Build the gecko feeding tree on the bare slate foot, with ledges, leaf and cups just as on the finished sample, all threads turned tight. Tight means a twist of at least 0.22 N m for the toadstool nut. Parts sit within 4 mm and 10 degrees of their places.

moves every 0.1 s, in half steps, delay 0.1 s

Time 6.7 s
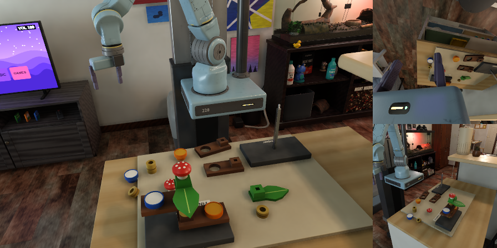C529 R438580472499600501584501555072e489477509

hold
B500505500
B500517500
B500533500
B500545500
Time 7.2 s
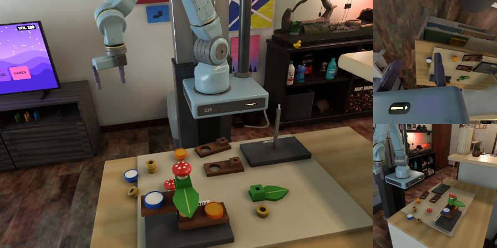C529 R442580472499600501584500555072e491477510

B500550500
B500547500
B500539500
B500524500
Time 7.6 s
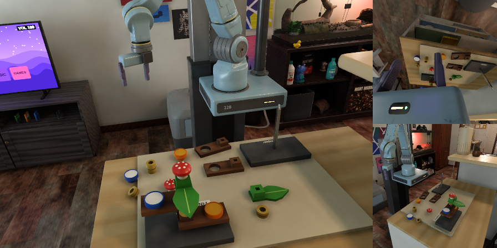C529 R463580476499600501584501555072e511477513

hold
hold
R511508482501488502500 B500500500
R528512464503476505500
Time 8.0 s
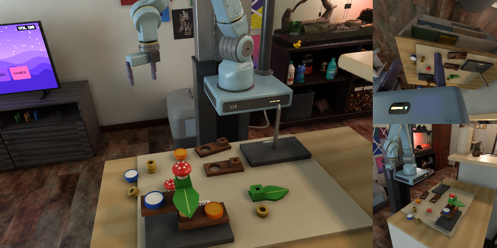C529 R466580476499600501583501555072e518477514

R546520442505464509500
R549526429506454510500
R559530417506448510500
R562530415504446511478
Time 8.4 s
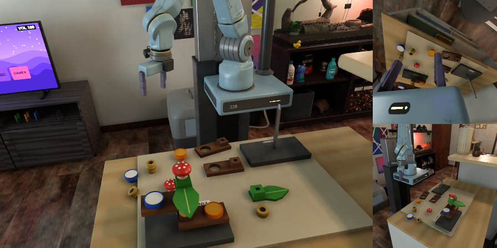C529 R477585463492600503563503577072e520478508

R559532417505444513500
R559532417505446513500
R560532416506446510500
R561532417506446510500
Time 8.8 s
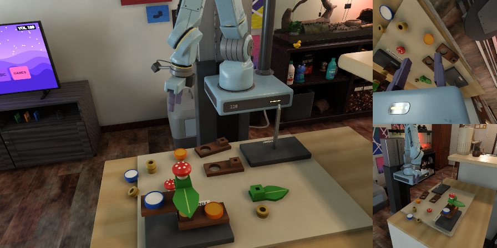C529 R490592445481598502527503596050e523482496

R560534416504446511500
R560534416502448512500
R559534417498452513500
R562534415495454512500
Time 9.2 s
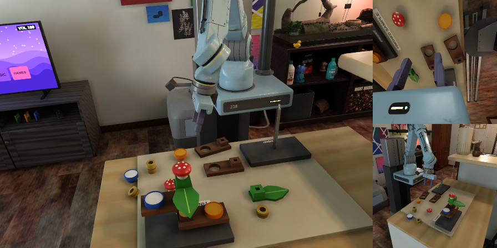C529 R503599426473596496487501599050e528488483

R561536413492456511500
R559536414492456511500
R560536416492456511500
R562536415492456511500
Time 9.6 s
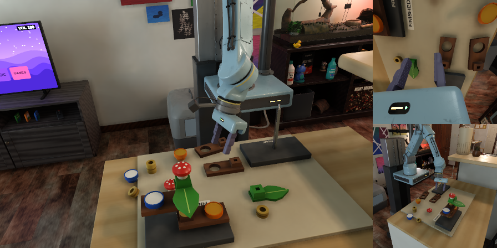C529 R516607408469593481454502589050e536496471

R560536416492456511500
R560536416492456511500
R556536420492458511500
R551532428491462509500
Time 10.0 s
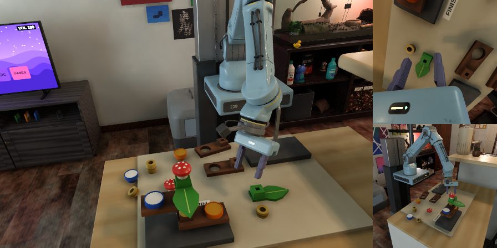C529 R529615389470589466428502569050e545506460

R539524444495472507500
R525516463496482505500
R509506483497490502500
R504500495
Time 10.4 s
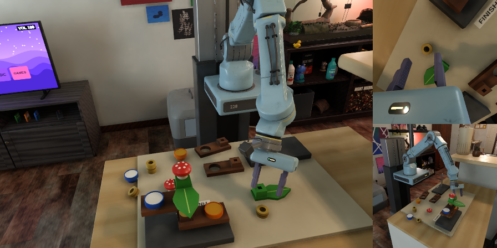C529 R537620379473587458416500554050e550514454

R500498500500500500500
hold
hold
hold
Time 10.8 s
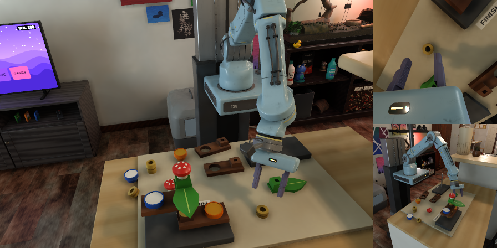C529 R537619378473586458416500554050e551514454

hold
hold
R497524495
R496546489
R496556484
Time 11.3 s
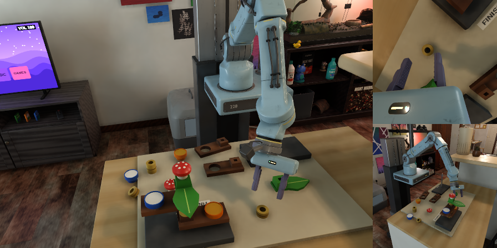C529 R537623378473586458416500554050e551516453

R497550486
R499542489
R500532491
R502516495
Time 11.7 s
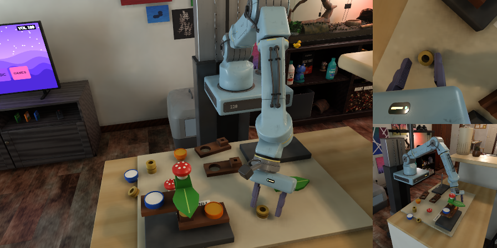C529 R536633375473586458416500554050e553525448

hold
hold
R500500500500500500471
hold
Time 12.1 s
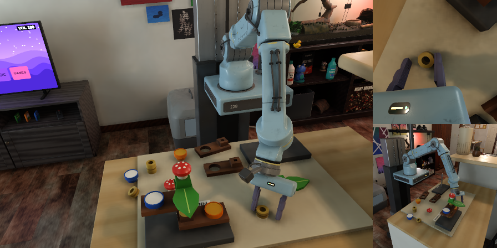C529 R536634374473586458416500554050e553527447

hold
hold
hold
hold
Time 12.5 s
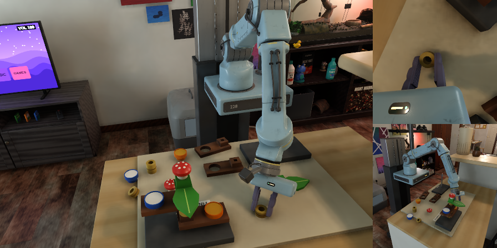C529 R536634374473586458416500554027e553527447

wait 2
R500474500500500500490
R501448506
R511428524500502500500
R521426546500504500500
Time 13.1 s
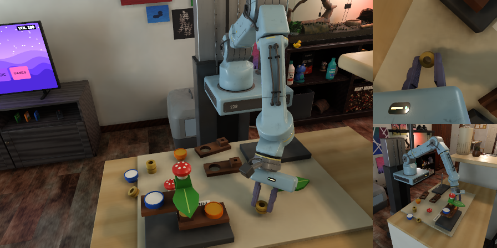C529 R536629375473586457416500554027e552523449

R533426564500506500500
R536432576500508500500
R538438580502508499500
R538438580502508499500
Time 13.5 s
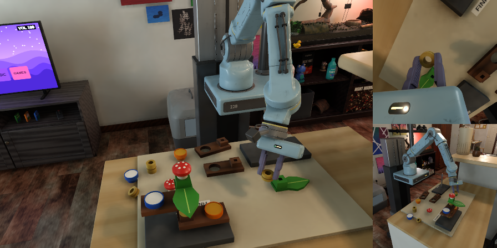C529 R543613387471586458418500557027e558506461

R538436580501508502500
R539436581501508502500
R539438581500508500500
R540440583502508499500
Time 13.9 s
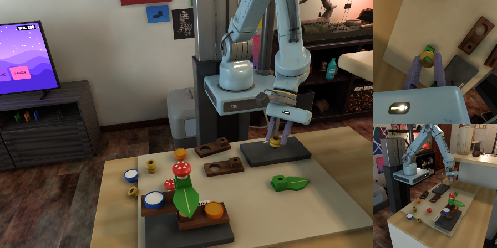C529 R551599405469586460421500561027e563492476

R541446585503508501500
R544452590501506502500
R545464589
R543474586
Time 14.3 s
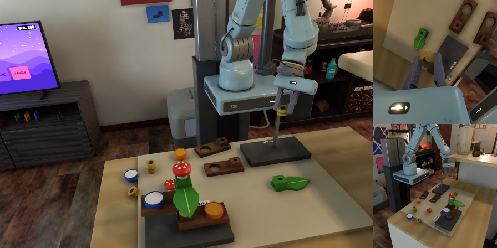C529 R560587423467586462424500565027e564481494

R535486570502500499500
R523494549
R513498527
hold
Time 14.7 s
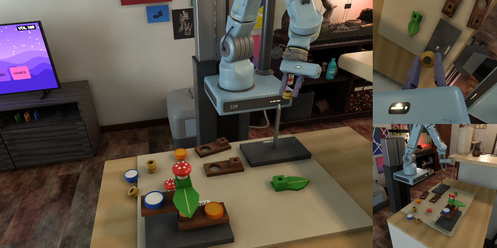C529 R567583439467586462424500565027e564476506

hold
hold
hold
hold
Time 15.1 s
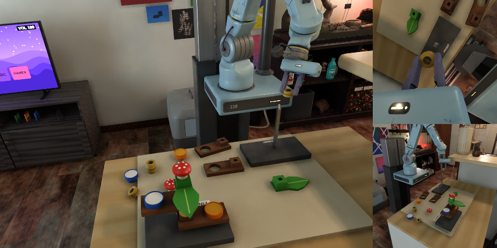C529 R568583440467587462424500565027e564476507

hold
R483514494
R466526489
R467536491
R477540497
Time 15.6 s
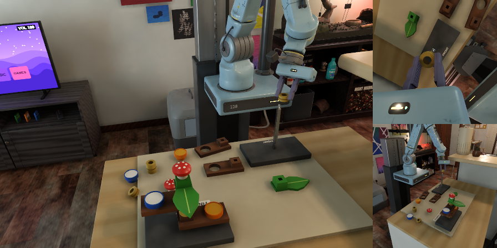C529 R563587438467587462424500565027e564477504

R490540499
R497534499
R500532500
R500534500
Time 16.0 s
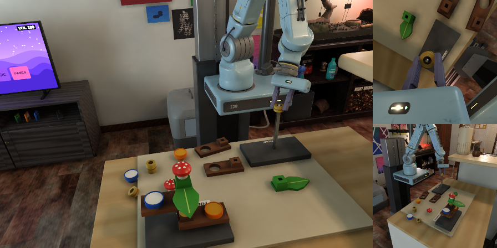C529 R561595438467586462424500565027e568480498

R500536500
R501544502
R500560500
R500578500501500502500
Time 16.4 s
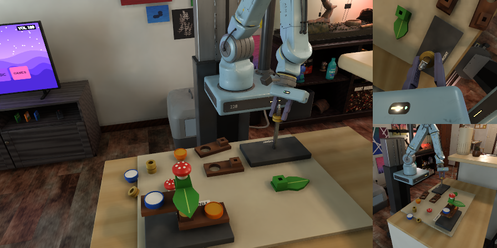C529 R561604438467586462424500565027e573485491

R500588500
R498588501
R500568500
R501552502
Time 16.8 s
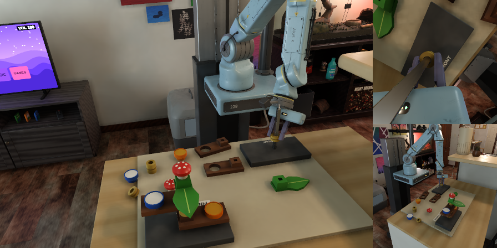C529 R561622438467586462424499565027e579497476

R501532502
R500518500
R500510500
R500508500
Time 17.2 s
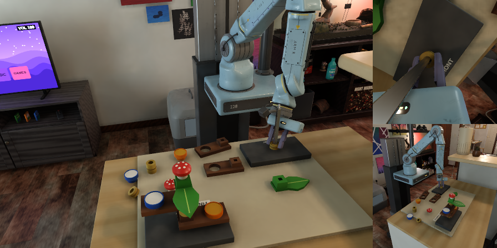C529 R561629438467586462424499565027e579504469

R500506500
hold
R500504500
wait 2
R500502500
R500500500500500500519
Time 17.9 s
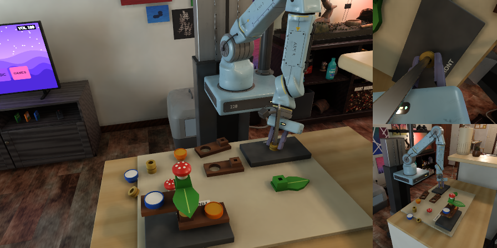C529 R561629438467586462424500565027e579505468

hold
hold
hold
hold
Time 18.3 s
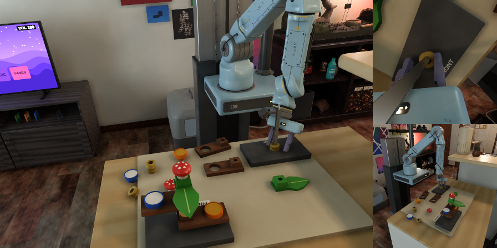C529 R561629438467586462424500565046e579505468

hold
R498484505
R498466513
R503440517
R507426517500502500500
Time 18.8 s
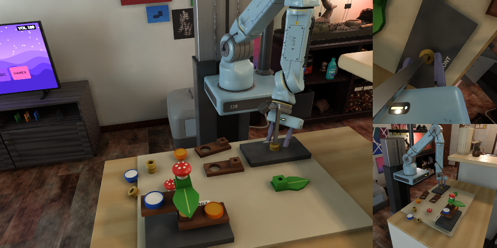C529 R561624440467586462424500565046e578501471

R506430510500510500500
R499448503500522500500e497464548
R499456498500528500500e475472530
R496456500500530500500e459474521
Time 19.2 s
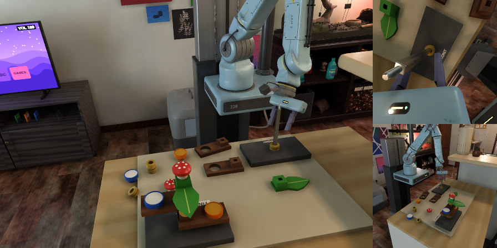C529 R562610441463586465432500573046e579490485

R490448499499542498500e444474515
R484440495499560498500e445476512
R480434493501570497504
R483428494501578497500
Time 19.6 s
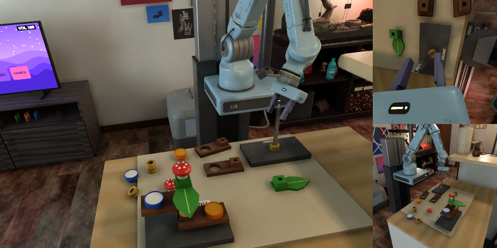C529 R559598441454587480463501593046e568485489

R481426495501584497500
R480432493501586497500
R479444491502586499500
R478458489502588499500
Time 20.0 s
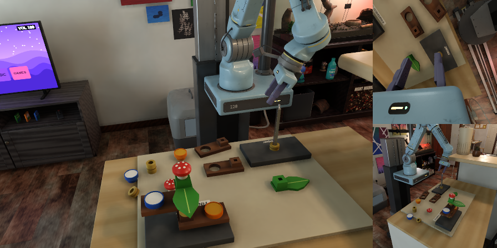C529 R555583439454588511525501597050e562482491

R476474486501586497500
R475488484499586498500
R474502482498586501500
R474518478498586501500
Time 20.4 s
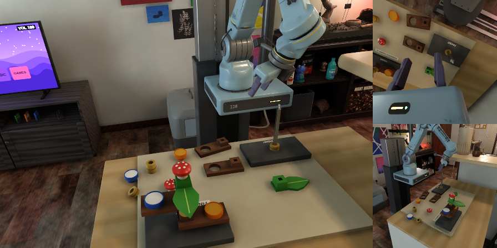C529 R550578436471589537579500562050e559485485

R472532474498584501500
R469546474498586501500
R470556471498586501500
R469560469498586501500
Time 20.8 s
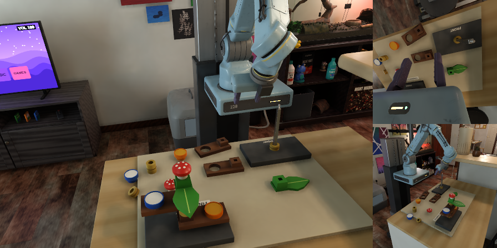C529 R544586431498589546600501501050e554492475

R468562467496584500500
R467564466496584500500
R464566465497586502500
R466564464497586502500
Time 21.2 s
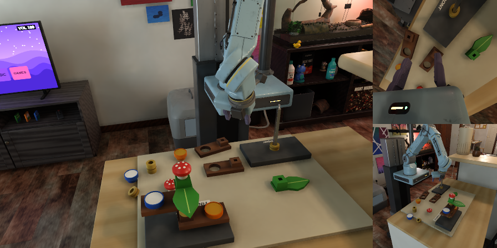C529 R537600423525590536580501440050e547501465

R467560466496582500500
R468558467497578499500e483534473
R473548472498564501500
R482532480497544502500
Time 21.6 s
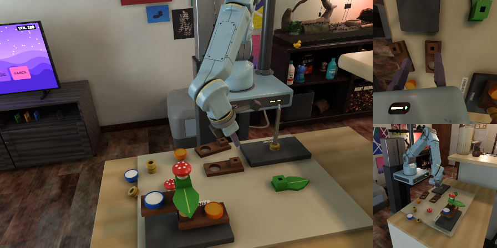C529 R530613416541590515533501405050e541509458

R487518489498528501500
R494508497
hold
hold
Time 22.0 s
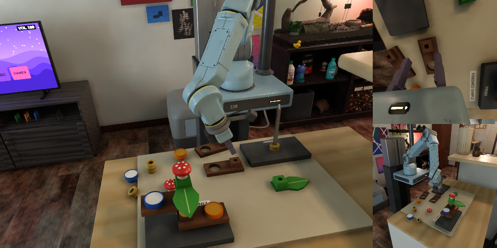C529 R528616414542590507516500401050e540512456

hold
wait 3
R505524502
R511546503
R513556507
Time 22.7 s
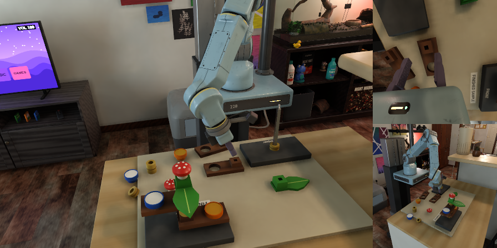C529 R529620414542590507516500401050e540513455

R511550508497500499500
R509542509
R506532506
R502518503
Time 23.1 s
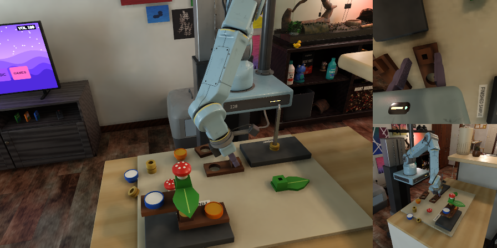C529 R531630416542590506516499401050e540518452

hold
hold
R500500500500500500471
hold
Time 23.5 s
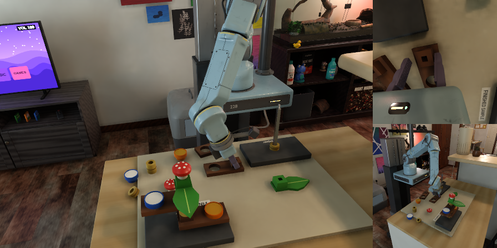C529 R531631416543590506516499401050e539520451

hold
hold
hold
hold
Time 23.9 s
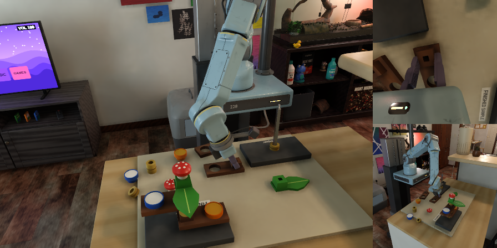C529 R531631416543590506516499401030e539520451

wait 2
R501474502
R503448501500496500500
R507436505500480500500
R514442508502458499500
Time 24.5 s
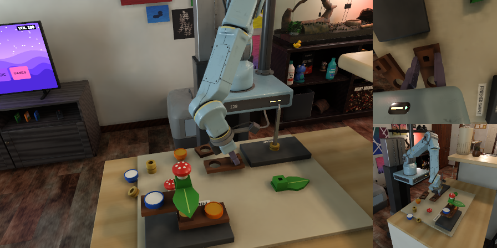C529 R532625416542590506517499401029e540516453

R519448513502438499500
R522456515501424502500
R523458517501416502500
R523458517500414500500
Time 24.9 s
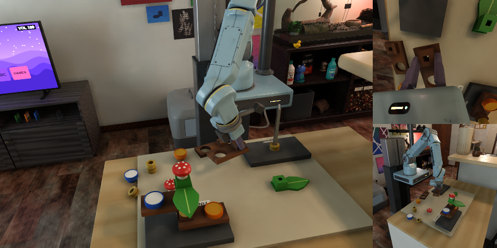C529 R535614419536590524557499418029e543510457

R522458515500416500500
R523458517500416500500
R522460515501416502500
R521460513501416502500
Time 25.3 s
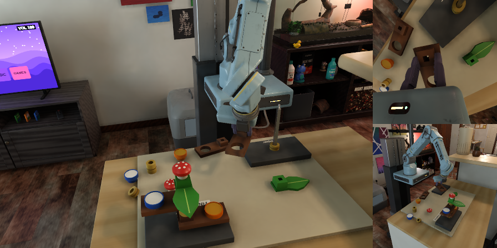C529 R540605422514591540595499468029e548505461

R523460512500416500500
R523462512502416499500
R524462510501416502500
R525462509500416500500
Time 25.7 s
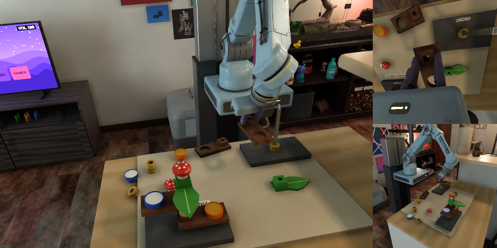C529 R545596425488591541595499531029e555499467

R525462511500416500500
R526462510500414500500
R528462509500418500500
R527464508500420500500
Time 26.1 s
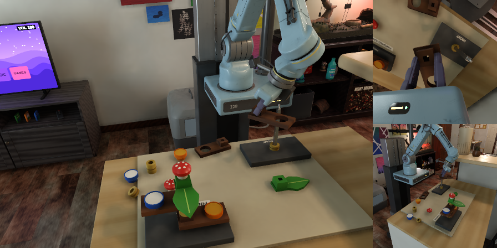C529 R550588427466591525557499582029e560491477

R529466507500420500500
R528470505500428500500
R521476504500444500500
R514482504500464500500
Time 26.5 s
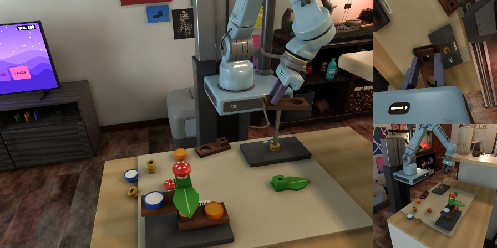C529 R556581429458591501502499600029e561483489

R505492502500482500500
R503498501
hold
R500500500500500500500
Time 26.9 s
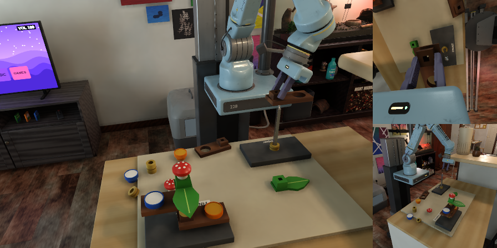C529 R558578429458591494485499599029e560481493

hold
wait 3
R509510516
R519518533
R524522544499498498500
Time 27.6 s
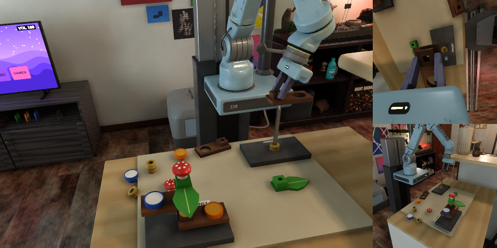C529 R558579430458591494485499599029e560481493

R523524542
R518530531
R513536520502500499500
R505536509
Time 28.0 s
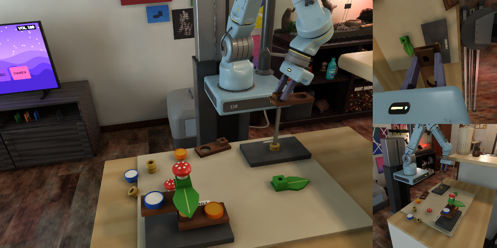C529 R563585439459591493484500599029e562480495

R502534503
R500532500
R500530500
R500530500
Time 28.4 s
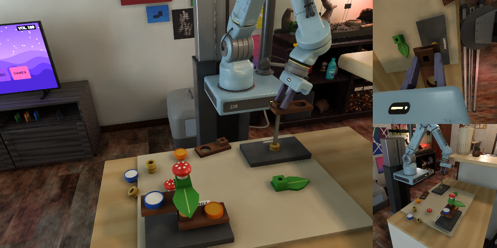C529 R564592440459591494484499599029e564483490

R500536500
R500552500
R500568500e532534459
R500578500
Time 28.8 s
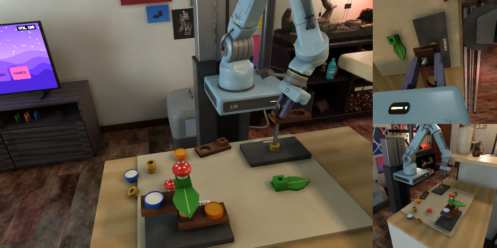C529 R564601440459591494484499599029e567487485

R500578500
R500564500
R498546501
R498528501
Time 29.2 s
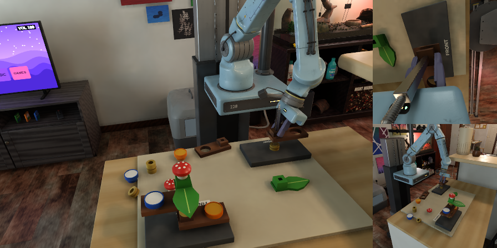C529 R564617440459591494484499599029e575496475

R500518500
R500510500
R500508500
hold
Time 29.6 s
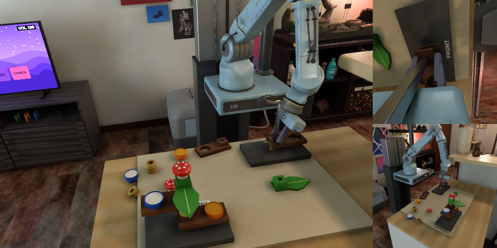C529 R564622440459591494484499599029e577500472

R500504500
hold
hold
R500502500500500500517
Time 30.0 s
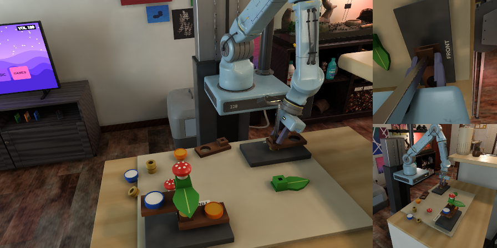C529 R564622440459591494484500599029e578500472

hold
hold
hold
hold
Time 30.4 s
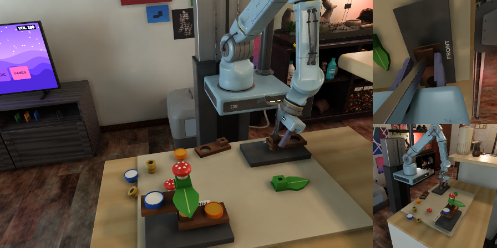C529 R564623440459591494484500599046e578500472

hold
R500484504
R502466508
R505442509
R500426504
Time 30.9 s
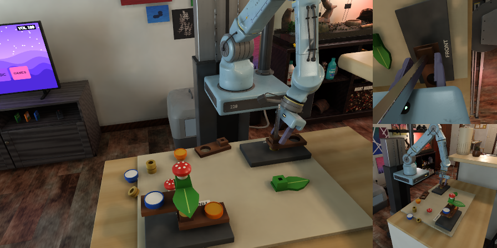C529 R564619441459591493484500599046e576498474

R485414502501498502500
R462412498500496504500
R432432497499496507500
R405454494497494511500
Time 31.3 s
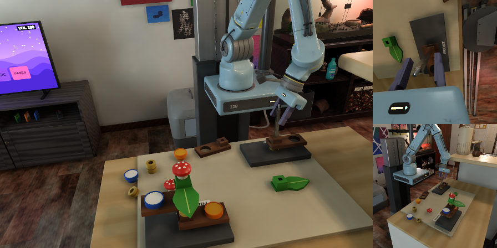C529 R561601441458590493482500598046e568487486

R395478492497490511500
R390492493498490513500
R390506493496490514500
R393516493495490512504
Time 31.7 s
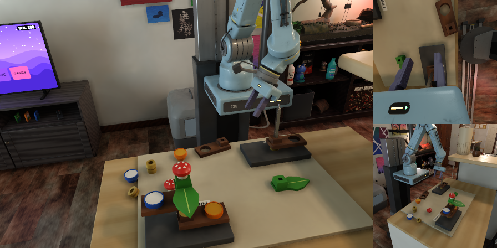C529 R539595440451586488476500597046e560483490

R394520495497488511500
R396522494497488511500
R400520494496490509500
R410518495496492509500
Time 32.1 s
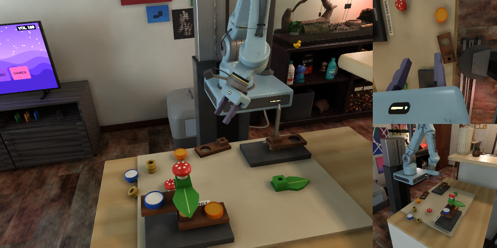C529 R516599439445582482468500595050e557486484

R412518494496492509500
R414520491496490509500
R413522487496490509500
R408528483498492508500
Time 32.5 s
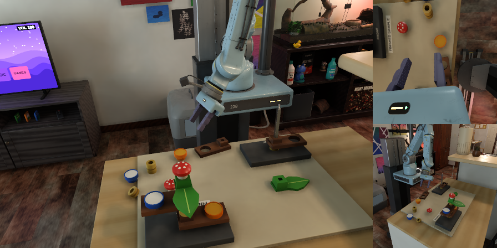C529 R496603437441577476462500593050e550491476

R404534476499494507500
R408538471
R419536470498498501500
R437532473
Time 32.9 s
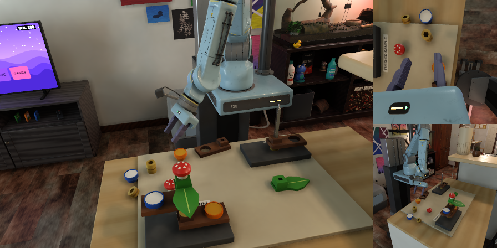C529 R476610432439574473459499591050e533499469

R458522482
R481510490
hold
hold
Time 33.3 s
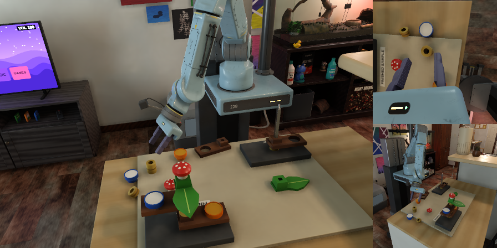C529 R466615428439574472458500591050e525505465

hold
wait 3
R493524492
R488546486
R486554483
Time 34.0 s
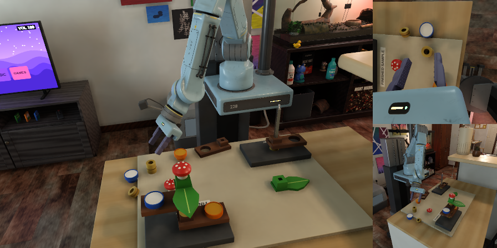C529 R465617428439574472458500591050e524506464

R487550485
R490542487
R494530490
R497516495
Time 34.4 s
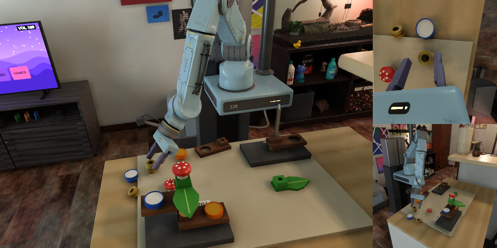C529 R462628424439574472458500591050e519515459

R498506497
hold
R500500500500498500471
hold
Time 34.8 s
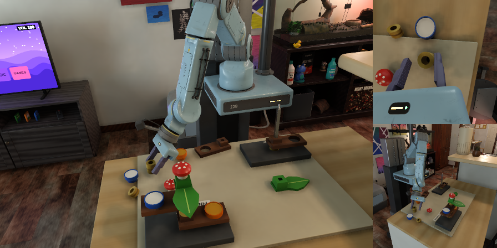C529 R462630423439574472458500591050e518517458

hold
hold
hold
R500500500
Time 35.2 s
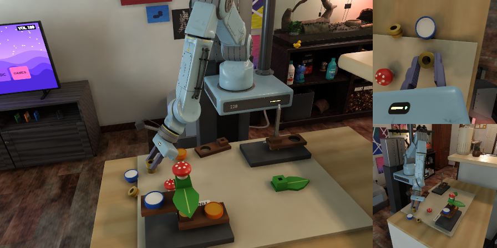C529 R462630423439574471458500591029e517517458

hold
R500500500500500500490
hold
hold
hold
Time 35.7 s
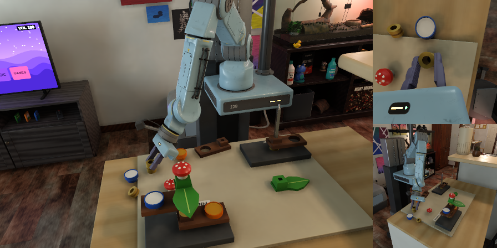C529 R462630423439574471458500591028e517517458

hold
R500474500
R507446501
R530430504500498500500e550446524
R555430508500496500500
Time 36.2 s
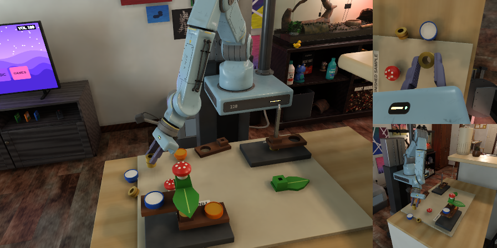C529 R463623424439574471457500590028e520513460

R578434509500492500500
R591442511500492500500
R596446512500492500500
R598446511501490502500
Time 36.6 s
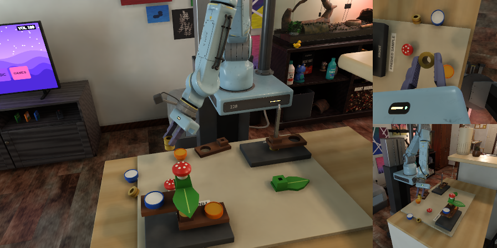C529 R481609426441574468452500588028e534500467

R596448512501490502500
R598450511502490499500
R600450510502488499500e576460558
R600450510500486500500
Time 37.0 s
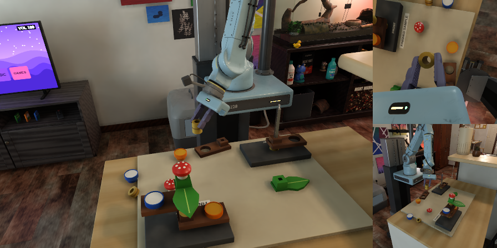C529 R502597428444574463445500584028e550489478

R603454511500484500500
R601454512500484500500
R600456510500484500500
R600458510500482500500
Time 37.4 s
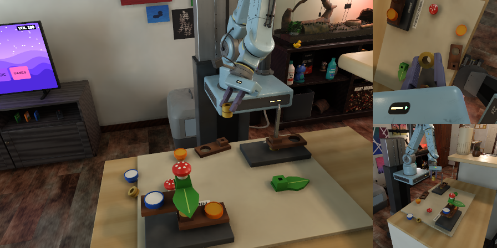C529 R524587431448574457436500577028e562481493

R598460511500482500500
R593462510500484500500
R570470507500488500500
R546480504500492500500
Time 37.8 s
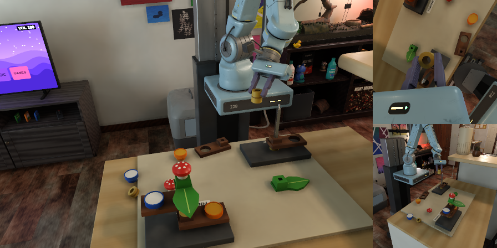C529 R545579433454574451426500568028e565476506

R524492502
hold
hold
R499500498
hold
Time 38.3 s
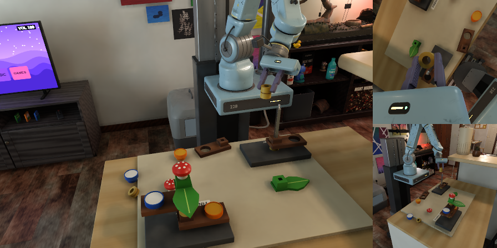C529 R549577434455574450425500566028e565475509

hold
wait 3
R517510506
R536522512
R550528516502500499500
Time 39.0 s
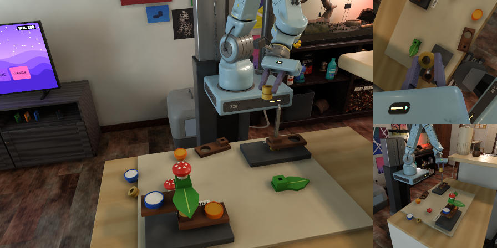C529 R552578435455574450425500566028e565475509

R546528516
R535534513
R522540506
R508538502
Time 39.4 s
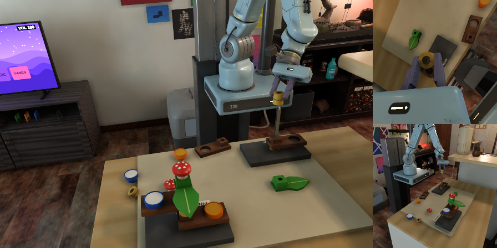C529 R560585437456574450425499566028e571478506

R501534502
R500532500
R500530500
R500534500
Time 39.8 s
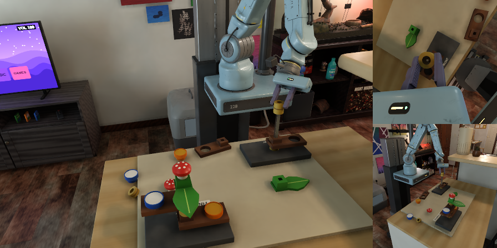C529 R561593437456575450425499566028e577482500

R500540500
R500558500
R501570502
R500566500
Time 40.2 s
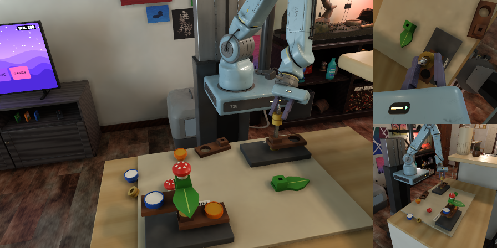C529 R561603438456574450425500566028e582487492

R498550501
R498530501
R500518500
R500510500
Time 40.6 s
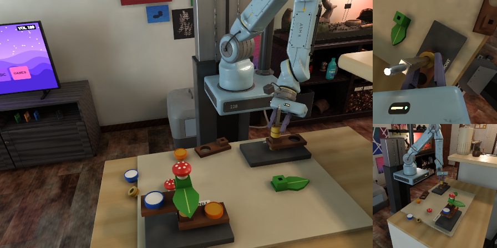C529 R561613437456574450425500566028e586495482

R500508500
R500506500
hold
hold
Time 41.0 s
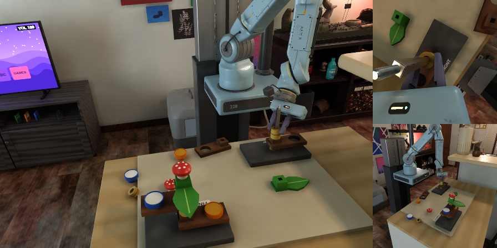C529 R561614437456574450425500566028e587497481

hold
R500500500502500499517
hold
hold
hold
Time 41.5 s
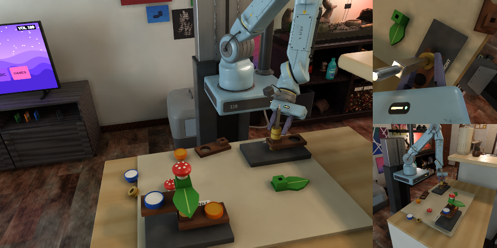C529 R561614437456575450425500566041e587497481

hold
hold
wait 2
R499486507
R498472513498502501500
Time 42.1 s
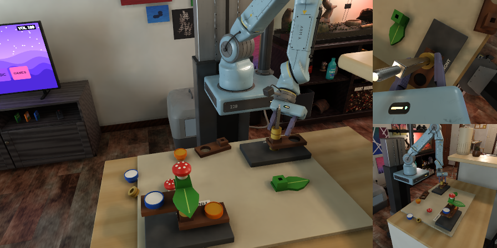C529 R561614438456575450425500566046e587497481

R493462513498516501500
R491460509499530498500e484472532
R488462507500542496500e460472515
R481464506502552495500e442478498
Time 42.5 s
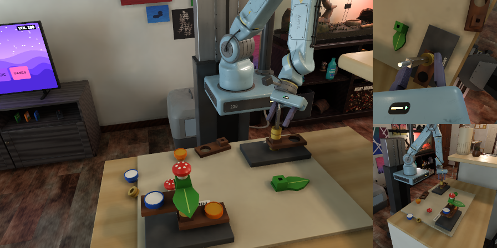C529 R559606440449575457436501577046e585491487

R480468505502556495504e442484491
R477464508502566495500
R475460509503576494500
R474464510502580492500
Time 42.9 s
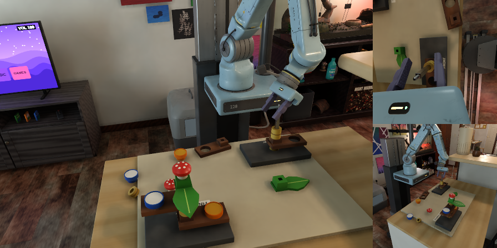C529 R555598442439577484477502597050e573487487

R474472510502582492500
R473484508501580493500
R472492507498582497500
R472502507495582498500
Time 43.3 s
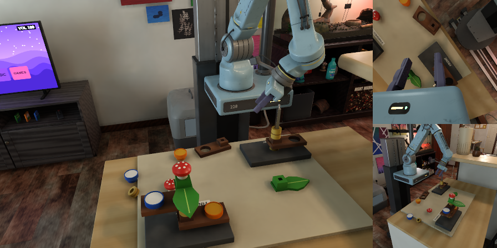C529 R549592444445581521537501593050e566487484

R471512505493582499500
R470520503491580500500
R470528503491580500500
R470532503493580499500
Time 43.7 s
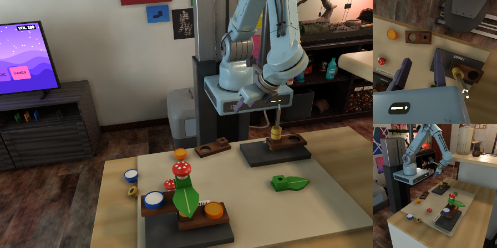C529 R543595445467583545584505553050e560491477

R469534501493580499500
R468534500491580500500
R469534499491580500500
R469534497490580499500
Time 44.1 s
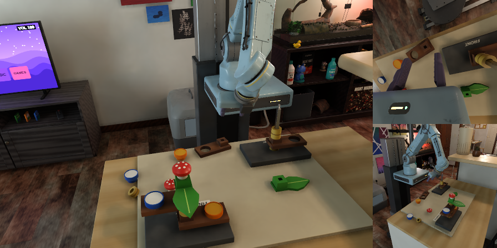C529 R536603445497586551600507495050e551496470

R469534497490580499500
R468534495491582500500
R469534494491580500500
R471530493491574500500
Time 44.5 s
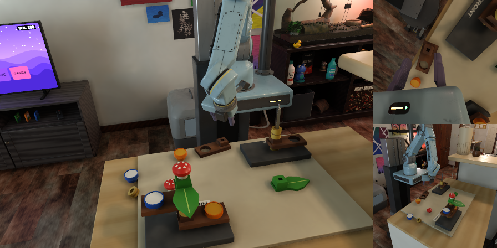C529 R529610444526589538578504437050e541499467

R471526493493566499500
R479520496495550498500
R485514497496534500500
R493506499498518501500
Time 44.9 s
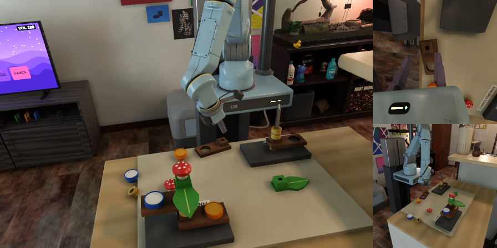C529 R524616443539590519543500410050e533501467

R497502499
hold
hold
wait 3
R504524503
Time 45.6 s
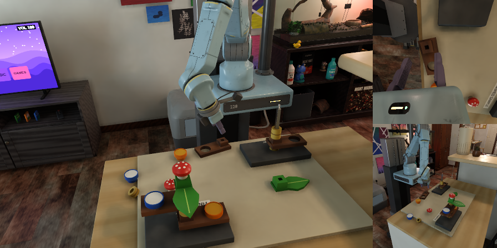C529 R523616443539590517539500408050e532501467

R508546507498500501500
R509554509
R508550509
R505542509
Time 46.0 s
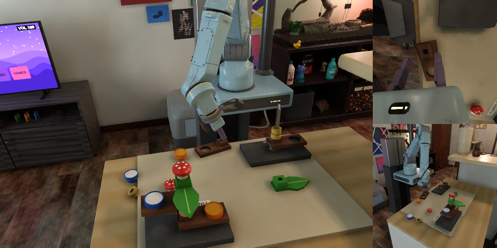C529 R525624444539591516539500408050e530505463

R502534508
R500518504
hold
hold
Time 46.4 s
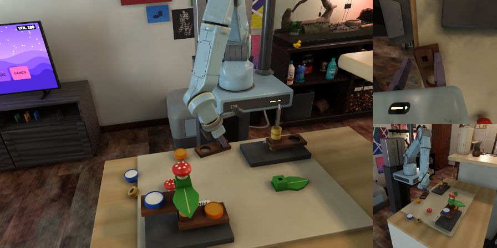C529 R525631445539591516539500408050e528510460

R501500502500500500471
hold
hold
hold
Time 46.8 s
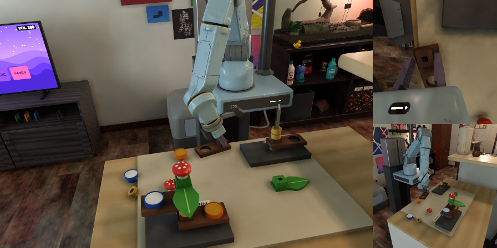C529 R526631445539591516539500408036e528510460

hold
hold
hold
hold
R500476500
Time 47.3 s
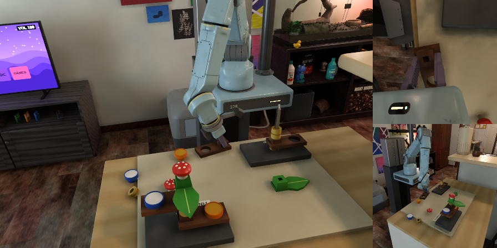C529 R526631445539591516539500408029e528510460

R503452498
R513432495500502500500
R524422489500506500500
R537418484500510500500
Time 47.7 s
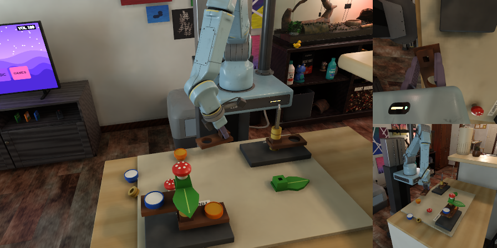C529 R527620445539591515537500407029e531503464

R549416477500512500500
R557418475500512500500
R557422475500514500500
R559422474500514500500
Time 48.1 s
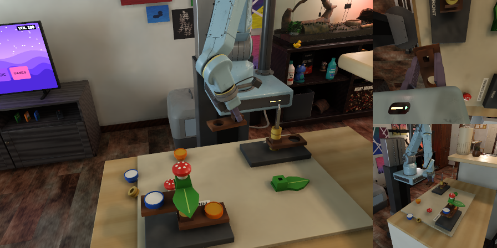C529 R538602440540591512529500404029e541492475

R560426476499512498500
R561428475499512498500
R557436475500510500500
R544450480500508500500
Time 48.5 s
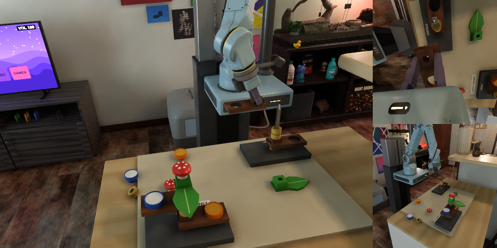C529 R551586435541591508519500402029e549485485

R530466488500506500500
R515482494
R505496497
hold
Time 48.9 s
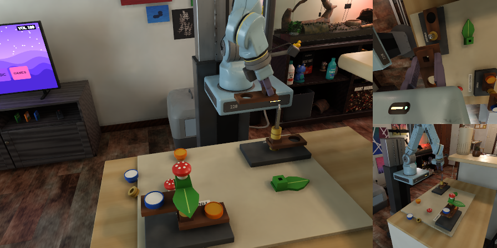C529 R557580432541591507516500401029e553482490

hold
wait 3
R517510502
R535520501
R542528502
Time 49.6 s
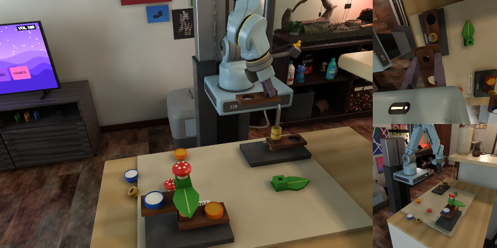C529 R559581433541591507516500401029e553482489

R536530503500498500500
R522532502
R509536500
R502534499
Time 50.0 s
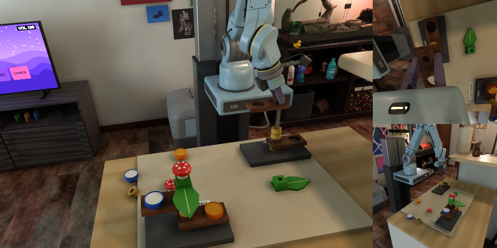C529 R565588433541591507517500401029e556484486

R500530500
R498528501
R498528501
R500532500
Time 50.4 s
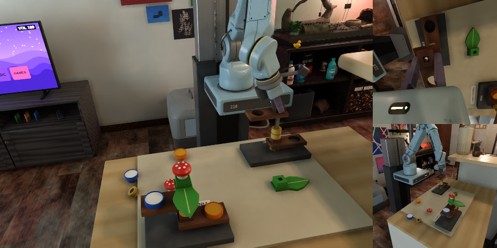C529 R565595433541591507517500401029e556487482

R500538500
R500540500
R500538500
R500528500
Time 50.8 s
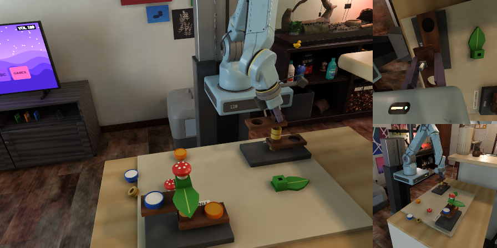C529 R565603433541591507517500401029e556491477

R498518501
R498510501
R500508500
R500506500
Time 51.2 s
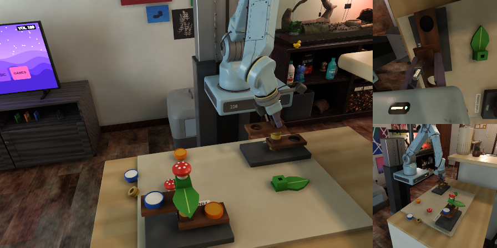C529 R565607433541591507517500401029e556493474

R500506500
hold
R500506500500500500500
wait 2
R500504500
R500502500500500500517
R500500500
hold
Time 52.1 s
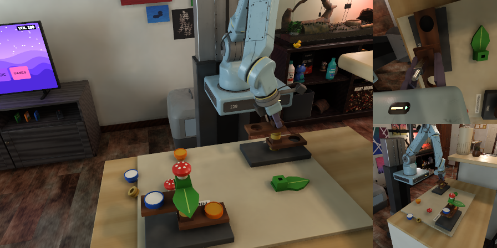C529 R565607433541591507517500401031e556494473

hold
R501500502
hold
hold
R498484497
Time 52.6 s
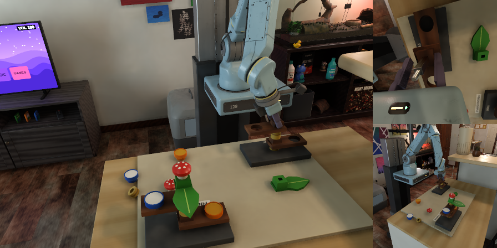C529 R565607433541591507517500401046e556494473

R491466491500496500500
R464456486497478504500
R436456481495456507504
R410460479492438511500
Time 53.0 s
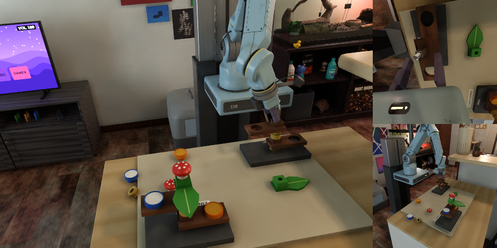C529 R560600430538592511528499404047e555491476

R398466477492428514500
R391478477491424512500
R390492475489420509500
R389506473485416502500
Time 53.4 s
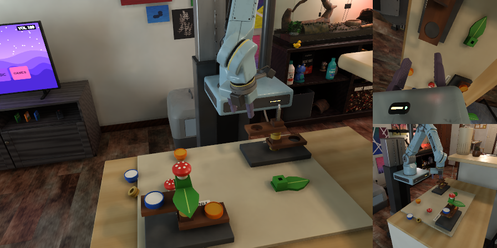C529 R538594426522596520574497432050e547492475

R393518473483416494500
R393530473481416490500e430530477
R396536474481416490500
R399538472482418489500
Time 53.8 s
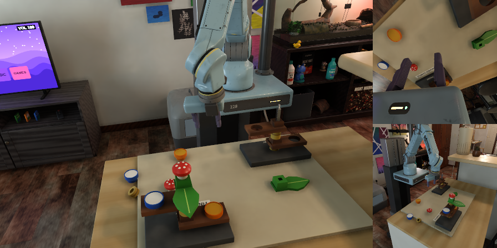C529 R514598420514597518599488490050e533497470

R398540473482418489500
R398540473482416489500
R398538473481416490500
R395540472480416488500
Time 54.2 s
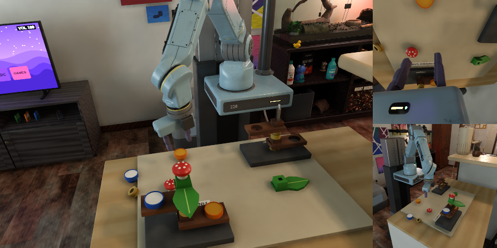C529 R492606414512598514584483552050e515506467

R399538472481418487500
R402538472482420489500
R403538474482420489500
R408536476482424489500
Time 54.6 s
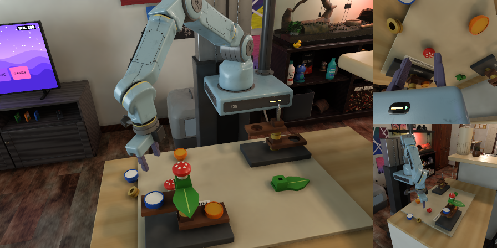C529 R470614408514599508537487592050e496521467

R418532477485432490500
R437524482489448492500
R459516489491466496500
R481508495495482498500
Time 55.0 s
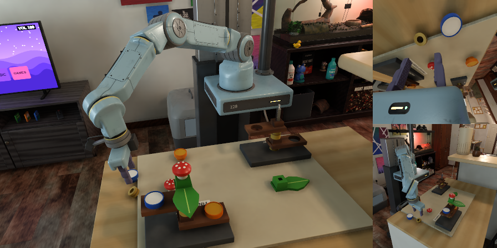C529 R454620404518598505492496600050e483539467

hold
hold
hold
hold
hold
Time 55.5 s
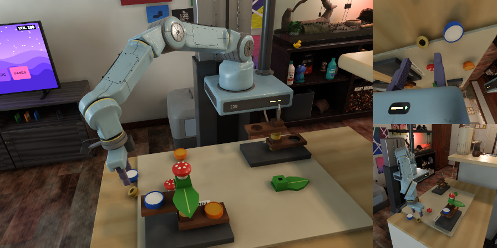C529 R452621403518598504487498599050e482542467

hold
R504524495
R507548492
R507556492499502498500
R505550493
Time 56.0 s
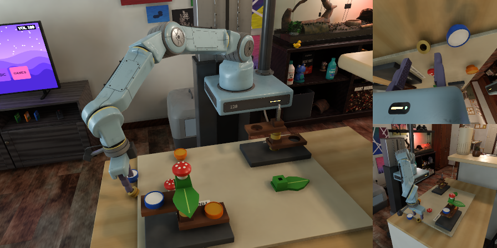C529 R453627402518598504487498599050e482545466

R505542493
R505534493
R503518496
hold
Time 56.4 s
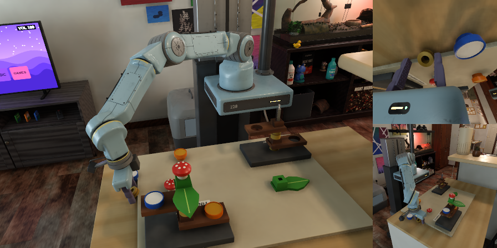C529 R454635401519598504488498599050e482552464

hold
R500500500500500500471
R500500500
hold
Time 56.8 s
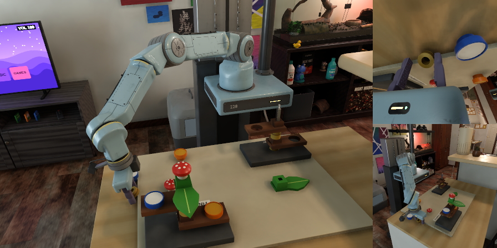C529 R454636401518598504488498599044e482553463

hold
hold
hold
hold
R500500500500500500490
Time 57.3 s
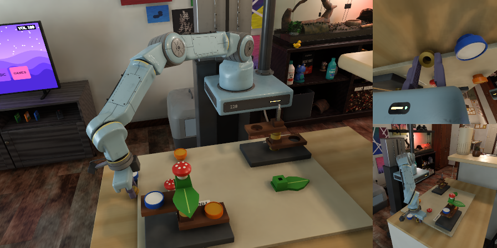C529 R454636401518598504488498599027e482553464

hold
hold
hold
hold
R500474500
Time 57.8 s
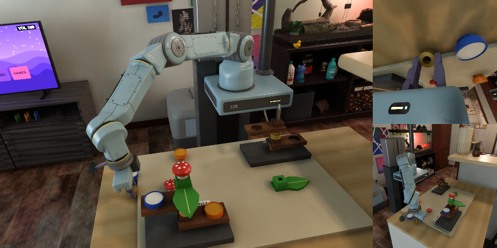C529 R454636401518598504488498599027e482553464

R505448502
R526434510498498505500
R551434517498498508500
R573440523499498510500
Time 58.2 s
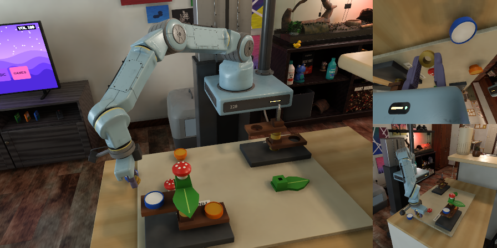C529 R458625402516599503487499599027e483543465

R583452529498496513500
R588456531498496513500
R591452531498496513500
R591454531498496513500
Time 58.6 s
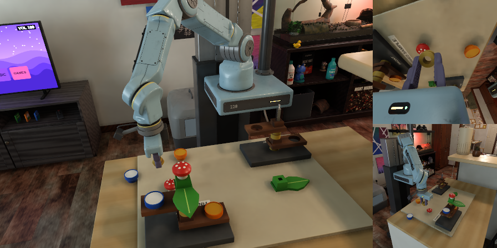C529 R476614408506600502485499599027e493520470

R591454531499496514500
R594454532497498515500
R596458531496496514500
R594462532498496513500
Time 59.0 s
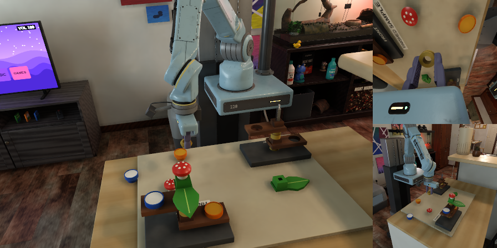C529 R496604415495600499483500598027e509502475

R594462532499496514500
R596464531498492513500
R598468532496486514500
R598470532494484515500
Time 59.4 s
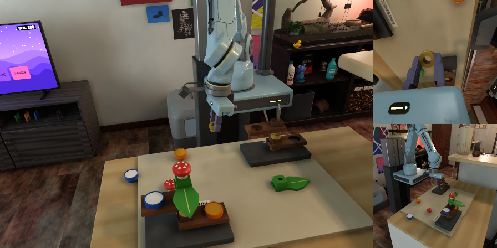C529 R517596422485599497477500597027e526490481

R598472532495484512500
R598474532495484512500
R601478533496484514500
R601480533496484514500
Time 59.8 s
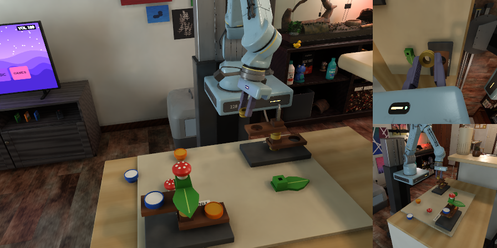C529 R538591429476597490465501594027e542483489

R601478533495484512500
R593480531495486512500
R585482528495488512500
R569486521496490509500
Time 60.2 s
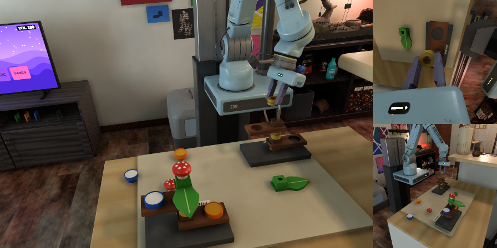C529 R559586436468593484455500589027e554479496

R545492514498492505500
R523496508
R508498502
R502500499500500500500
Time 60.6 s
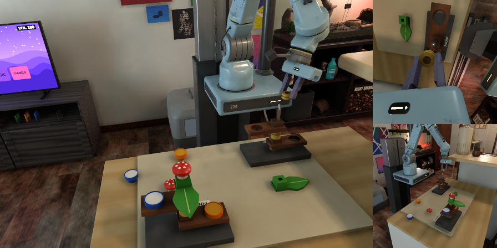C529 R568584439466592481451500587027e559478498

hold
hold
hold
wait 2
R483512503
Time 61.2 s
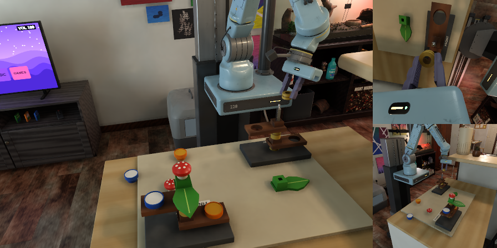C529 R568584439466592481451500587027e559478498

R469524501499500503500
R470532501
R485536502
R496534500
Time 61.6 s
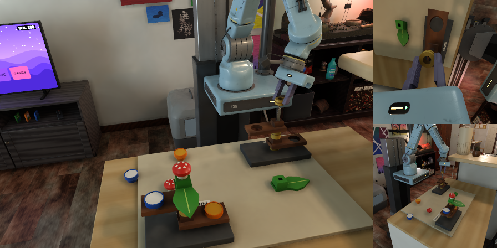C529 R563590439464591480451500587027e559480496

R498532501
R500528500
R500528500
R500528500
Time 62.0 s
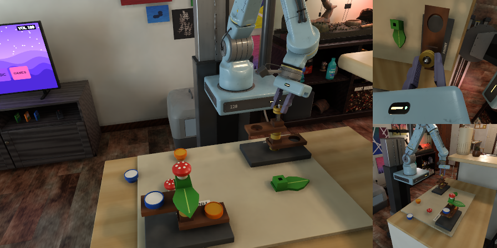C529 R562597439464591480451500587027e561482491

R500528500
R500522500
R500514500
R501510502
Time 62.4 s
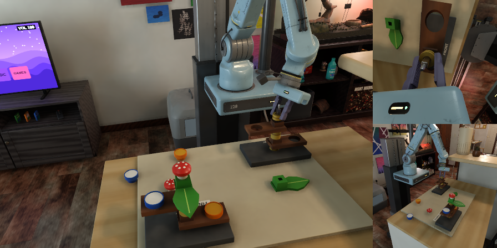C529 R562602439464591480451500587027e563485487

R500508500
R500506500
R500504500
hold
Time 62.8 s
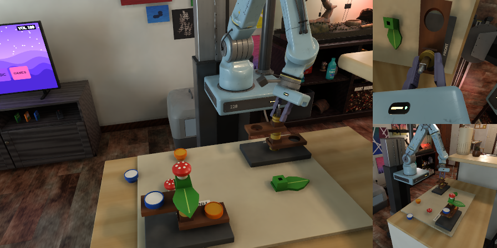C529 R562603439464591480451500587027e563486486

hold
R500502500
R500500500500500500519
hold
hold
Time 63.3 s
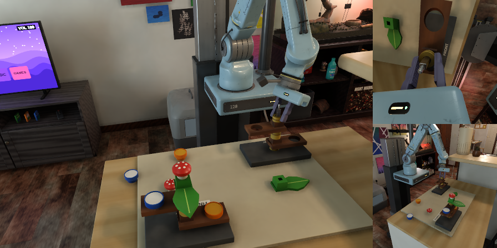C529 R562603439464591480451500587033e564486486

hold
hold
hold
R498486505
R496470509
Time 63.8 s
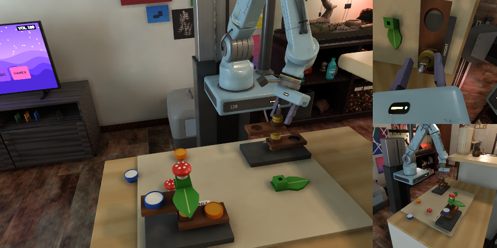C529 R562603439464591480451500587046e564486486

R477456504501494497500
R453450494501488497504
R429448487502484499500
R416452481503482498500
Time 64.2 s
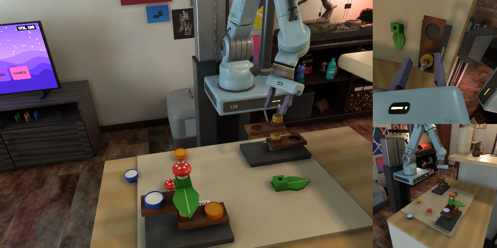C529 R555593439467592478446500584050e558481493

R411464468503478496500
R418476456503472496500
R450494457503468498500
R480510461502466499500
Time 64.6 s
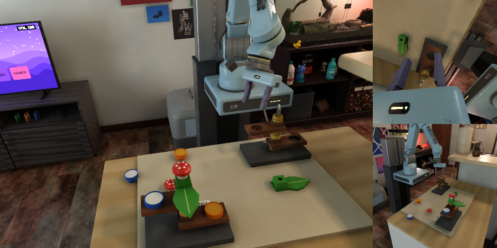C529 R538586432473593475432500573050e546478498

R499522462502462499500
R508530461502464499500
R515538457502464499500
R523542455502464499500
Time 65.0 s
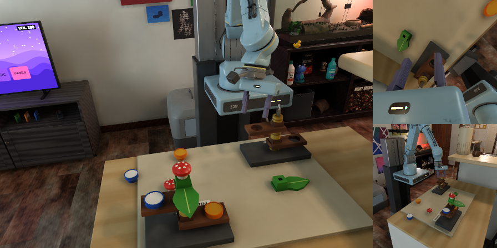C529 R538592423481594470414499552050e541481492

R523544455502464499500
R525546454502464499500
R526546453502464499500
R525546454502464499500
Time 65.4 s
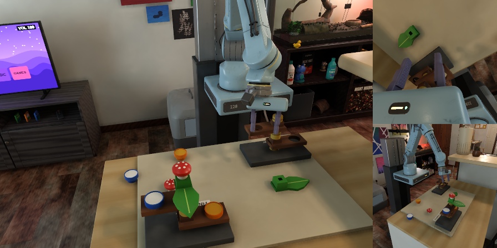C529 R543602413490594468404499527050e537488480

R525546454502464499500
R525546454502464499500
R523542460502468499500
R519536464502472499500
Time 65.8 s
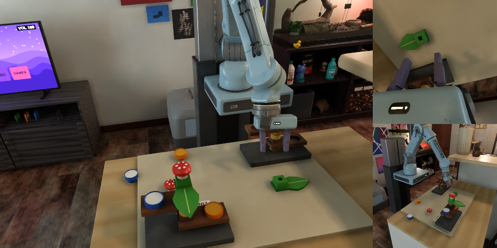C529 R548611403499595469400499500050e531499469

R515526473500478500500
R511518482499484498500
R505508493
hold
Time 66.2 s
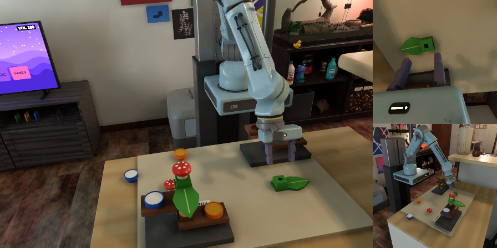C529 R551617398505595469401500485050e527506463

R500500500
hold
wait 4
R503524496501500502500
R506548494
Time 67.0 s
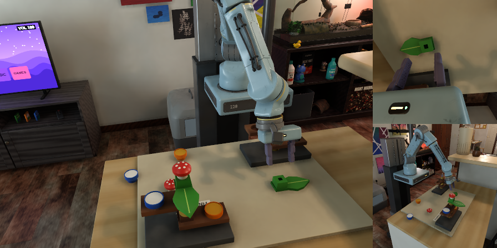C529 R551617398505595469401500485050e526507463

R508556493
R507550496
R507544496
R507534496500498500500
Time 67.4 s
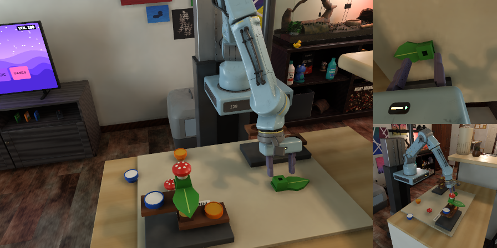C529 R552627397504595469401500485050e531513457

R503516498
hold
hold
R498498501500500500471
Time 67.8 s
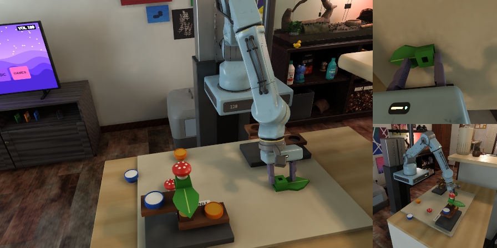C529 R554632396504595469401500485050e534516454

hold
hold
hold
hold
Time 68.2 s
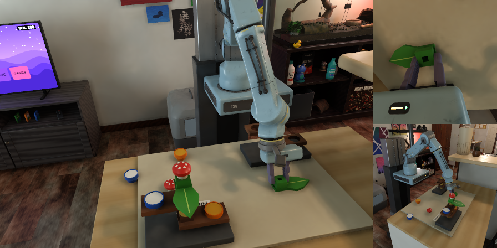C529 R553632397504595469401500485029e533516454

hold
hold
R500500500500500500490
hold
hold
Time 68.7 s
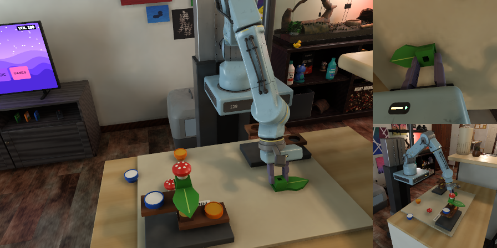C529 R553632397504595470401500485029e533516454

hold
hold
R500474500
R501448502500504500500
R504432511500516500500
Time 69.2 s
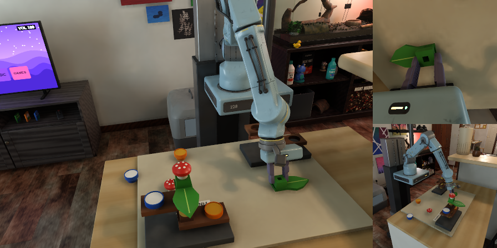C529 R553630397504595470401500485029e533515455

R507432521500532500500
R512436530500546500500
R512440537500554500500
R514444541500558500500
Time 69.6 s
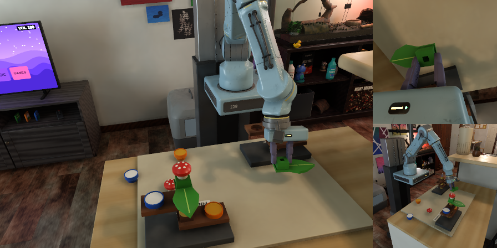C529 R555615401498595469400500507029e537503464

R515444542500560500500
R515444542500560500500
R516446544500558500500
R515446547501558502500
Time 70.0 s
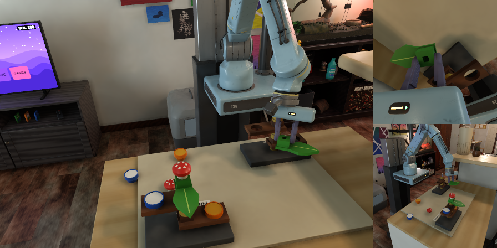C529 R558603410485595473413500549029e549493474

R517446550503560501500
R518448549502560499500
R518448549500560500500
R518450549500556500500
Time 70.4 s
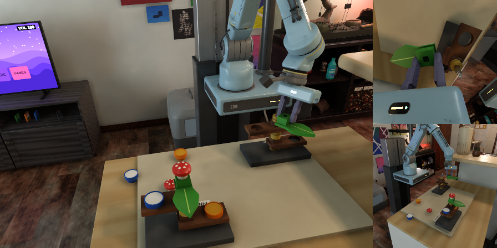C529 R561591421475595483443500582029e555486484

R517454548500552500500
R514464538500542500500
R512476525501528502500
R505488513503514501500
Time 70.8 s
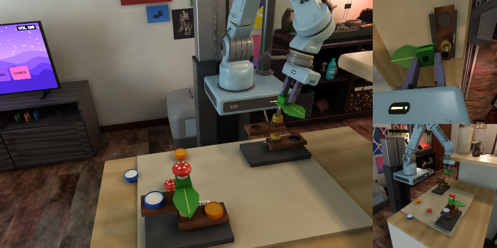C529 R565582431470595493478501597029e558481493

hold
hold
hold
hold
hold
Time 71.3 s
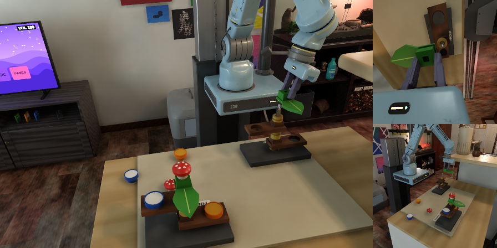C529 R566580432469595496484499599029e559481493

hold
R498510517
R495522535
R494530538499502498500
R496534530
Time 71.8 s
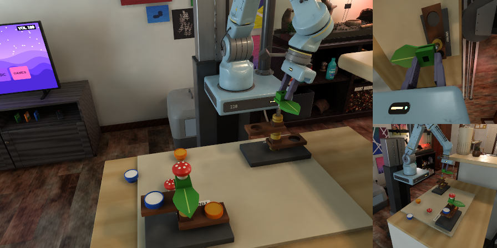C529 R565583437469595496484499599029e559480495

R498538517
R498536505
R500532500
R500530500
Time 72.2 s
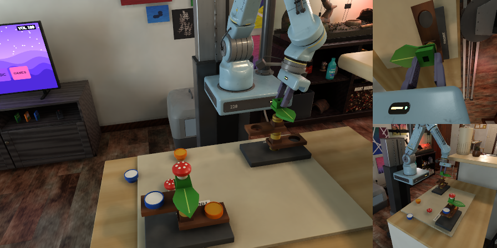C529 R565591440470595496485500599029e560481493

R500524500
R500516500
R500508500
R499506498
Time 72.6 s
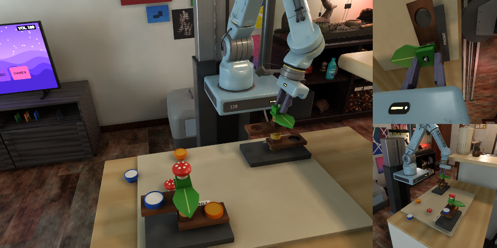C529 R565596440470595496485500599029e561483489

R500506500
R500504500
hold
hold
R500500500
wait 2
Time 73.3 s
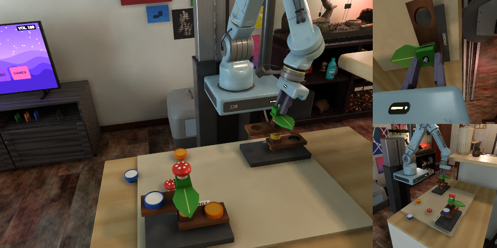C529 R565596440470595496485500599029e561484488

hold
R500500500500500500517
hold
hold
hold
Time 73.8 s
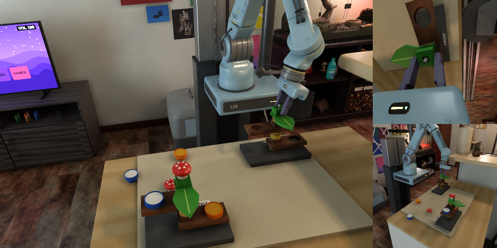C529 R565596440470595496485500599037e561484489

hold
hold
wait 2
R502486503
R498472505
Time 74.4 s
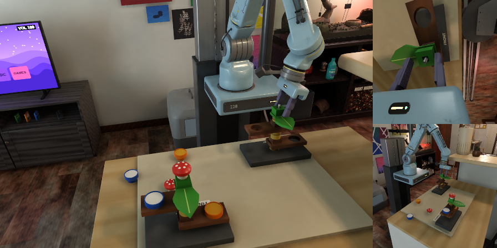C529 R565596440470595496485499599046e561484489

R477464499499496498500
R451466486502494495500
R426474475502492492500
R408486467501490490500
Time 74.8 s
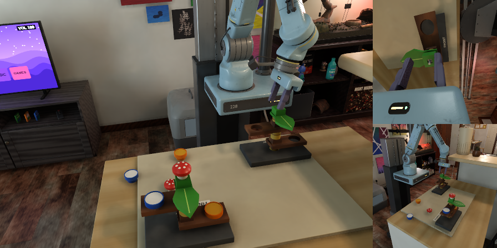C529 R558589439473596495481500598046e557480493

R404504467503486489500
R404520467505482488500
R408530467505482488500
R406536468503482489514
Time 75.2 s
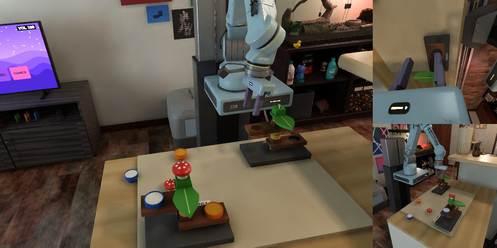C529 R537591431482598495471499596046e544481491

R408538467504480491500
R409536469504480491500
R412536469504482491500
R410538470505482488500
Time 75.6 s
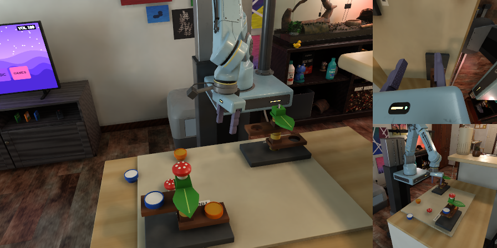C529 R517599424490599496457499590060e529488483

R412540467505482488500
R409540464504482491500
R414540461503486494500
R417542459502492495500
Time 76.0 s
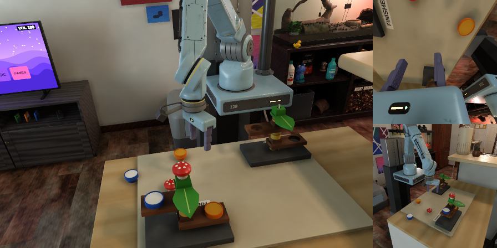C529 R498607417498600499446499584060e510499477

R417544455501496497500
R427540456
R445532464
R462524473
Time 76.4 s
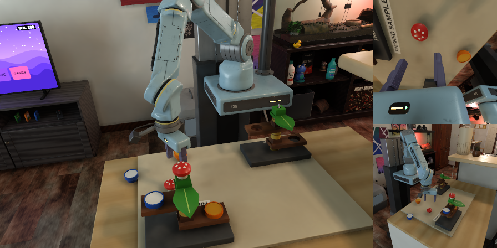C529 R481616408500600500443500582060e499514471

R481512486
hold
hold
hold
hold
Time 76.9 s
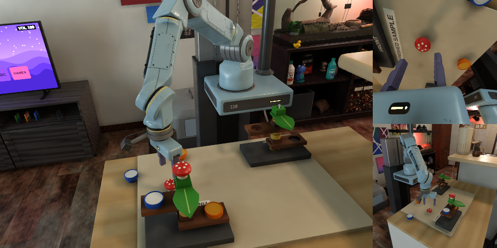C529 R477618405500600500443500582060e496519468

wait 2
R503524498
R504546495
R503556494
R503548494
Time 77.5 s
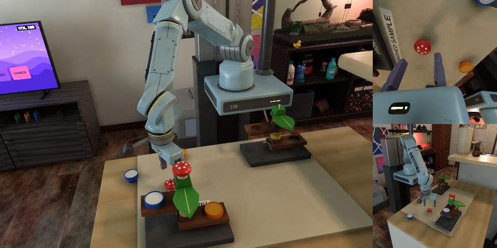C529 R478623405500600500443500582060e495522467

R506542494500498500500
R506532494
R503518498
R499504498
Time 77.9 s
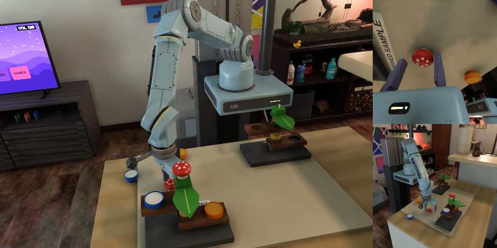C529 R479632403500600500443500582060e495528463

hold
R500500500500500500475
hold
hold
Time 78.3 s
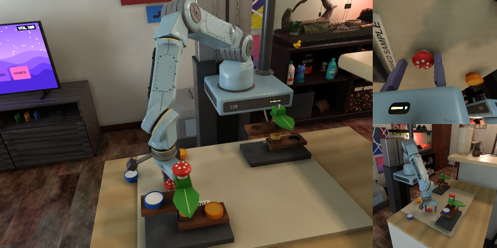C529 R479633403500600500443500582058e495529463

hold
hold
hold
R500500500500500500494
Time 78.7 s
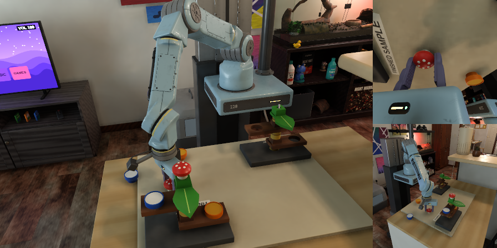C529 R479633403500600500443500582039e495529463

hold
hold
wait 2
R500474500
R505448502
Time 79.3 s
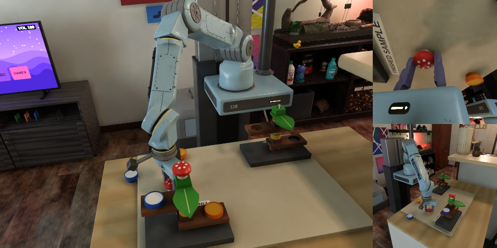C529 R479633403500600500443500582039e495529463

R526432513500496500500
R551432526500492500500
R572436535500488500500
R584444540500486500500
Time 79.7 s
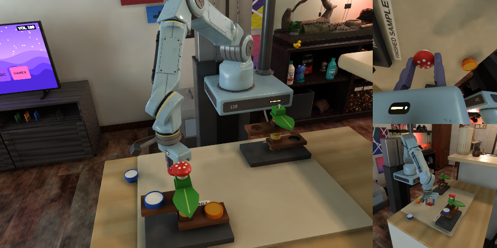C529 R484620406500600499440500580039e499518468

R590450541502486499500
R591448543502484499500
R589450544502484499500
R588454542500486500500
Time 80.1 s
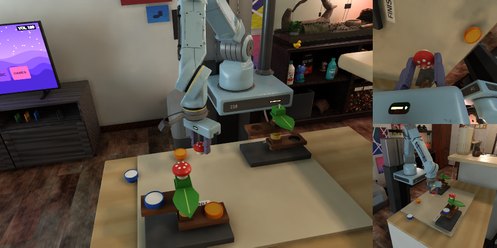C529 R504608415499600500431500573039e509502475

R592454542500484500500
R593454544502480499500
R593456544502478499500
R593458544500476500500
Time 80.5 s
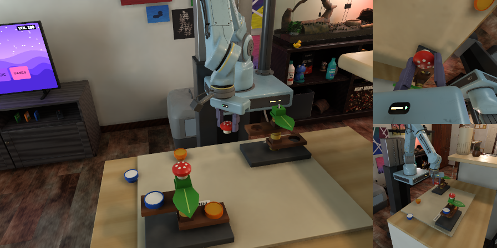C529 R523598424499600500423500563039e519491483

R591460543499476498500
R593460544501476497500
R590462541502476499500
R583466538500478500500
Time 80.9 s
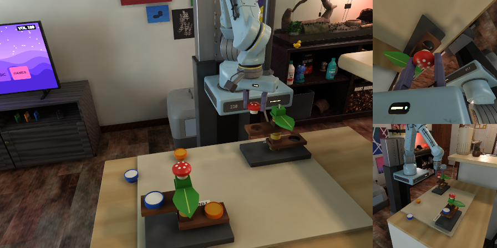C529 R543589434500600499412500548039e529483492

R566472532500484500500
R544482521502490499500
R521492509502494499500
R506498503
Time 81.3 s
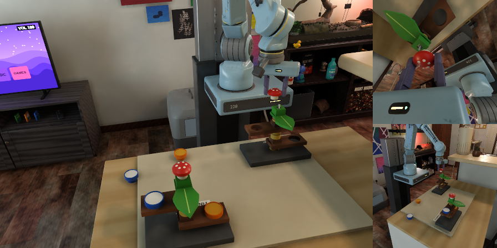C529 R557583441500600500407500537039e536479498

hold
hold
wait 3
R506510490
R511520482
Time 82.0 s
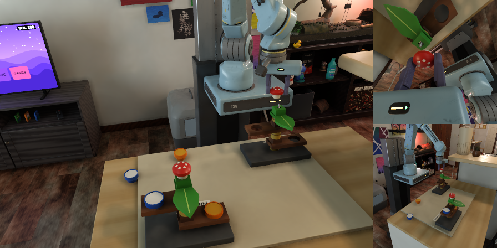C529 R558583441500600500407500536039e536479498

R511524482503500501500
R505518493
R501514497
R500512500e506502494
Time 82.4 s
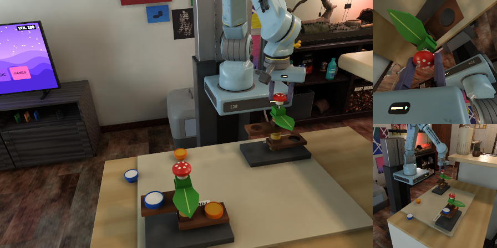C529 R560587438500600501407499536039e536481493

R500512500
R502510499
R500506500
hold
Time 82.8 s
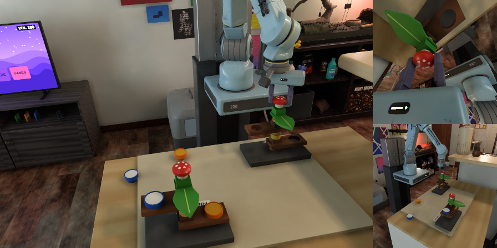C529 R560590438500600501407499536039e536482491

hold
R502506503500526500500
R504506507500556500500
R508506509500584500500
R513506511500600500500
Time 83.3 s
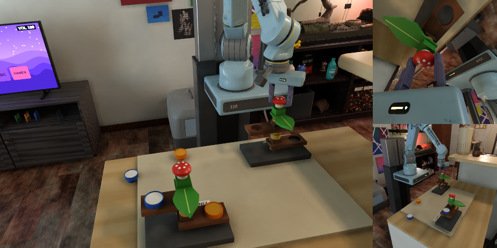C529 R561590439500600501416500554039e538481492

R516506507498608501500
R516506505500608500500
R517506502500610500500
R518506499500612500500
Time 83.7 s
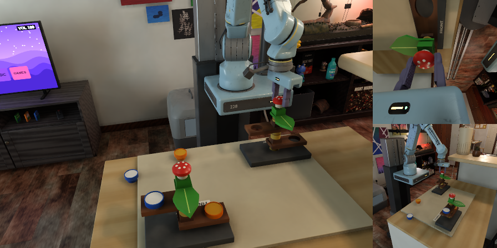C529 R564590441500600500476500597039e545480494

R518506495500610500500
R516506491500610500500
R514506488500614500500
R512506484500616500500
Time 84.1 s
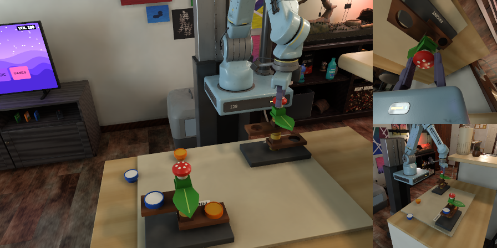C529 R568590440500600500555500584039e552480494

R508506482500620500500
R504506479500618500500
R500506479498616501500
R495506480498616501500
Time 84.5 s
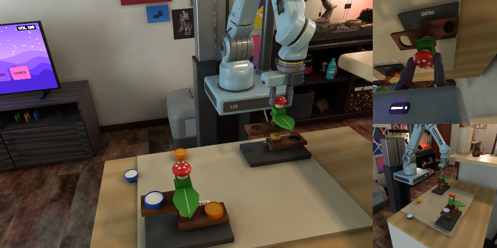C529 R570590437500600501599500512039e559481493

R492506482500618500500
R488506484500618500500
R483506486500618500500
R481506490500616500500
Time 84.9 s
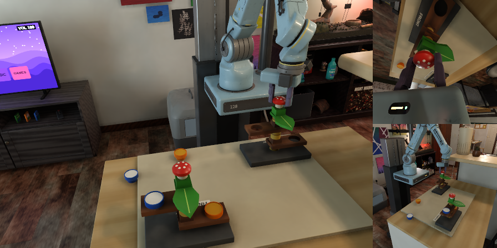C529 R568590433500600501574501432039e565483491

R480506493498616501500
R478506498498618501500
R479506503498618501500
R481506506498616501500
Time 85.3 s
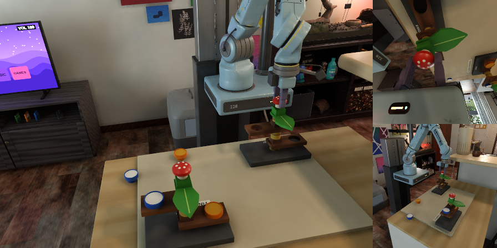C529 R564590432500600501496501400039e571484491

R483506510498618501500
R485506513498618501500
R488504516499616503500
R492504518499618503500
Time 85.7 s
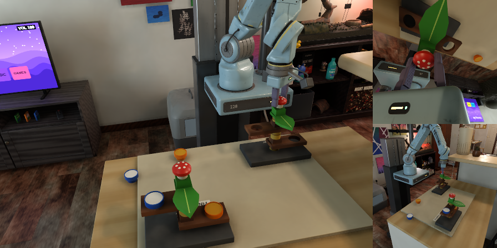C529 R561590434501600501421501438039e579486492

R495504519499618503500
R499504519499616503500
R503504517499604503500
R502504512499584503500e576542505
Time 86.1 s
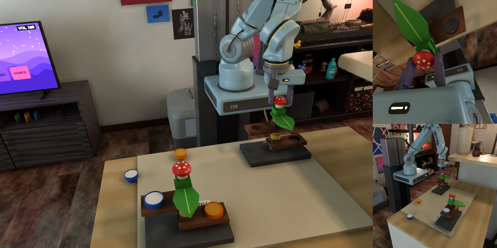C529 R560590438501600501402501521039e590490494

R502504508499556503500e573546500
R499504503499526503500
R498504501
hold
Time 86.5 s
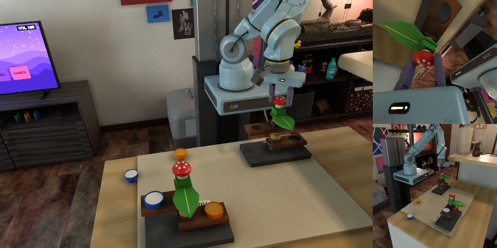C529 R561590439501600500420501559039e601496495

hold
R500500500500500500500
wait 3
R500500500500500500510
R500500500500500500509
hold
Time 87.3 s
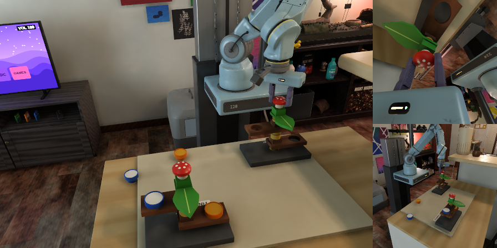C529 R561590439501600500420501560040e602496495

hold
R497500499501492502500
R491502496501468502500
R488502491501440502500
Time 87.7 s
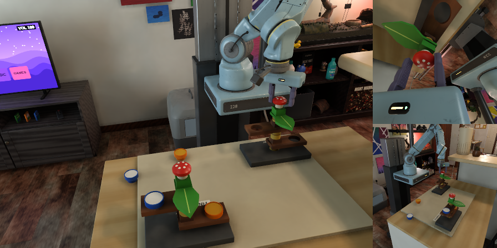C529 R561590439500600500418500558048e601496495

R489498485500412500500
R494496481500394500500
R499496478500388500500
R505498476500388500500
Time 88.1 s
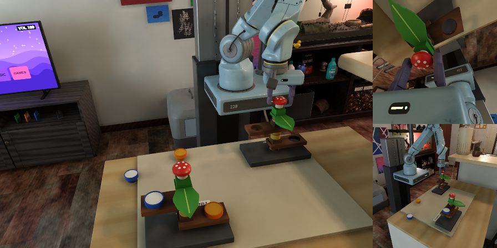C529 R559590437500600500400500501048e591491494

R510500481498390501500
R513500481498386501500
R517500486501388502500
R519500489501388502500
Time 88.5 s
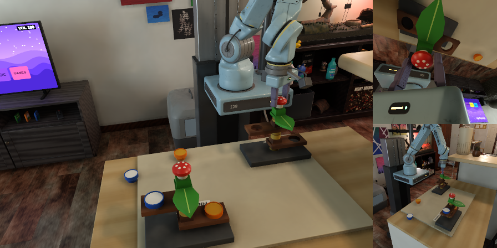C529 R561590432500600498434499425048e580487492

R521500493500386500500
R521500497500390500500
R524500502500388500500
R522500506500388500500
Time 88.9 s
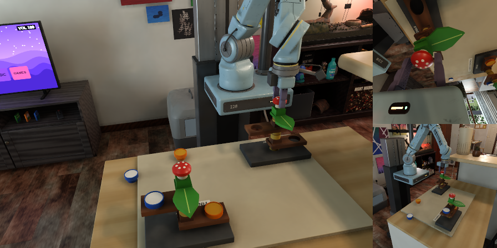C529 R565590431501600499513498401048e572484491

R519500513500388500500
R516500516500390500500
R513500520498388501500
R509502520499388503500
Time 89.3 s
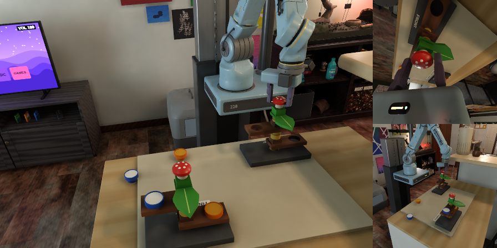C529 R569590433502600499583498444048e566482492

R505500520501386502500
R498500522500388500500
R494500522500388500500
R491500521498388501500
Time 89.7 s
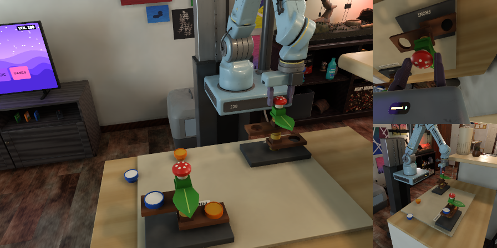C529 R570590437502600500597498525048e559481493

R487500519498386501500
R483500514500390500500
R480500509500392500500
R478500506500392500500
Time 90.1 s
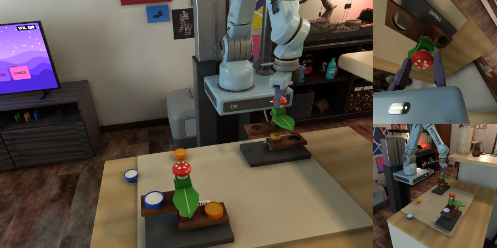C529 R568590441501600501545499589048e552480495

R479500503500392500500
R480502497500394500500
R480502493498394501500
R481500490498392501500
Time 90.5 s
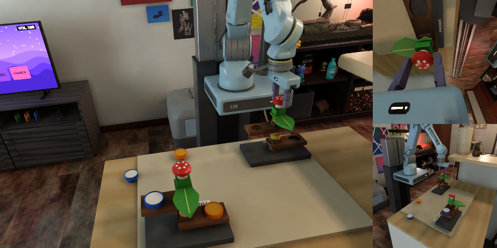C529 R563590442500600501467499594048e545480494

R485500485500392500500
R487500482500390500500e472508486
R492500482500406500500
R498500488500430500500
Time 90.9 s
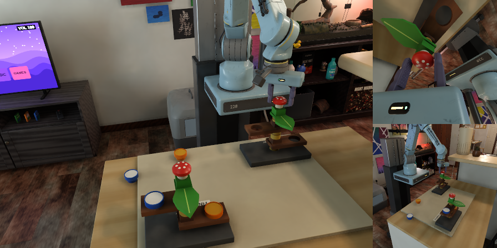C529 R560590439500600500409500541048e539481492

R501500493500464500500
hold
hold
R500500500500500500500
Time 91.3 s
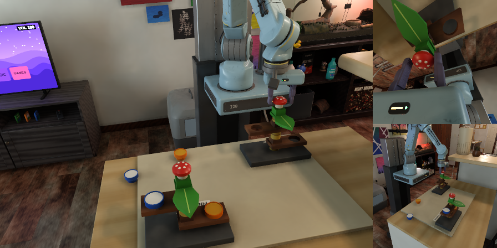C529 R559590437499600500400499509048e536482491

hold
hold
R503500501
R504500500500500500487
hold
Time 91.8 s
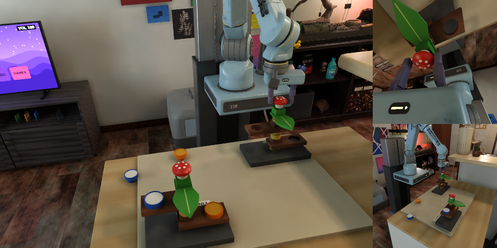C529 R560590437499600500400499509048e536482491

hold
hold
R500502500500504500500
R500502504499526498494
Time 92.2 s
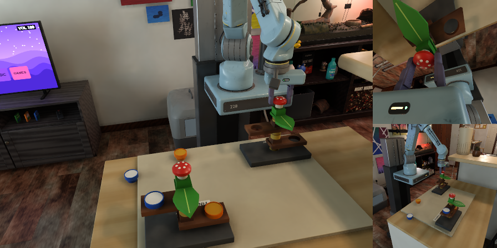C529 R560590437499600500400499509039e536482491

R502504508499554498500
R505504513500580500500
R508504514500598500500
R512504514500606500500
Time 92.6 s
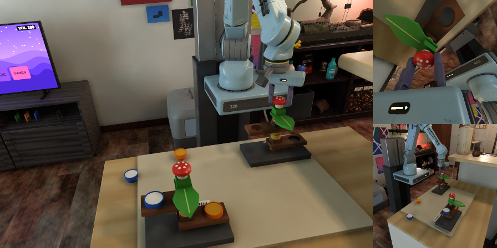C529 R561590439500600500414500552039e540481492

R515504510500608500500
R516504507500610500500
R518504504500608500500
R519504501497610499500
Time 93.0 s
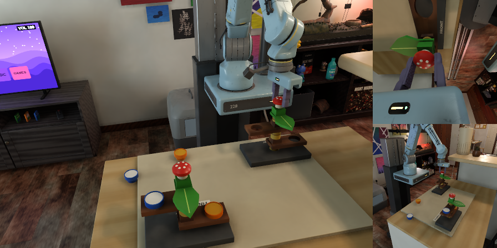C529 R564590441499600500478500598039e547480494

R519504496497608499500
R517504493500610500500
R515504489500610500500
R513504486499614498500
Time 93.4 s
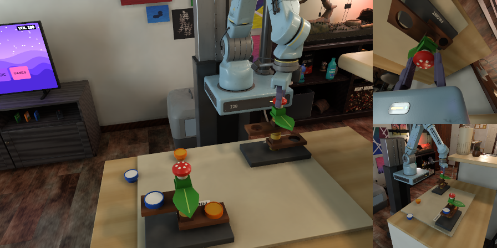C529 R568590440499600500557501582039e554480494

R509504483499614498500
R506506483500614500500
R503506480500612500500
R498506480498616501500
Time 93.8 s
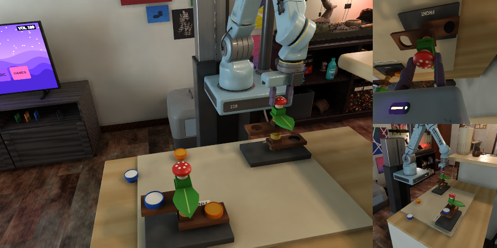C529 R569590437499600500599501513039e560481493

R494506481497614499500
R490506483497616499500
R487506485499616498500
R484506488499614498500
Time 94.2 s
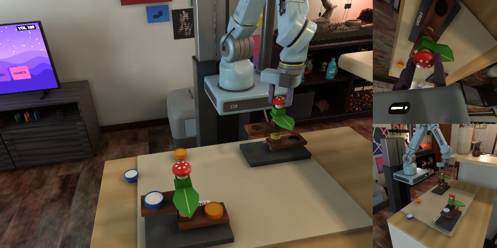C529 R568590433499600500575501433039e567483492

R482506492497614499500
R479506496497614499500
R479506500497612499500
R480506505497614499500
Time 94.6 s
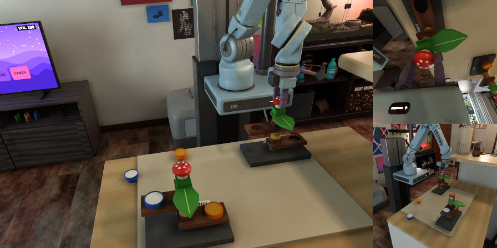C529 R564590432500600501499501400039e573485491

R481506506497614499500
R484504512497612502500
R485504515497614502500
R489504518498616501500e555520508
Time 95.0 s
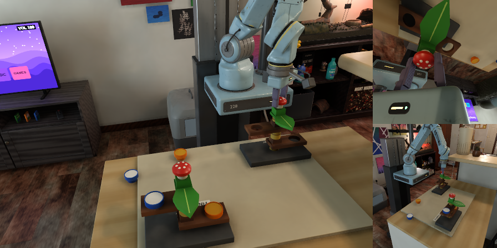C529 R561590433500600500424500435039e580487492

R492504518498614501500
R496504518498612501500
R500504521498614501500
R503504517498602501500
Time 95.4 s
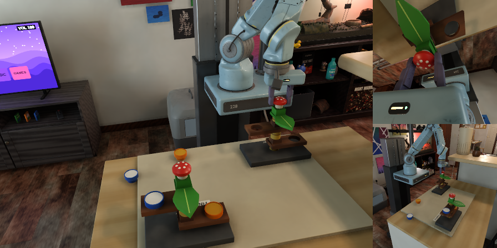C529 R560591437501600500401501513039e592491494

R505504513499582503500
R502504508501550502500
R500504504500522500500
hold
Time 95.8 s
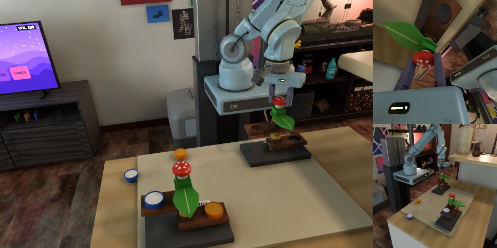C529 R561591439500600499419500559039e602497495

R498504501
R500500500
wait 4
R500500500500500500510
R500500500500500500509
hold
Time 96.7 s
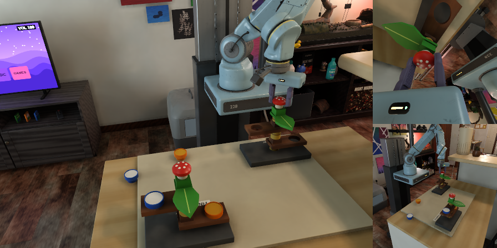C529 R561591439500600499420500560039e603497495

hold
R497500499501488502500
R491502496501464502500
R486500492501436502500
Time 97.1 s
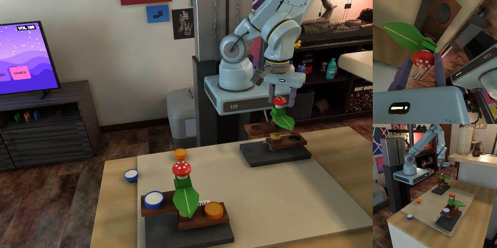C529 R561591439499600500418500558048e603497495

R489498485501410502500
R495498480503392501500
R499498478503388501500
R503496477500388500500
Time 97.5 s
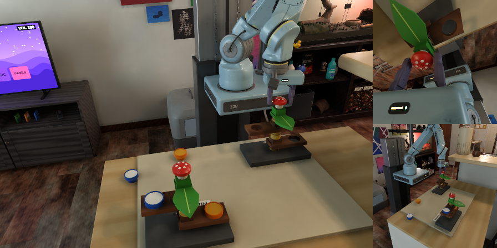C529 R559591437499600500400499498048e592491493

R510498481500386500500
R513500481501386502500
R517502486501388502500
R521500488501390502500
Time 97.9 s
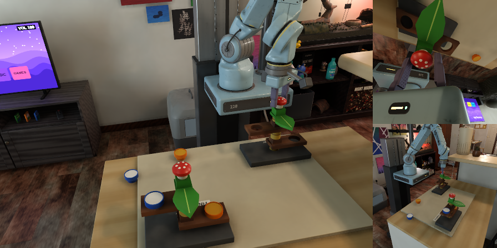C529 R561590432499600499436499423048e581487492

R521500493501386502500
R522500499503390501500
R523500503503386501500
R522500506501386502500
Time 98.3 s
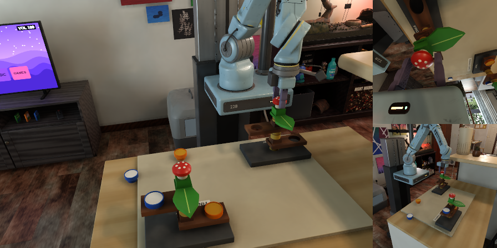C529 R565590431500600499514499401048e573485491

R519500513501390502500
R516500516501390502500
R513500518500388500500
R509502520500388500500
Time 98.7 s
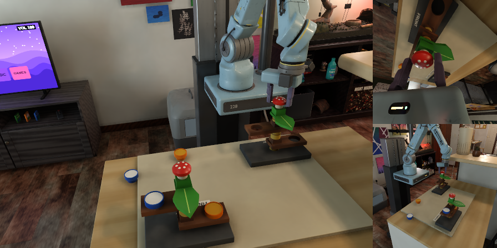C529 R569590433500600499584500446048e567483492

R504500523501386502500
R499500523501388502500
R494500522501388502500
R490500519501388502500
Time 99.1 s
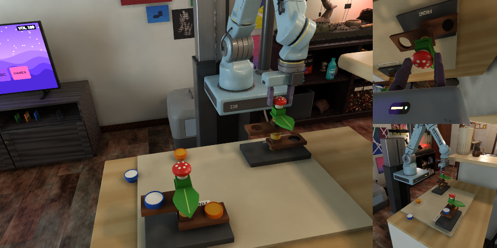C529 R570590438500600499596500527048e560481494

R486500517501388502500
R483502514500390500500
R480500509500392500500
R480500505501392502500
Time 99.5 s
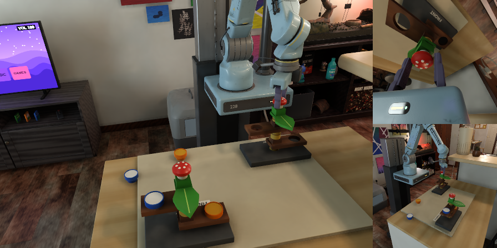C529 R567590441500600500543500590048e553479495

R480500502501392502500
R478500498500392500500
R478500494500394500500
R482500489501394502500
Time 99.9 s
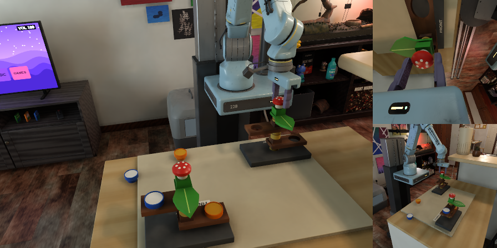C529 R563590442500600500464500593048e546479495

R485500485501392502500
R488500484500396500500
R493500483500412500500e480508488
R497502486500434500500
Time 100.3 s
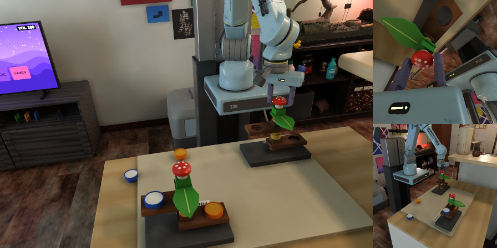C529 R560590439499600500408500539048e538481492

R501500493500464500500
R499500498500486500500
hold
hold
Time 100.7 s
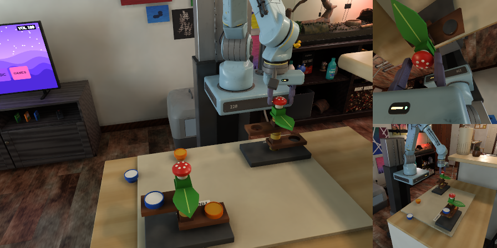C529 R559590437499600499400500508048e536482491

hold
R504500500
R506500499500500500487
hold
hold
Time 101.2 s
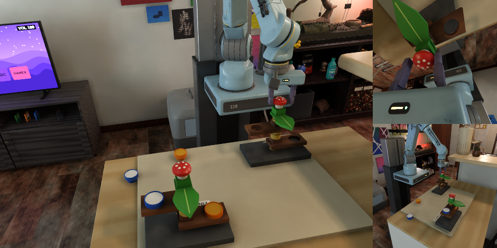C529 R560590437499600499400499508046e537482491

hold
R500500500500506500500
R502502503500526500494
R502502508500552500500
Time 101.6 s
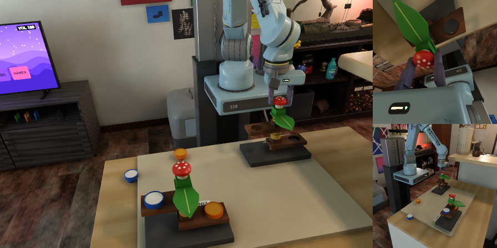C529 R560590437499600500400499510039e537482491

R507504512500578500500
R510504513499600498500
R512504514499606498500
R515504510499608498500
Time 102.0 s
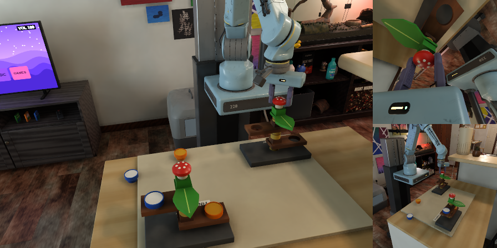C529 R561590440499600500420500560039e542481493

R517504509499610498500
R518504504499610498500
R519504501499610498500
R517504497499610498500
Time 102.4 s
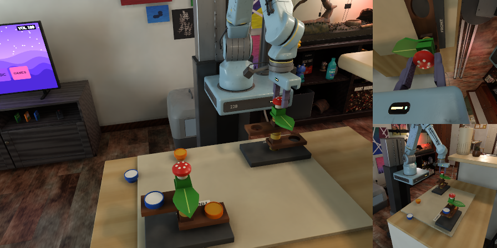C529 R564590441500600500488500599039e549480494

R518504495499610498500
R516504491500612500500
R514504488500612500500
R510504485499614498500
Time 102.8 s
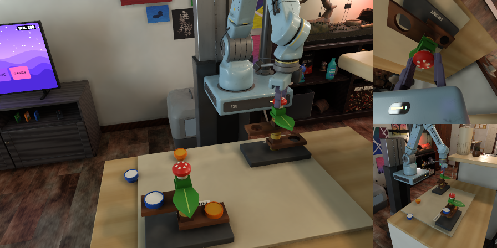C529 R568590440500600499565501576039e556480494

R506504483499614498500
R504504482499616498500
R499504482499614498500
R496504484499612498500
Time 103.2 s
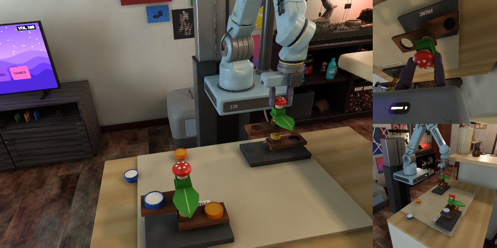C529 R570591436499600499600501501039e563481493

R491504484499614498500
R488504486498614497500
R485504490498616497500
R484504493496616497500
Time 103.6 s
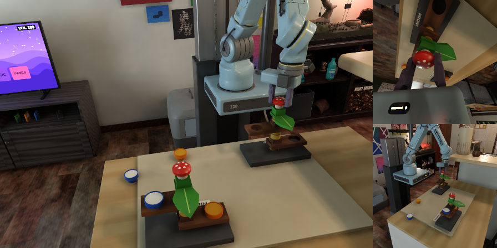C529 R568591433499600500568501426039e569483492

R482504496497614499500
R482504501497612499500
R481504504497616499500
R483504507497614499500
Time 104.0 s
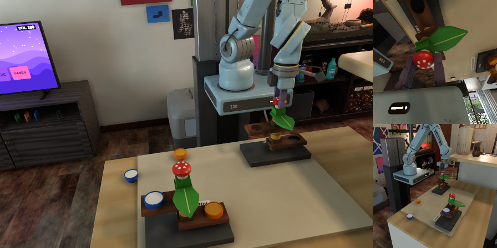C529 R564591432499600500489500401039e576485491

R484504512497616499500
R487504514496614500500e550516507
R491504517496616500500e558520509
R494504517498614501500
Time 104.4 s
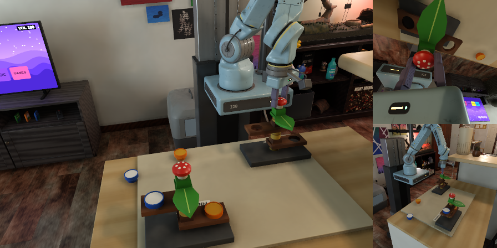C529 R561591434500600500418500442039e584488492

R497504520498614501500
R502504520498614501500
R504504516498602501500
R505504513498580501500
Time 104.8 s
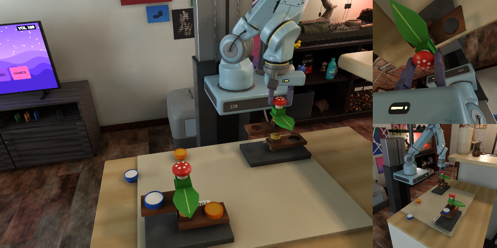C529 R560591438500600500403500524039e597494494

R504504507498550501500
R500504504500522500500
hold
R498504501
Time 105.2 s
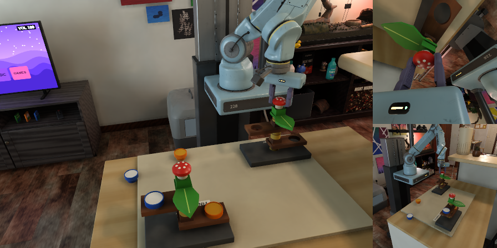C529 R561591439499600499420500560039e604498495

R500500500
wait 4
R500500500500500500510
hold
hold
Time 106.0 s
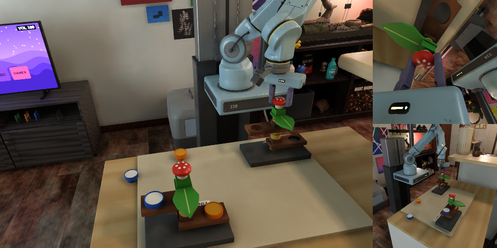C529 R561591440499600499420500560041e605498495

hold
R497500499500488500500
R491500496500464500500
R486500492503436501500
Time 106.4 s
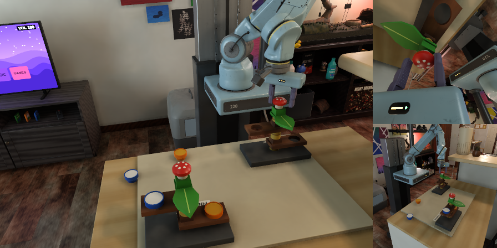C529 R561591439499600499416500555049e604498495

R489498485503408501500
R495498480501394502500
R499498478501388502500
R504498479503388501500
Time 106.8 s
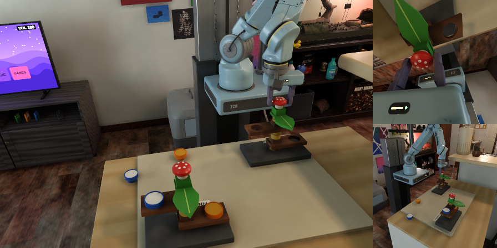C529 R559591436499600499401499487049e593492493

R510498481503388501500
R513500481502390499500
R516500484503388501500
R519500489501388502500
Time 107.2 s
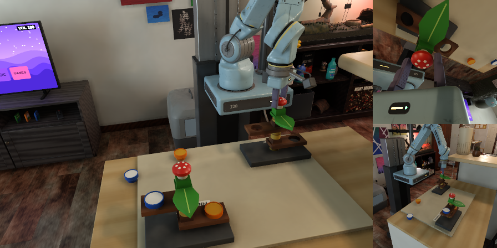C529 R561591432499600500444499417049e582487491

R524500493501388502500
R522500499503390501500
R523500503503388501500
R520502507503386501500
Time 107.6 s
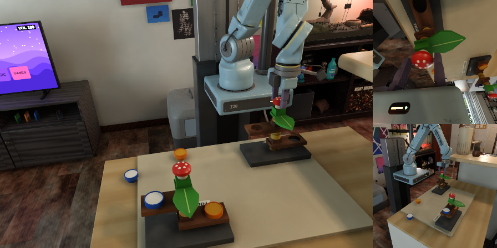C529 R566590431499600500525500403049e574485491

R520502512501386502500
R518500515501386502500
R513500518503388501500
R507500521503386501500
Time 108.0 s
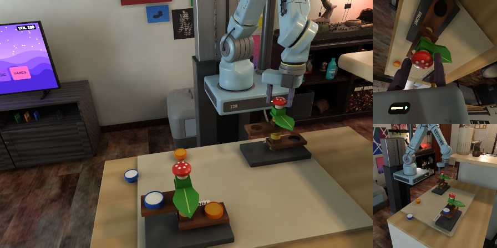C529 R570590433499600499589501455049e568483492

R504500523501386502500
R499500523500388500500
R494500522503388501500
R487500519501388502500
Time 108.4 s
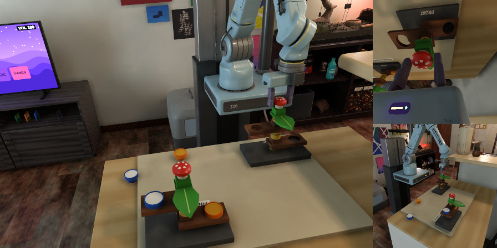C529 R570591438499600499592501538049e561481493

R486500517500388500500
R483500514503388501500
R480500509501390502500
R481500506500394500500
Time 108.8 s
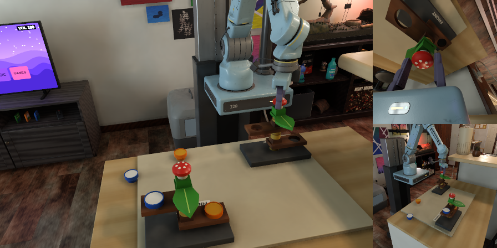C529 R567591441499600500533501595049e553479495

R479500503500394500500
R479500496501394502500
R482500492501392502500
R482500489501396502500
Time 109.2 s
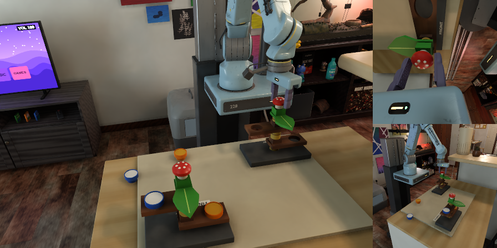C529 R562590442499600499455500589049e546479494

R487502489503412501500
R494500490502434499500e485506490
R498500492500466500500
hold
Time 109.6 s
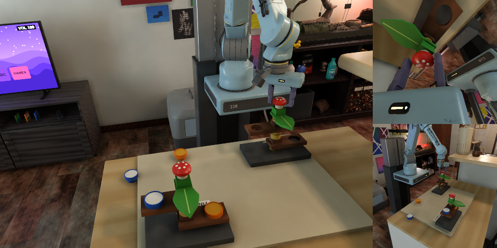C529 R560590439499600500413500549049e540481492

hold
R500500500500500500500
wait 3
R503500501500500500485
hold
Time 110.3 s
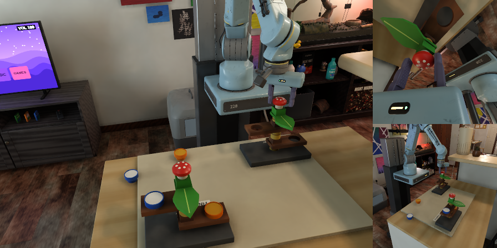C529 R560591439499600500412499548049e541481492

hold
R500500500
R500500500500504500500
R502502503500526500492
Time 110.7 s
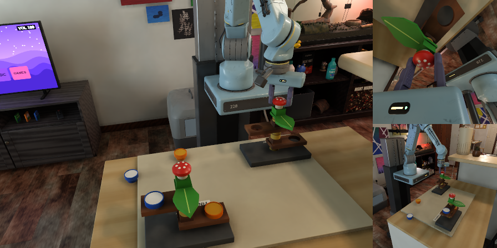C529 R561591439499600499412499548039e541481492

R504502507499552498500
R509504509499578498500
R513504511499598498500
R516504507499604498500
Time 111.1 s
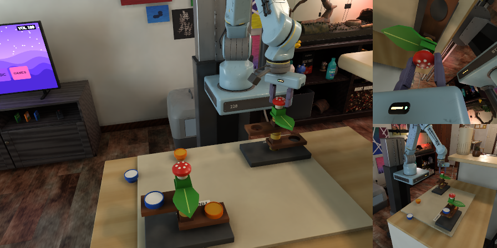C529 R562591440499600500434500575039e544480493

R516504505499606498500
R517504502497610499500
R517504497497612499500
R516504496497612499500
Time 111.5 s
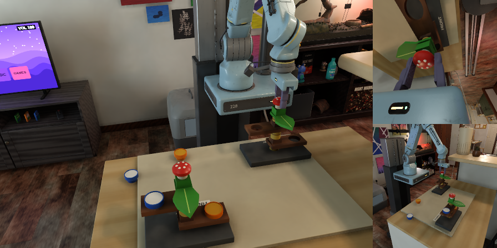C529 R565591441499600500507501600039e551480494

R514504492499614498500
R512504489499614498500
R508504486500612500500
R506504485500614500500
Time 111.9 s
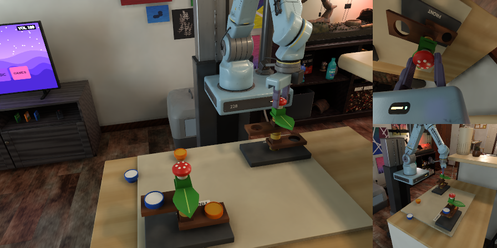C529 R569591439499600499579501562039e558480494

R503504485500612500500
R498504485497612499500
R496504484497614499500
R492504486499614498500
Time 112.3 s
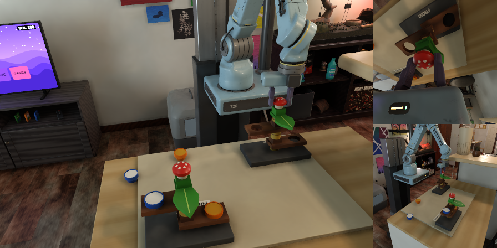C529 R569591435499600499599501484039e565482492

R489504488499612498500
R485504490499614498500
R484504493496612497500
R482504496496614497500
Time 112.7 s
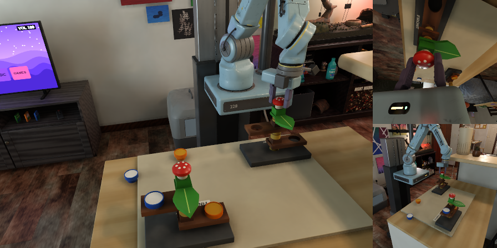C529 R567591432498600500554501416039e571484491

R482504501496612497500
R481504504496612497500
R483504507496614500500
R484504512496612500500
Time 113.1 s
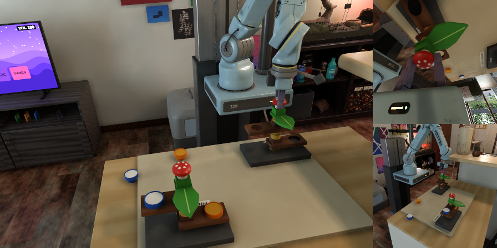C529 R563591432500600501473501404039e578486491

R486504512496612500500
R489504513497596502500
R492504511497576502500
R497502506498546501500
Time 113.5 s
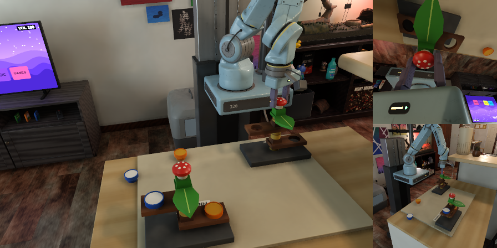C529 R560591434500600500413500451039e585489492

hold
R498502501499504503500
hold
hold
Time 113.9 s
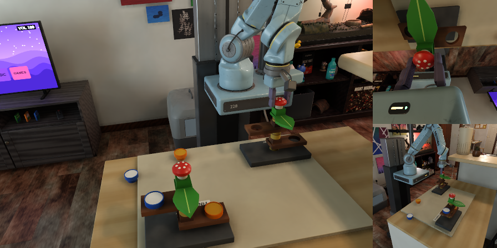C529 R560591435500600500405500469039e588489492

R498502501499506503500
R498502501499512503500
R497502504499520503500
R497502504499526503500
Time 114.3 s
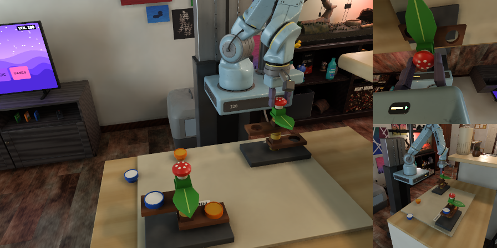C529 R560591436500600500403500474039e588490493

R498502505499528503500
R498502505499528503500
R497502504501526502500
R497502504501520502500
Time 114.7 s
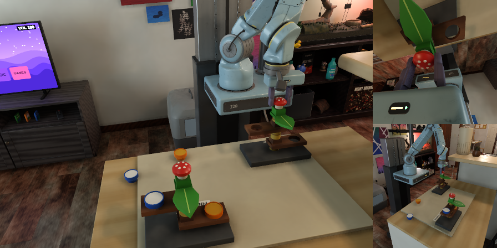C529 R560591436500600500400500493039e591491493

R498502501499514503500
R498502501
hold
hold
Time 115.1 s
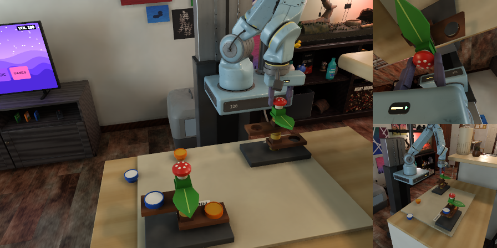C529 R560591437500600500400500500039e593492493

R500500500500500500500
hold
hold
hold
R500500500500500500517
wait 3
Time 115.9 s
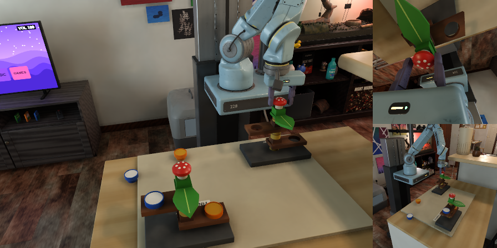C529 R560591437500600500400500500052e593492493

hold
hold
R496484500
R486468499500502500500
R460456495498502501500
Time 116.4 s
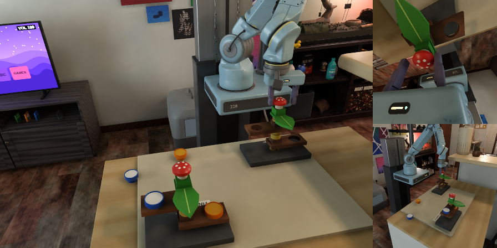C529 R560590437500600500400500500056e593491494

R437452490496502500507
R416450485494502501500
R403456483494502501500
R397470480493502499500
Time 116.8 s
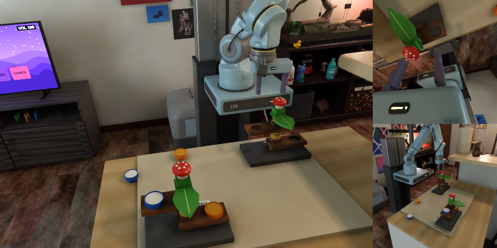C529 R547580435499600497400499502063e585487495

R390482479491502500500
R392504480491498500500
R398524482493494499500
R397540480493492499500
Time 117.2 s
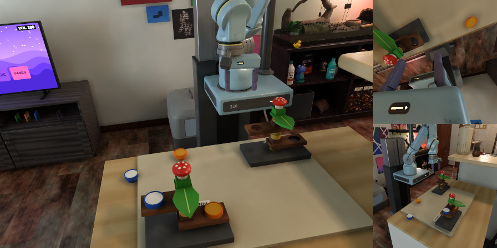C529 R524576431499600491400500502063e572486488

R402548481491492500500
R405554482491492500500
R403554483493492499500
R402554484492494498500
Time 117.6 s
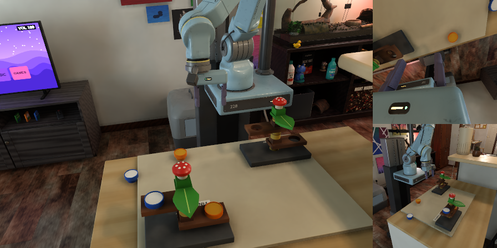C529 R503586426500599485400500496063e557492476

R406552484490494499500
R405552482491492500500
R404554480493492499500
R405552482493492499500
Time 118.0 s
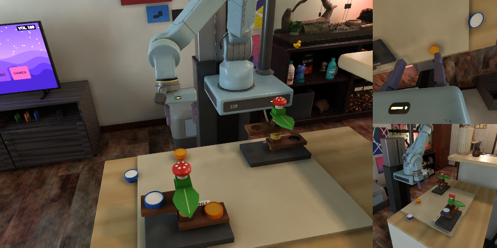C529 R481598423502598479400500491063e538501466

R403554483491492500500
R405554482491492500500
R408550483493494499500
R411550484493494499500
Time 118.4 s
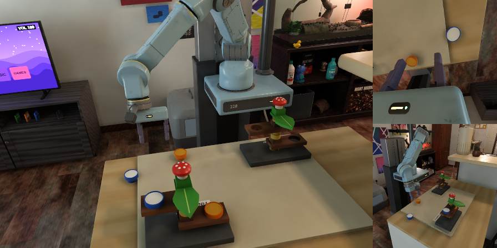C529 R461609419504596473401500485063e519513460

R422544484493494499500
R445530487495496498500
R466518492497498499500
R485508497498498501500
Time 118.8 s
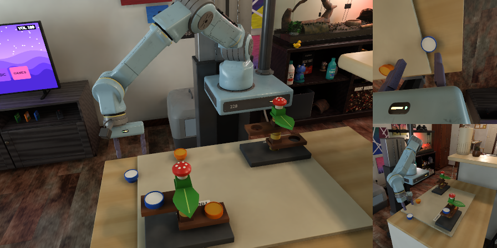C529 R444618416506595469402500481063e503525459

hold
hold
R502500499
hold
hold
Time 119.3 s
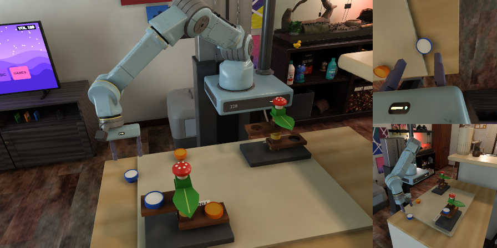C529 R442619415506595469402500481063e501527459

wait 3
R503524494
R506546490
R509556488
R509550491
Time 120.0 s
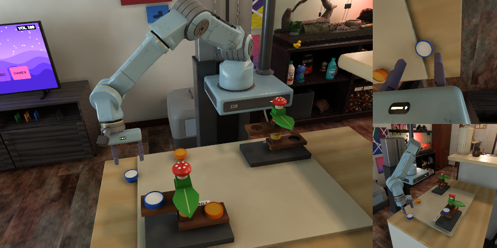C529 R443624414506595469402500481063e501530458

R508542493
R506532494
R503516498
R502504499
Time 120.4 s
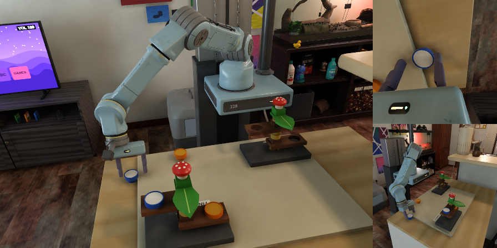C529 R444634412506595469402500481063e500536456

hold
R500500500500498500476
hold
hold
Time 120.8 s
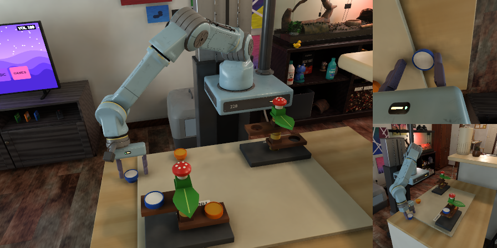C529 R444634412506595469402500480061e500536456

hold
hold
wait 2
R500500500500500500495
hold
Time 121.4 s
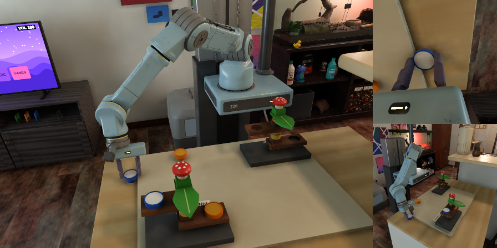C529 R444634412506595469402500480042e500536456

hold
hold
hold
R500476500
R505452502
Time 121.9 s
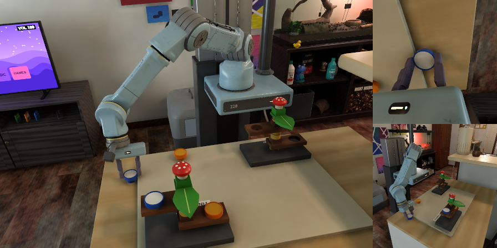C529 R444634412506595469402500480042e500536456

R528438505499496498500
R555442508499492498500
R579452513500490500500
R594462516500486500500
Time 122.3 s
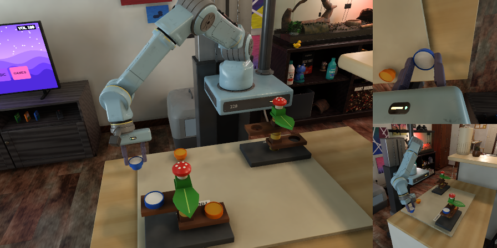C529 R453621414508594468403500476042e505526458

R597470517502486499500
R598470519502486499500
R599470518500484500500
R601470517500484500500
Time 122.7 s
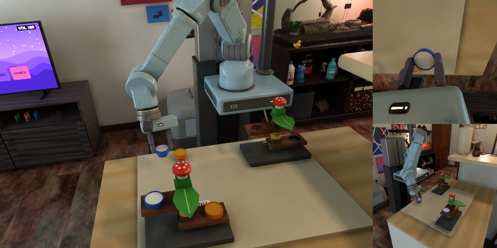C529 R474614418511595469406500466042e518512462

R598472516502486499500
R598474516502484499500
R599476518500480500500
R600476519500478500500
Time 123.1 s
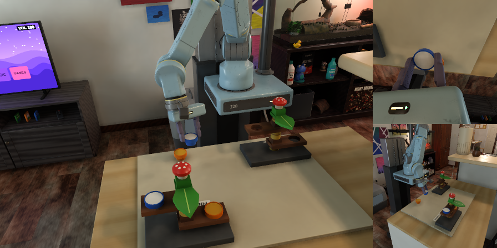C529 R496608421515595471411500454042e530500467

R599478518502478499500
R604478517502478499500
R601480517500478500500
R602480518499476498500
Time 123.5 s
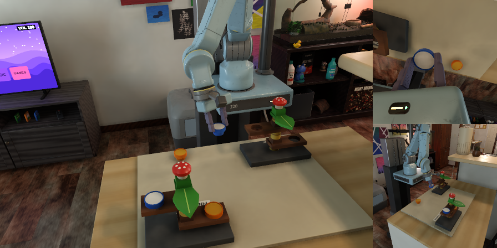C529 R518604425519595474420500440042e541492474

R597480517500478500500
R587482516500480500500
R566486511500484500500
R543492508502490499500
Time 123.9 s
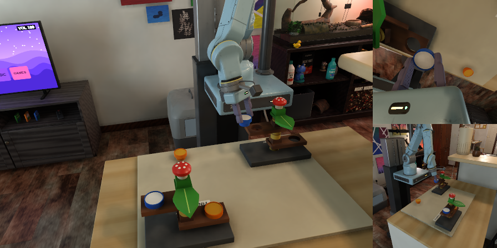C529 R538600429523595477431500428042e550486482

R523496503
hold
hold
hold
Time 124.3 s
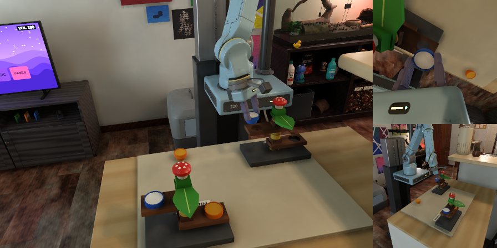C529 R542599430524595479433500426042e552485484

hold
hold
R515514498498500501500
R526526497
R521530497499500503500
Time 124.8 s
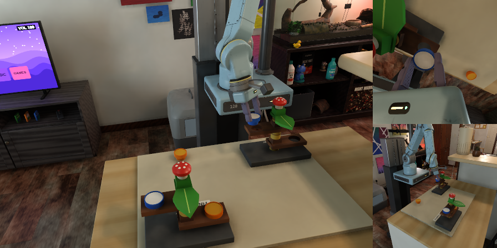C529 R544601429524595478433500426042e553486483

R509528500
R503524501
R500518500
R500508500
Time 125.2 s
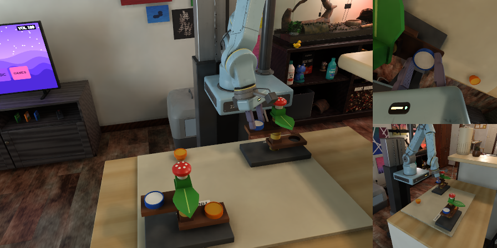C529 R546607429523595478433499426042e553489479

hold
hold
R500502500500500500517
hold
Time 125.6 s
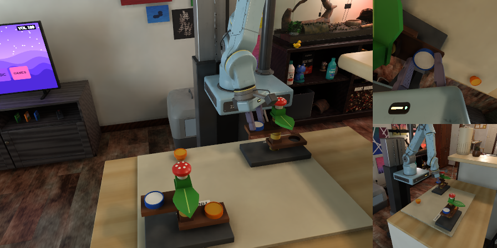C529 R546607429523595478433499426042e553489478

hold
hold
hold
hold
R496484497
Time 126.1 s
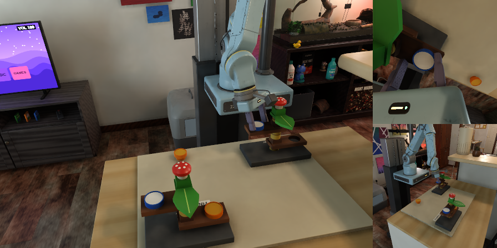C529 R546607429523595478433499426059e553489478

R491470496500496500500
R484470500498480501500
R477478504499460503500
R470488508499438503500
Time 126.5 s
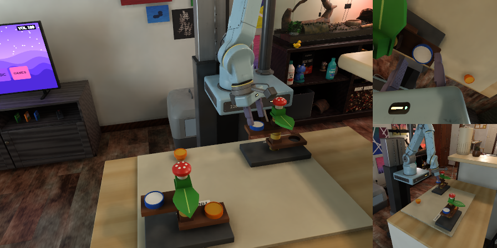C529 R543602429525595480441498420059e552487481

R466500510499422503500
R465506511500418504500
R465508511500418504500
R463506512499416503500
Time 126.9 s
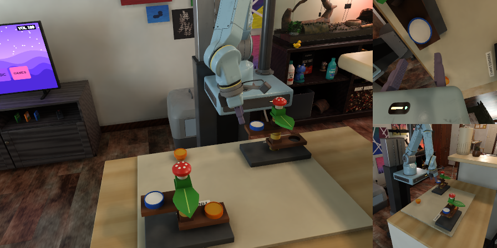C529 R536602431529595495494496400059e545488479

R462506510499418503504
R463506512498418505500
R463506512498418505500
R460508511499418503500
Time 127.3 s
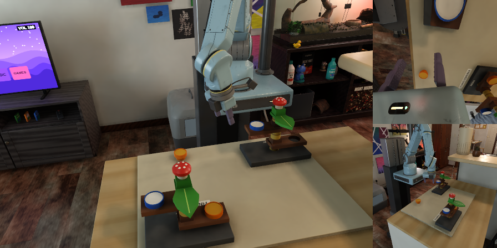C529 R528603434525596511554496416063e538491476

R459508509499418503500
R459508509500416504500
R461508508498416505500
R463508507497420504500
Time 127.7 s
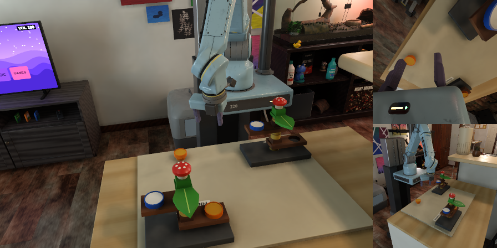C529 R519605436511597522593497464063e534494474

R461508508499420503500
R461508508498418501500
R460510506499416498500
R462510505499418498500
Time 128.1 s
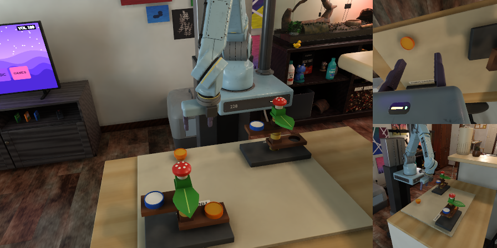C529 R510607437496597523597498525063e530494474

R463510504499418498500
R463510504498420497500
R463510504498420497500
R465512503500418496500
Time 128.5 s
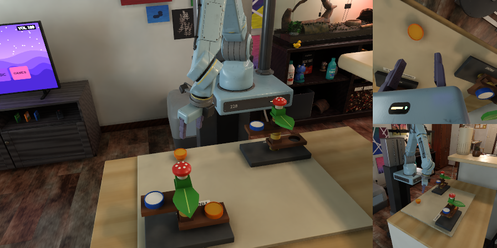C529 R502609439486598516564496577063e525494476

R465512503500418496500
R463512504498418497500
R465512503498418497500
R466512505498418497500
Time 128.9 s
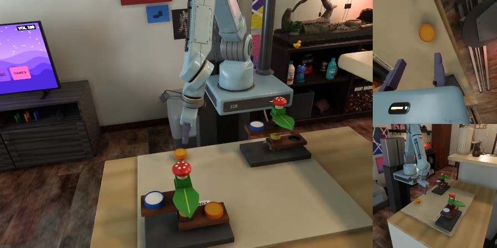C529 R494611439482598505506496600063e517494480

R465514503500416496500
R466512505500418496500
R468512504498418497500
R471512505498426497500
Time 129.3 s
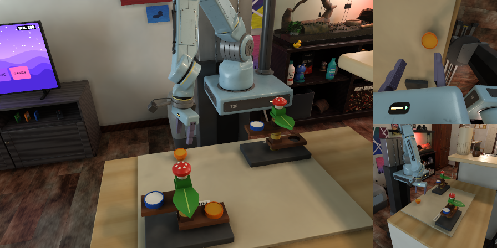C529 R487614440486599494446497584063e506495486

R474510503498436497500
R480506502499452498500
R488504502499468498500
R496504500499484498500
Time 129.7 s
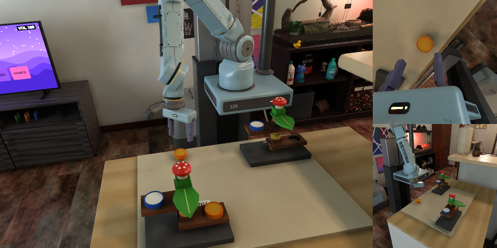C529 R482616441491599488416499554063e494498493

hold
R500500500
hold
hold
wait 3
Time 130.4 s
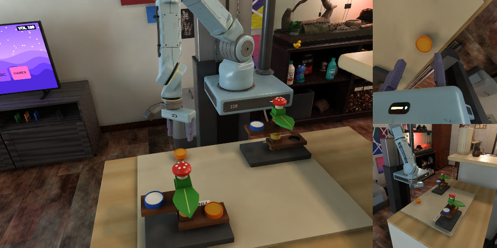C529 R481616441493599487414500550063e491499494

R501524497503500501500
R502548495
R502558492
R502554495
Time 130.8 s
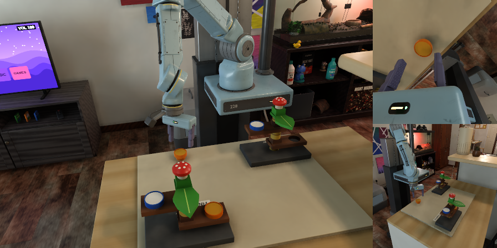C529 R482623440493599488414499551063e491502490

R503544494
R504532495
R502518499
hold
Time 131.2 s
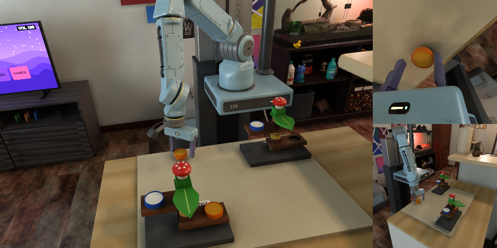C529 R482632439493599488414499550063e491508482

hold
R500500500500500500476
hold
hold
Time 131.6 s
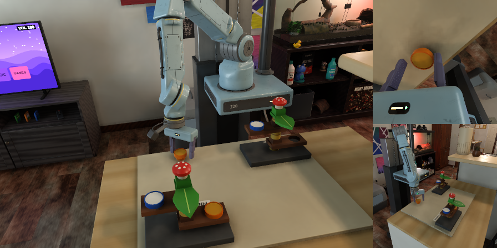C529 R482632439492599488414499551056e491509482

hold
R500498500500500500495
hold
R500500500
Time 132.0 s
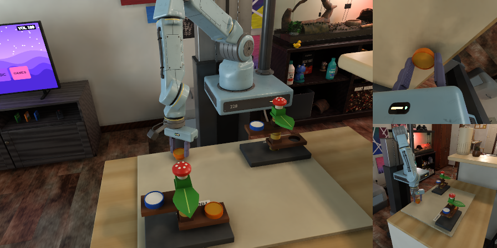C529 R482632439492599488414499551042e491509482

hold
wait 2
R502474499
R506446499500502500500
R530430499500510500500
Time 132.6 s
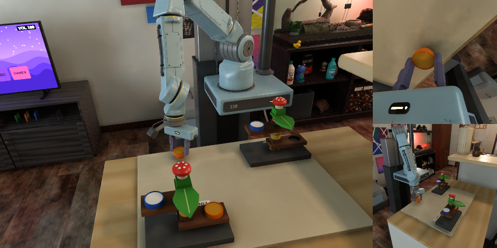C529 R482628439492599488414499551042e491508483

R555430496500520500500
R578434495500526500500
R592438497500530500500
R597444496500532500500
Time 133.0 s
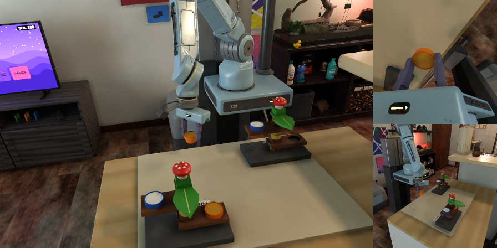C529 R496613438491599489423499564042e501496488

R594448496500532500500
R594446496501532497500
R597444496501532497500
R597444496500532500500
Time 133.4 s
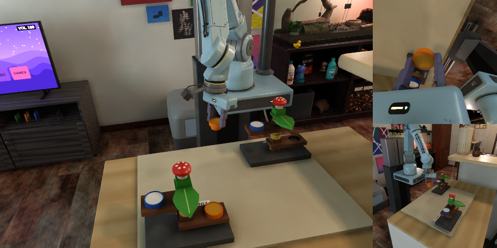C529 R516601437489599492441500580042e518487490

R596446495500532500500
R596446495500532500500
R596446495500532500500
R596446495500532500500
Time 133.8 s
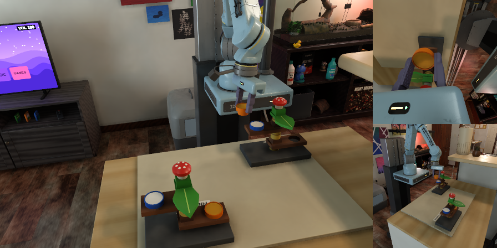C529 R537589437487599495462500592042e532481494

R597444496502532499500
R597448496502530499500
R600452494500532500500
R601458496500532500500
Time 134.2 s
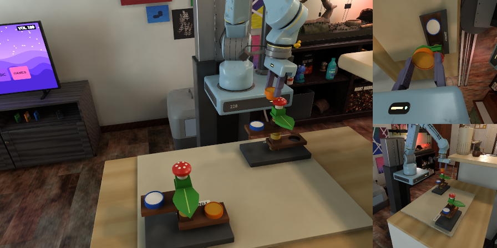C529 R559577436486599498485500599042e543478498

R599466497500530500500
R588498506500526500500
R574536513500520500500
R544572521500512500500
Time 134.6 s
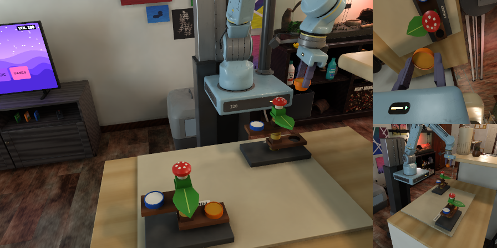C529 R579574436486599501507500600042e551479495

R519598526
R505606529
R502604529
R502602529
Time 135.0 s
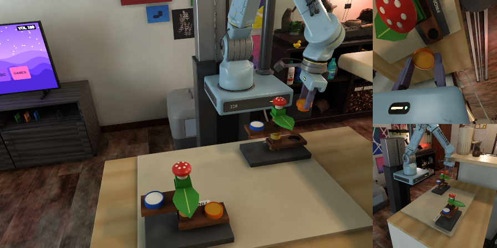C529 R583595442485599502510499599042e556484486

R502594524
R502574520
R501548513
R499522507
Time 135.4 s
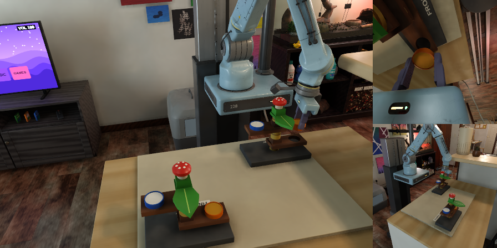C529 R584613446486599502510500600042e562492476

hold
hold
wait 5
R492516491502500499500
R485530481
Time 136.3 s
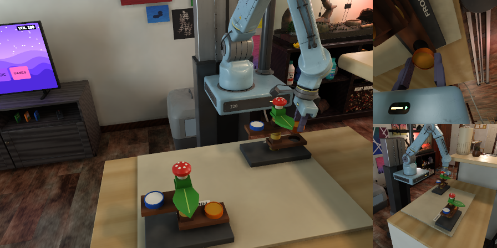C529 R583615447486599502510500600042e563493475

R486534483
R494528494
R499522498
R500518500
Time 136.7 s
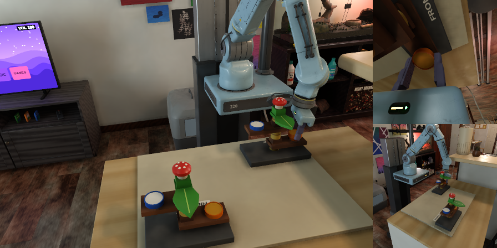C529 R581621444486599502510499600042e563498470

R500510500
hold
hold
R500500500502500499517
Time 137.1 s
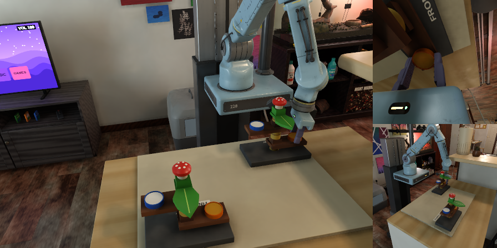C529 R581623444486599502510499600042e565499468

hold
R500502500500500500500
R500502500
hold
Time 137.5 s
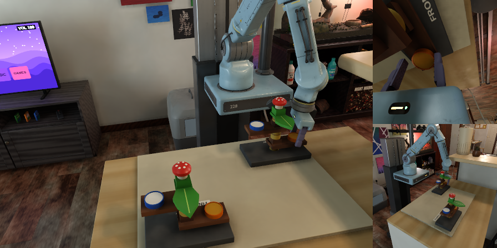C529 R581623444486599503510499599059e564499468

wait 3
R501484506
R503464510
R502438512498500501500
R500420512
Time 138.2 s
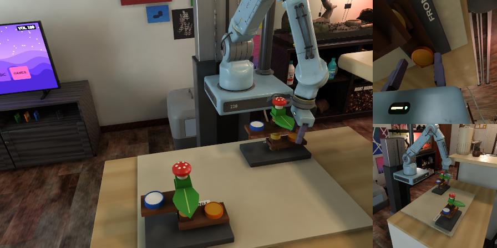C529 R581620445486599502510499600059e563497471

R496402514
R493394516
R491392521
R489392529502500499513
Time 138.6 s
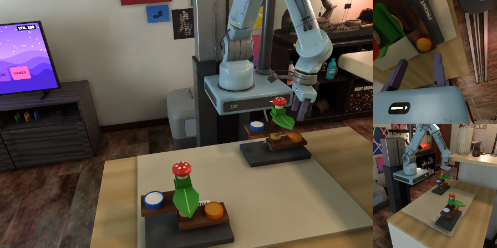C529 R581600448486599502510500600059e557485486

R485400543
R480412555
R475418562
R476424564
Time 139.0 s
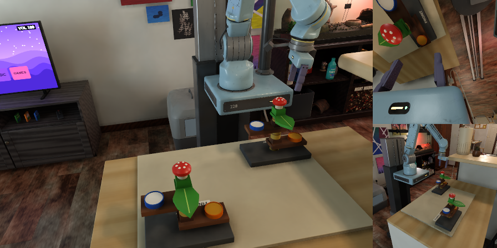C529 R577578457486599502510499600072e552474508

R481444552
R486462536
R493482516
R496494505
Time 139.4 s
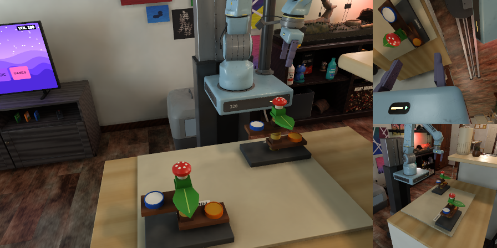C529 R573565468486599502510499600072e552470529

hold
R500500500
hold
hold
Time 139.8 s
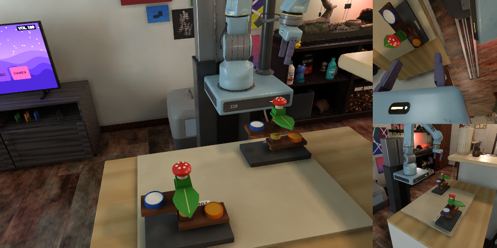C529 R573564469486599502510499600072e552470530

hold
hold
hold
hold
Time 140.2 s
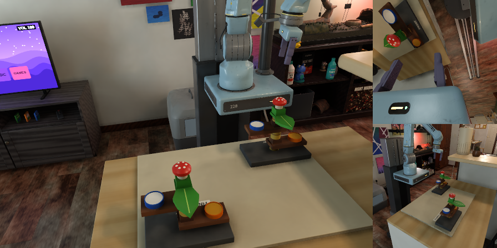C529 R573564469486599503510499600072e552470530

hold
hold
hold
hold
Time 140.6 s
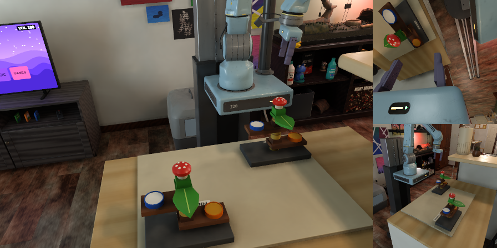C529 R573564469486599503510499600072e552470530

done
